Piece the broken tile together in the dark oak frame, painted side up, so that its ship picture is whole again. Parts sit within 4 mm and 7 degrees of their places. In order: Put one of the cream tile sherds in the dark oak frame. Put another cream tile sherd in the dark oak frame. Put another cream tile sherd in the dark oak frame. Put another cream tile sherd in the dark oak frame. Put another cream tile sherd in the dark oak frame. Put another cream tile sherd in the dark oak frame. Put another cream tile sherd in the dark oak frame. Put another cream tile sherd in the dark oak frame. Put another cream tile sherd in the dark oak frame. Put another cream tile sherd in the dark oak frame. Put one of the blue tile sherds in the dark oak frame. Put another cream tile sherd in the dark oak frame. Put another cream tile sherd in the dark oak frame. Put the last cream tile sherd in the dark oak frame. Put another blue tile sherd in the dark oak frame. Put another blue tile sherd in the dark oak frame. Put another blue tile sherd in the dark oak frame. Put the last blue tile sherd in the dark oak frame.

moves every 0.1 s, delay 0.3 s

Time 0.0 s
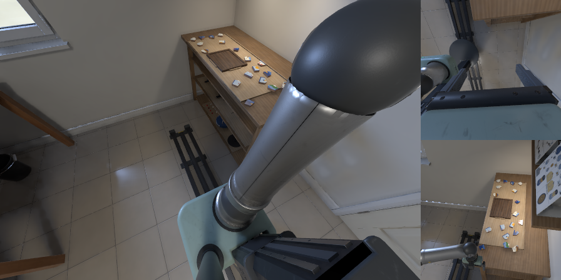C556 R602572350500600500590500543110e538519286

hold
B501500499
B503500496
B507500492
B511500488
B514500484
B518501479
B521501475
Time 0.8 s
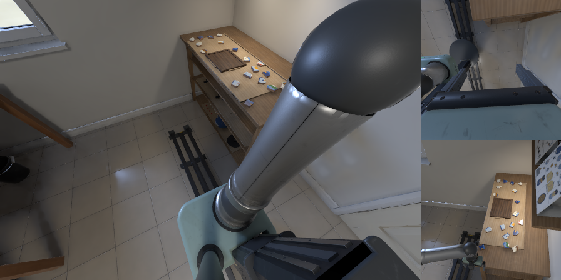C556 R602572350500600500590500543110e538519286

B525501472
B529502469
B533504465
B536505462
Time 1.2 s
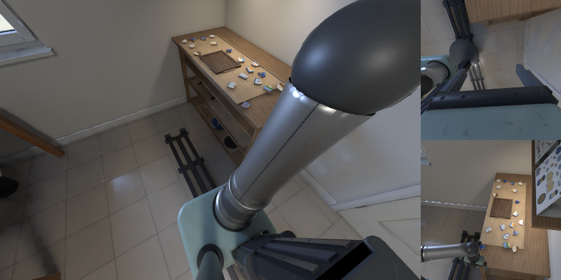C556 R602572350500600500590500543110e538519286

B539506458
B543508455
B547510452
B550513450
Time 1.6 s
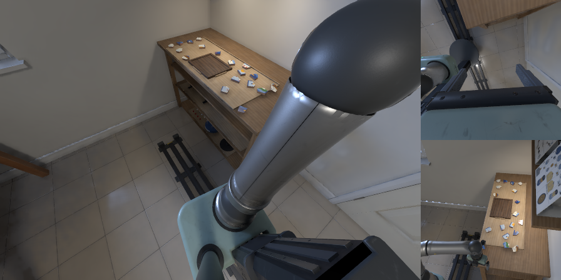C556 R602572350500600500590500543110e538519286

B553516448
B556519445
B558523443
B559526441
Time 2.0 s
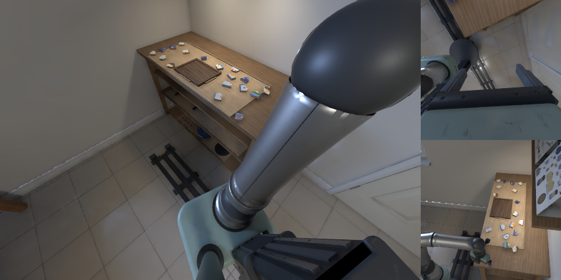C556 R602572350500600500590500543110e538519286

B560530440
B560534439
B561537438
B560541436
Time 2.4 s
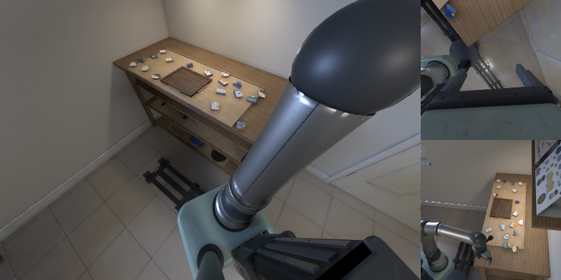C556 R602572350500600500590500543110e538519286

B558545436
B557548435
B555550435
B551552436
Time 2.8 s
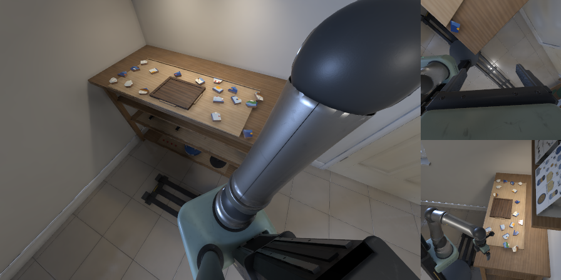C556 R602572350500600500590500543110e538519286

B548555437
B545556437
B540556438
B536556440
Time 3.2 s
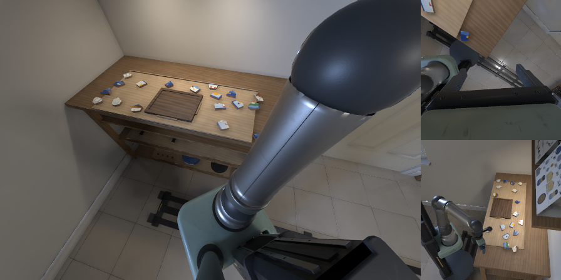C556 R602572350500600500590500543110e538519286

B533555441
B529555443
B524553445
B521550447
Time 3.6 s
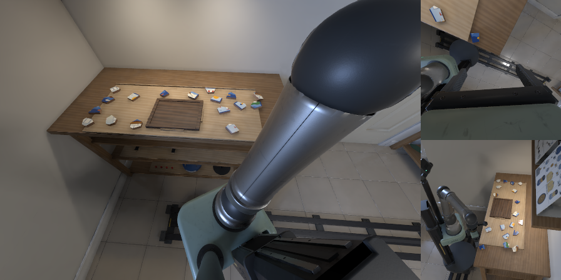C556 R602572350500600500590500543110e538519286

B518548449
B514545452
B511542455
B509539458
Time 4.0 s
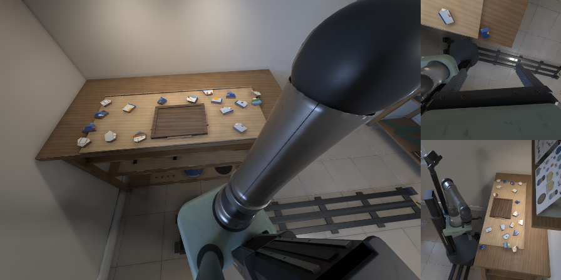C556 R602572350500600500590500543110e538519286

B508536461
B506532464
B504528468
B502524471
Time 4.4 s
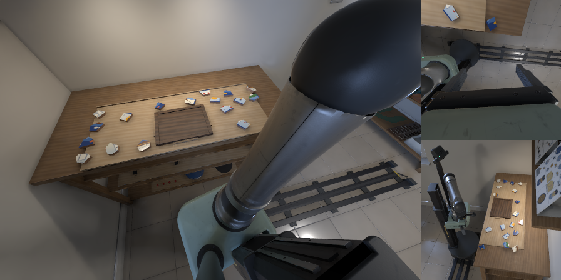C556 R602572350500600500590500543110e538519286

B501521475
B502518479
B501514483
B500510487
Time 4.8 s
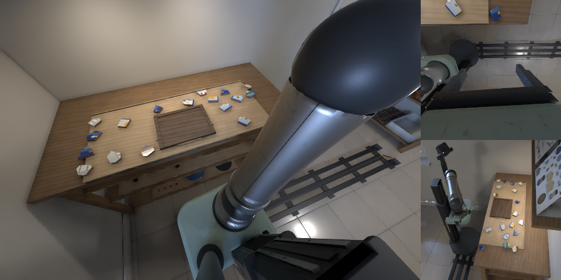C556 R602572350500600500590500543110e538519286

B500507491
B500504495
hold
hold
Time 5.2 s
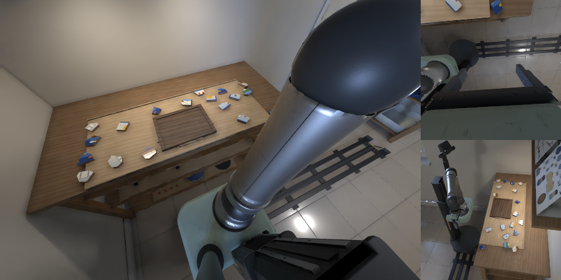C556 R602572350500600500590500543110e538519286

hold
hold
hold
R497504507500502500462
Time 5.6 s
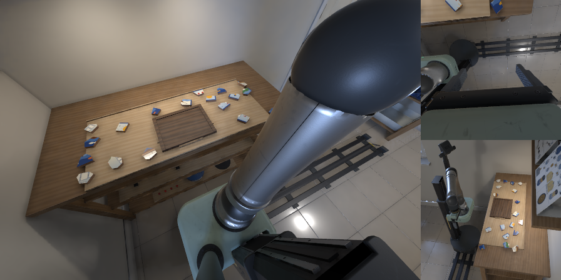C556 R602572350500600500590500543110e538519286

R493509517500506500500
R487518532500511501500
R481525544500515502500
R478529550500517502500
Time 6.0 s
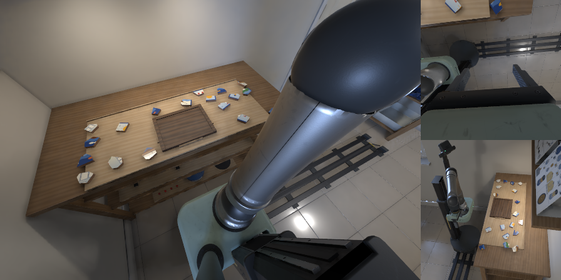C556 R601573353500600500591500541081e538519287

R479529550501517501500
R479528550501517501500
R478528550501517501500
R478528550501517501500
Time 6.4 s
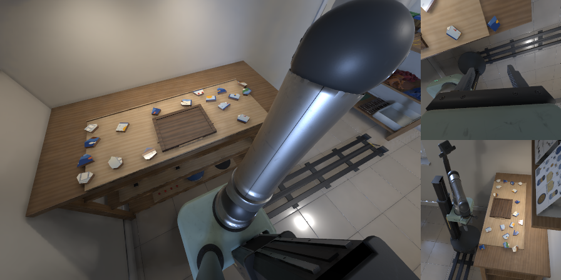C556 R593584372498600500598502519072e542522295

R479528550501517501500
R479529551501517501500
R479529550502517501500
R479528550502517501500
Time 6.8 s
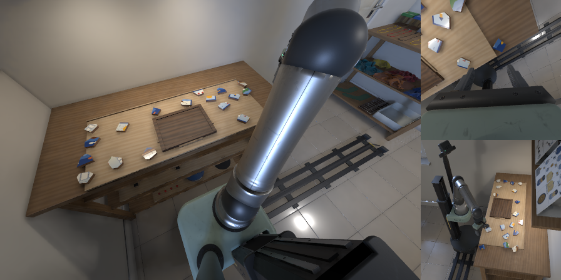C556 R583597394496600501600504493072e546527310

R479528550502517501500
R479529551502517501500
R480528551502517501500
R480528551502517501500
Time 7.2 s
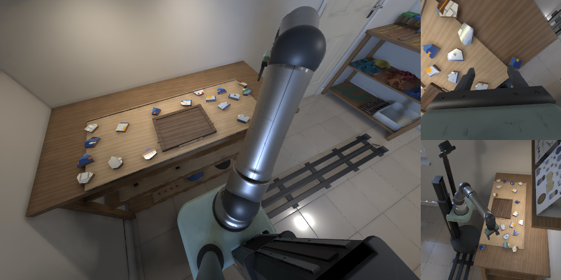C556 R573609416496600504594505467072e546536327

R479528550502517501500
R480528549502517500500
R481527548502516500500
R486521537502512500500
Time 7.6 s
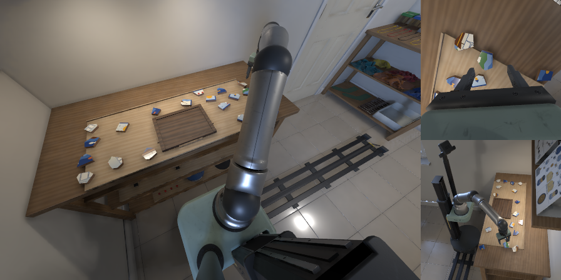C556 R564622438496600507582507444072e544551345

R492513523501507500500
R496504511501503500500
hold
hold
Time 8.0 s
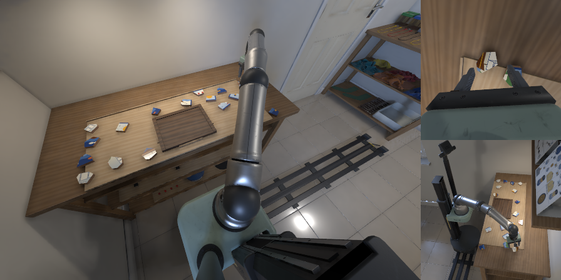C556 R556632456497600509569508428072e541575360

hold
hold
hold
R498509499
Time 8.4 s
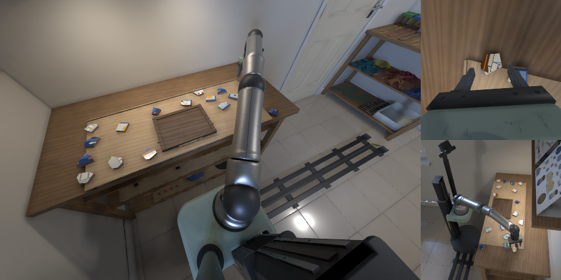C556 R556633457497600510568509427072e541581363

R496517498500498500500
R496517498
R497513498
R498507498
R499502499
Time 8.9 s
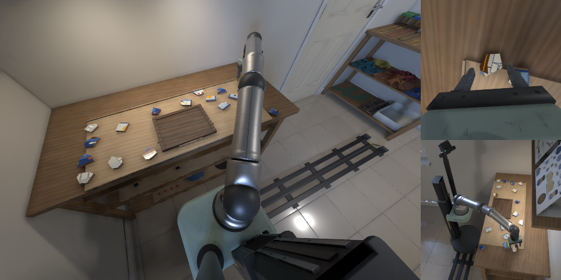C556 R555637457497599510569509428072e540579362

hold
R500500500500500500471
R500500500
hold
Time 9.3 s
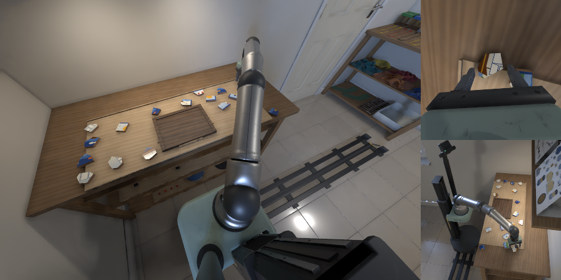C556 R554640456497599510569509428072e540577362

hold
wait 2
R500492500
R499484500500499500500
R496479495501495500500
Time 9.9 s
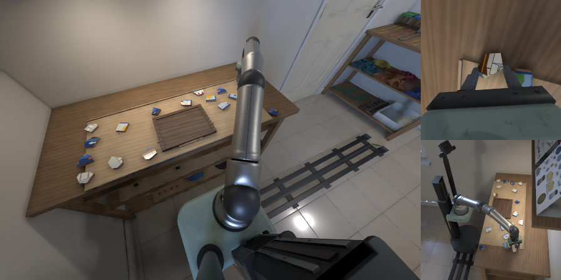C556 R554640456497599510569509428054e540577362

R490480489501488499500
R480485478501477498500
R472494469502467497500
R469497464503462497500e496451467
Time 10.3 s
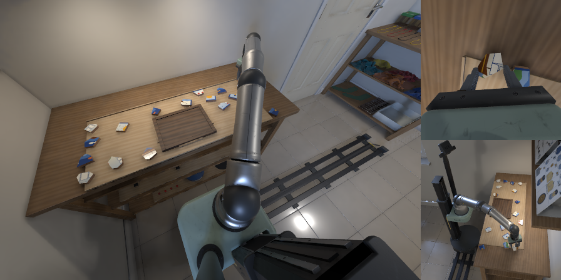C556 R553635456497599510571509431054e539575360

R468499464502462498500
R468500464502462499500
R468500464503462499500
R468499464503462499500
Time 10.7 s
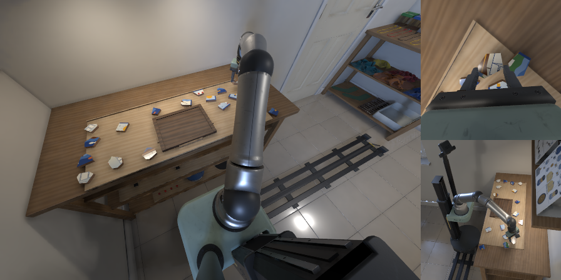C556 R543631444496599512595508470054e536554348

R467500465503461500500
R468500464503462501500
R468499464503462501500
R467499464503462501500
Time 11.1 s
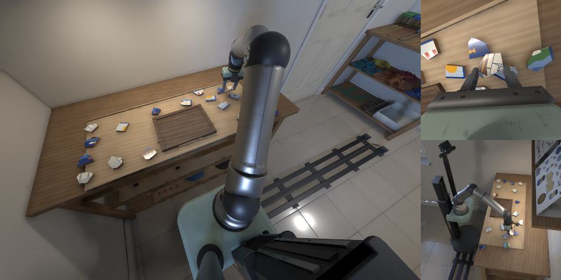C556 R528631428490599513596506527054e536541336

R467500463503461502500
R468500463502461503500
R468499463502462503500
R468499463501462504500
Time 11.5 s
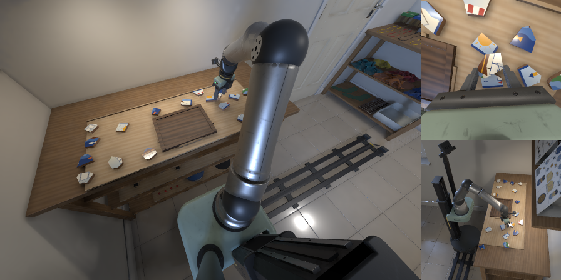C556 R514631412483598510564504576054e537533326

R468499463501462504500
R468500463500462504500
R468500462500462504500
R469500462500462504500e502500501
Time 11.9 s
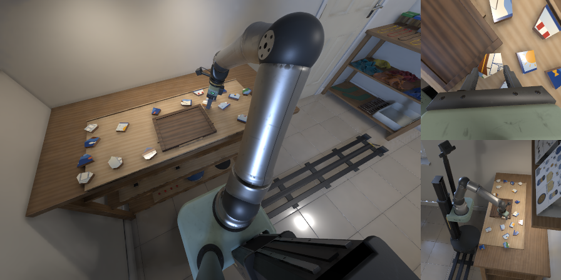C556 R500630395475597500511502599054e538530319

R471500463499464503500
R479504473499473502500
R487508483499483502500
R495506492499492501500
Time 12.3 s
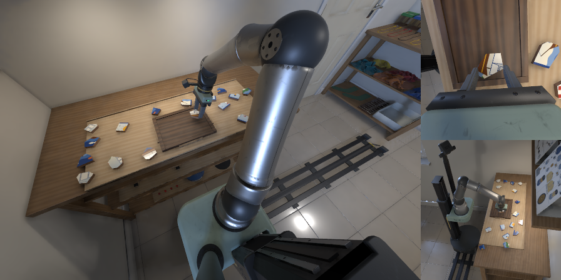C556 R486631378474595485454501589054e539529318

R498502498
hold
hold
R499502500500500501500
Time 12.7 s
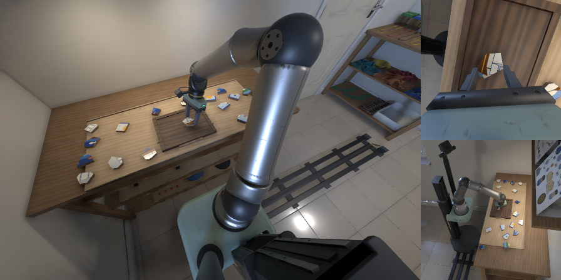C556 R479633370477595477430500571054e538530320

R498503500
R498505500
R499507500
R500508500
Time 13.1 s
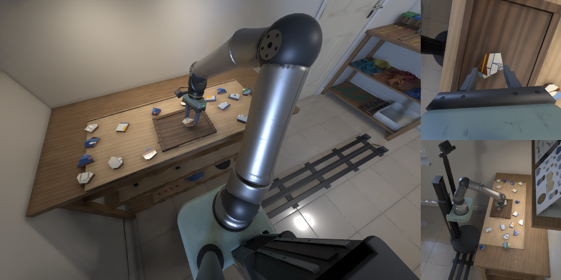C556 R479633370477594477430500571054e538531321

R500507500
R500506500
R500505500
hold
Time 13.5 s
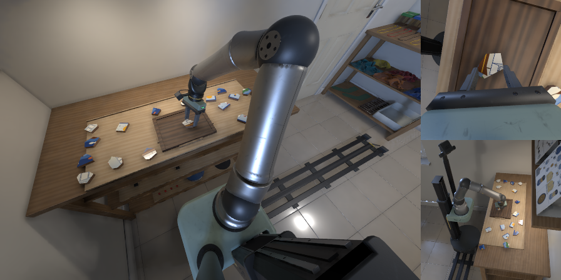C556 R479636370476594477430500571054e539532323

hold
R500500500500500499510
R500500500500500499505
R500500500500500500500
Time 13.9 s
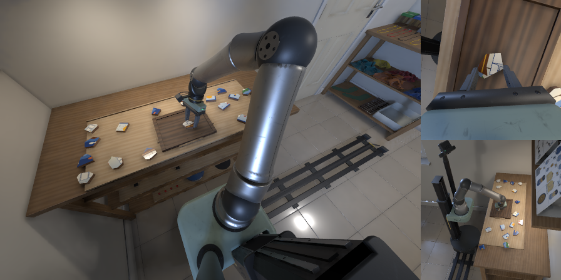C556 R478638370476594477430500571054e539532324

hold
hold
hold
hold
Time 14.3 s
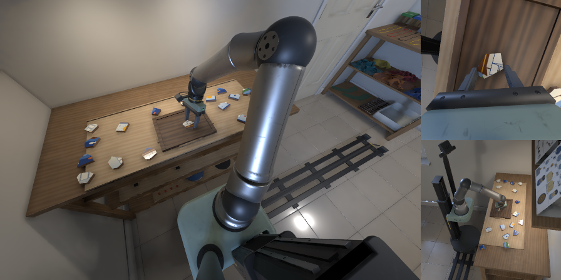C556 R478638369477594477430500571059e538532323

hold
R500492500
R499484499500500500519
R493485495501498499500
R484490489502495499500
R468495477503491497500
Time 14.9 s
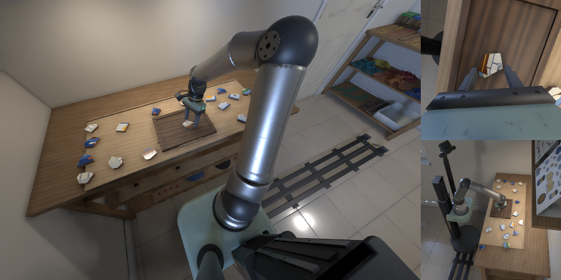C556 R478636369477594477430500571060e538532323

R456498468504488496500
R449500464505487496500
R449501464505487497500
R449501464505486497500
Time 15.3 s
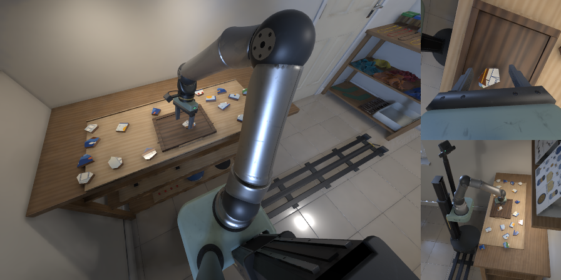C556 R468632362482596478423500564078e534529319

R449500464506486497500
R448500464506486497500
R448500464506486498500
R449500465506487498500
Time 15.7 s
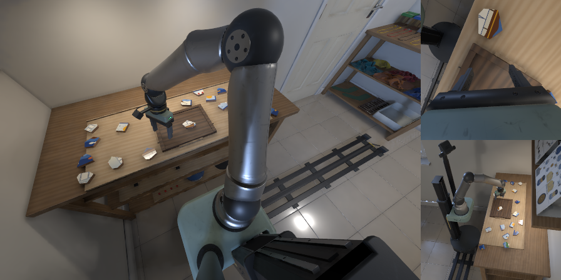C556 R446632346491598483411500547078e521529318

R449500464506487498500
R447500465506486499500
R450501467506487499500
R463504475505490500500
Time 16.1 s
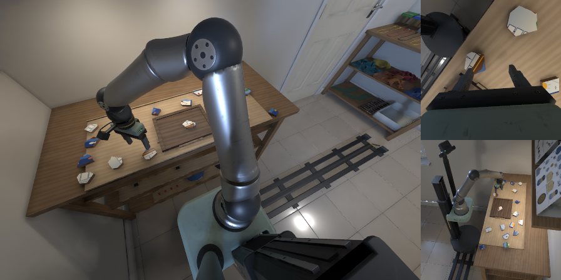C556 R423632330498600492404500527078e506532319

R478507485503494500500
R490504493
R497502498500499501500
hold
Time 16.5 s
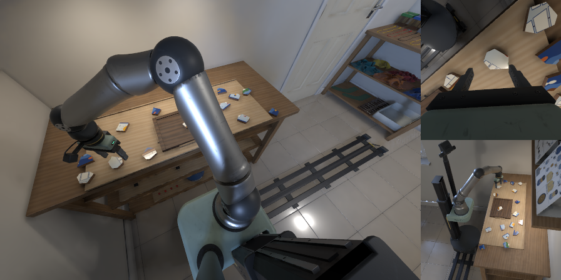C556 R405633317500600499400500510078e489538318

hold
R498507500
R496514500
R497516500
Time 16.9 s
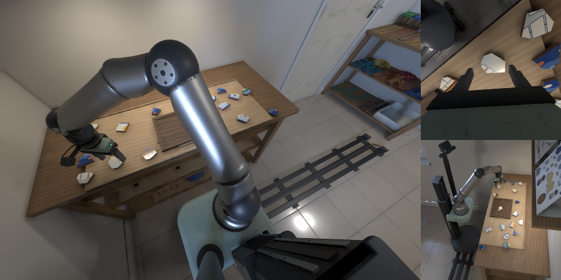C556 R403634316500600500400500508078e486539318

R499513500
R500508499
hold
hold
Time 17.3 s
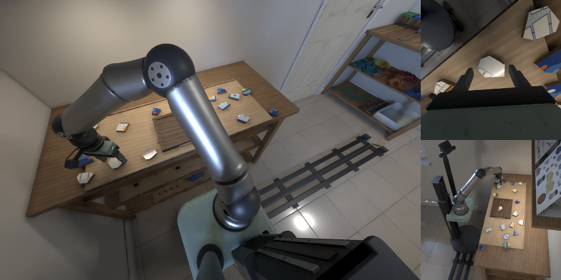C556 R402639316500600500400500508078e484541319

R500499501500501500472
hold
R500500500
hold
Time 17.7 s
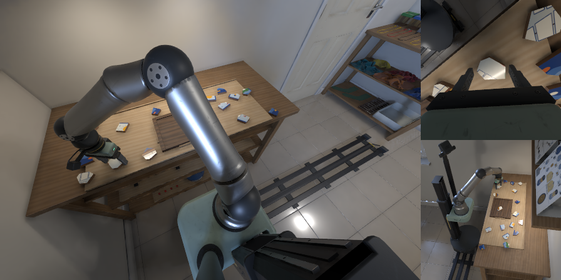C556 R402641316500600500400500509078e483542320

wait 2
R500492500
R501483501
R504479503500505500500
R509480507500512500500
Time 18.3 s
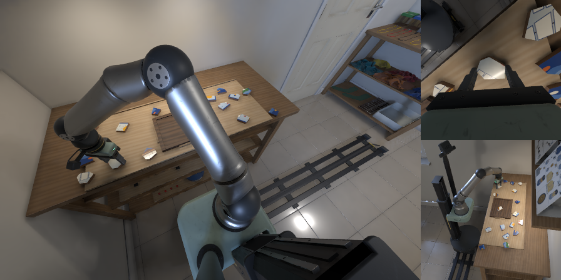C556 R402641316500600500400500509062e483541319

R519485515500523500500
R527492521500533499500
R530497524500537499500
R530499524500538500500
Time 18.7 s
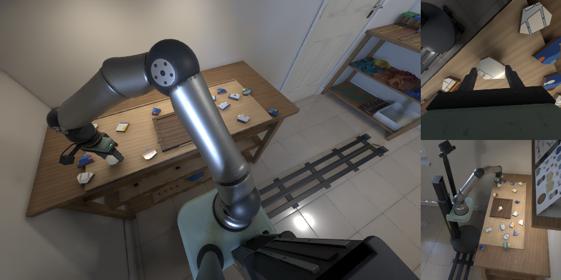C556 R404633318499600500402499518062e487538317

R530500524500538500500
R530500524500538500500
R530500524500537500500
R530499524500537499500
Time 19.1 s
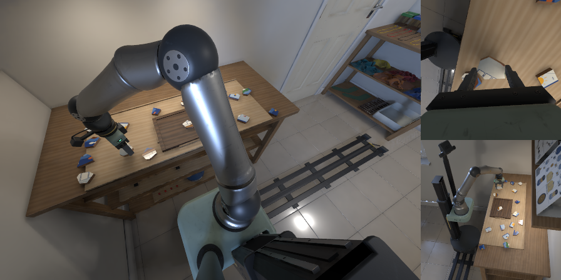C556 R416631328500600500425500566062e496531312

R530500524500538499500
R530500523500538500500
R530499523500537500500
R530500524500537500500
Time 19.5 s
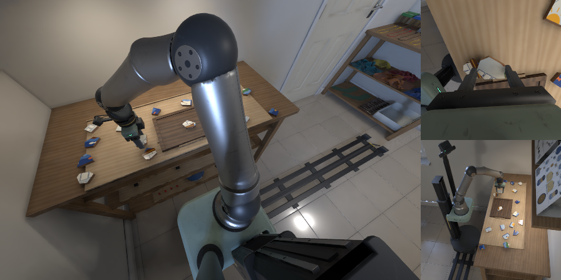C556 R429631339500600500473500596062e502527308

R530500524500537500500
R530499524500538499500
R530500524500538499500
R530500524501537500500
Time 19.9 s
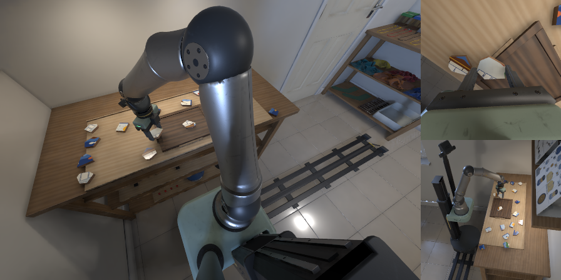C556 R443631349500600500531500595062e507525305

R530500524501537500500
R530499524500538500500
R530500524500538500500
R530500523500537500500
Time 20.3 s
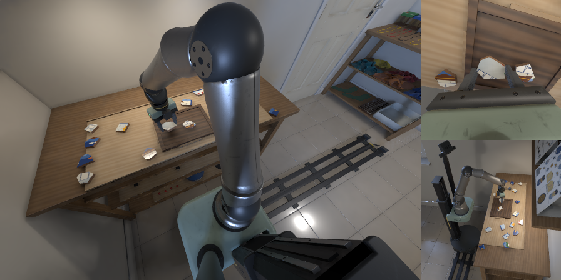C556 R456631360500600500578500563062e510524304

R530500523500537500500
R529501523500536500500e506503508
R522504517500527499500
R513508511500516499500
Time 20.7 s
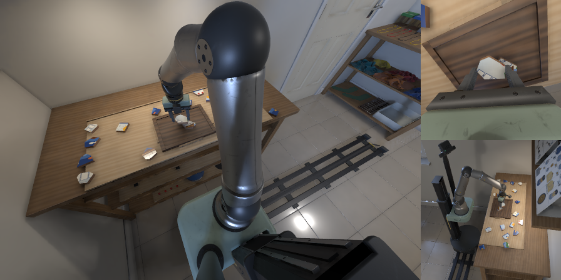C556 R469631370500600500600500510062e512524306

R505506504501508500500
R502502501
hold
hold
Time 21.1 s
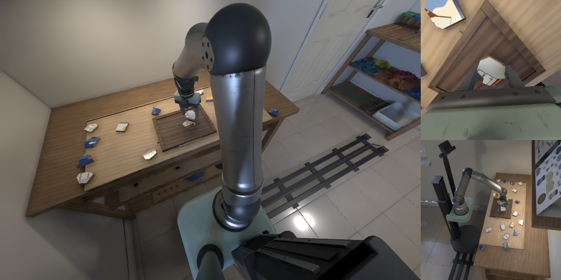C556 R479632378501600500595499468062e513526310

R499505500
R499509500
R500510500
R500508499
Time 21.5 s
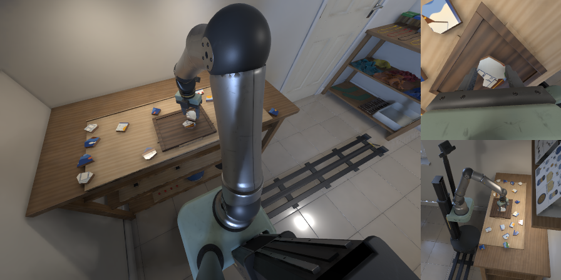C556 R479633378501600500594500466062e513526309

R500506499
R500504499
R500502500
R500501500499500500500
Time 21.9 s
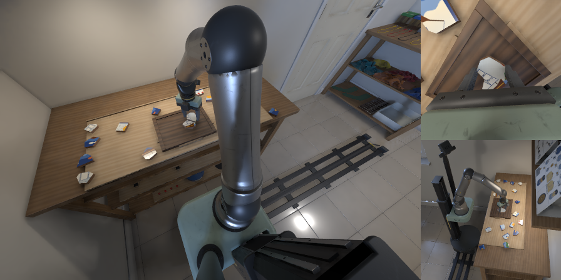C556 R479637378500600500594500466062e512526311

hold
hold
R500500500500500500510
R500499500500500500506
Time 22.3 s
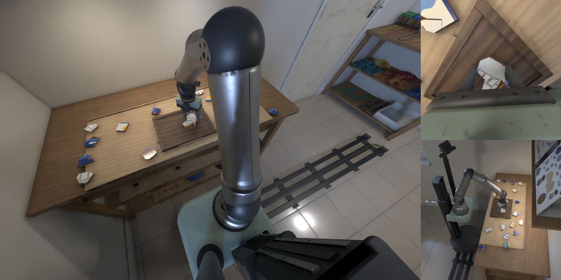C556 R479638378501600500594499466062e512527312

hold
hold
hold
hold
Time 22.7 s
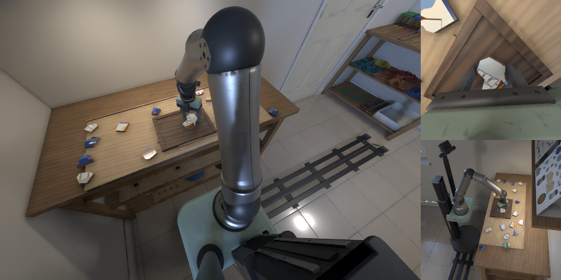C556 R479638378500600500594499466070e512527312

hold
R500492500
R500485501500499500508
R501485508500495500500
R502490519500489500500
R505496535500479500500
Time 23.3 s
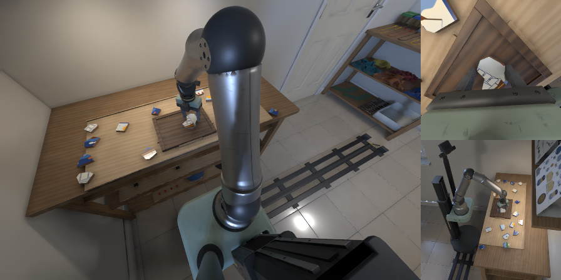C556 R479636378500600500594499466068e512526311

R507499549500470500500
R508501557500466500500
R508500557500466500500
R508500557500466500500
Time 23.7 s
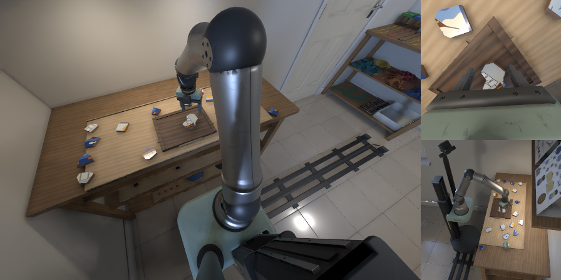C556 R480632387500600500599500484076e513528315

R507501557501465500500
R507501556501465500500
R507501553500467500500
R506504541500475500500
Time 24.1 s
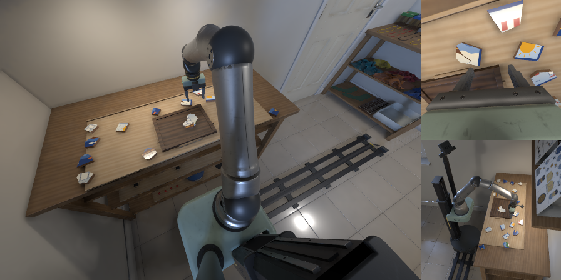C556 R483632412501600499593500535076e514540334

R503507525501485500500
R501505511501493500500
hold
hold
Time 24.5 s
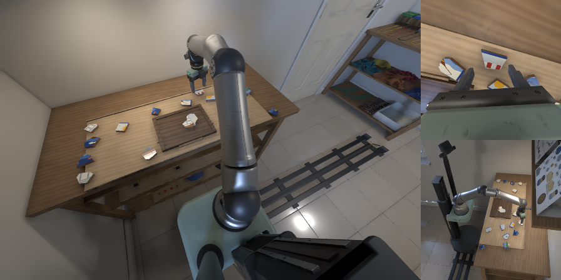C556 R486633433501600499567500574076e516557350

R500499500
R500501500
R499507500
R498513501
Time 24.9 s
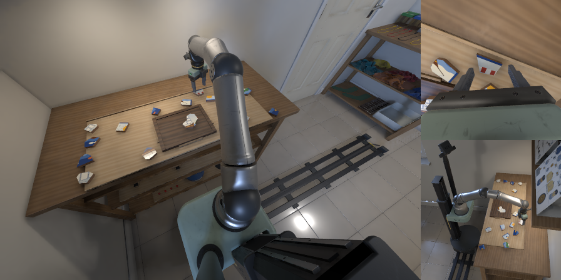C556 R487634436501600500562500578076e515560352

R498515501
R500513500
R500508499
hold
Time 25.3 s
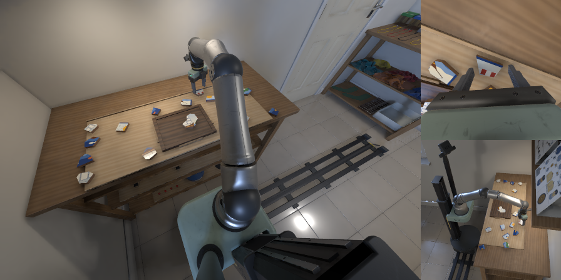C556 R486637437500600500562500578076e515560353

R500500500
R500500500500500500472
hold
R500500500
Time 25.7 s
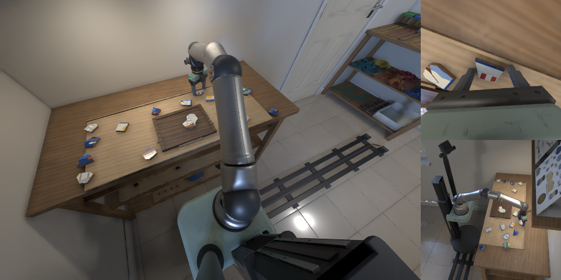C556 R486640436501600500562500578076e515561353

hold
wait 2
R500492500
R500483499500501501500
R501479494500505501500
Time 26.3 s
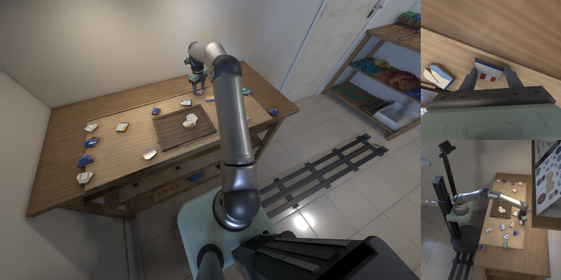C556 R486641436501600500562500578059e515561353

R502480487500511500500
R502485475500522499500
R503491464500531500500
R503496459500535500500
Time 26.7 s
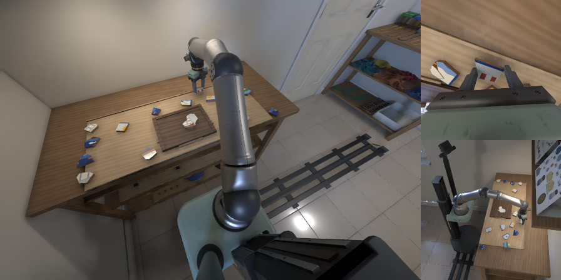C556 R486635435500600500565500576059e516558351

R503498459500536500500e501470469
R503500459499536500500
R505500459499536500500
R504500459499536500500
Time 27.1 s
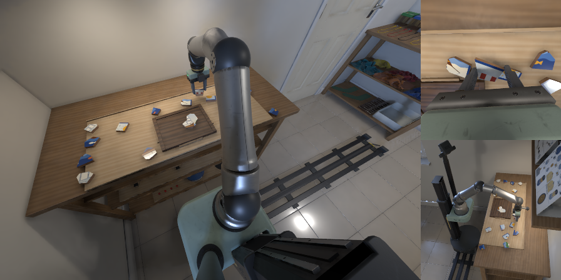C556 R487630421500600501591500542059e516544339

R503499459499536500500
R503499458499536500500
R503501461500534500500
R503505471500525500500
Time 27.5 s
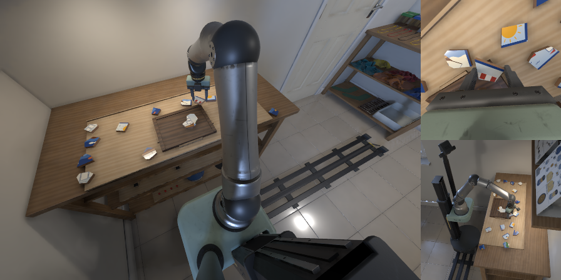C556 R489631403500600500599500488059e515534325

R502508482499515500500
R501506492499507500500
R500502498500502500500
hold
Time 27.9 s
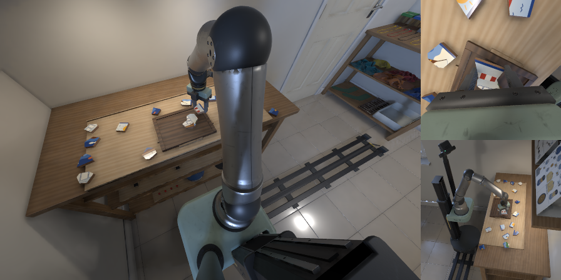C556 R491631387500600500583500444059e515527313

hold
R500504500
R500507499
R500507499
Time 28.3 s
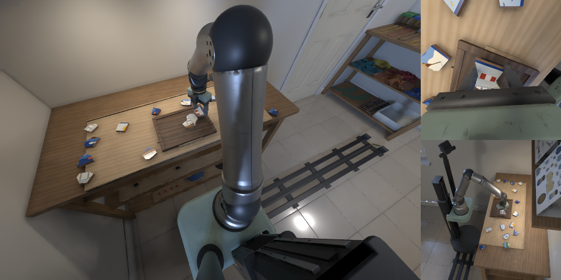C556 R491633385500600500579500438059e515527312

R499504499
R499503500
R499504500
R500505500
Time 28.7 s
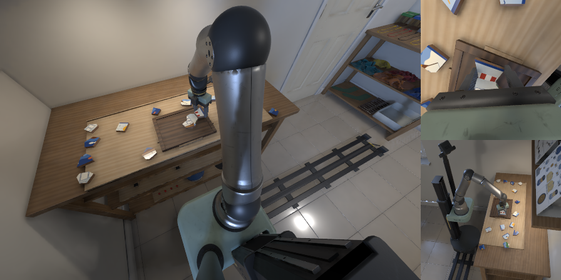C556 R491636385500600499579500439059e514527313

R500505500
hold
hold
hold
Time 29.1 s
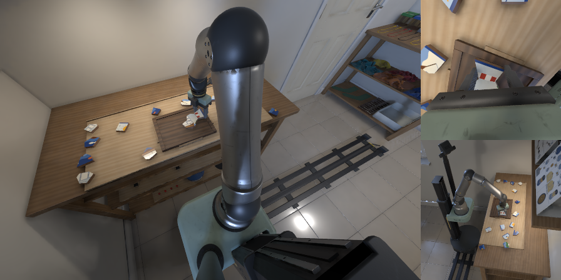C556 R491638385500600500579500439059e514527314

R500500500500500500510
R500499500500500500505
hold
hold
hold
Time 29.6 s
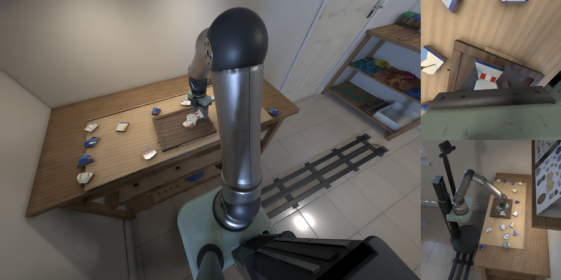C556 R491638385500600500579500439059e514528314

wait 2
R500492499
R501485500500500500503
R507485505
R515490512
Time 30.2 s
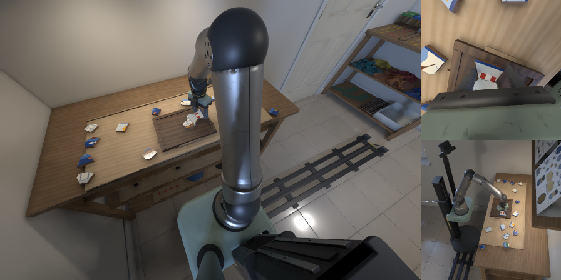C556 R491638385500600500579500439064e514528314

R529495523
R541499532
R547501536
R547501536
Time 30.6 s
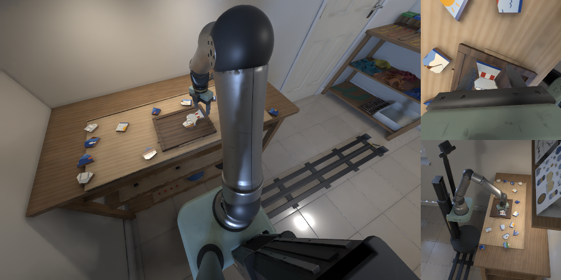C556 R494632387500600500579500439067e516527313

R547500536
R547500536
R547500536
R547500536
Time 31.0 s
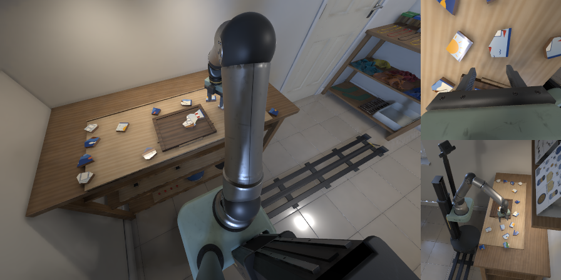C556 R513632402500600499579500439067e520531323

R547500536
R547501535e524526528
R547501536
R545501534
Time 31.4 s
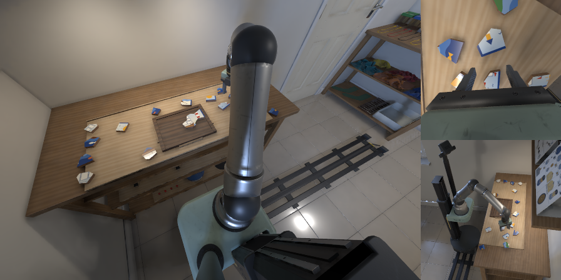C556 R534632418500600499579500439067e527540335

R532504526
R520507515
R509505507
hold
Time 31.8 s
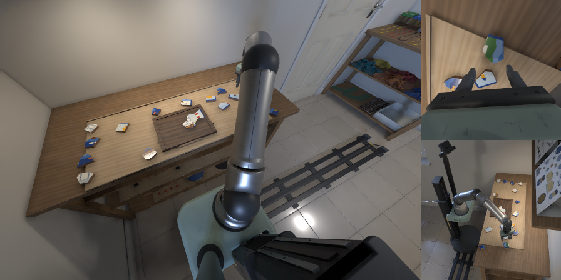C556 R554632434500600499579499438067e538553348

hold
hold
R500508500
R499514500
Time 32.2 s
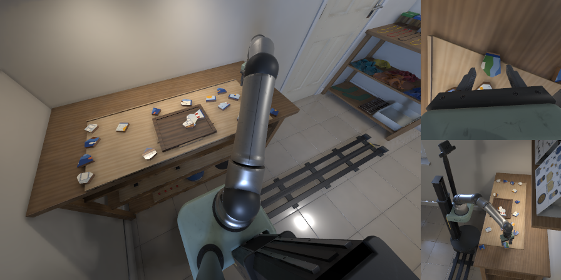C556 R559634438500600499579500438067e541559351

R499515500
R500512500
hold
R500502501
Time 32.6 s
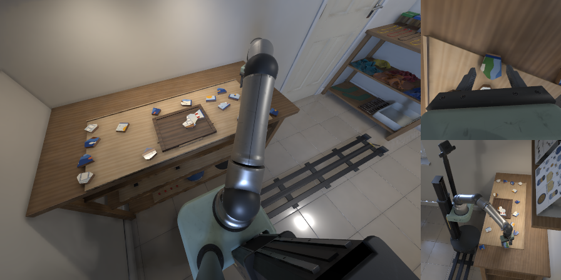C556 R559638438500600499579500438067e540559352

hold
R500500500501500500470
hold
R500500500500500500500
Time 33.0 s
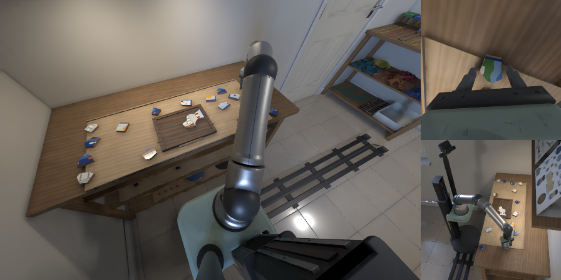C556 R559640438500600499579500438067e541560352

hold
hold
hold
R500491500
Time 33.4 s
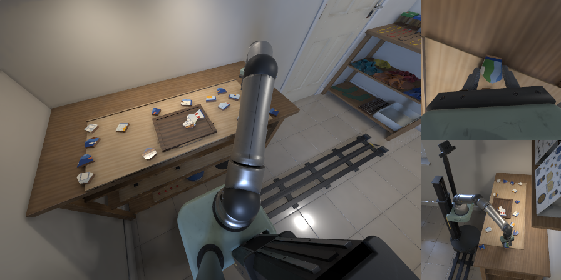C556 R559641438500600500579500438049e540560352

R499483499
R494479493
R485480486500501500500
R471483473500502501500
R460490461501503501500
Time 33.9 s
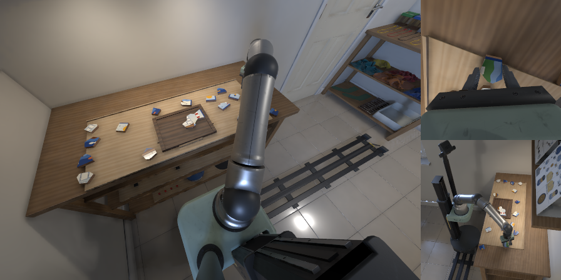C556 R559637438500600500579500438049e540559351

R455495455501503501500
R454498455500503502500
R455500456500503502500
R454500455501503501500
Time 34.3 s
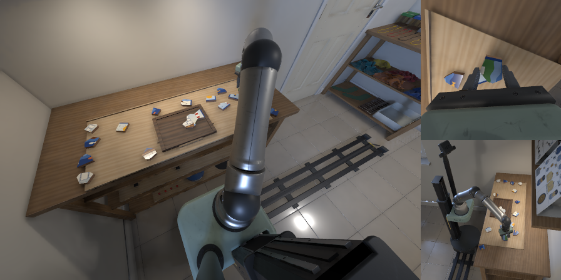C556 R547630427499600501577501436049e534545340

R454499455501503501500
R454499456500503502500
R454500456500503502500
R454500456501503501500
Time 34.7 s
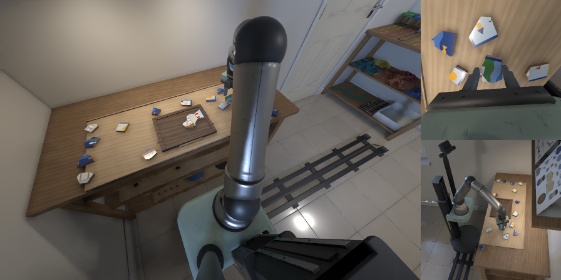C556 R527630407498600503574504433049e526532323

R454499456501503501500
R457500458501503502500
R468505468
R480509480500501501500
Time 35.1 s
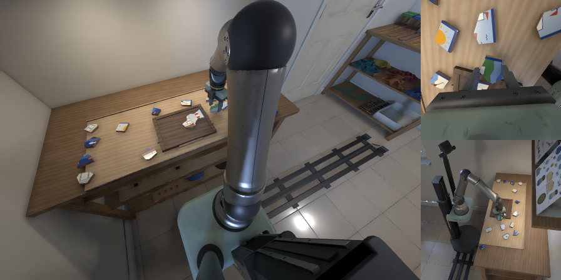C556 R507630387496600505571506430049e521524308

R491507492
hold
hold
hold
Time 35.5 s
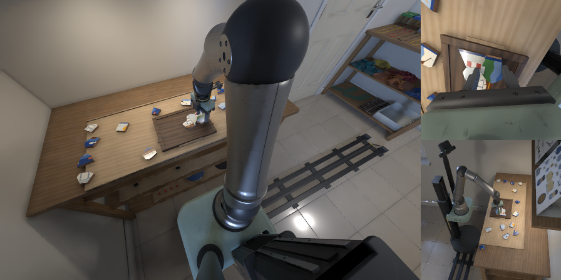C556 R493632373494600507568509428049e519521298

R500504500
R500509500
R500508500
R500503500
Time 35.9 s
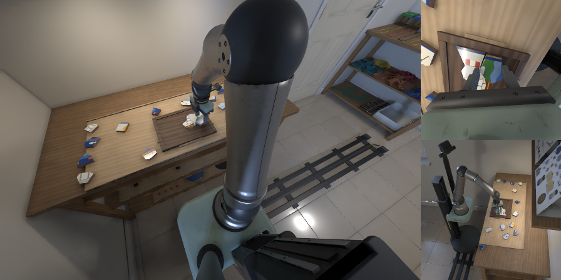C556 R492633372494600506568509427049e519521299

R499501501
R499501501
R499504500
R500506500
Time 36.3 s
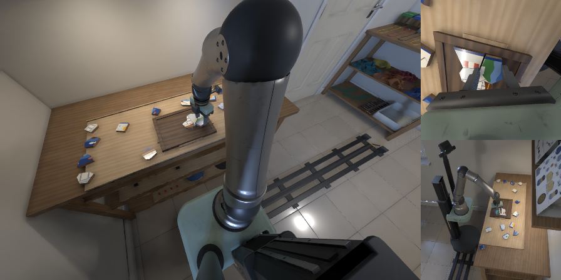C556 R492635372494600506568509427049e518522300

R500505500
hold
hold
hold
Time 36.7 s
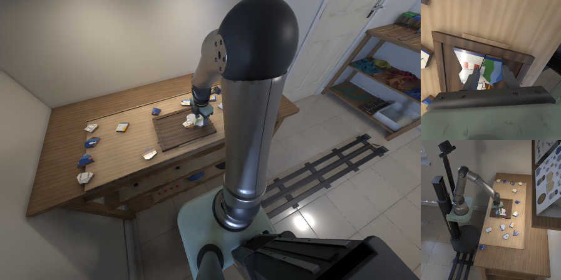C556 R492637372494600506568509427049e518522301

R500499500500500499510
R500499500500500499505
R500499500500500500500
hold
hold
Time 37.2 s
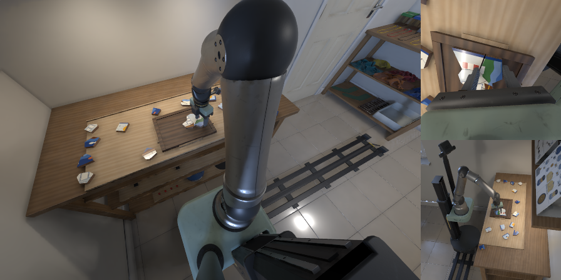C556 R492637372495600506568508427060e518522302

hold
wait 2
R500492500
R499485499500500500518
R492487495500499500500
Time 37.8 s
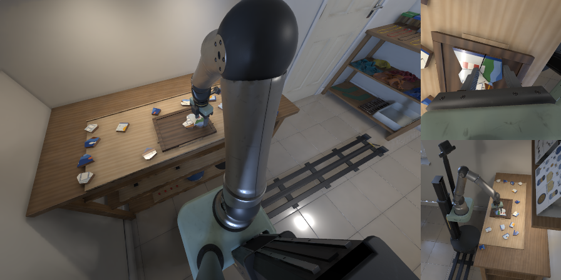C556 R492637372495600506568508427054e518522301

R483493490500497500500
R467498480499495499500
R453500471499493499500
R446500467499492499500
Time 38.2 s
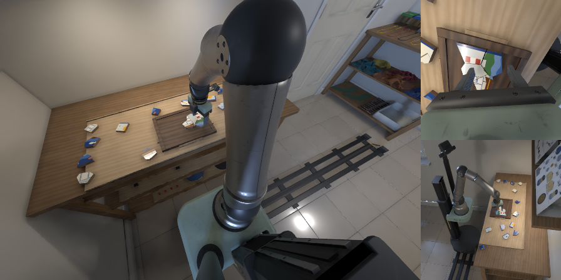C556 R489632371495600506569508428072e518521298

R446499467499492500500
R446500467499492500500
R447500467499492499500
R446500467499492499500
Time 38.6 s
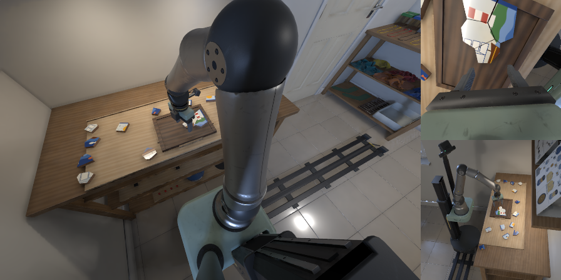C556 R469632358496600505577506436072e515521295

R446501467499492500500
R447501467499492500500e480507508
R447500467499492499500
R447500467499492499500
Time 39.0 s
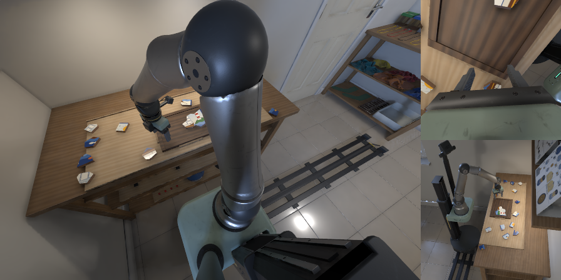C556 R446632344497600503584504446072e508522296

R446500466499492500500
R446500467500492500500
R447500468500492499500
R447500467499492499500
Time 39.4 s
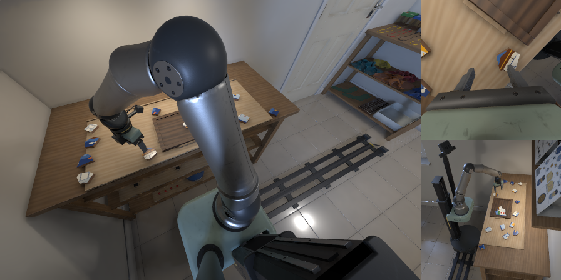C556 R422632329498600501590502456072e497526299

R447500467499492500500
R446500467500492500500
R449501469500492499500
R462505477500494499500
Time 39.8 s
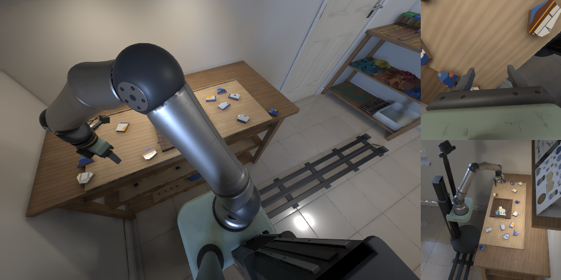C556 R399632314499600500595501468072e482533300

R477507486500497500500
R490505494
R497502498500499501500
hold
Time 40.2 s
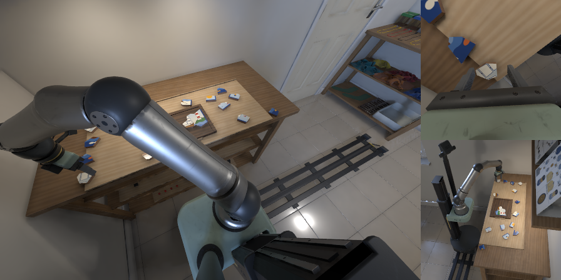C556 R380633302501600500597499477072e466544298

hold
R498507501
R496514500e494508506
R497516500e494508506
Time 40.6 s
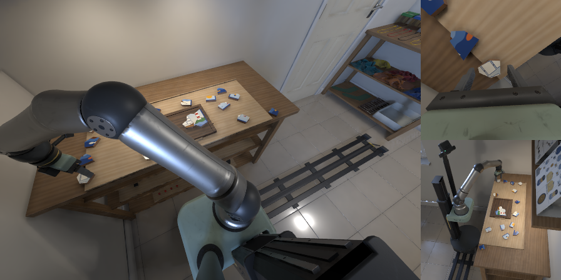C556 R378634301500600500598500478072e463546297

R499513500e496505503
R500507500e498502500
R500503500
hold
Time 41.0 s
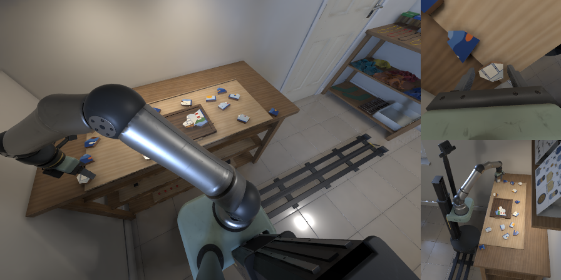C556 R377639301500600500598500478072e461548299

R500500500499500500471
hold
hold
hold
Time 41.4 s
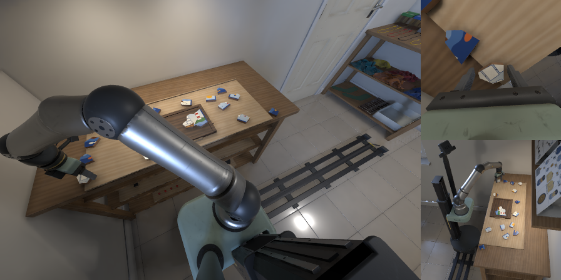C556 R377641301500600500598500478072e461549299

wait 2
R500492500
R501484501
R506479505500497500500
R514479512500492500500
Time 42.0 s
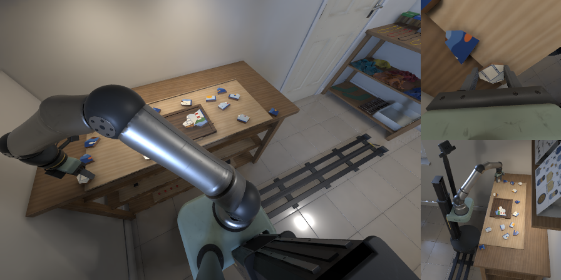C556 R377641301500600499598500478055e461549299

R528485524500484500500
R540491534500478500500
R546496538500475500500
R546499538500474500500
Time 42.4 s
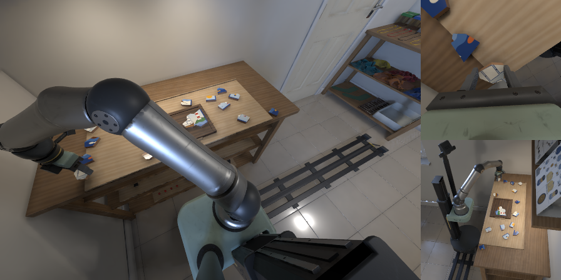C556 R380633304500600500599500484055e465545300

R546500538500475499500
R546500538500475499500
R546500538500474500500
R546500538500474500500e532491511
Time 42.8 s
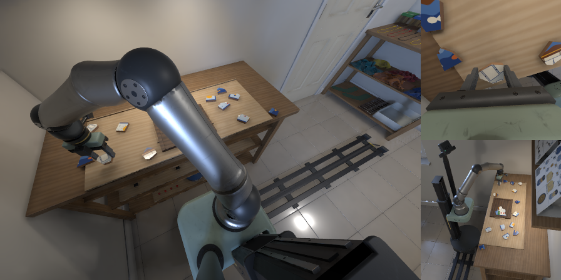C556 R398630320499600500598501520055e481536306

R545499538500475499500e531493510
R546500539500475499500
R546500538500474500500
R546500538500474500500
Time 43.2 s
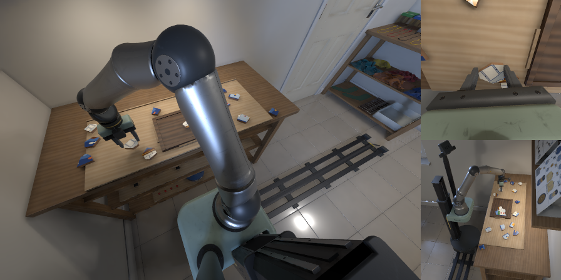C556 R419631337500600500583501556055e495531311

R545499538500475500500
R546500538500475499500
R546500538501474499500
R543501536501475500500
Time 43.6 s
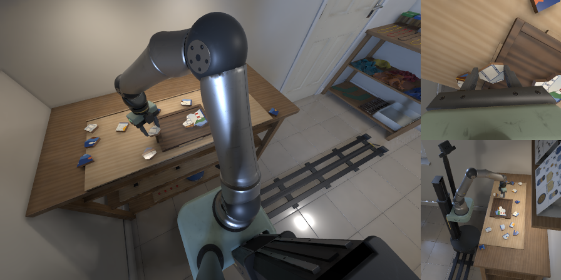C556 R439630354500600500555501583055e508528314

R532505527500482500500
R520509517500489500500
R509506508
R503502502501498499500
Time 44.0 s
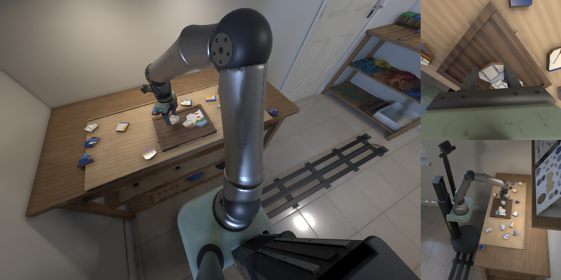C556 R459630370500600500520500598055e517528317

hold
R499500500500500500500
hold
R499504500e503502505
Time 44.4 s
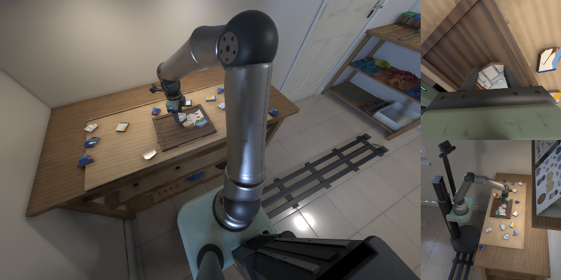C556 R464633375500600500509500600055e520529319

R499509500
R501510500
R502507500
R501505500
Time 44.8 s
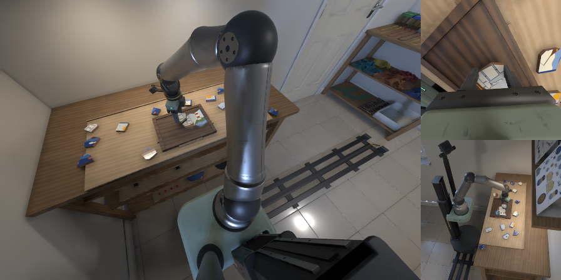C556 R464634375500600500509500600055e520530320

R500505500
hold
hold
hold
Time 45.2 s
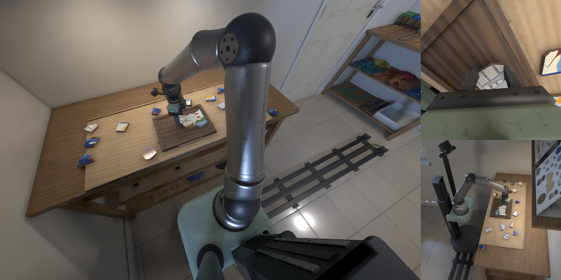C556 R464637375500600500509500600055e520531322

R500500500500500500510
R500499500499500500505
hold
hold
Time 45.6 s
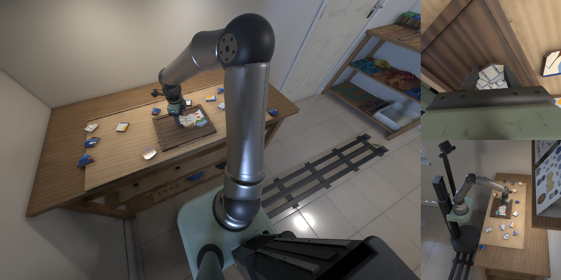C556 R464638375500600500509500600056e520531322

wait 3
R500492500
R499485499500500500508
R491485498501501501500
R480490498501502501500
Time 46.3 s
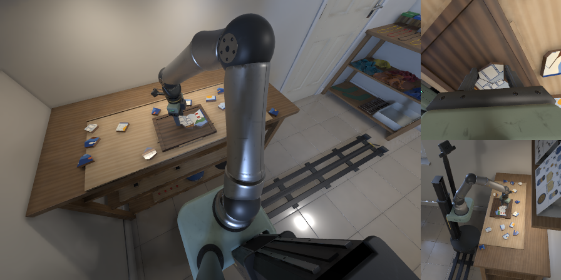C556 R464638375500600499509501600060e520531323

R461495496500503502500
R444499494500504503500
R436501493501505503500
R435500493501505504500
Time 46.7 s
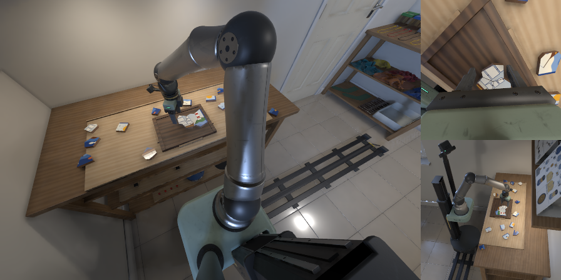C556 R460632374499600500511500599068e519530320

R436500493501505504500
R437500494501505504500
R436500493501505504500
R436500493501505504500
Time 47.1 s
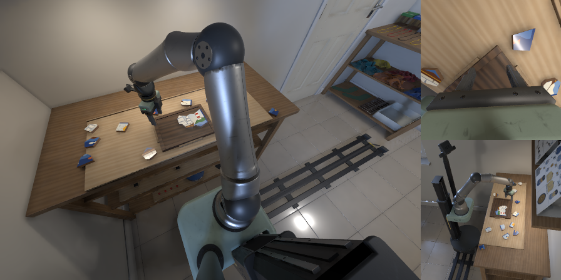C556 R434632371495600501518500598068e506536326

R436500493501505504500
R436500494501505504500
R437500494502505504500
R437500493502505504500
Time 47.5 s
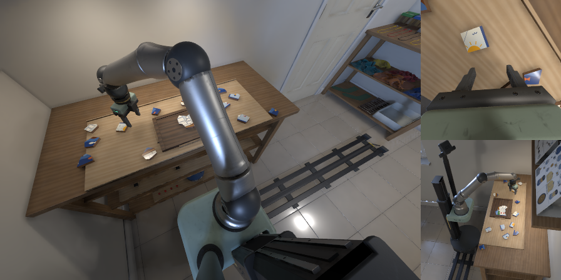C556 R405632368490599502525500597068e489545330

R440500494501504503500
R444500495501504503500
R455503496502504503500
R469507497
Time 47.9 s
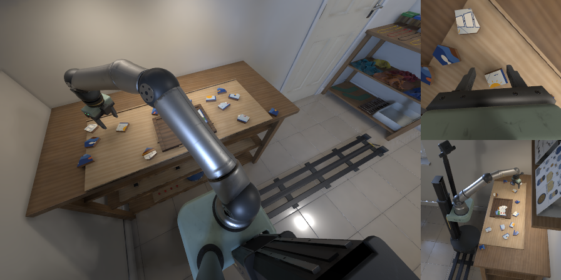C556 R377632365485599505533500594068e469560328

R483507500501501502500
hold
R499499500
R499500500500500500500
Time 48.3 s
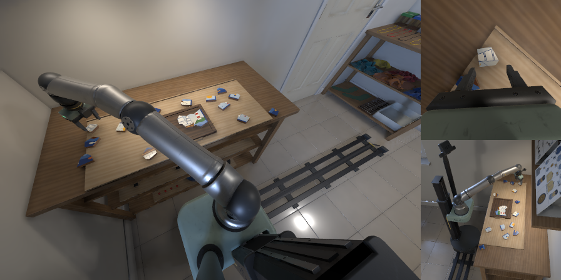C556 R358633363483598507538500593068e451580322

R500500500
hold
hold
R498505500
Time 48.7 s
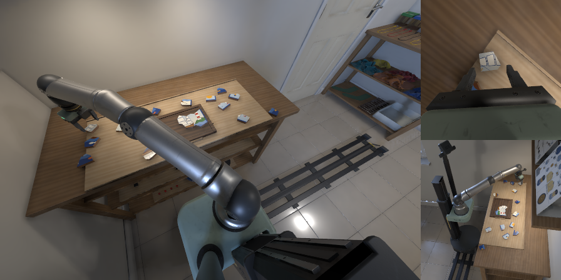C556 R356634363481598508538500592068e449583321

R496512501501500501500
R496515501501500502500
R499514501
R500510500
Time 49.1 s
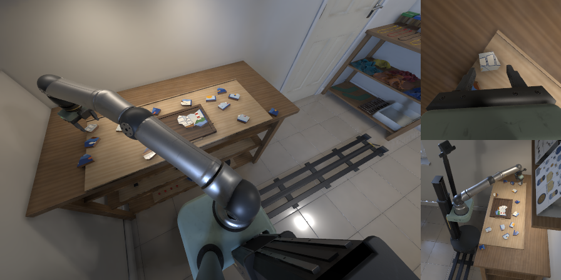C556 R356635363481598508538500592068e449583321

hold
hold
R500500500500500500471
R500500500
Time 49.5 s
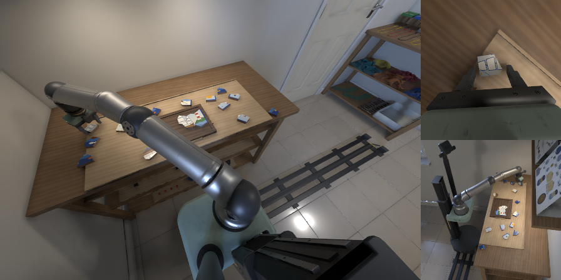C556 R355641363480598509538500592068e450583323

hold
hold
hold
hold
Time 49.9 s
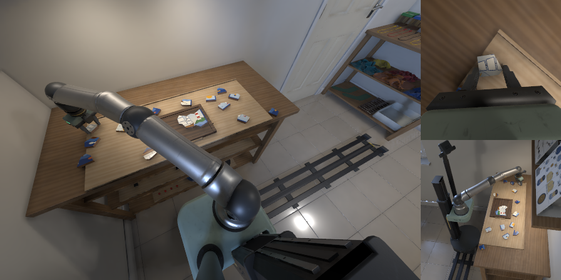C556 R355641363480598509538500592051e450583323

R500492500
R501483500500501500500
R507478501500505500500
R516479501500511500500
R529485502500520500500e528456506
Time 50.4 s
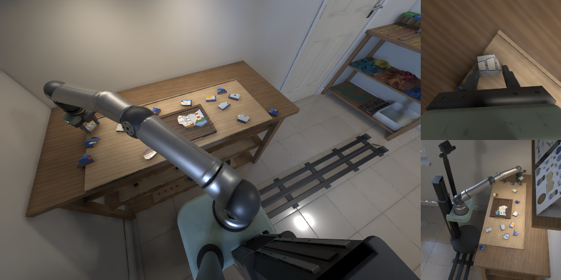C556 R355638363480598509538500592050e450583322

R540492503500528500500
R547497503500533500500
R550498502499535500500
R552500503499536499500
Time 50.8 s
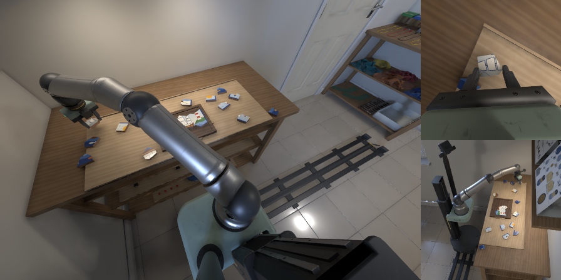C556 R364631364482597513558500581050e457570323

R553500503499537499500
R552500502500537499500
R552500502500537499500
R552500501500537500500
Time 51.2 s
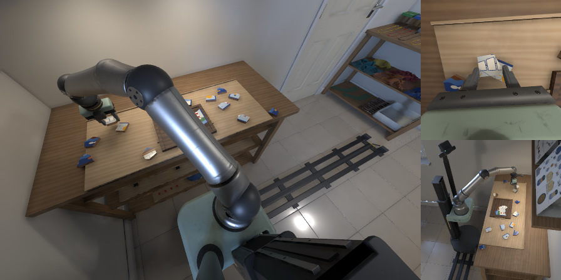C556 R387630365491598520592500540050e471551320

R552499501500537500500
R551499501499537499500
R551500501499537499500
R551500501500536499500
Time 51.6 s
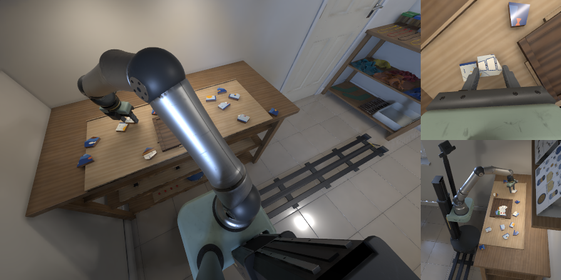C556 R410630366503597522599501484050e480540312

R551500500500536500500
R551500500500536500500
R551500501500536499500
R540503500499529499500e513494500
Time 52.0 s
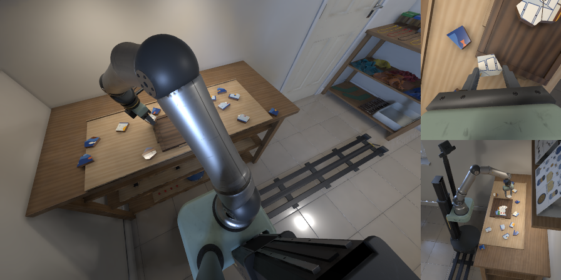C556 R432630367515598516575500434050e487533308

R526508500499519500500
R513507500500510500500
R504503500
hold
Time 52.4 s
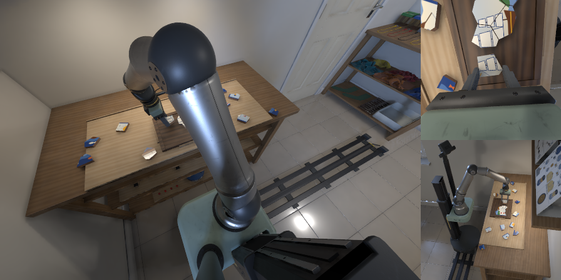C556 R452632367520598507536499407050e494529305

hold
R500505500
R500509500
R501510500
R502508500
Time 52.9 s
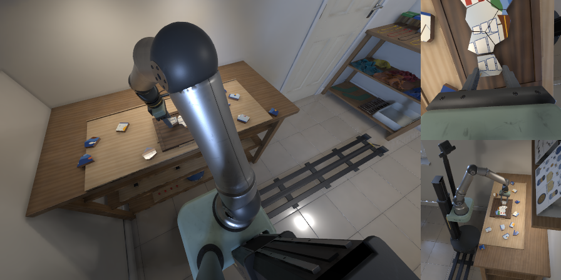C556 R454633367521598506531500405050e494529306

R501506501
R500504501
R500502500
hold
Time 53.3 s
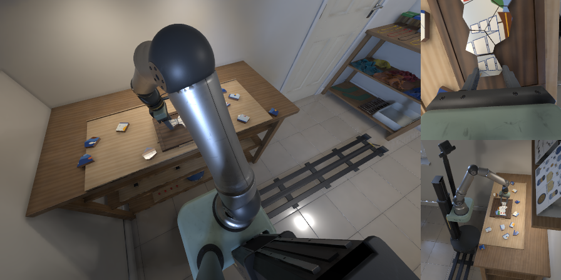C556 R454637367521598506531500405050e493530307

hold
hold
R500500500500500499510
R500500500500500499505
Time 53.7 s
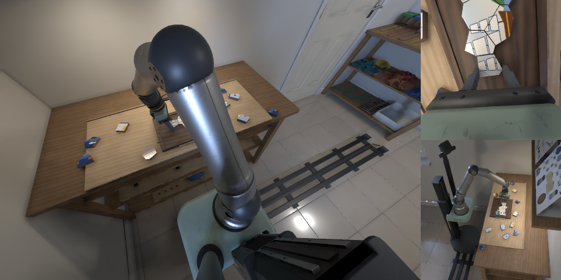C556 R455638367521598506531500405050e493530307

R500499500500500500500
R500499500
hold
hold
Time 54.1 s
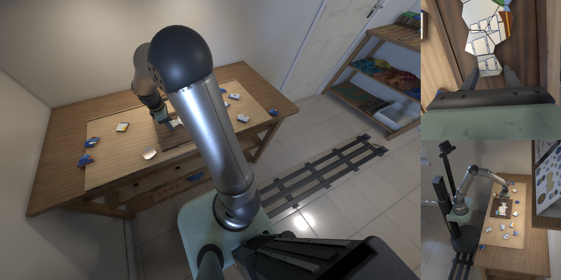C556 R455638367522597506531499405055e492531307

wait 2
R500492500
R499485499500500500519
R497485493500502501500
R493490484499504503500
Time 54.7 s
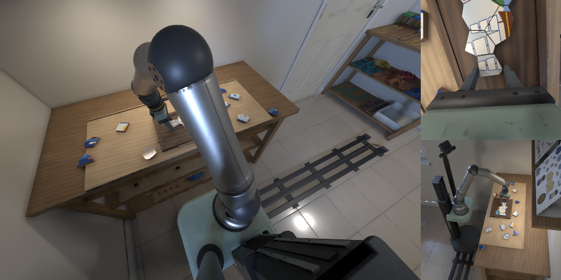C556 R455638367522597506531499405055e493530307

R486495469499507505500
R479498456499510507500
R475500450498511507500
R476500450498512508500
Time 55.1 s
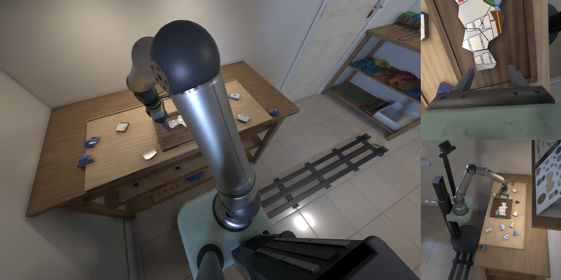C556 R452632362519598505527500404074e495528304

R476500451499512508500
R477500453499511508500
R482505465499508506500
R490507479500505504500
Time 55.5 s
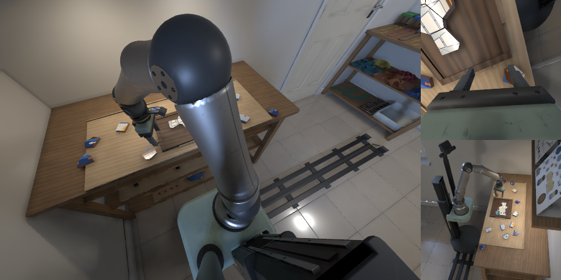C556 R442632340508600501509500400074e498525296

R495505490500503502500
hold
hold
hold
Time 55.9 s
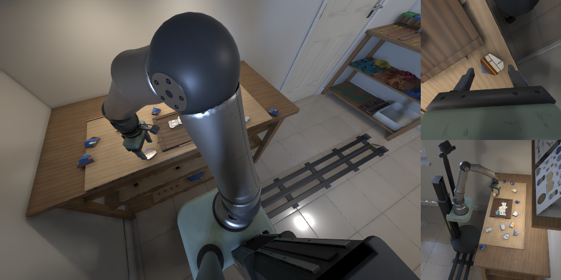C556 R435634327500600500498500400074e500523290

R499508500
R497515500
R498515500
R499511500
R500506500
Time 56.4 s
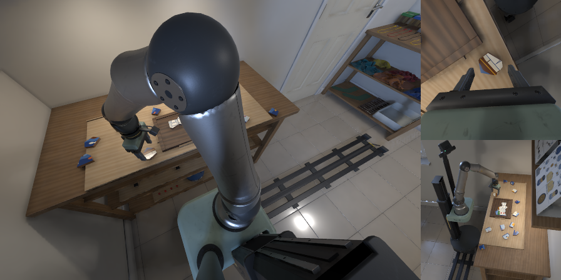C556 R435635327500600500498500400074e499523290

R500502500
hold
R500500500500500500471
hold
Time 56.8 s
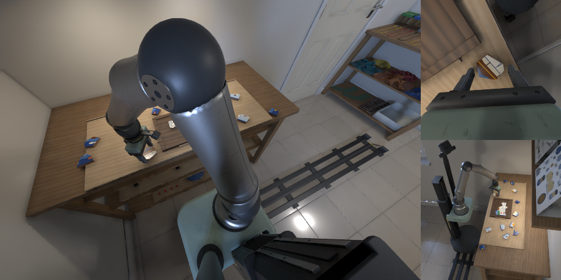C556 R434640327500600500498500400074e496525292

hold
hold
hold
hold
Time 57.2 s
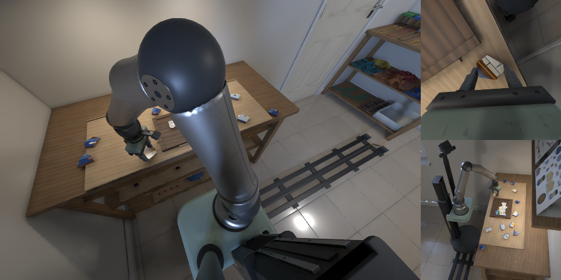C556 R434640327500600500498500400057e496525292

R500492500
R500483500500499500500
R502479502500495500500
R504480505500488499500
R508485508499477499500
R512491512499468500500
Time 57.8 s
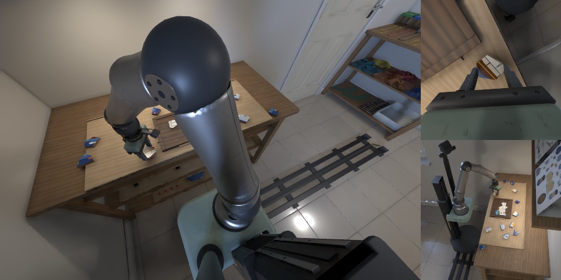C556 R434637327500600500499500400057e498524291

R514496514499465500500
R514498513499464499500
R514500514499463499500
R514500514499463499500
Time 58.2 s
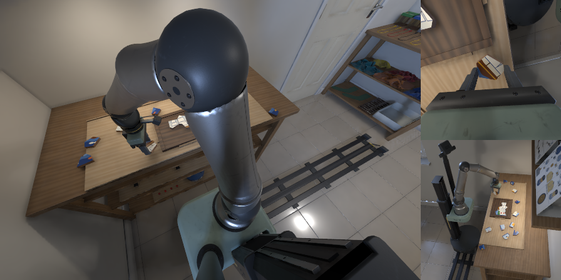C556 R438630330500600499531499405057e503522290

R514500513500464499500
R513500514500464499500
R514500514500463499500
R514500514500463499500
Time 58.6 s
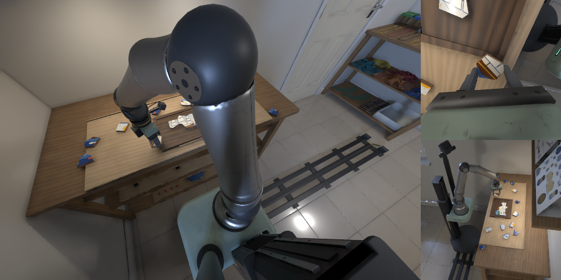C556 R444630336502600498577497436057e505522293

R514500514500463499500
R513500514500464499500
R513500514500464499500
R514499514500463499500
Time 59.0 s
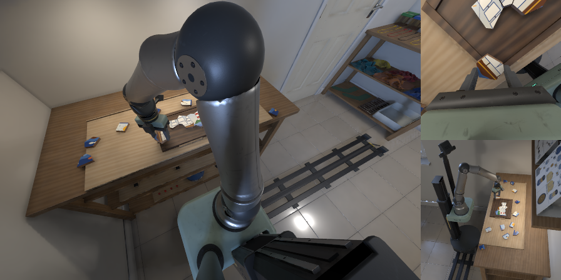C556 R450630342504600500599496486057e507522294

R514500514500463499500
R513500514501463499500
R513500514501464499500
R513499514501464499500
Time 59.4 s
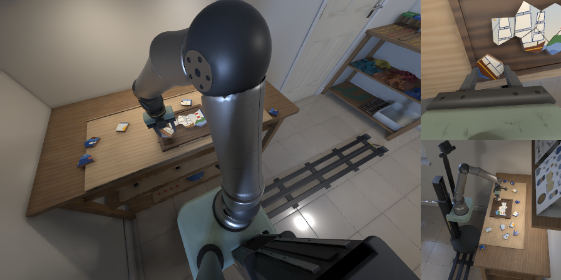C556 R456630349505600502591495541057e509522295

R513499514501463500500
R512501513501465500500
R509505510501474499500
R506508506501484499500
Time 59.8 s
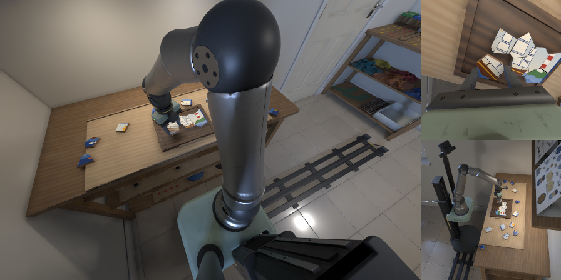C556 R462630355504600505556493583057e512522296

R503506503500492500500
hold
hold
hold
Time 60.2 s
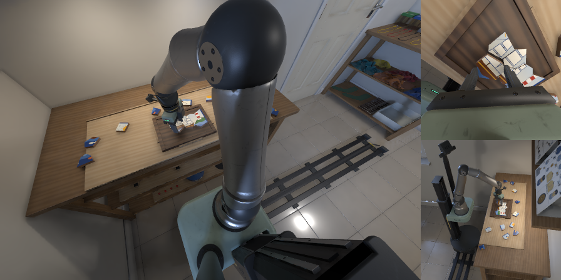C556 R466632359502600508518492598057e513522298

R500506500
R500512500
R500511501
R500506502
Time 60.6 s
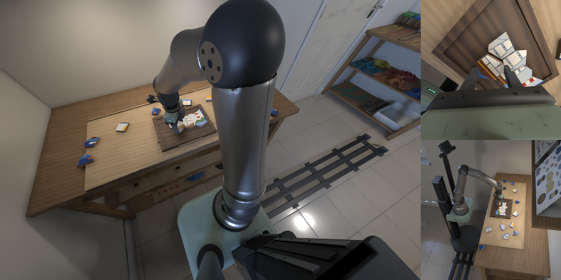C556 R466632359501600507516493598057e513522298

R500503502
R500503501
R500502500
hold
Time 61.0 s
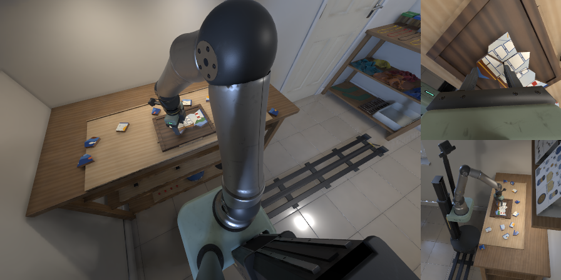C556 R466636360501600507516493598057e512523301

hold
R500500500500499500510
R500500500500499500505
R500499500500500500500
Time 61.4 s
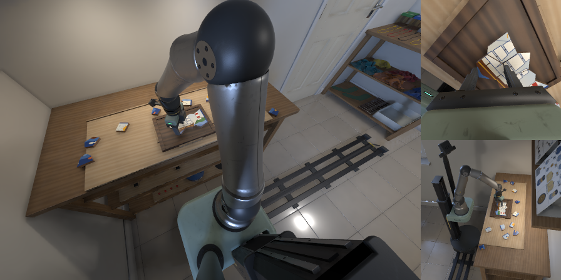C556 R466637360501600507516493598057e511523301

hold
R500500500
hold
hold
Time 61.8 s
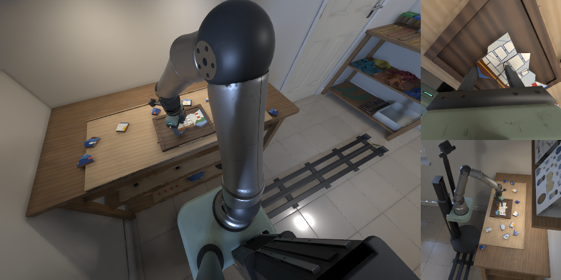C556 R466637360501600507516493598062e512523301

hold
R500492500
R501485501500500500504
R507486505500501500500
R514493512
R528497524499502500500
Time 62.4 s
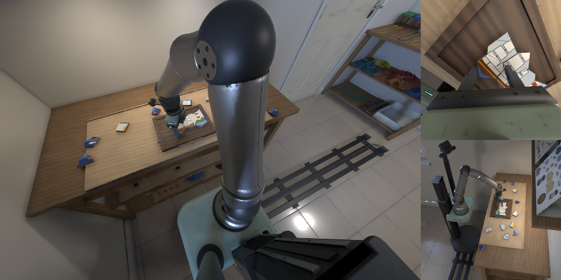C556 R466636360501600507516493598062e512523300

R540499534499504500500
R545500538499504500500
R546500539499504500500
R546501539499504501500
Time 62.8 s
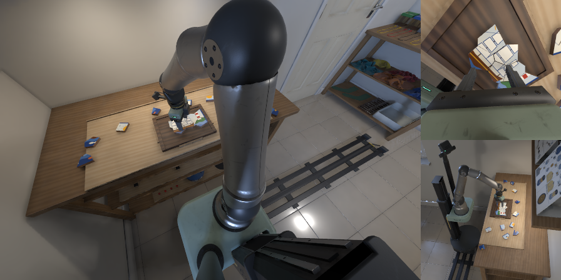C556 R473632366501600507518493598066e514522300

R545500538499504501500
R545500538499504500500
R545500539499504500500
R546500539499504500500
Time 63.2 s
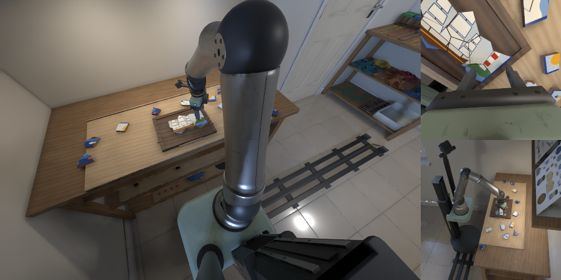C556 R493632383501600505524495597066e518525308

R546500538499504500500
R545501538499504500500
R545501538500504500500
R545500538500504500500
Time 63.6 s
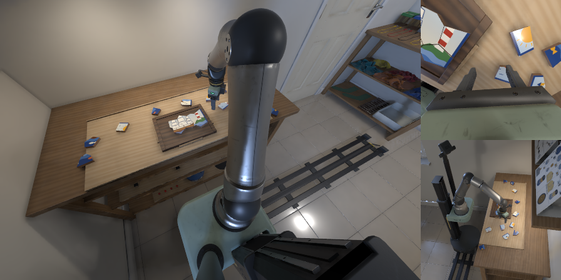C556 R513632400501600502530498595066e523530320

R543500537499504500500
R532504528
R520507516500501500500
R509505507
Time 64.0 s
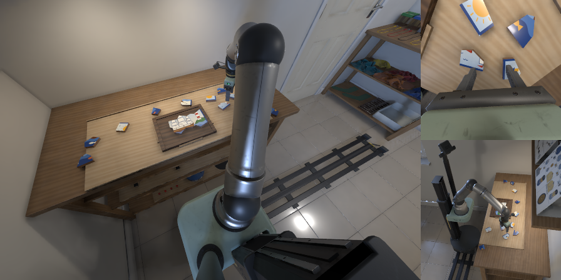C556 R533632417500600501535499594066e530538333

hold
hold
hold
R499507500
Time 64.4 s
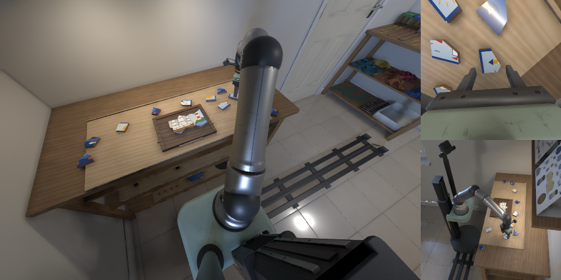C556 R543634426500600500538500593066e534545341

R498514500
R498516500
R500512500
R500506499
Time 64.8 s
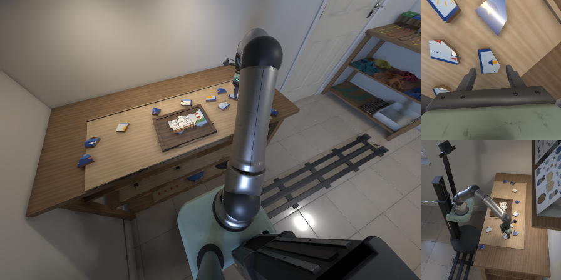C556 R542635426500600500538500593066e534545341

R500502500
R500500500
R500500500500500500471
hold
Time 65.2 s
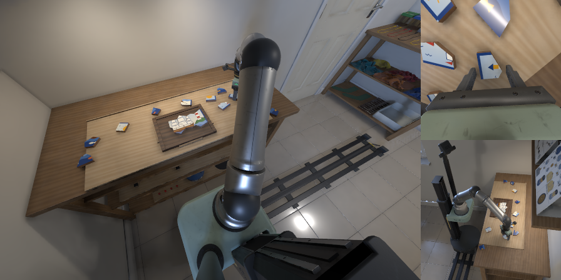C556 R542640426500600500538500593066e534547342

R500500500
hold
hold
hold
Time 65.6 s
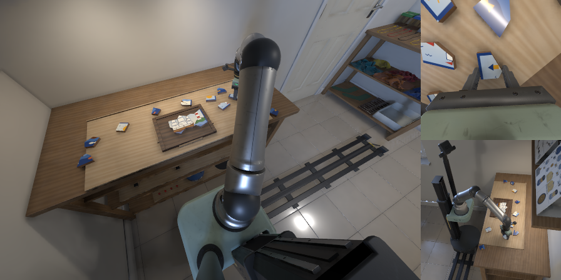C556 R542640426500600500538500593049e534547342

R500492500
R499483500500501500500
R495478498500505500500
R490480494500511500500
R480485489501521500500
R471490485501530500500
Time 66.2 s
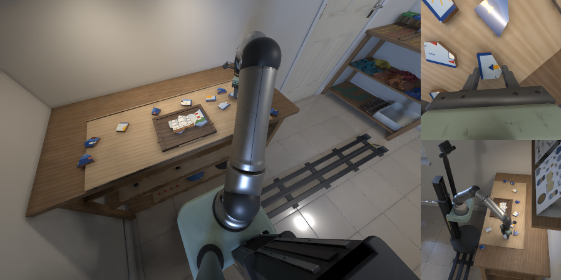C556 R542637426500600500538500592049e534546341

R467495484500534499500
R467499484500535499500
R467500483500535499500
R467499483500535499500
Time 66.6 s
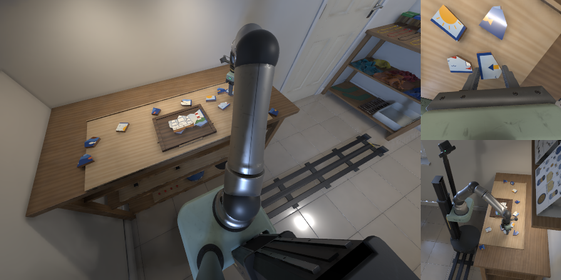C556 R534630421500600501564499577049e528540336

R467500483500535499500
R467500483500534499500
R467500483500534499500
R467500483500535499500
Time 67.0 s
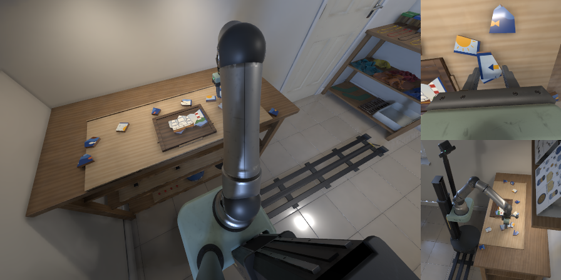C556 R519630414503600501594497533049e518536330

R467499482499535499500
R468500482499535499500
R467500483499535499500
R467500483499534499500
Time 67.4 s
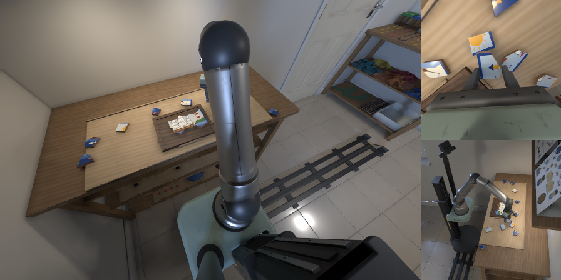C556 R505630406505600499598495481049e509534324

R467500482499535499500
R468501483499533499500
R475505488499525500500
R486509493500516500500
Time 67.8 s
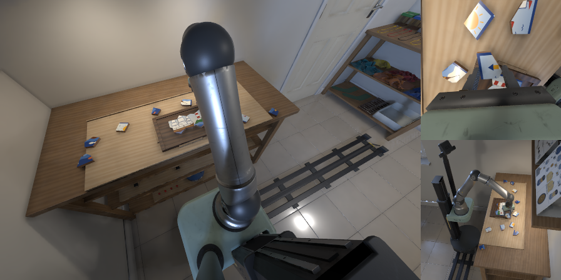C556 R490630398505600495575493434049e502533320

R494506497500507500500
hold
hold
R500500500500500500500
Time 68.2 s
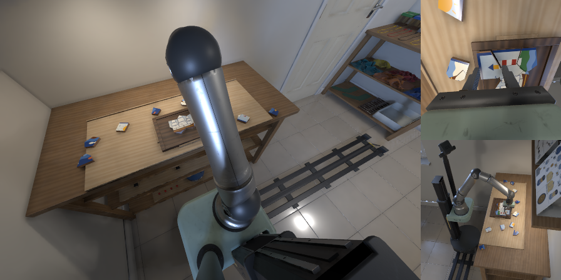C556 R480632393504600493544492411049e496534318

hold
R500505500
R501509499
R501507499
R501503499
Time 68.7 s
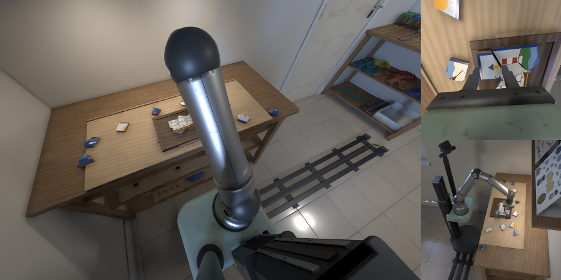C556 R479632392504600492543492410049e496534318

hold
R500501499
R500504499
R500507500
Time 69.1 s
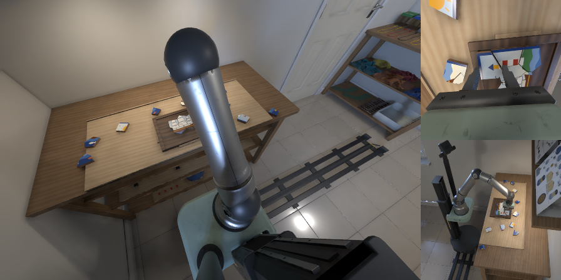C556 R480635392504600492543491410049e495535318

R500505500500501500500
hold
hold
R500500500500500500510
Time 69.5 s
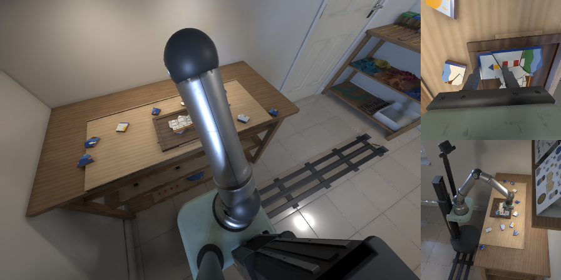C556 R480637392504600492543492410049e495535319

R500499500500500500505
hold
hold
hold
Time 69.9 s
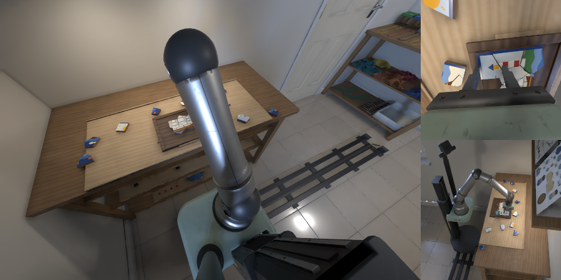C556 R480637392504600492542492410059e495535319

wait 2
R500492500
R502485501500499500511
R508487502500498500500
R517493506501496501500
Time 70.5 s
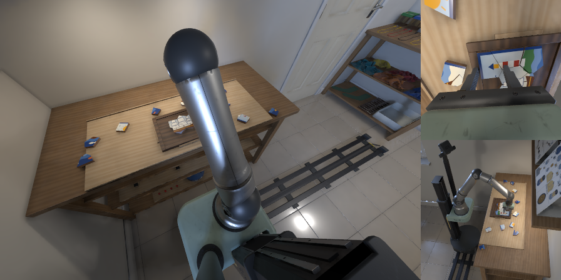C556 R480637392504600492542492410054e495535319

R533497511502492501500
R546499515502488501500
R552500516502487501500
R553500516503487502500
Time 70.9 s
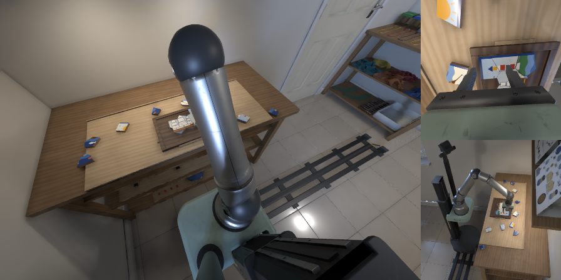C556 R485632394503600494547493412065e498533318

R552500516503487502500
R549500516502488501500
R537504512501491501500
R523507507501494501500
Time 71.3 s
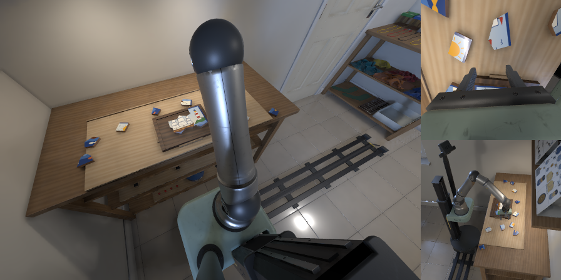C556 R508632401501600498563498423065e507532321

R511505504
R503502501
hold
hold
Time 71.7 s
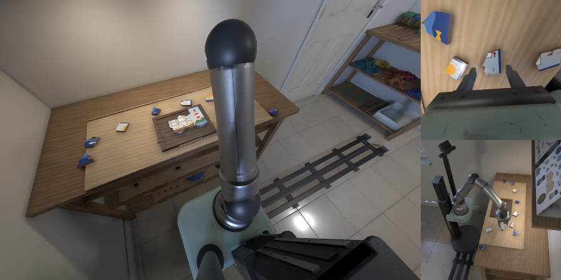C556 R522634406500600500572500431065e513534325

R499507499
R498514499
R498515500
R499512500
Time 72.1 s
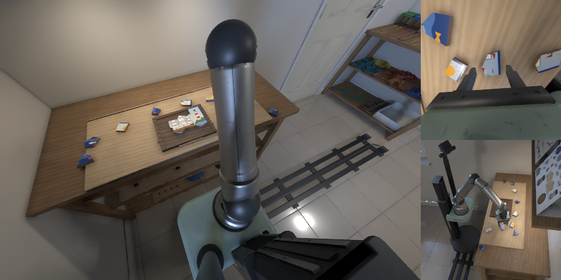C556 R522634406500600500572500431065e514534326

R500507500
hold
hold
R500499500500500500471
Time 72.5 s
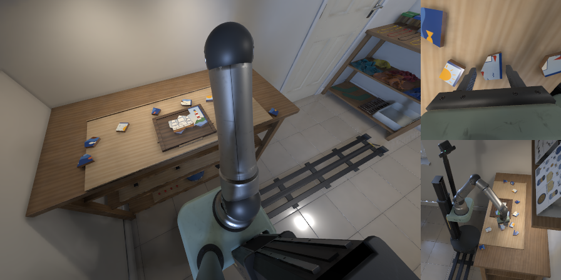C556 R521640405500600500572500431065e513535328

hold
R500500500
hold
hold
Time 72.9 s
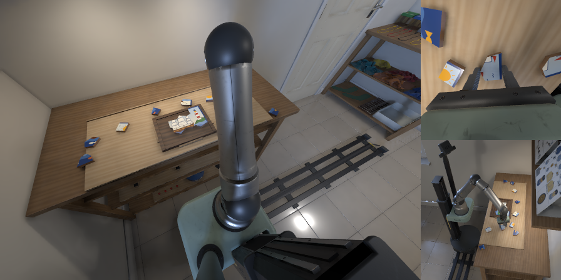C556 R521640405500600500572500431048e513536328

hold
R500492500
R500483500500499500500
R497479499500494500500
R491480497500488500500
R484484495501477500500
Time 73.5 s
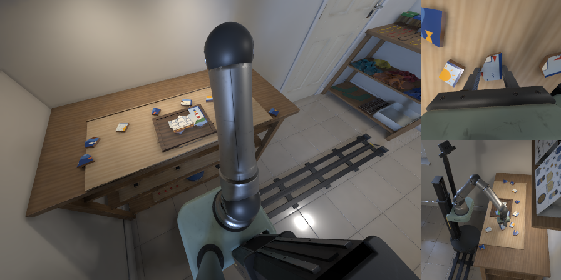C556 R521639405500600500572500431047e513535327

R478490493500468501500
R475496492500464501500
R474499492500463501500
R474500492500463501500
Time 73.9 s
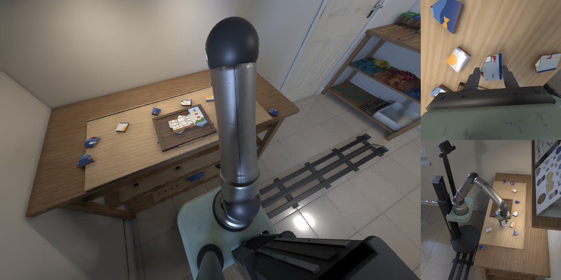C556 R518631404500600501585500447047e514532323

R474500492500463501500
R475500492500463502500
R475500492500463502500
R475500492499463501500
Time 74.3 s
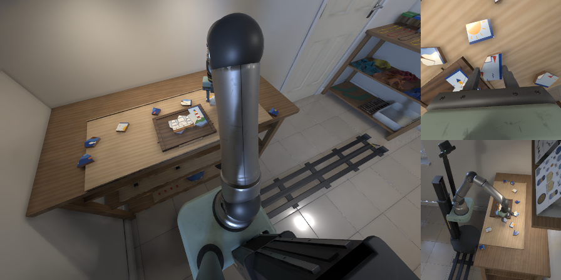C556 R506630401498600500600502500047e514530320

R474500491499463500500
R475500492499463501500
R475500492499463501500
R475500492499463501500
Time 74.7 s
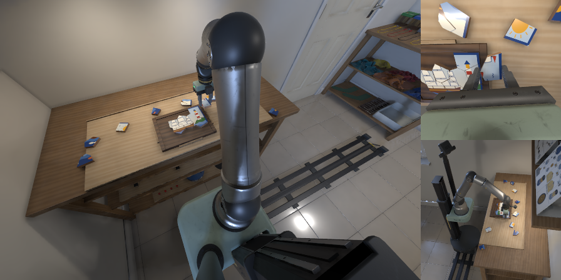C556 R495630397497600498584504554047e514530319

R475500491499463501500
R476500492499463501500
R475500492499463500500
R475500492499463500500
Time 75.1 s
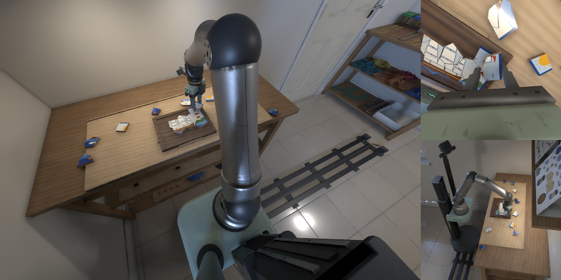C556 R484630393498600495541506591047e513531320

R476500492500464500500
R483505494500473500500
R489508496499484500500
R495506499499493500500
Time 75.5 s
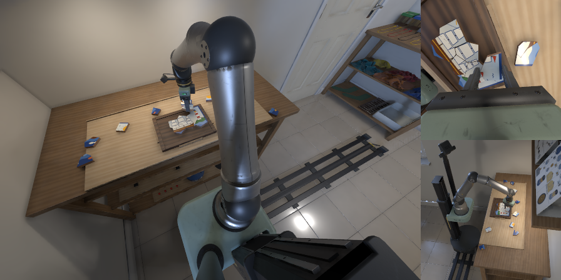C556 R473630390501600493485508599047e512532322

R498502499500498500500
hold
hold
R500505501
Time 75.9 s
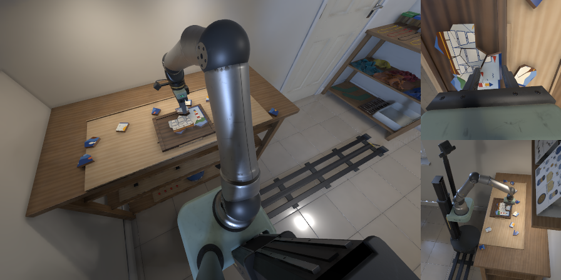C556 R468632388504600492458508590047e510534324

R500509500
R501508499
R502503499
R503501499
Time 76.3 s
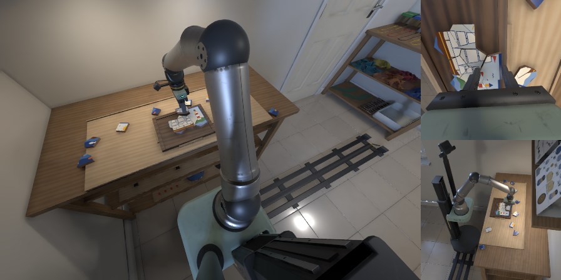C556 R468633388503600493458508590047e510534324

R502501499
R501504499
R500506500
R500505500
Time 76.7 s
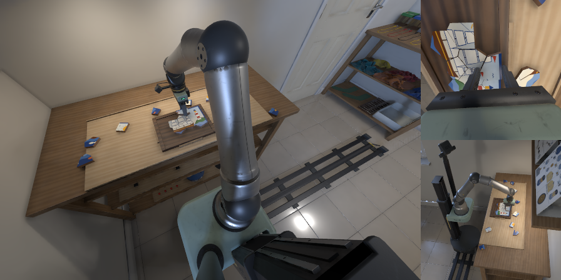C556 R468635387503600493458508590047e510534325

hold
hold
R500500500499500500510
R500499500499500500505
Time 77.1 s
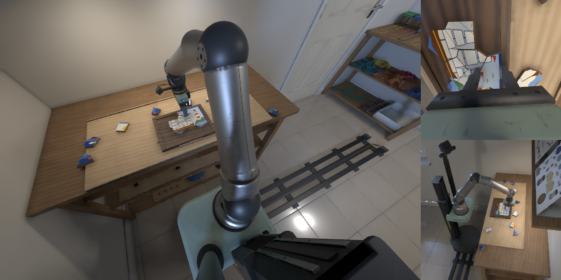C556 R469637387503600493458508590047e510534325

R500499500500500500500
hold
hold
hold
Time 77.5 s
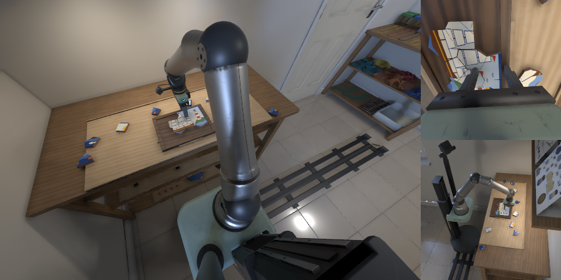C556 R469637387504600492458509590052e510535325

hold
R500492500
R502485500500500500524
R509487499
R520493498
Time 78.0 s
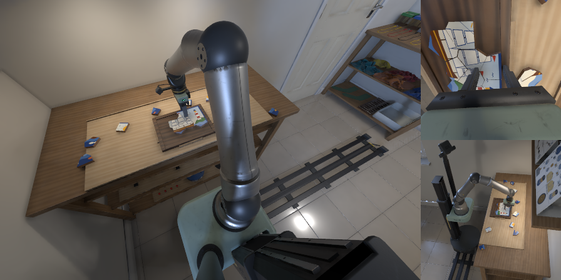C556 R469637387504600492458509590052e510534325

R539497497501500500500
R555499495502500501500
R562500494502500501500
R563500494502500501500
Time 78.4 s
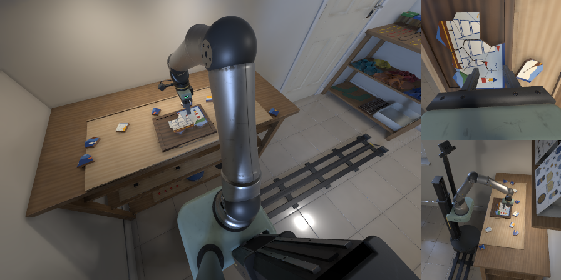C556 R475632386503600493458508590052e512532322

R562500494
R563500494502500500500
R562500494502500500500
R563500493501500501500
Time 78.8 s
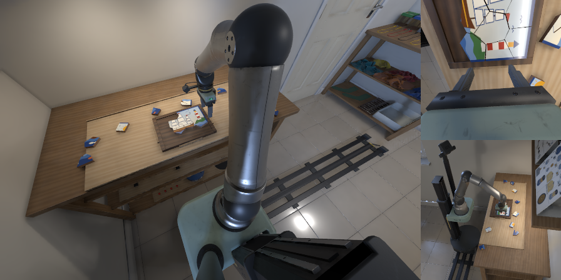C556 R502632384502600496457504590076e522526314

R563500494502500501500
R559500494
R544503496
R527507498501500500500
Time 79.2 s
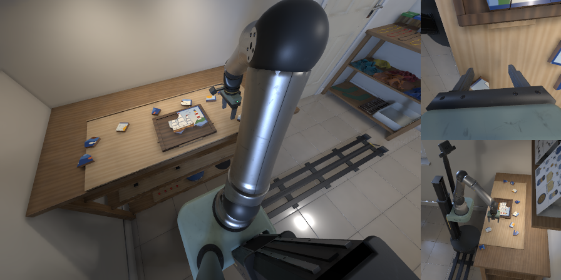C556 R530632381500600498457502590076e530524307

R513506499
hold
hold
hold
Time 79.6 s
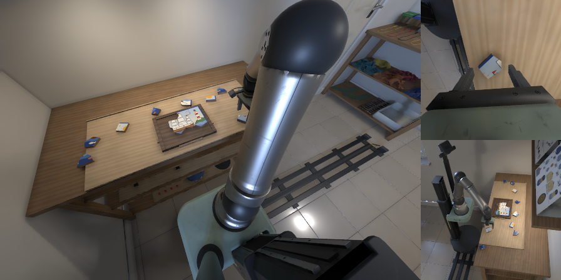C556 R547634380500600500457500590076e535524306

R498507499
R498514499
R499515499
R499512500
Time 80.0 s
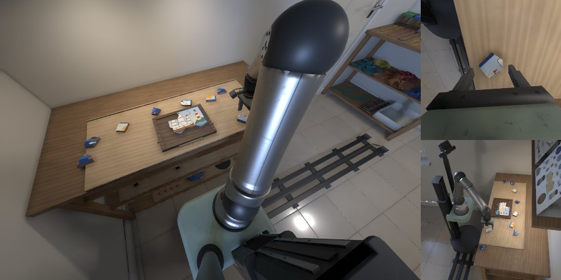C556 R547634380500600500457500590076e535524306

R499506500
R500502500
hold
R500500500500500500471
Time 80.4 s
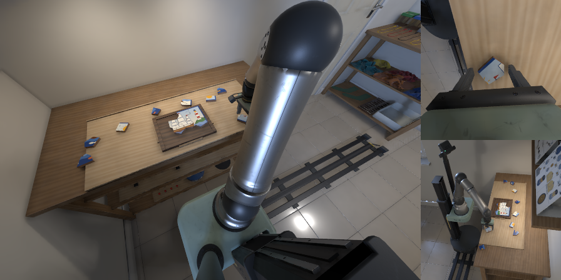C556 R546640380500600500457500590076e536525309

hold
hold
hold
hold
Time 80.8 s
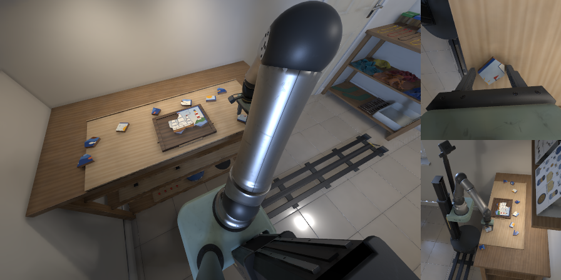C556 R546640380500600500457500590059e536525309

hold
R500491500
R499483500500501500500
R492479500500506500500
R482480501500512500500
R466485501500523500500
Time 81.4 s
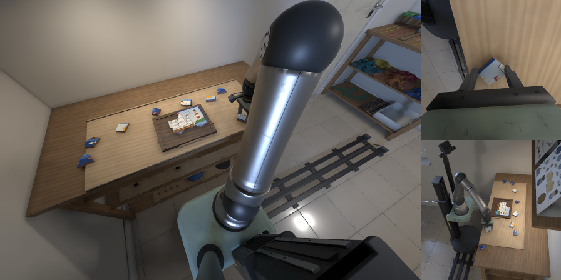C556 R546638380500600500457500590059e536525309

R452491502501533500500
R445496502501538500500
R444498502501539501500
R445500502501538500500
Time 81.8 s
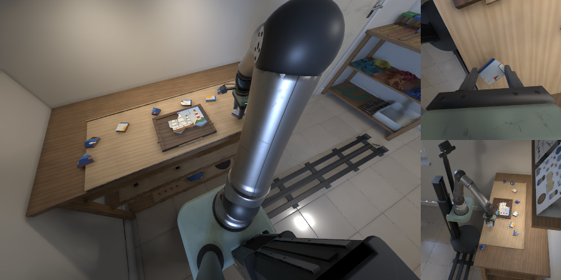C556 R535630380500600501483499599059e532523304

R445500502501538500500
R445500502501539500500
R445500501501539500500
R445500501501538500500
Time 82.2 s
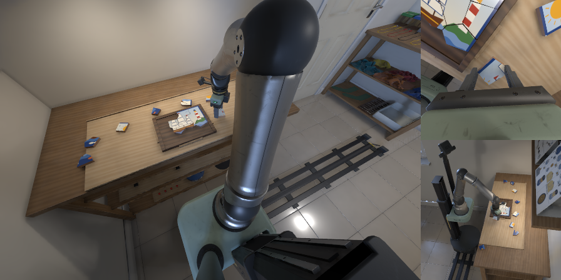C556 R511630381502600502540497592059e524522304

R445500501501538499500
R445500502500539499500
R445500501500539499500
R446500501501539499500
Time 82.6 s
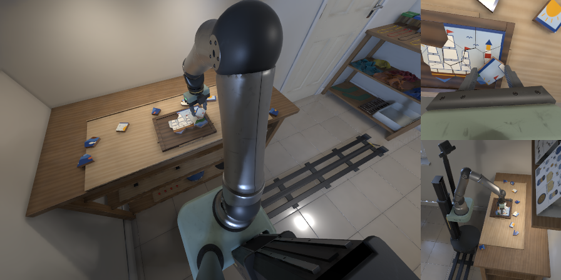C556 R486630381504600502584495554059e516524307

R448501501501536499500
R460505501500527500500
R476509500500517501500
R490506500500508501500
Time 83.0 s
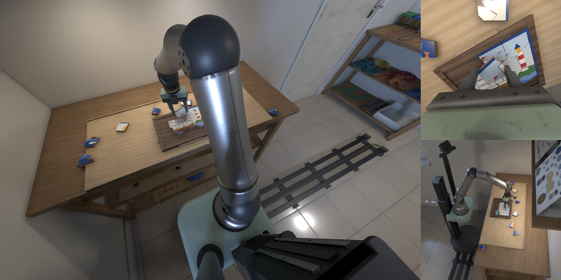C556 R462630382507600500600493498059e503529313

R497501500500503500500
hold
hold
R500505500500499500500
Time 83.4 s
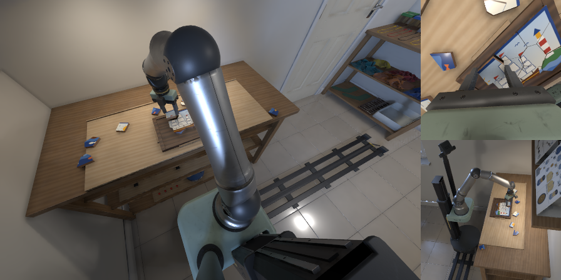C556 R453632382507600498597493476059e496533316

R500510500
R501508501
R502503500
R502501500
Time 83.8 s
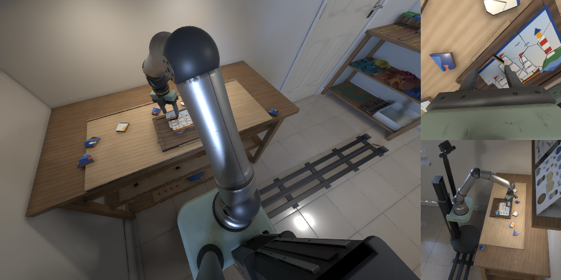C556 R453634382507600498597493476059e495534317

R501502500
R501504500
R501506499
R500505500
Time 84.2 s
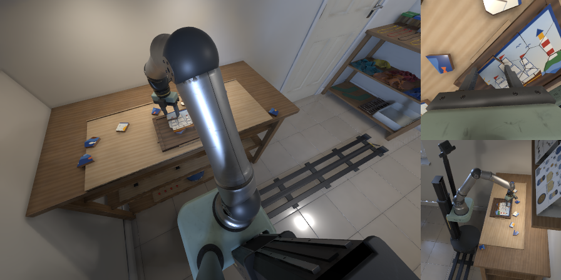C556 R453635382507600498597493477059e495534317

hold
hold
R500500500
R500500500500500500510
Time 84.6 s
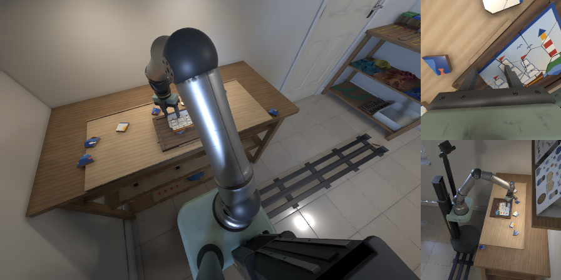C556 R454637382507600498597493477059e495535318

R500499500500500500505
hold
hold
hold
hold
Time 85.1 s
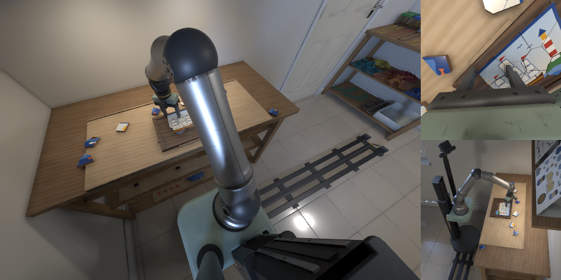C556 R454637382507600498597493477064e495535318

hold
R500492500
R499484499500499500508
R493486496500495500500
R483494493500489500500
R467498487500479501500
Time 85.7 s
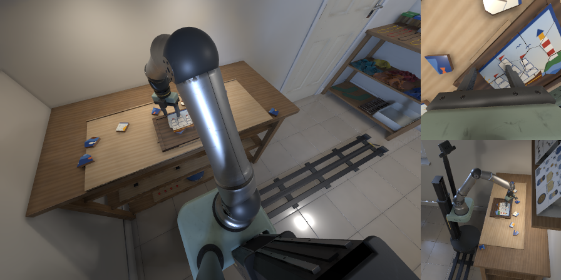C556 R454635382507600498597493477068e495534317

R454499480500471501500
R447501477500467501500
R447500477500465501500
R447500477499466501500
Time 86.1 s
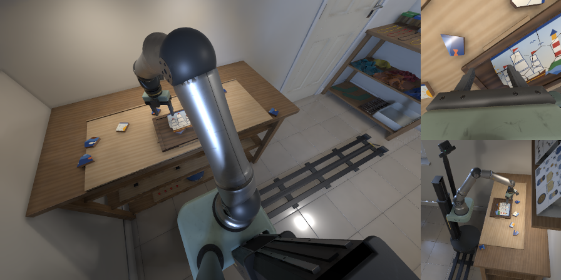C556 R443632377506600500600494500072e494534316

R446500477499466501500
R447501478499466501500
R447500477499466502500
R447500477499466502500
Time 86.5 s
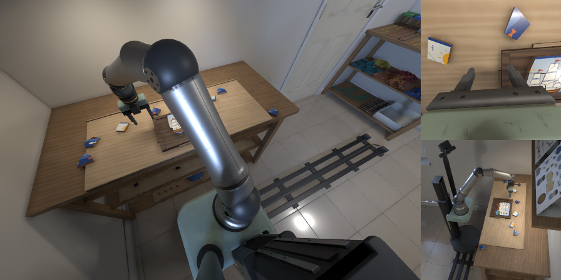C556 R420632367505600502586495550072e486538316

R447500477500466501500
R447501477500466501500
R447501476499466501500
R447500477499466501500
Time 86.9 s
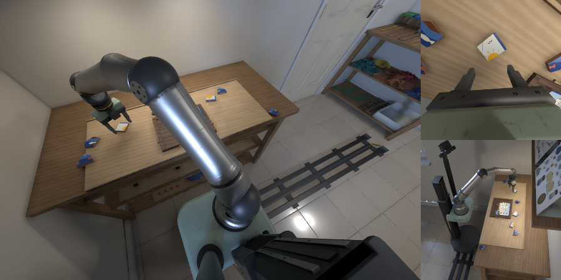C556 R396632357502600502549498587072e475546318

R450501477499468500500
R463505483499476500500
R477508490499485500500
R490505496500493501500
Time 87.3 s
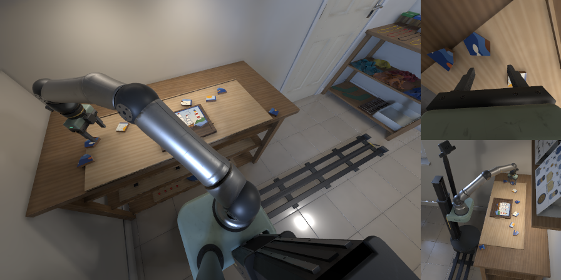C556 R373632346500600501499499600072e460560318

hold
hold
hold
R498501500
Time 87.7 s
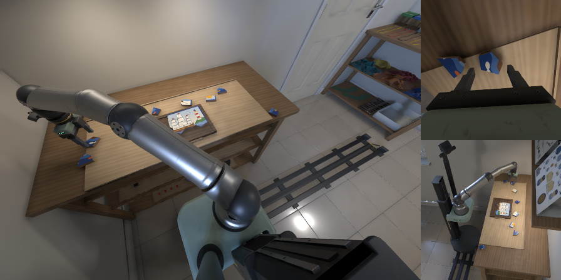C556 R364634342500600500479500598072e451573315

R497503501
R497504501
R497504500
R498506500
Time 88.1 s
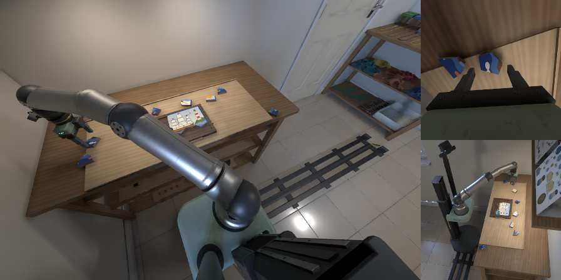C556 R364634342500600500480500598072e450573315

R499509500
R500511500
R500511500
hold
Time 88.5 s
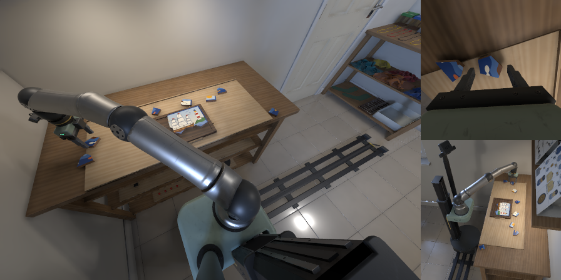C556 R363637342500600500480500598072e449575315

R500502500
hold
R500500500500499500471
hold
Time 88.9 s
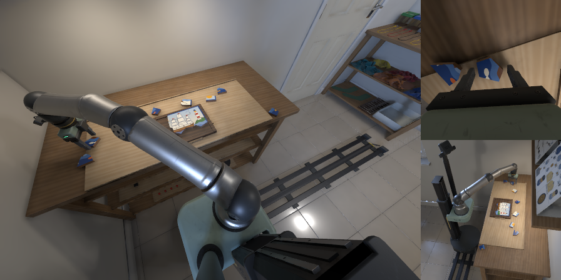C556 R363640342500600500480500598072e449576315

hold
hold
hold
hold
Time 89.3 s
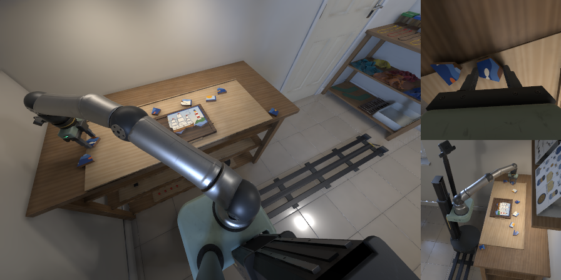C556 R363640342500600500479500598055e449576315

R500492500
R502483500
R509479501
R518479502
R534484504500498500500
R548490505501497500500
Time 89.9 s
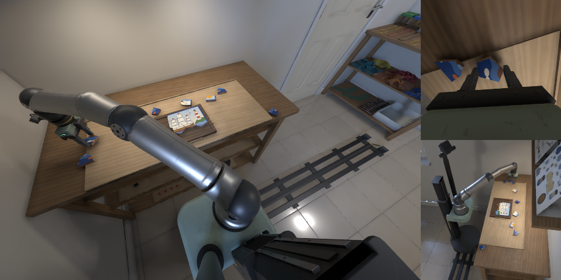C556 R364636342500600500479500598055e450575315

R556495506501497500500e549451508
R558498505501497500500
R559500506500496500500
R560500505500496499500
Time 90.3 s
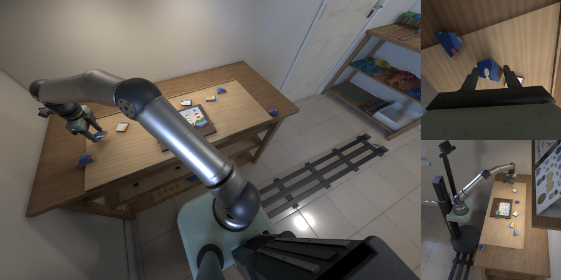C556 R380630344499600502476498597055e463557317

R560500506501497499500
R559500506501497500500
R559500506501497500500
R559500506501497500500
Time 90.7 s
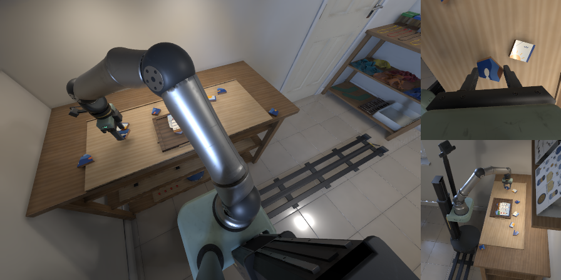C556 R406630347499600503471497596055e484540317

R559499506501496500500
R559499506500496499500
R559500506500497499500
R559500506501497500500
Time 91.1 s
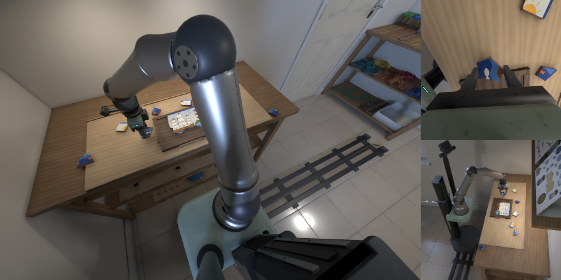C556 R432630350498600505466495594055e502529310

R559499506501497500500
R558500506501497500500
R545504505501497500500
R528508503
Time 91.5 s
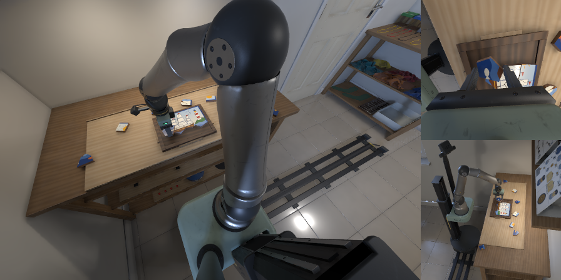C556 R459630353497600506461494592055e515522300

R514507502
hold
hold
R499505500
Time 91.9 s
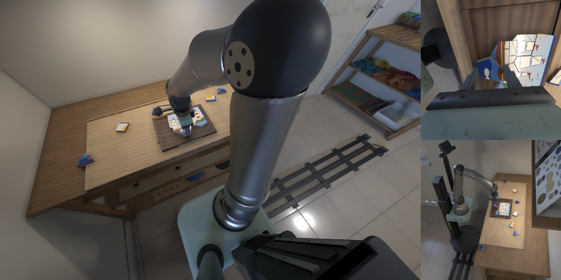C556 R476632354497600506458493591055e520520292

R500509500500499500500
R500508500
R499503501
R499501501
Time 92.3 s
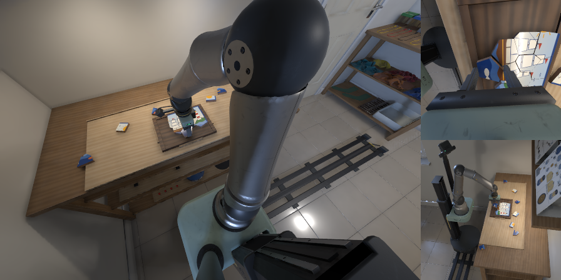C556 R476634355497600507458493590055e520520292

R500502501
R500504500
R500506500
R500505500
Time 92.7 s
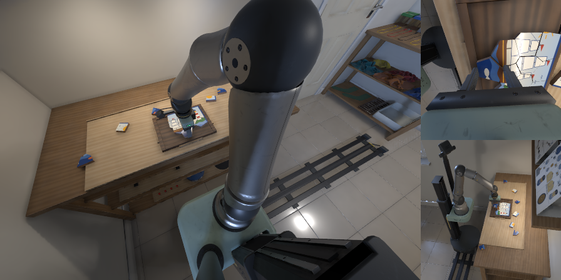C556 R476636355497600507457493590055e520520294

hold
hold
R500500500500500500510
R500499500500500500505
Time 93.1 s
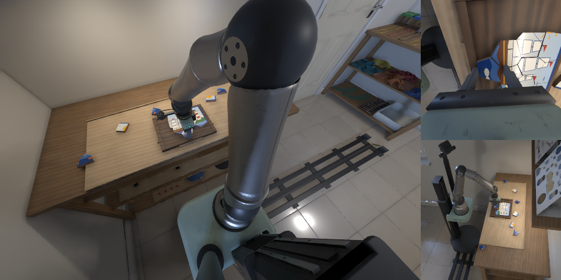C556 R476637355497600506457493590055e520521296

hold
hold
hold
hold
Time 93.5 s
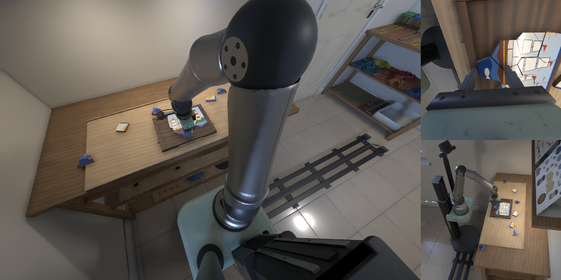C556 R476637355497600506457493590060e520521296

hold
R500492500
R501485501500501500496
R504487507
R507493517500502500500
R514497533499505500500
R521499547499507499500
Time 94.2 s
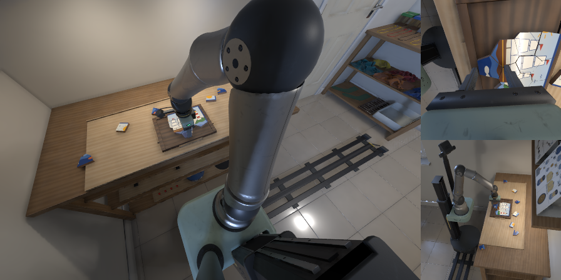C556 R476634355497600506458493590056e520520293

R525501553498507499500
R525501553498507500500
R524500553499507500500
R524500553499507499500
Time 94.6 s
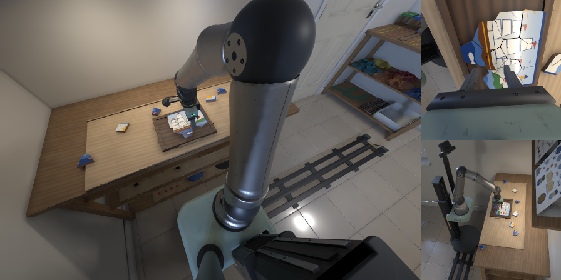C556 R482632369498600506464494593056e521522301

R524500552499508499500
R524501553499508499500
R523500552499507500500
R523501550499507500500
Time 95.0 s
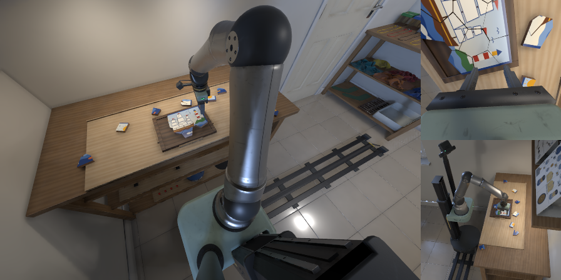C556 R492632392499600503474497596056e523528318

R518504537500505500500
R510507523500503500500
R504505510
R501502503
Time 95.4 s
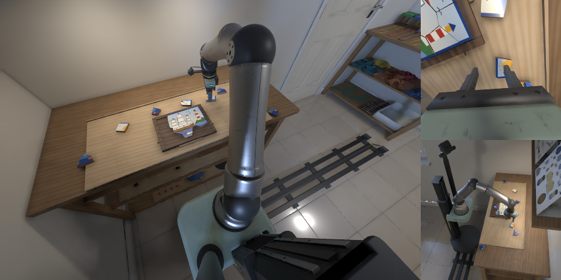C556 R503632415500600500485500599056e525539334

hold
R500500500
R500501500
R499507500
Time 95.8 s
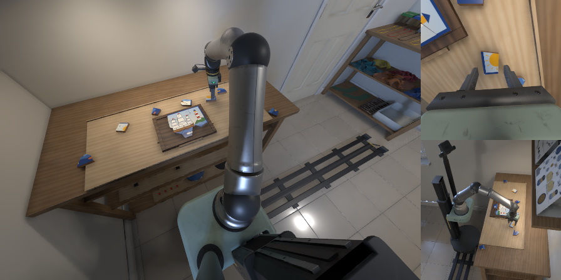C556 R506634421500600500488500599056e526543339

R498514500
R498516500
R499513500
R500508500
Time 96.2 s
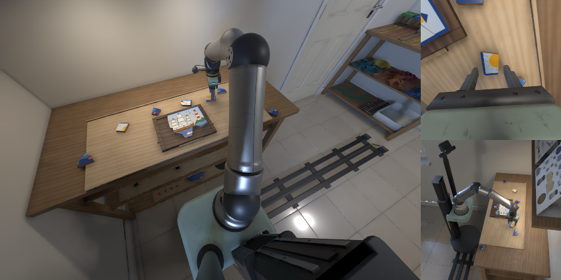C556 R505636421500600500488500599056e526543339

hold
hold
R500500500500500500471
hold
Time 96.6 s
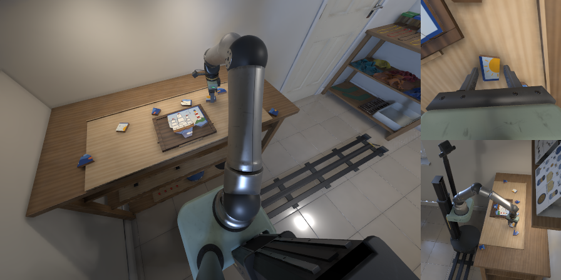C556 R505641421500600500488500599056e526545341

hold
hold
hold
hold
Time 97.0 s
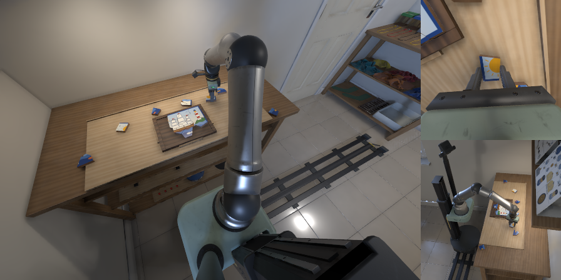C556 R505641421500600500488500599039e526545341

R500491500
R500483499500501500500
R496479497500506500500
R490480493500512500500
R481485486500523499500
R473492481500533500500
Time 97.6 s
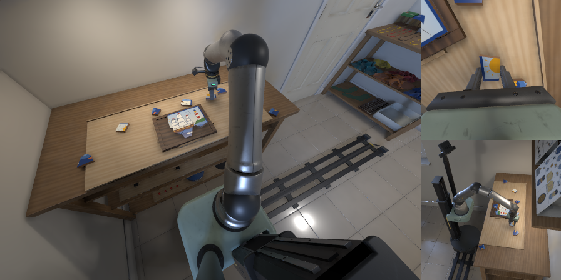C556 R505636421500600500490500599039e526544340

R469497479500537500500
R469499478499538500500
R469500478499538500500
R469500478500538500500
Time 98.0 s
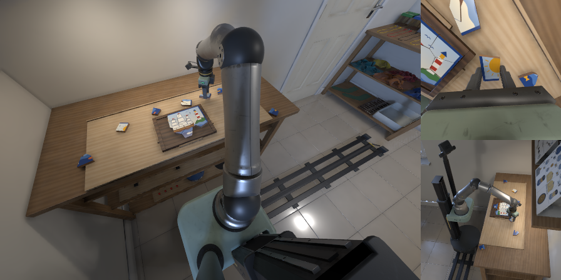C556 R496631414500600501529499596039e520539334

R469500478500538500500
R469500478500538500500
R469500478500538501500
R469499478500538501500
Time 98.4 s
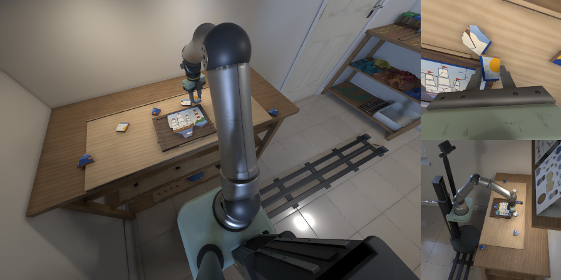C556 R482631405500600500577500564039e512536328

R470500479499538500500
R469500479499538500500
R469500478500538500500
R469499478500538500500
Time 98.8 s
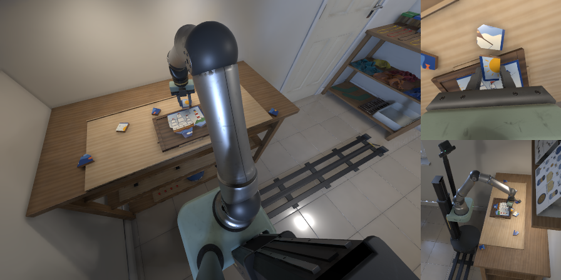C556 R468631395500600500599500512039e504533321

R469499479500538500500
R470500478500538500500
R469500478500538500500
R471501480500537500500
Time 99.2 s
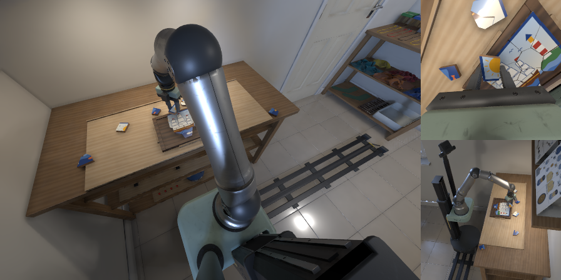C556 R455631385500600500589500455039e497533315

R478505485500528500500
R487508490500517501500
R494506496500508501500
hold
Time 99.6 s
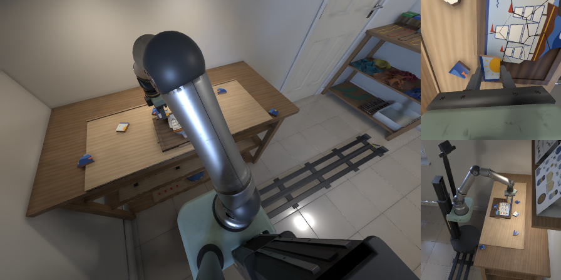C556 R442631376500600500552500415039e489533310

R500500500
hold
R500501500
R500505500500500499500
R501508500
R502507500
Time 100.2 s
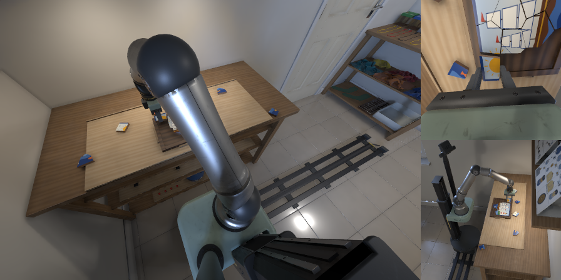C556 R440633374499600500543500410039e487534309

R502504501
R501503501
R500504500
R500504500
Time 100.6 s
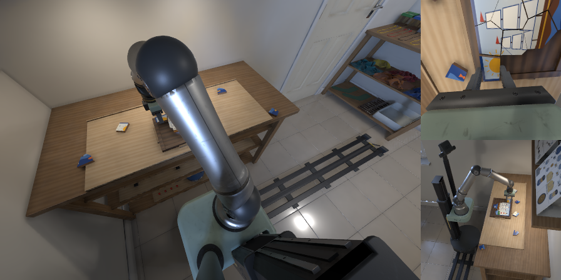C556 R440636374500600500543500409039e486534309

R500505500
hold
hold
hold
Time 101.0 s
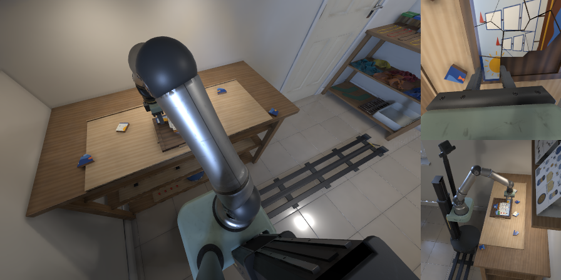C556 R440638375500600500543500410039e486535310

R500500500500500500510
R500500500500500500505
hold
hold
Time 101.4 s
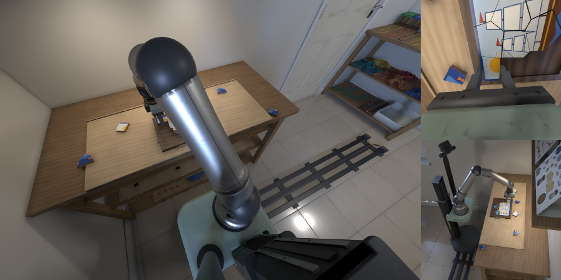C556 R440638374500600500543500410040e485535310

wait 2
R500491500
R499484500500499500518
R492484498500495500500
R481489497500488500500
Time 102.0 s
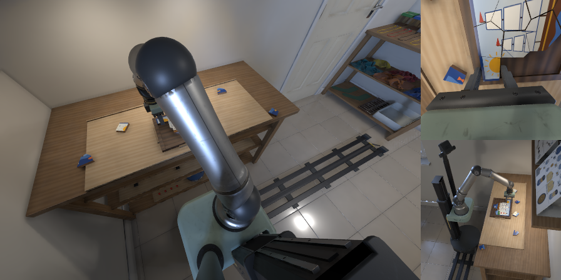C556 R440638374500600500543500410044e485535310

R463495493500477500500
R447499490500467500500
R441501488500463500500
R441500488500462500500
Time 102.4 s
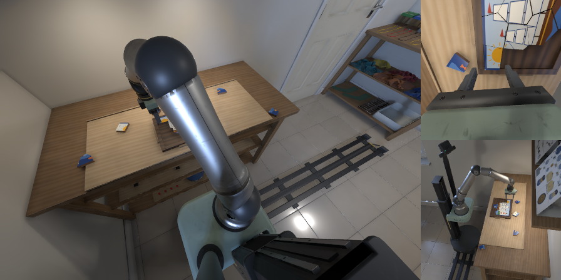C556 R434632374500600500554500416062e486534309

R441500488500462500500
R443501489500464500500
R458505492500474501500
R474508495500484501500
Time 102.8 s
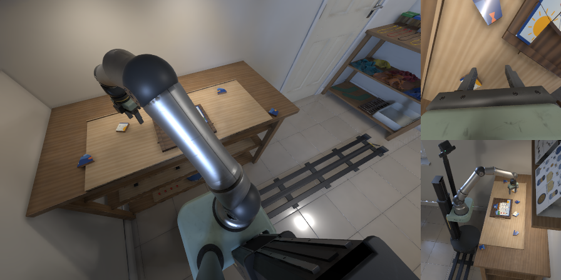C556 R409632368501600500591499459062e476542313

R488505498500492500500
R496502499500498500500
hold
hold
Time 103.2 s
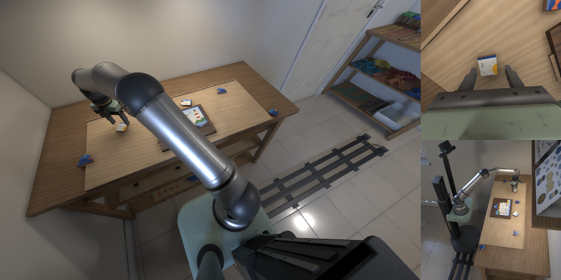C556 R392634365500600500600500493062e466553316

R499507500
R497514501
R497515501
R499511500
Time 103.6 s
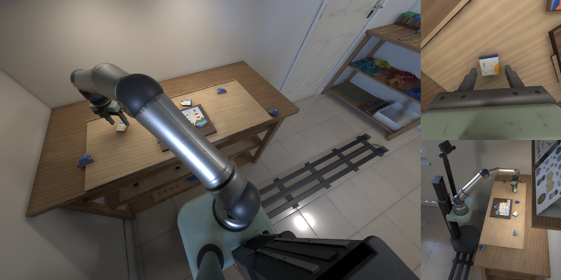C556 R392634365500600500600500493062e465554316

R500506500
hold
hold
R500500500500500500471
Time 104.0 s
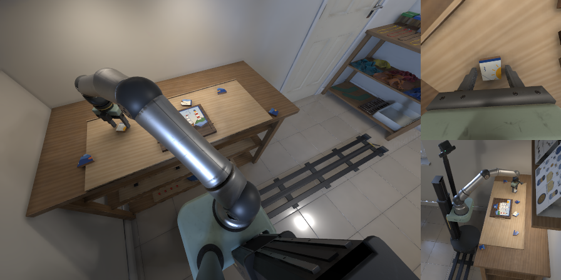C556 R391640365500600500600500493062e463556317

hold
hold
hold
hold
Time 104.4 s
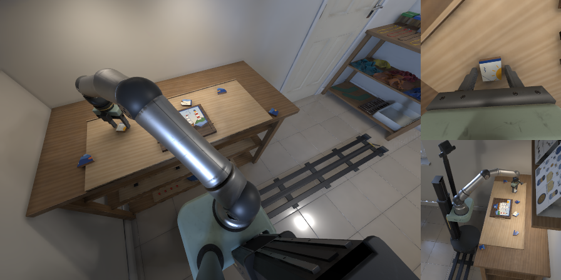C556 R391640365500600500600500493046e463556317

hold
R500492499
R501483499500499500500
R505478500500495500500
R510479500500489500500
R520485499500479499500
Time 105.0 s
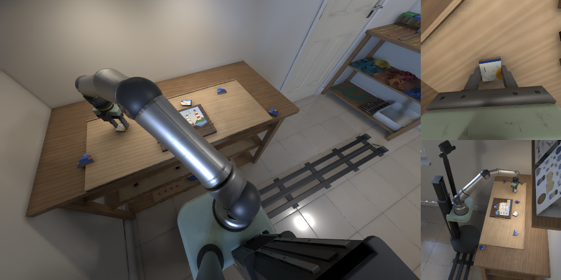C556 R391639365500600500600500493045e464556317

R528490499500471499500
R532495500500467499500
R533498500500466498500
R532500499501466498500
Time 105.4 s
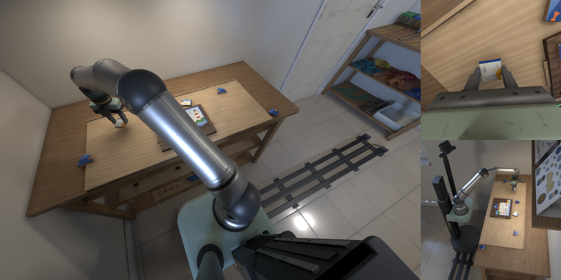C556 R396631365501600500599499511045e469550316

R531500499501466499500e527484501
R532499499501466499500
R532500500501467499500
R531500499501466499500
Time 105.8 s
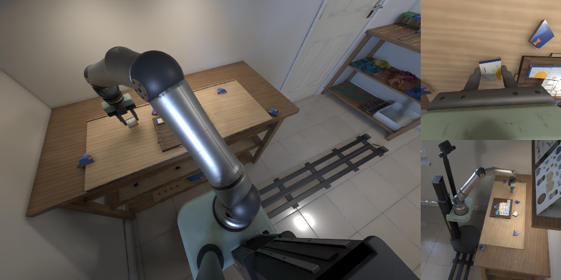C556 R410630365502600502581497559045e480541315

R531500499501466499500
R531499499501466499500
R531499499501466499500
R531500499501466500500
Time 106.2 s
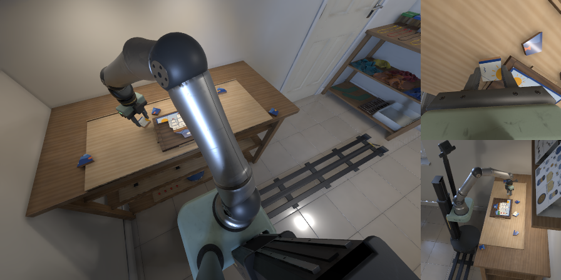C556 R424630364502600504541495591045e491534315

R530501499502468500500
R522504500501476500500
R513508500500485500500
R506507500500493500500
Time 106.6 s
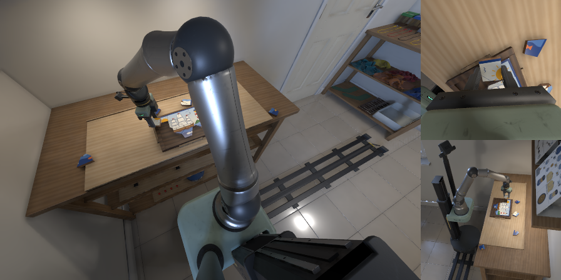C556 R438630364499600507490493599045e502529312

hold
hold
hold
R500505500
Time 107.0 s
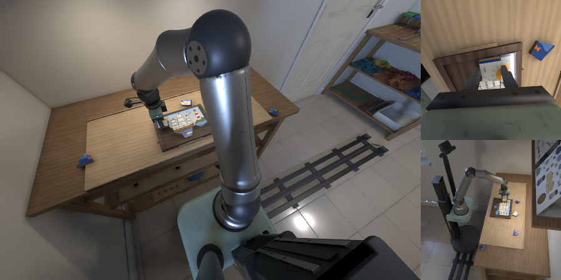C556 R445632364497600507465492593045e507527311

R500510500
R500508501
R500503501
R500501501
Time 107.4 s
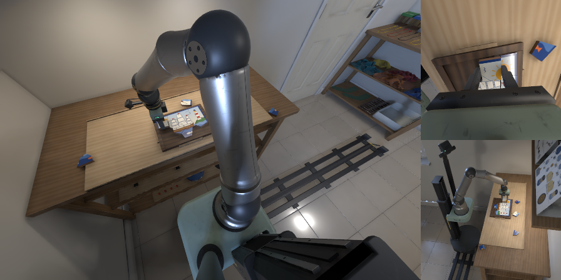C556 R445634364497600507465492593045e507528311

R501501501
R501504501
R500506500
R499505500
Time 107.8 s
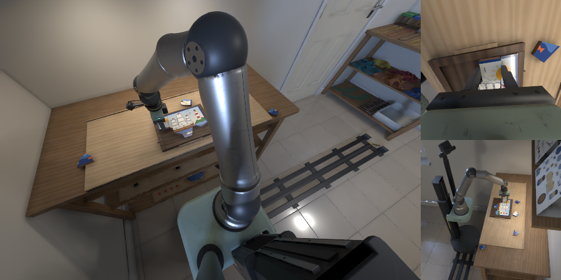C556 R445635364497600507465492593045e506528312

hold
R500500500
hold
R500500500500500500510
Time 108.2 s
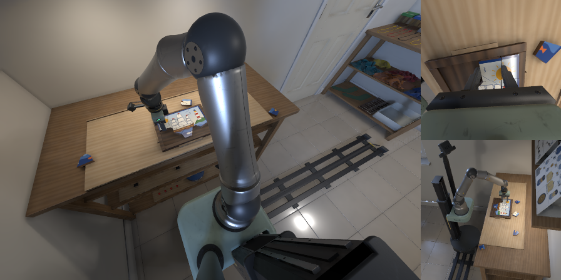C556 R445637365497600507465492593045e506529313

R500500500500500500505
R500499500
hold
hold
hold
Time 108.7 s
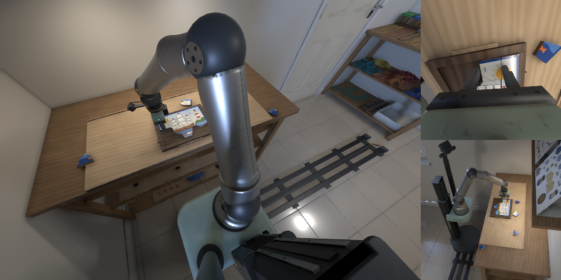C556 R445637365497600507465492593050e506529313

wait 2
R500492500
R501485501500500500514
R504487506500501500500
R508493515500503499500
R515497529499507499500
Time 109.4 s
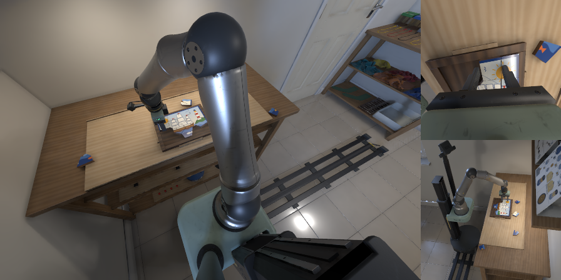C556 R445636364497600507465492593050e506528312

R522499540498510499500
R525501545498510500500
R525501546498510500500
R525500546498511499500
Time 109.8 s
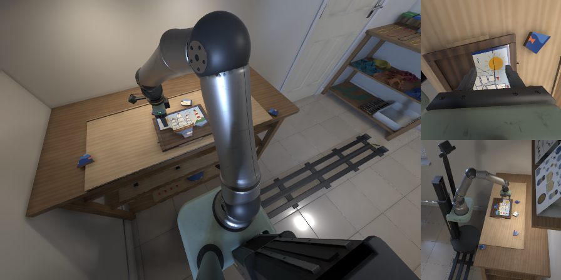C556 R448632371498600507470493595064e508529314

R524500546498511500500
R524500545498511500500
R524501543498510500500
R517505532499507500500
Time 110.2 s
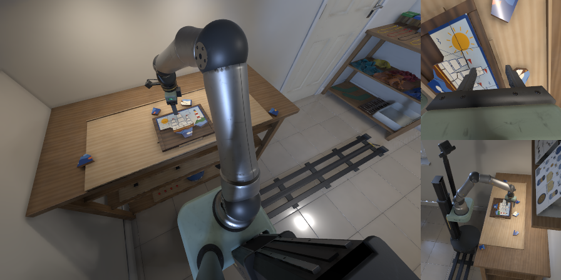C556 R459632392500600503486497599064e509534325

R511507520500504500500
R504505509500502500500
hold
hold
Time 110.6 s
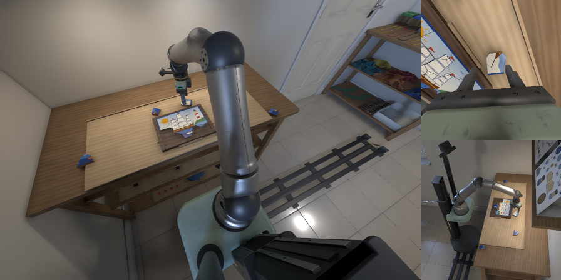C556 R469633409500600500500500600064e510542335

hold
R499507500
R498514500
R498515500
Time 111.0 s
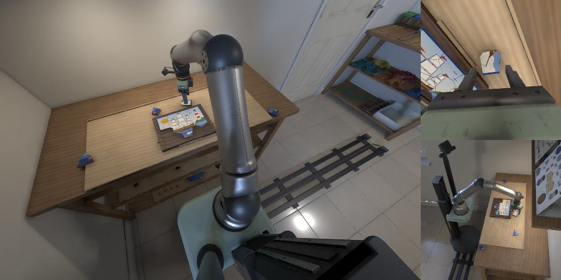C556 R470634412500600500502500600064e510543337

R499511500
R500507500
hold
hold
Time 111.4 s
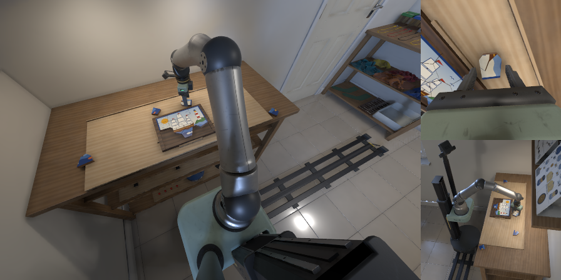C556 R469639412500600500502500600064e510545339

R500500500500500500471
hold
hold
hold
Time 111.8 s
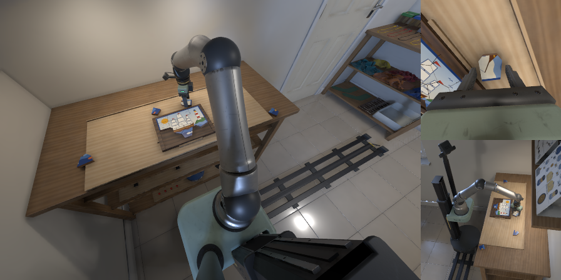C556 R469640412500600500502500600062e510545339

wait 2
R500491500
R499483499500501500500
R498479496500505500500
R497480491499512500500
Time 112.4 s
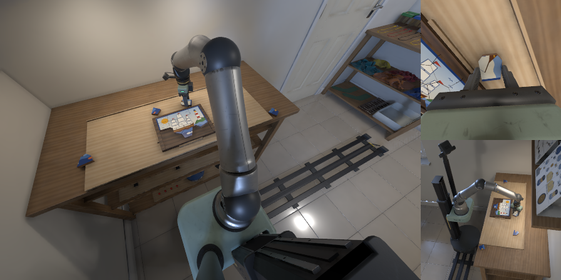C556 R469640412500600500502500600047e510545339

R495484483499523500500
R492491476499532500500
R490495472499536500500
R490498472499536501500
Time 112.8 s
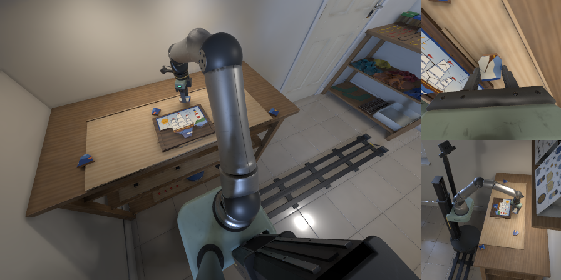C556 R468631409500600500516500599047e510542335

R491500472499536501500
R491500473499537501500
R490499472499537501500
R490499472499537501500
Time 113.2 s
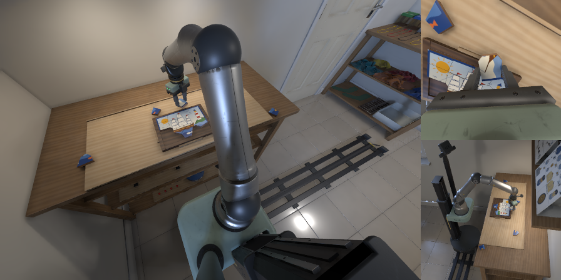C556 R464630397499600499564502577047e507536326

R491500473499537501500
R491500473499537501500
R490500473499537501500
R490499473500537501500
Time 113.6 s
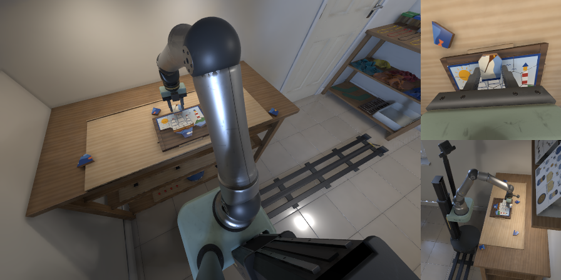C556 R460629384496600499595504530047e504531317

R491499473500537501500
R491500472500536502500
R491500473501537501500
R491500473501537501500
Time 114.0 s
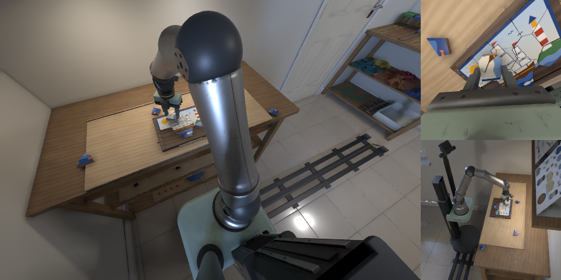C556 R456630372495600501596505474047e503527308

R491500473500537501500
R492501475500535501500
R493504481501526500500
R496508488501516500500
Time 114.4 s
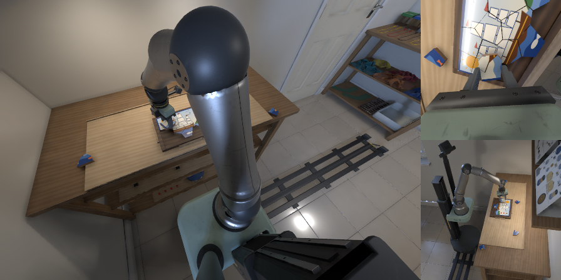C556 R452630360495600505568508427047e504524298

R499506495500508500500
R500502499
hold
hold
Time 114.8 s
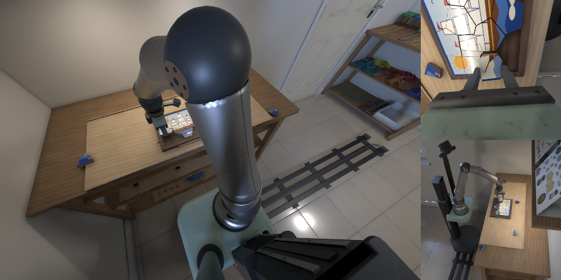C556 R450632353497600508539509408047e503523294

R500505500
R500509500
R501507501
R501503501
R501501502
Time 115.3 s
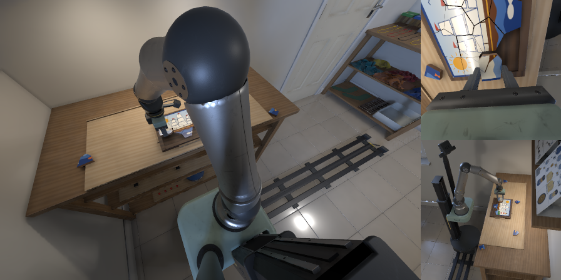C556 R450633353497600508538509408047e502523294

R500502502
R500504501
R500506500
hold
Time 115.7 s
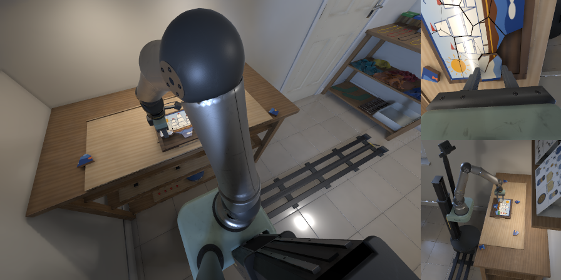C556 R450635353497600508538508408047e502524295

R500502500
hold
hold
R500500500500500500510
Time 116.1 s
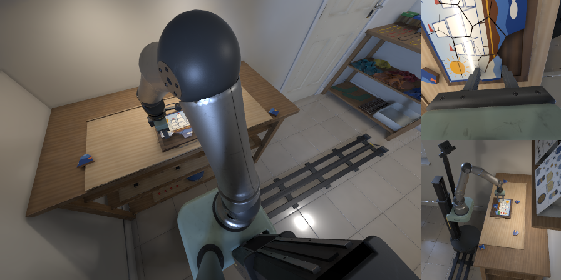C556 R450637354497600508538508408047e501524296

R500499500500500500505
hold
hold
hold
hold
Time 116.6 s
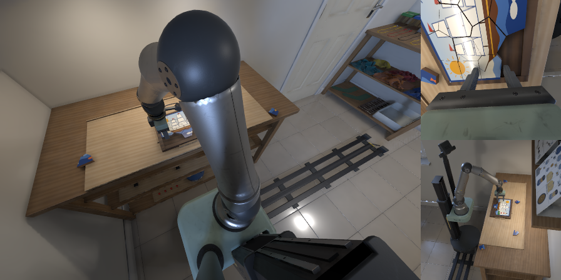C556 R450637354497600508538508408052e501524296

hold
R500492500
R499485500500500500516
R492487497
R482493493499499500500
R466497486499498500500
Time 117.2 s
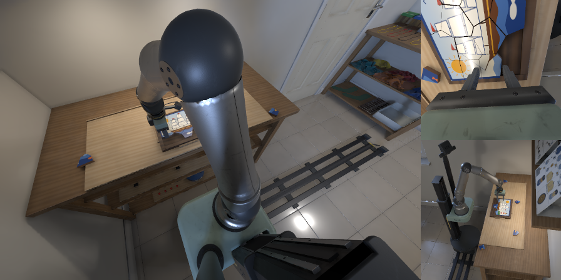C556 R450635354497600508538508408052e501524295

R452500480499497499500
R445501477498497499500
R444500477498497500500
R444500477498497500500
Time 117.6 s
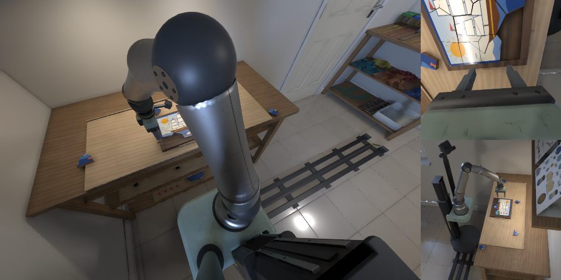C556 R439632349497600507540507409068e499524294

R445500477499497499500
R445500478499497499500
R445500477499497500500
R445501478498497500500
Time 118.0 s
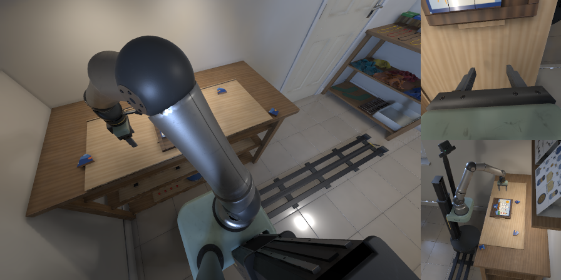C556 R414632339498600504544504410068e486530296

R445500477498497500500
R445500478499497500500
R448501478499497500500
R461505484499497500500
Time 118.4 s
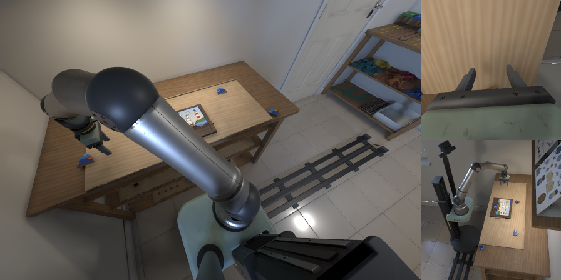C556 R390632329499600501548501412068e471539296

R476508491
R489505496
hold
hold
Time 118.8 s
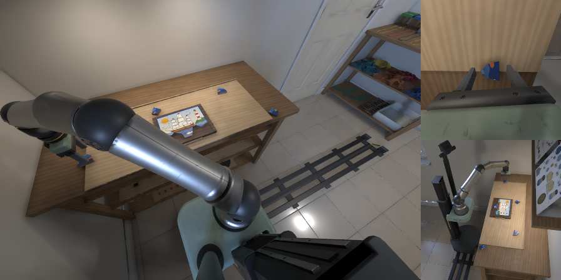C556 R371633321500600500552500414068e456553295

R500500500
R499501500
R498507500
R496514500
R497515500
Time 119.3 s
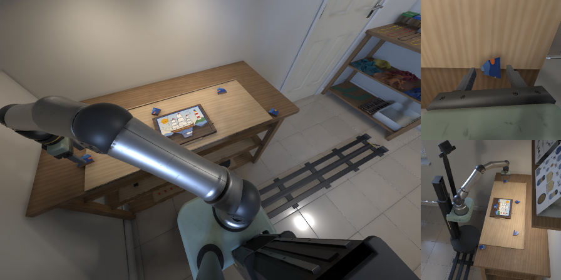C556 R369634320500600500552500415068e454555295

R499512500
R500506500
hold
hold
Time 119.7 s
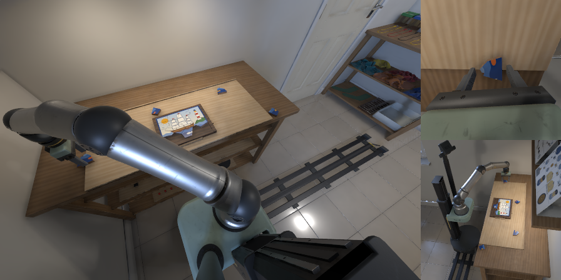C556 R368639320500600500552500415068e452558295

R500500500500499500471
hold
hold
hold
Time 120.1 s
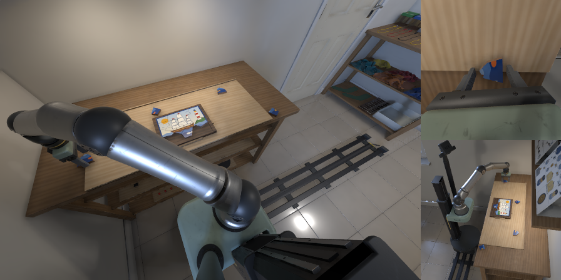C556 R368640320500600500552500415068e452558295

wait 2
R500492501
R501483501
R508478503500501500500
R518479505
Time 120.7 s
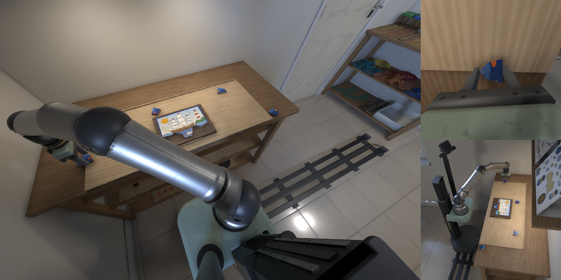C556 R368640320500600500553500415051e452558295

R535485511500501500500e529469504
R550490516
R557495518501501500500
R556498517501502500500
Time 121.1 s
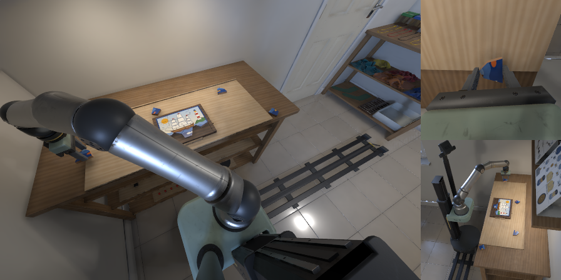C556 R373631322499600500552500414051e456553295

R556500518501502500500
R557500519
R557499518500501500500
R556499518501502500500
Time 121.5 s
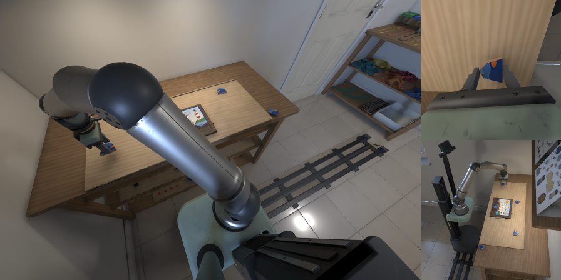C556 R398630330499600502550502413051e473537296

R556500518501502500500
R556500518501501500500
R556499518501501500500
R556499518501502500500
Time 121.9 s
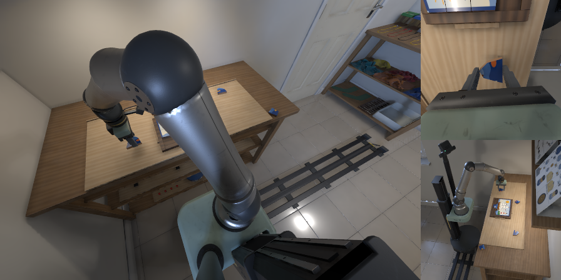C556 R423630338498600503548504412051e489528294

R557500518
R556500518500502500500
R556500518501502500500
R556500518
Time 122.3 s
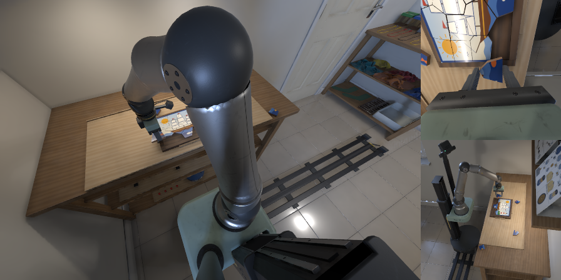C556 R448630346497600504546505411051e503522292

R557500518501501500500
R554501517501502500500
R540504513
R524508508
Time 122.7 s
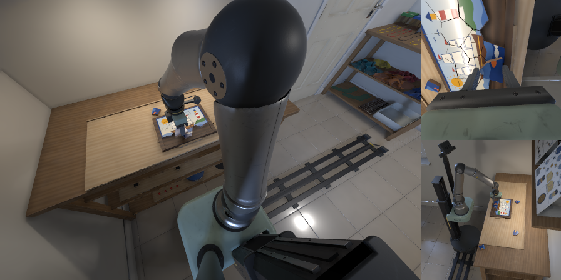C556 R473630354497600505544506411051e514520289

R511506504
hold
hold
hold
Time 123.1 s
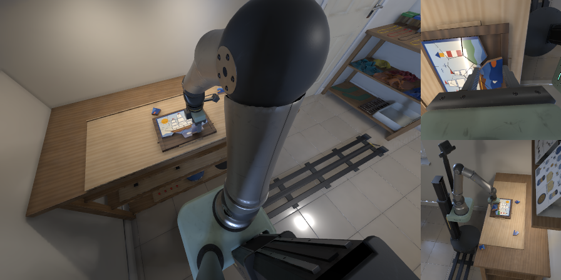C556 R488632359497600506543507410051e518519289

R500506499501500501500
R500510499502500501500
R500508500
R499503501
R499501502
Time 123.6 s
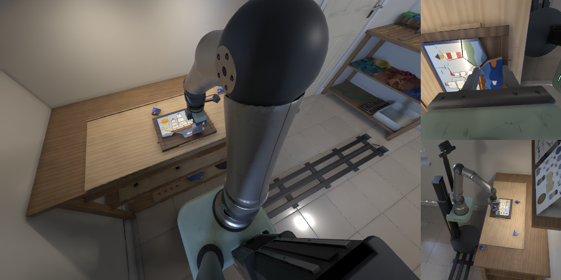C556 R488633359496600507543508410051e518519289

R499502502
R499504501
R500506500
R500505500
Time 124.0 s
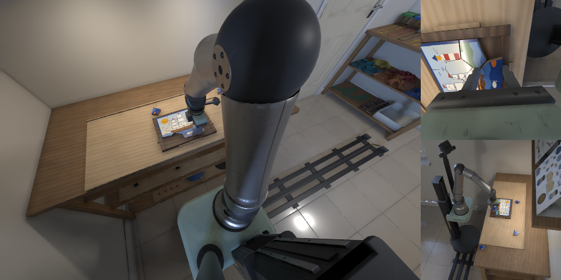C556 R488635360496600508543509410051e517520290

R500502500
hold
hold
R500500500501500500510
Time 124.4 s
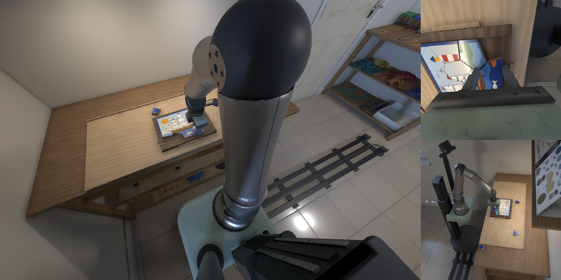C556 R488637360496600507543508410051e516520292

R500500500501500500505
R500500500500500500500
hold
hold
hold
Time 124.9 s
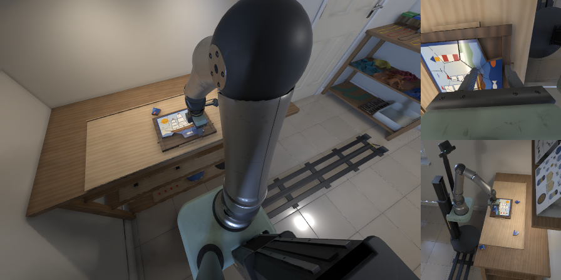C556 R488637360496600508543509410059e516520291

hold
R500492500
R500484501500500500511
R503486507
R507493518
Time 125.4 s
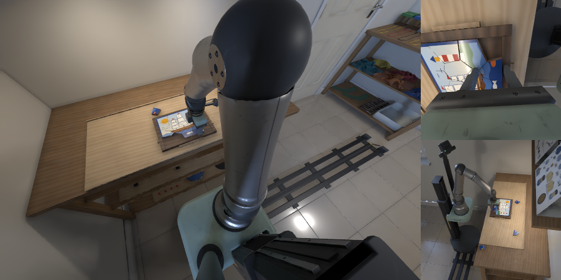C556 R488637360496600508543509410056e516520291

R513498534499502499500
R519499548498503499500
R521500554498502499500
R522500555499502500500
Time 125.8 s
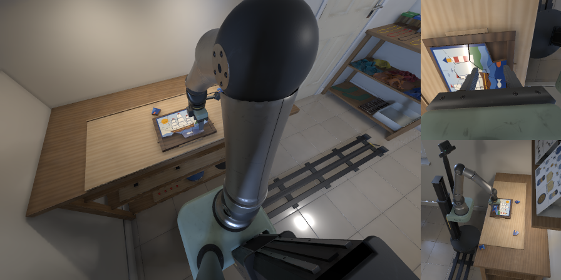C556 R490632365496600508543509410056e517520291

R522500555499503500500
R522501554499503499500
R521501554499502499500
R521500555499502499500
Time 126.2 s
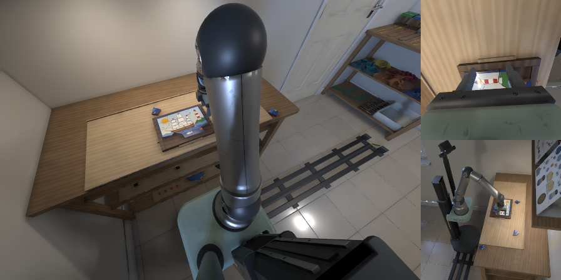C556 R499632389497600505539505408067e511525307

R522500555499502499500
R522500554499502500500
R521500554499503500500
R520501552499503499500
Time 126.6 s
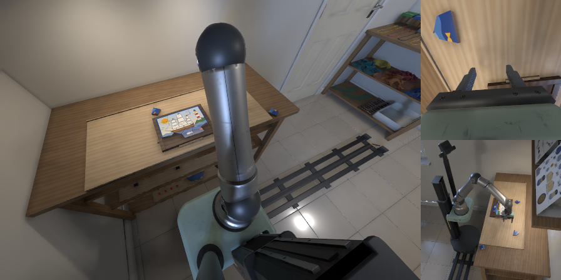C556 R508632413499600502536502407067e509535326

R515505539
R509507523
R504504511
hold
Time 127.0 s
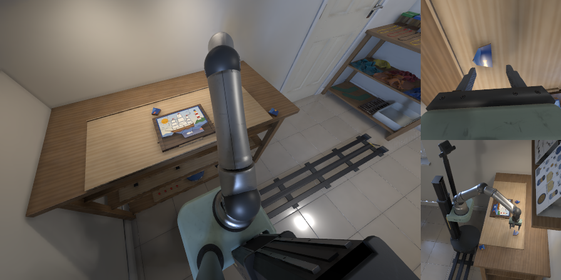C556 R517632436500600499532499405067e512552346

hold
hold
R499507500
R499514500
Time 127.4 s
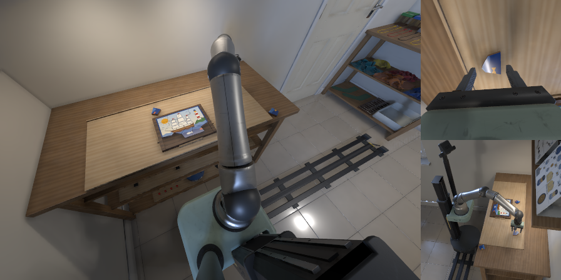C556 R519634440500600500532500405067e514559351

R499516500
R500512500
R500506500
R500502500500501500500
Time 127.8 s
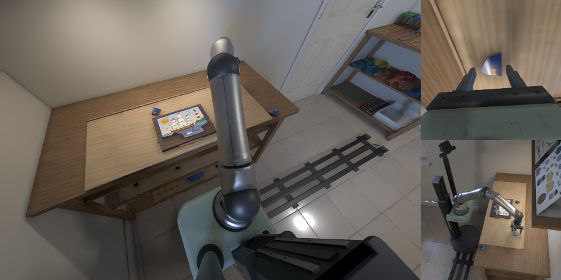C556 R519638440500600500532500405067e513559352

hold
R500500500500500500470
hold
hold
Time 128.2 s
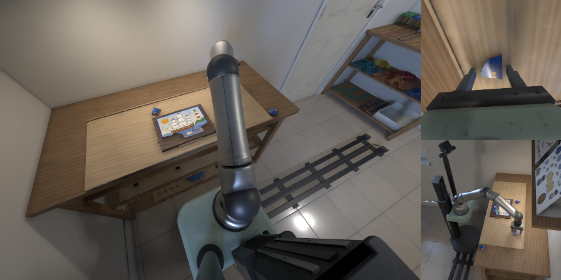C556 R519640440500600500531500405067e513560352

hold
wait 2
R500491500
R499483499
R495479492
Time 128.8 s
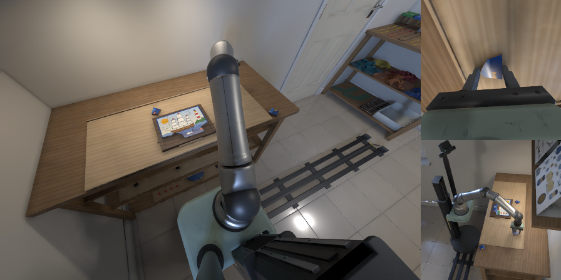C556 R519640440500600500532500405049e513560352

R489480482500499500500
R479484466
R471490452501498500500
R467495446501498501500
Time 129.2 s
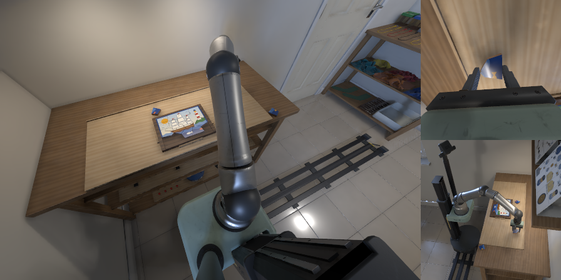C556 R517634438500600500532500405049e513557350

R468498445501498501500
R468500446501498500500
R467499445501498500500
R466500445500498501500
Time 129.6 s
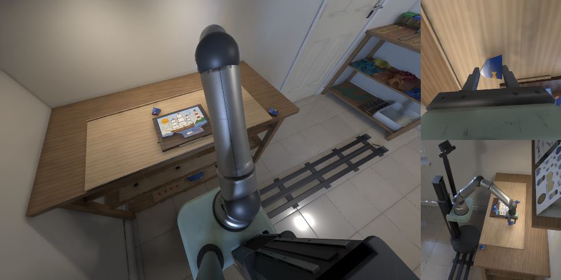C556 R505630417499600502534503406049e508541333

R467500446500498501500
R467500446501498500500
R467499445501498500500
R467499446501498501500
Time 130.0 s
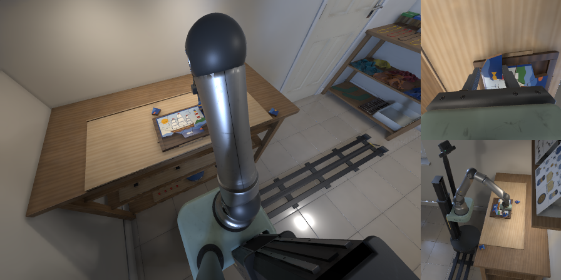C556 R490630393498600504537505407049e506529314

R467500446501498501500
R467500445501498501500
R468501448500498501500
R476504462500498500500
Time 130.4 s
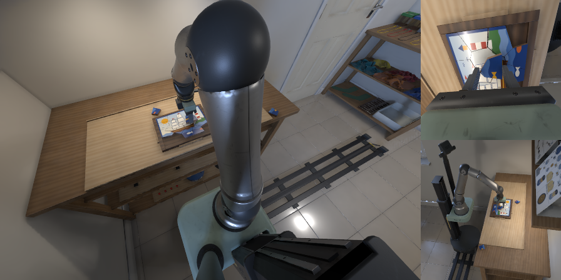C556 R476630369497600507540507409049e509522297

R486508477500499500500
R494506489
R498502496
hold
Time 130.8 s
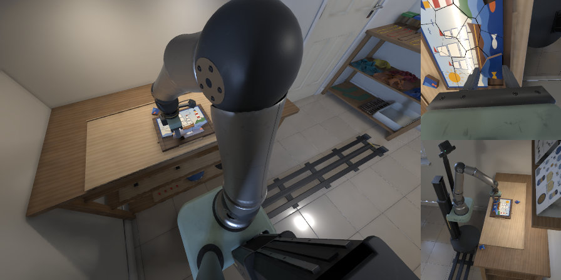C556 R464631349497600508543508410049e513520288

hold
R500505501
R500509501
R500508501
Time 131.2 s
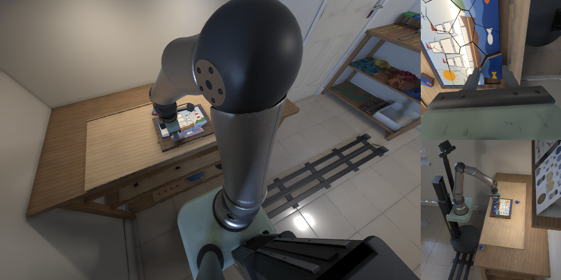C556 R463632347496600508543508410049e512520287

R500503501501500501500
R500501502
R500501502
R499504501
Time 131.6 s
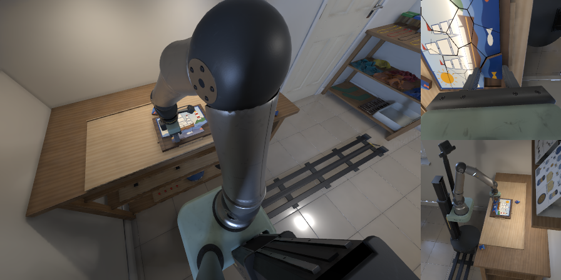C556 R463635347496600508542509410049e511520288

R500506500
R500505500
hold
hold
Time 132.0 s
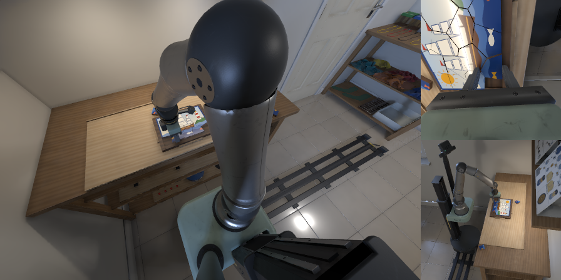C556 R463636348495600508542509410049e510520289

R500500500500500500510
R500500500500500500505
hold
hold
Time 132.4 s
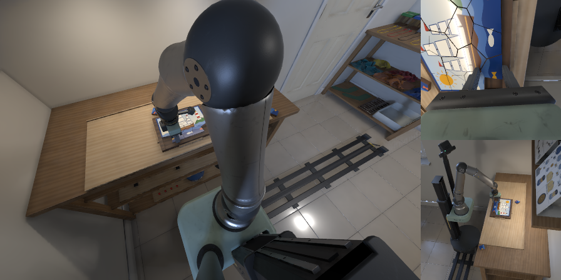C556 R463637348496600508542509410049e510521290

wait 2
R500491500
R499484501500499500506
R496486507499495500500
R489493515499490499500
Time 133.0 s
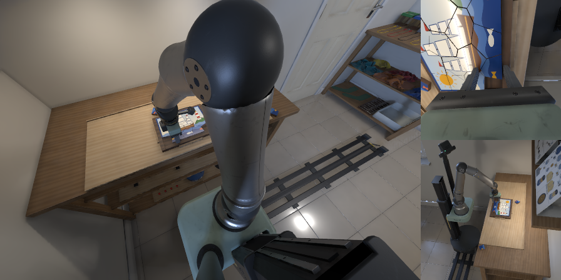C556 R463637348496600508542509410054e510521289

R479498529499480499500
R471499540498472499500
R468500546498469498500
R467500547499468498500
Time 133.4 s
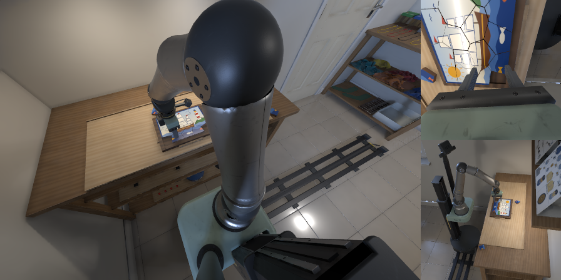C556 R459632353496600507553508416060e509521290

R467501547499467498500
R468501546499467498500
R468500546500468498500
R469501545500470498500
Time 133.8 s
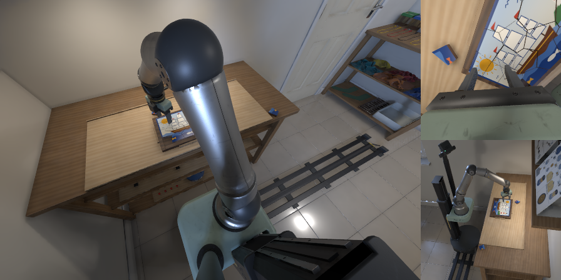C556 R445632373497600502586504449060e496528306

R477505534500477499500
R486507521500486500500
R494504509501493500500
hold
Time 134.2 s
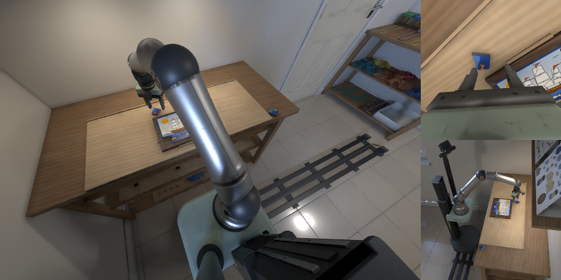C556 R432632392500600499600500494060e486543323

hold
hold
R498507500500501500500
R497514501
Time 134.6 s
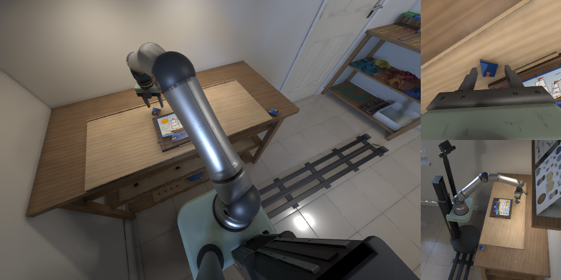C556 R429634396500600500600500503060e483548329

R497516501
R499512500
R500506499
hold
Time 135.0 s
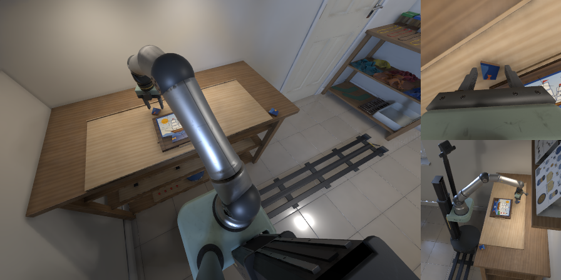C556 R429638396500600500600500502060e482549329

R500500500
R500500500500500500472
hold
hold
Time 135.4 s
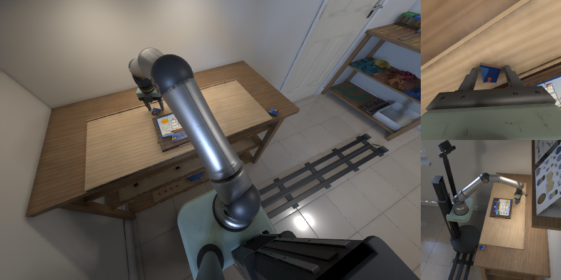C556 R428640396500600500600500502060e481550330

hold
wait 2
R500492501
R501483500
R508479496500503500500
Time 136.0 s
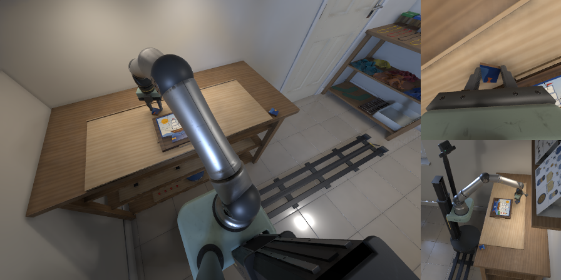C556 R428640396500600500600500502043e481550330

R519480492500506501500
R536484484500512501500
R551490477500517502500
R558495475500519502500
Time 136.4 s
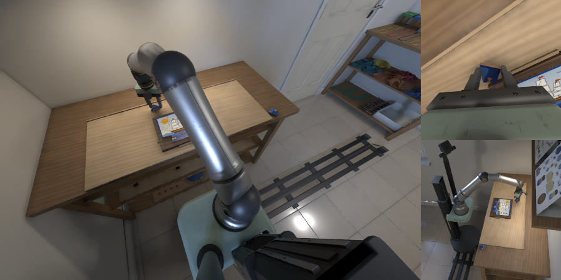C556 R431633395500600500600500499043e483548328

R559498475500520502500
R559500474500520501500
R559500474500519501500
R558500475500519501500
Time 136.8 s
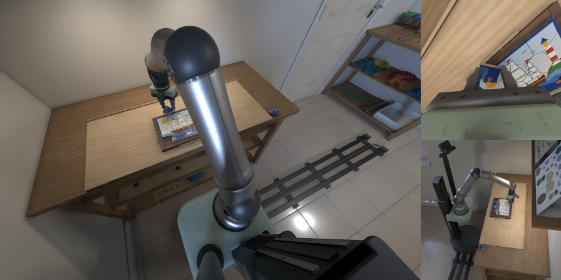C556 R453630385497600501597503474043e496534317

R559500475500520501500
R559500475500519502500
R556500476501518501500
R541504482501514500500
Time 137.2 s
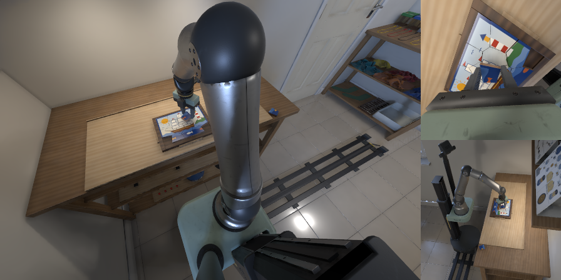C556 R479630374495600503584506447043e509524303

R525508489500508500500
R512507496500504500500
hold
hold
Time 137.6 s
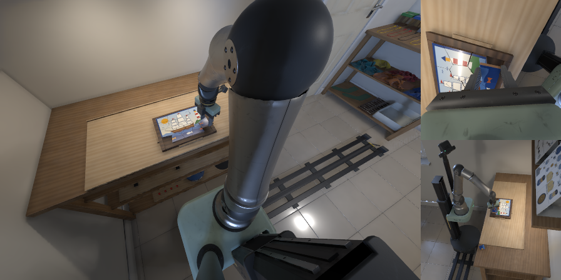C556 R500631365494600506569508428043e520520291

hold
R500505499
R500509499
R500508500
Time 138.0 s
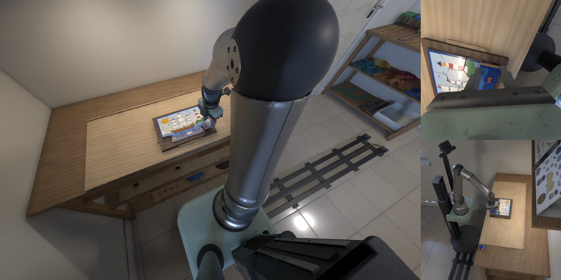C556 R502632365494600506567509427043e521519290

R499503501
R499501501
R499502501
R499504500
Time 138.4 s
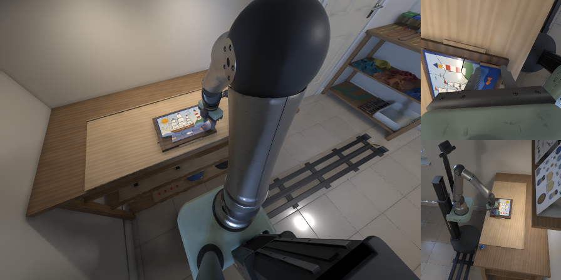C556 R502635365494600506568508427043e520520292

R499506500
R500505500
hold
hold
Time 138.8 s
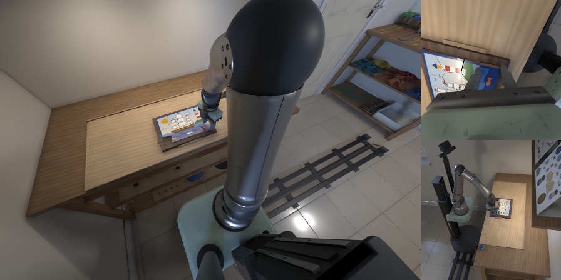C556 R501636365494600506568508427043e519520293

R500500500
R500500500500500500510
R500500500500500500505
R500499500
hold
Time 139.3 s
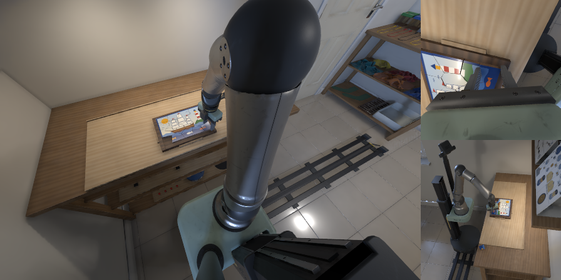C556 R501637365494600506568508427043e519520294

hold
hold
hold
hold
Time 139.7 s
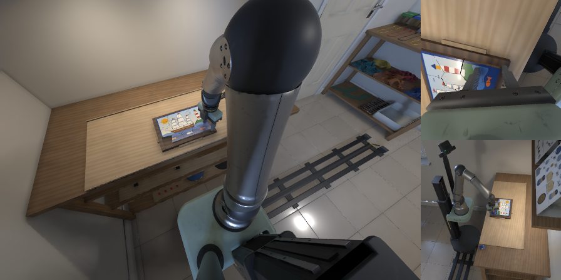C556 R501637365494600506568508427048e519520293

R500492500
R501485501500500500513
R509487503
R520493507499499499500
R538497513499498499500
R555500518499498499500
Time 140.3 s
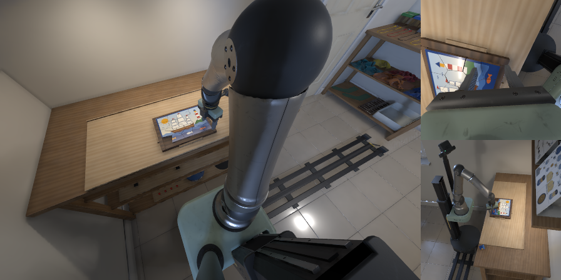C556 R502633365494600506568509427061e520520292

R562501520499497499500
R562500521499497498500
R563500521499497498500
R563500521499497499500
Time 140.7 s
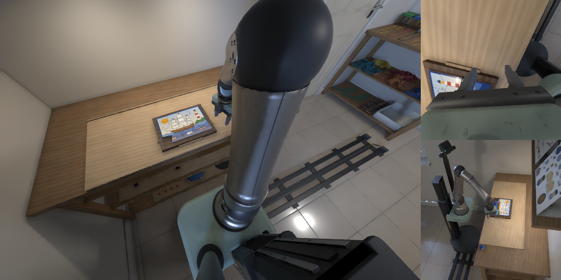C556 R521632371495600504570507429061e522520294

R563500521499497498500
R562500521499498498500
R562500521499498498500
R563501521499497498500
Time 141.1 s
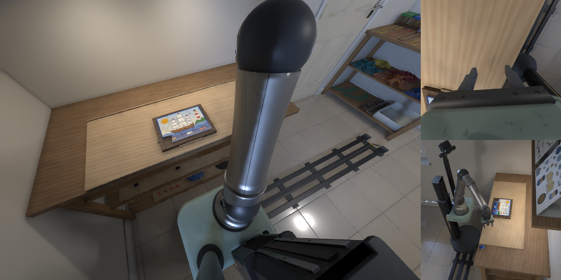C556 R549632381496600502573504432061e525523306

R562505521499497498500
R559509519499497499500
R545511514500498499500
R528511509
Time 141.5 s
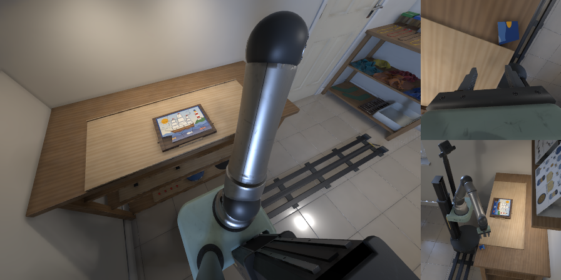C556 R576632390499600500576501435061e532530321

R511506505
hold
R499500500
hold
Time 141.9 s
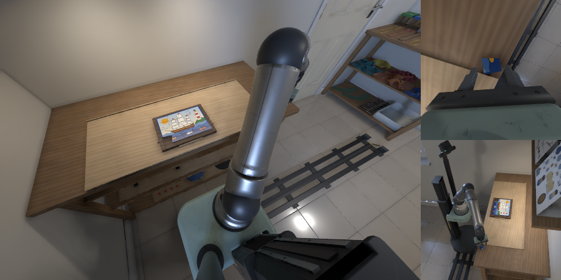C556 R593637396500600500578500437061e542539332

R500501500
R500506500
R500513499500499500500
R500514499
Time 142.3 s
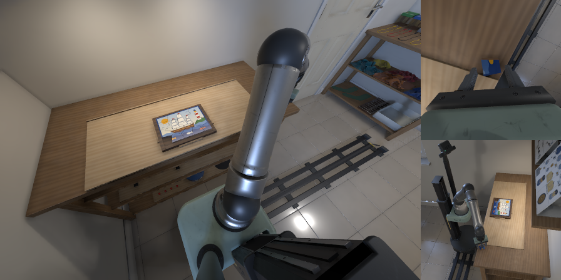C556 R593637396500600500578500437061e542539332

R500511500
R500507500
hold
hold
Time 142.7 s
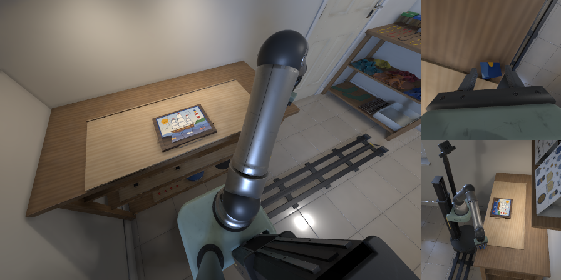C556 R593642396500600500578500438061e543540333

R501500500500500500471
hold
R500500500
hold
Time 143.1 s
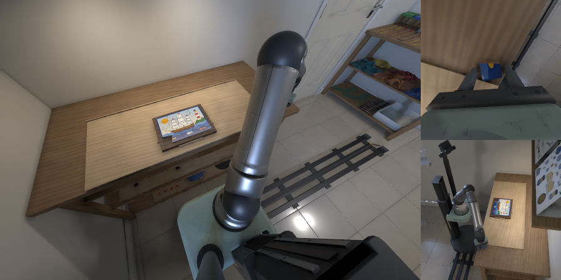C556 R593643396500600500578500438059e543541334

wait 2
R500492500
R499483499
R492479497500501500500
R481479493500503500500
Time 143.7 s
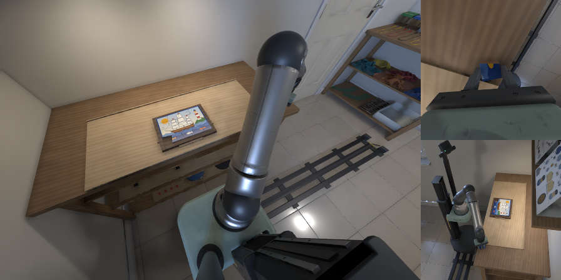C556 R593643396500600500578500438045e543541334

R463479486500505500500
R448482481500506501500
R441489478500507501500
R440497477500507501500
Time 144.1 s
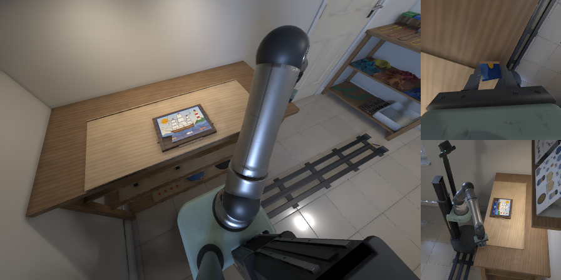C556 R589635394500600500577500436045e540536329

R440500478501507501500
R441500478501507501500
R441499477500507501500
R441500477500507501500
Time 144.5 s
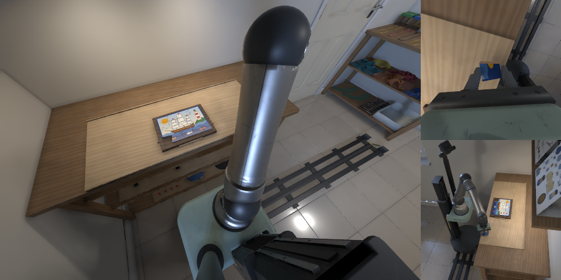C556 R565630385499600501570501428045e529527314

R440500478500507502500
R441500478501507502500
R441500478501507501500
R441499477501507501500
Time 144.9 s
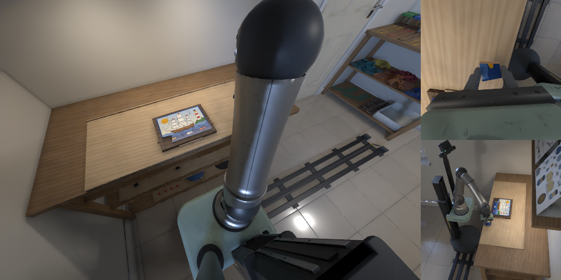C556 R539630375499600502562503421045e524521299

R441499478500507501500
R441500478500508501500
R441500478501508501500
R441500478501507501500
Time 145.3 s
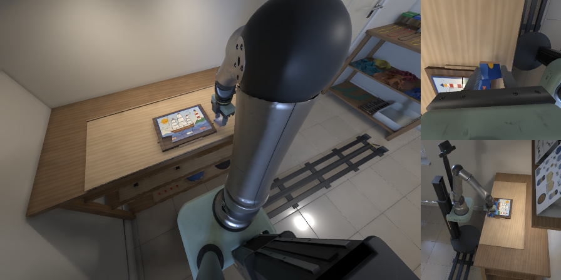C556 R513630365498600504553505415045e523519289

R441500478501507501500
R440500478501507501500
R441499477501507501500
R444501479500507501500
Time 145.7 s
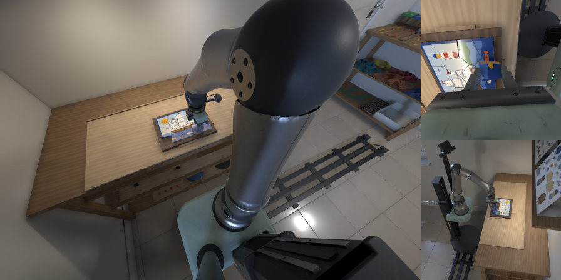C556 R487630355498600506543506410045e521519285

R458505484500505501500
R474509490500503501500
R488506496
hold
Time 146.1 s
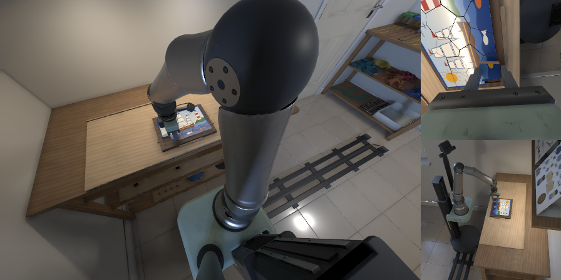C556 R461630345498600507533508406045e514520287

R501500500
hold
hold
hold
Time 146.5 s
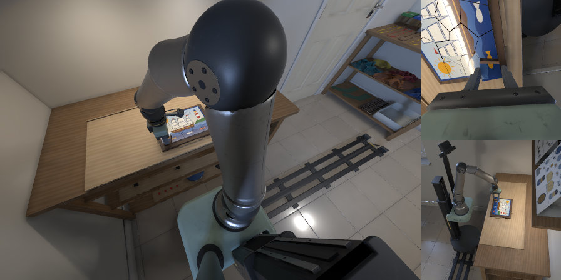C556 R454632342497600508530508405045e510520289

R500505501
R500509501501501500500
R500507501
R500503501
hold
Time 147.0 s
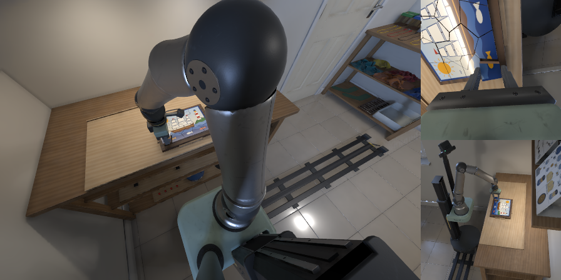C556 R454633342497600508530508405045e510521289

R500501501
R501504501
R501507501
R500505500
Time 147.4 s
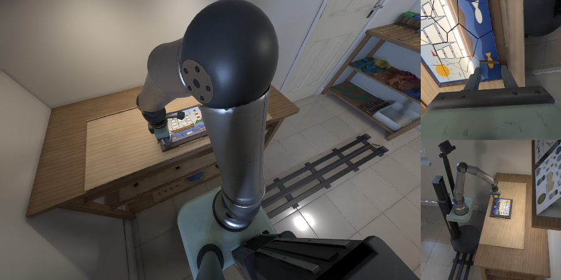C556 R454635343497600508530509405045e509521290

hold
hold
R500499500500500500510
R500499500500500500505
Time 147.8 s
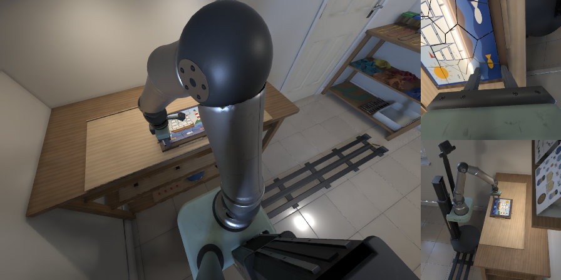C556 R454637343497600508530509405045e508521291

hold
hold
hold
hold
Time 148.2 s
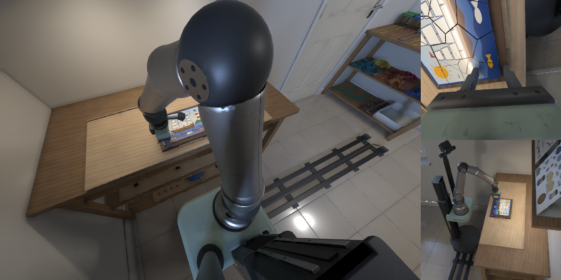C556 R454637343497600508530509405049e508521291

hold
R500492500
R500484501500500500540
R501482504500500500540
R503483509499500499540
R506474518498500499525
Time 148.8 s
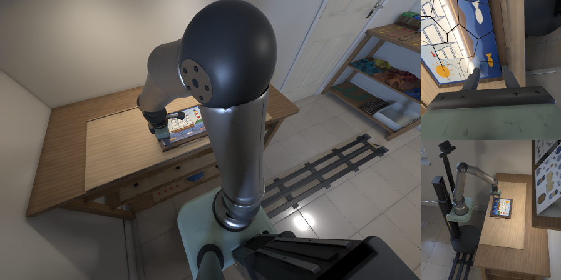C556 R454635343497600508530509405050e508521290

R508462526497500499500
R509457528497500499500
R509458529497500499500
R509458529497500499500
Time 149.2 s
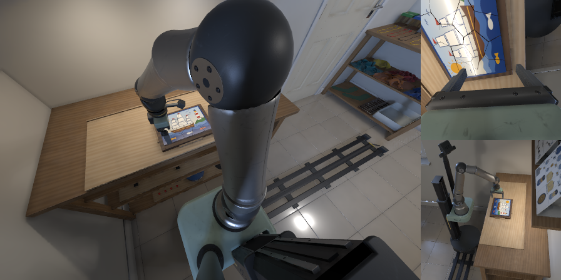C556 R456624349498600507530507405110e511520289

R509460528497500499500
R507469521498500499500
R504482513498500499500
R501493506
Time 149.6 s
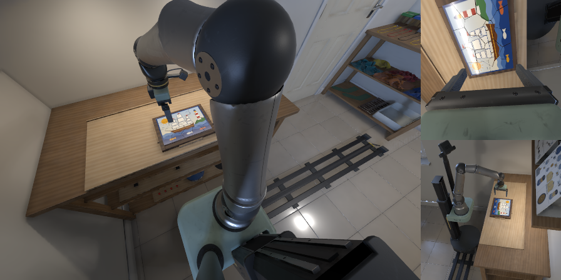C556 R460605362499600502530502405110e513520291

R500498502500500500500
hold
hold
hold
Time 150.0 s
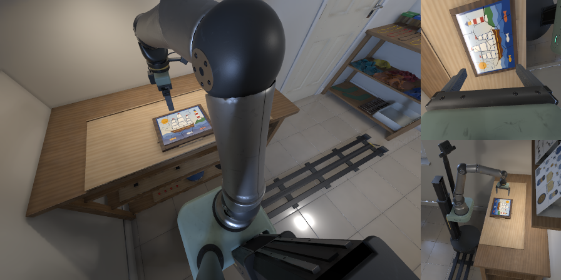C556 R462598367500600499530499405110e511521294

hold
hold
hold
hold
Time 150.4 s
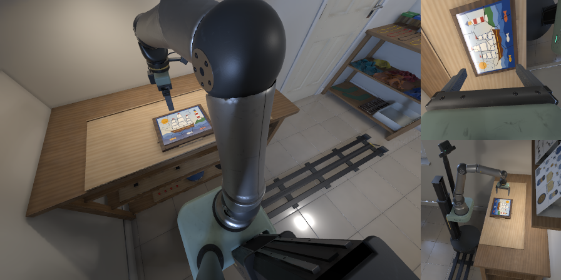C556 R462598367500600500530500405110e511521293

hold
hold
hold
hold
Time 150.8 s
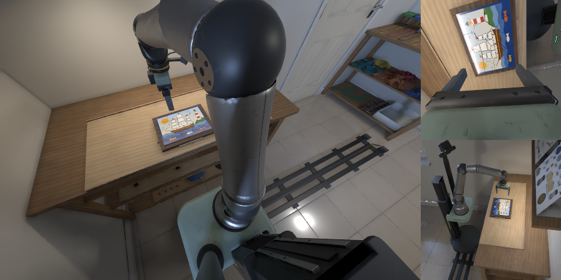C556 R462598367500600500530500405110e511521293

done
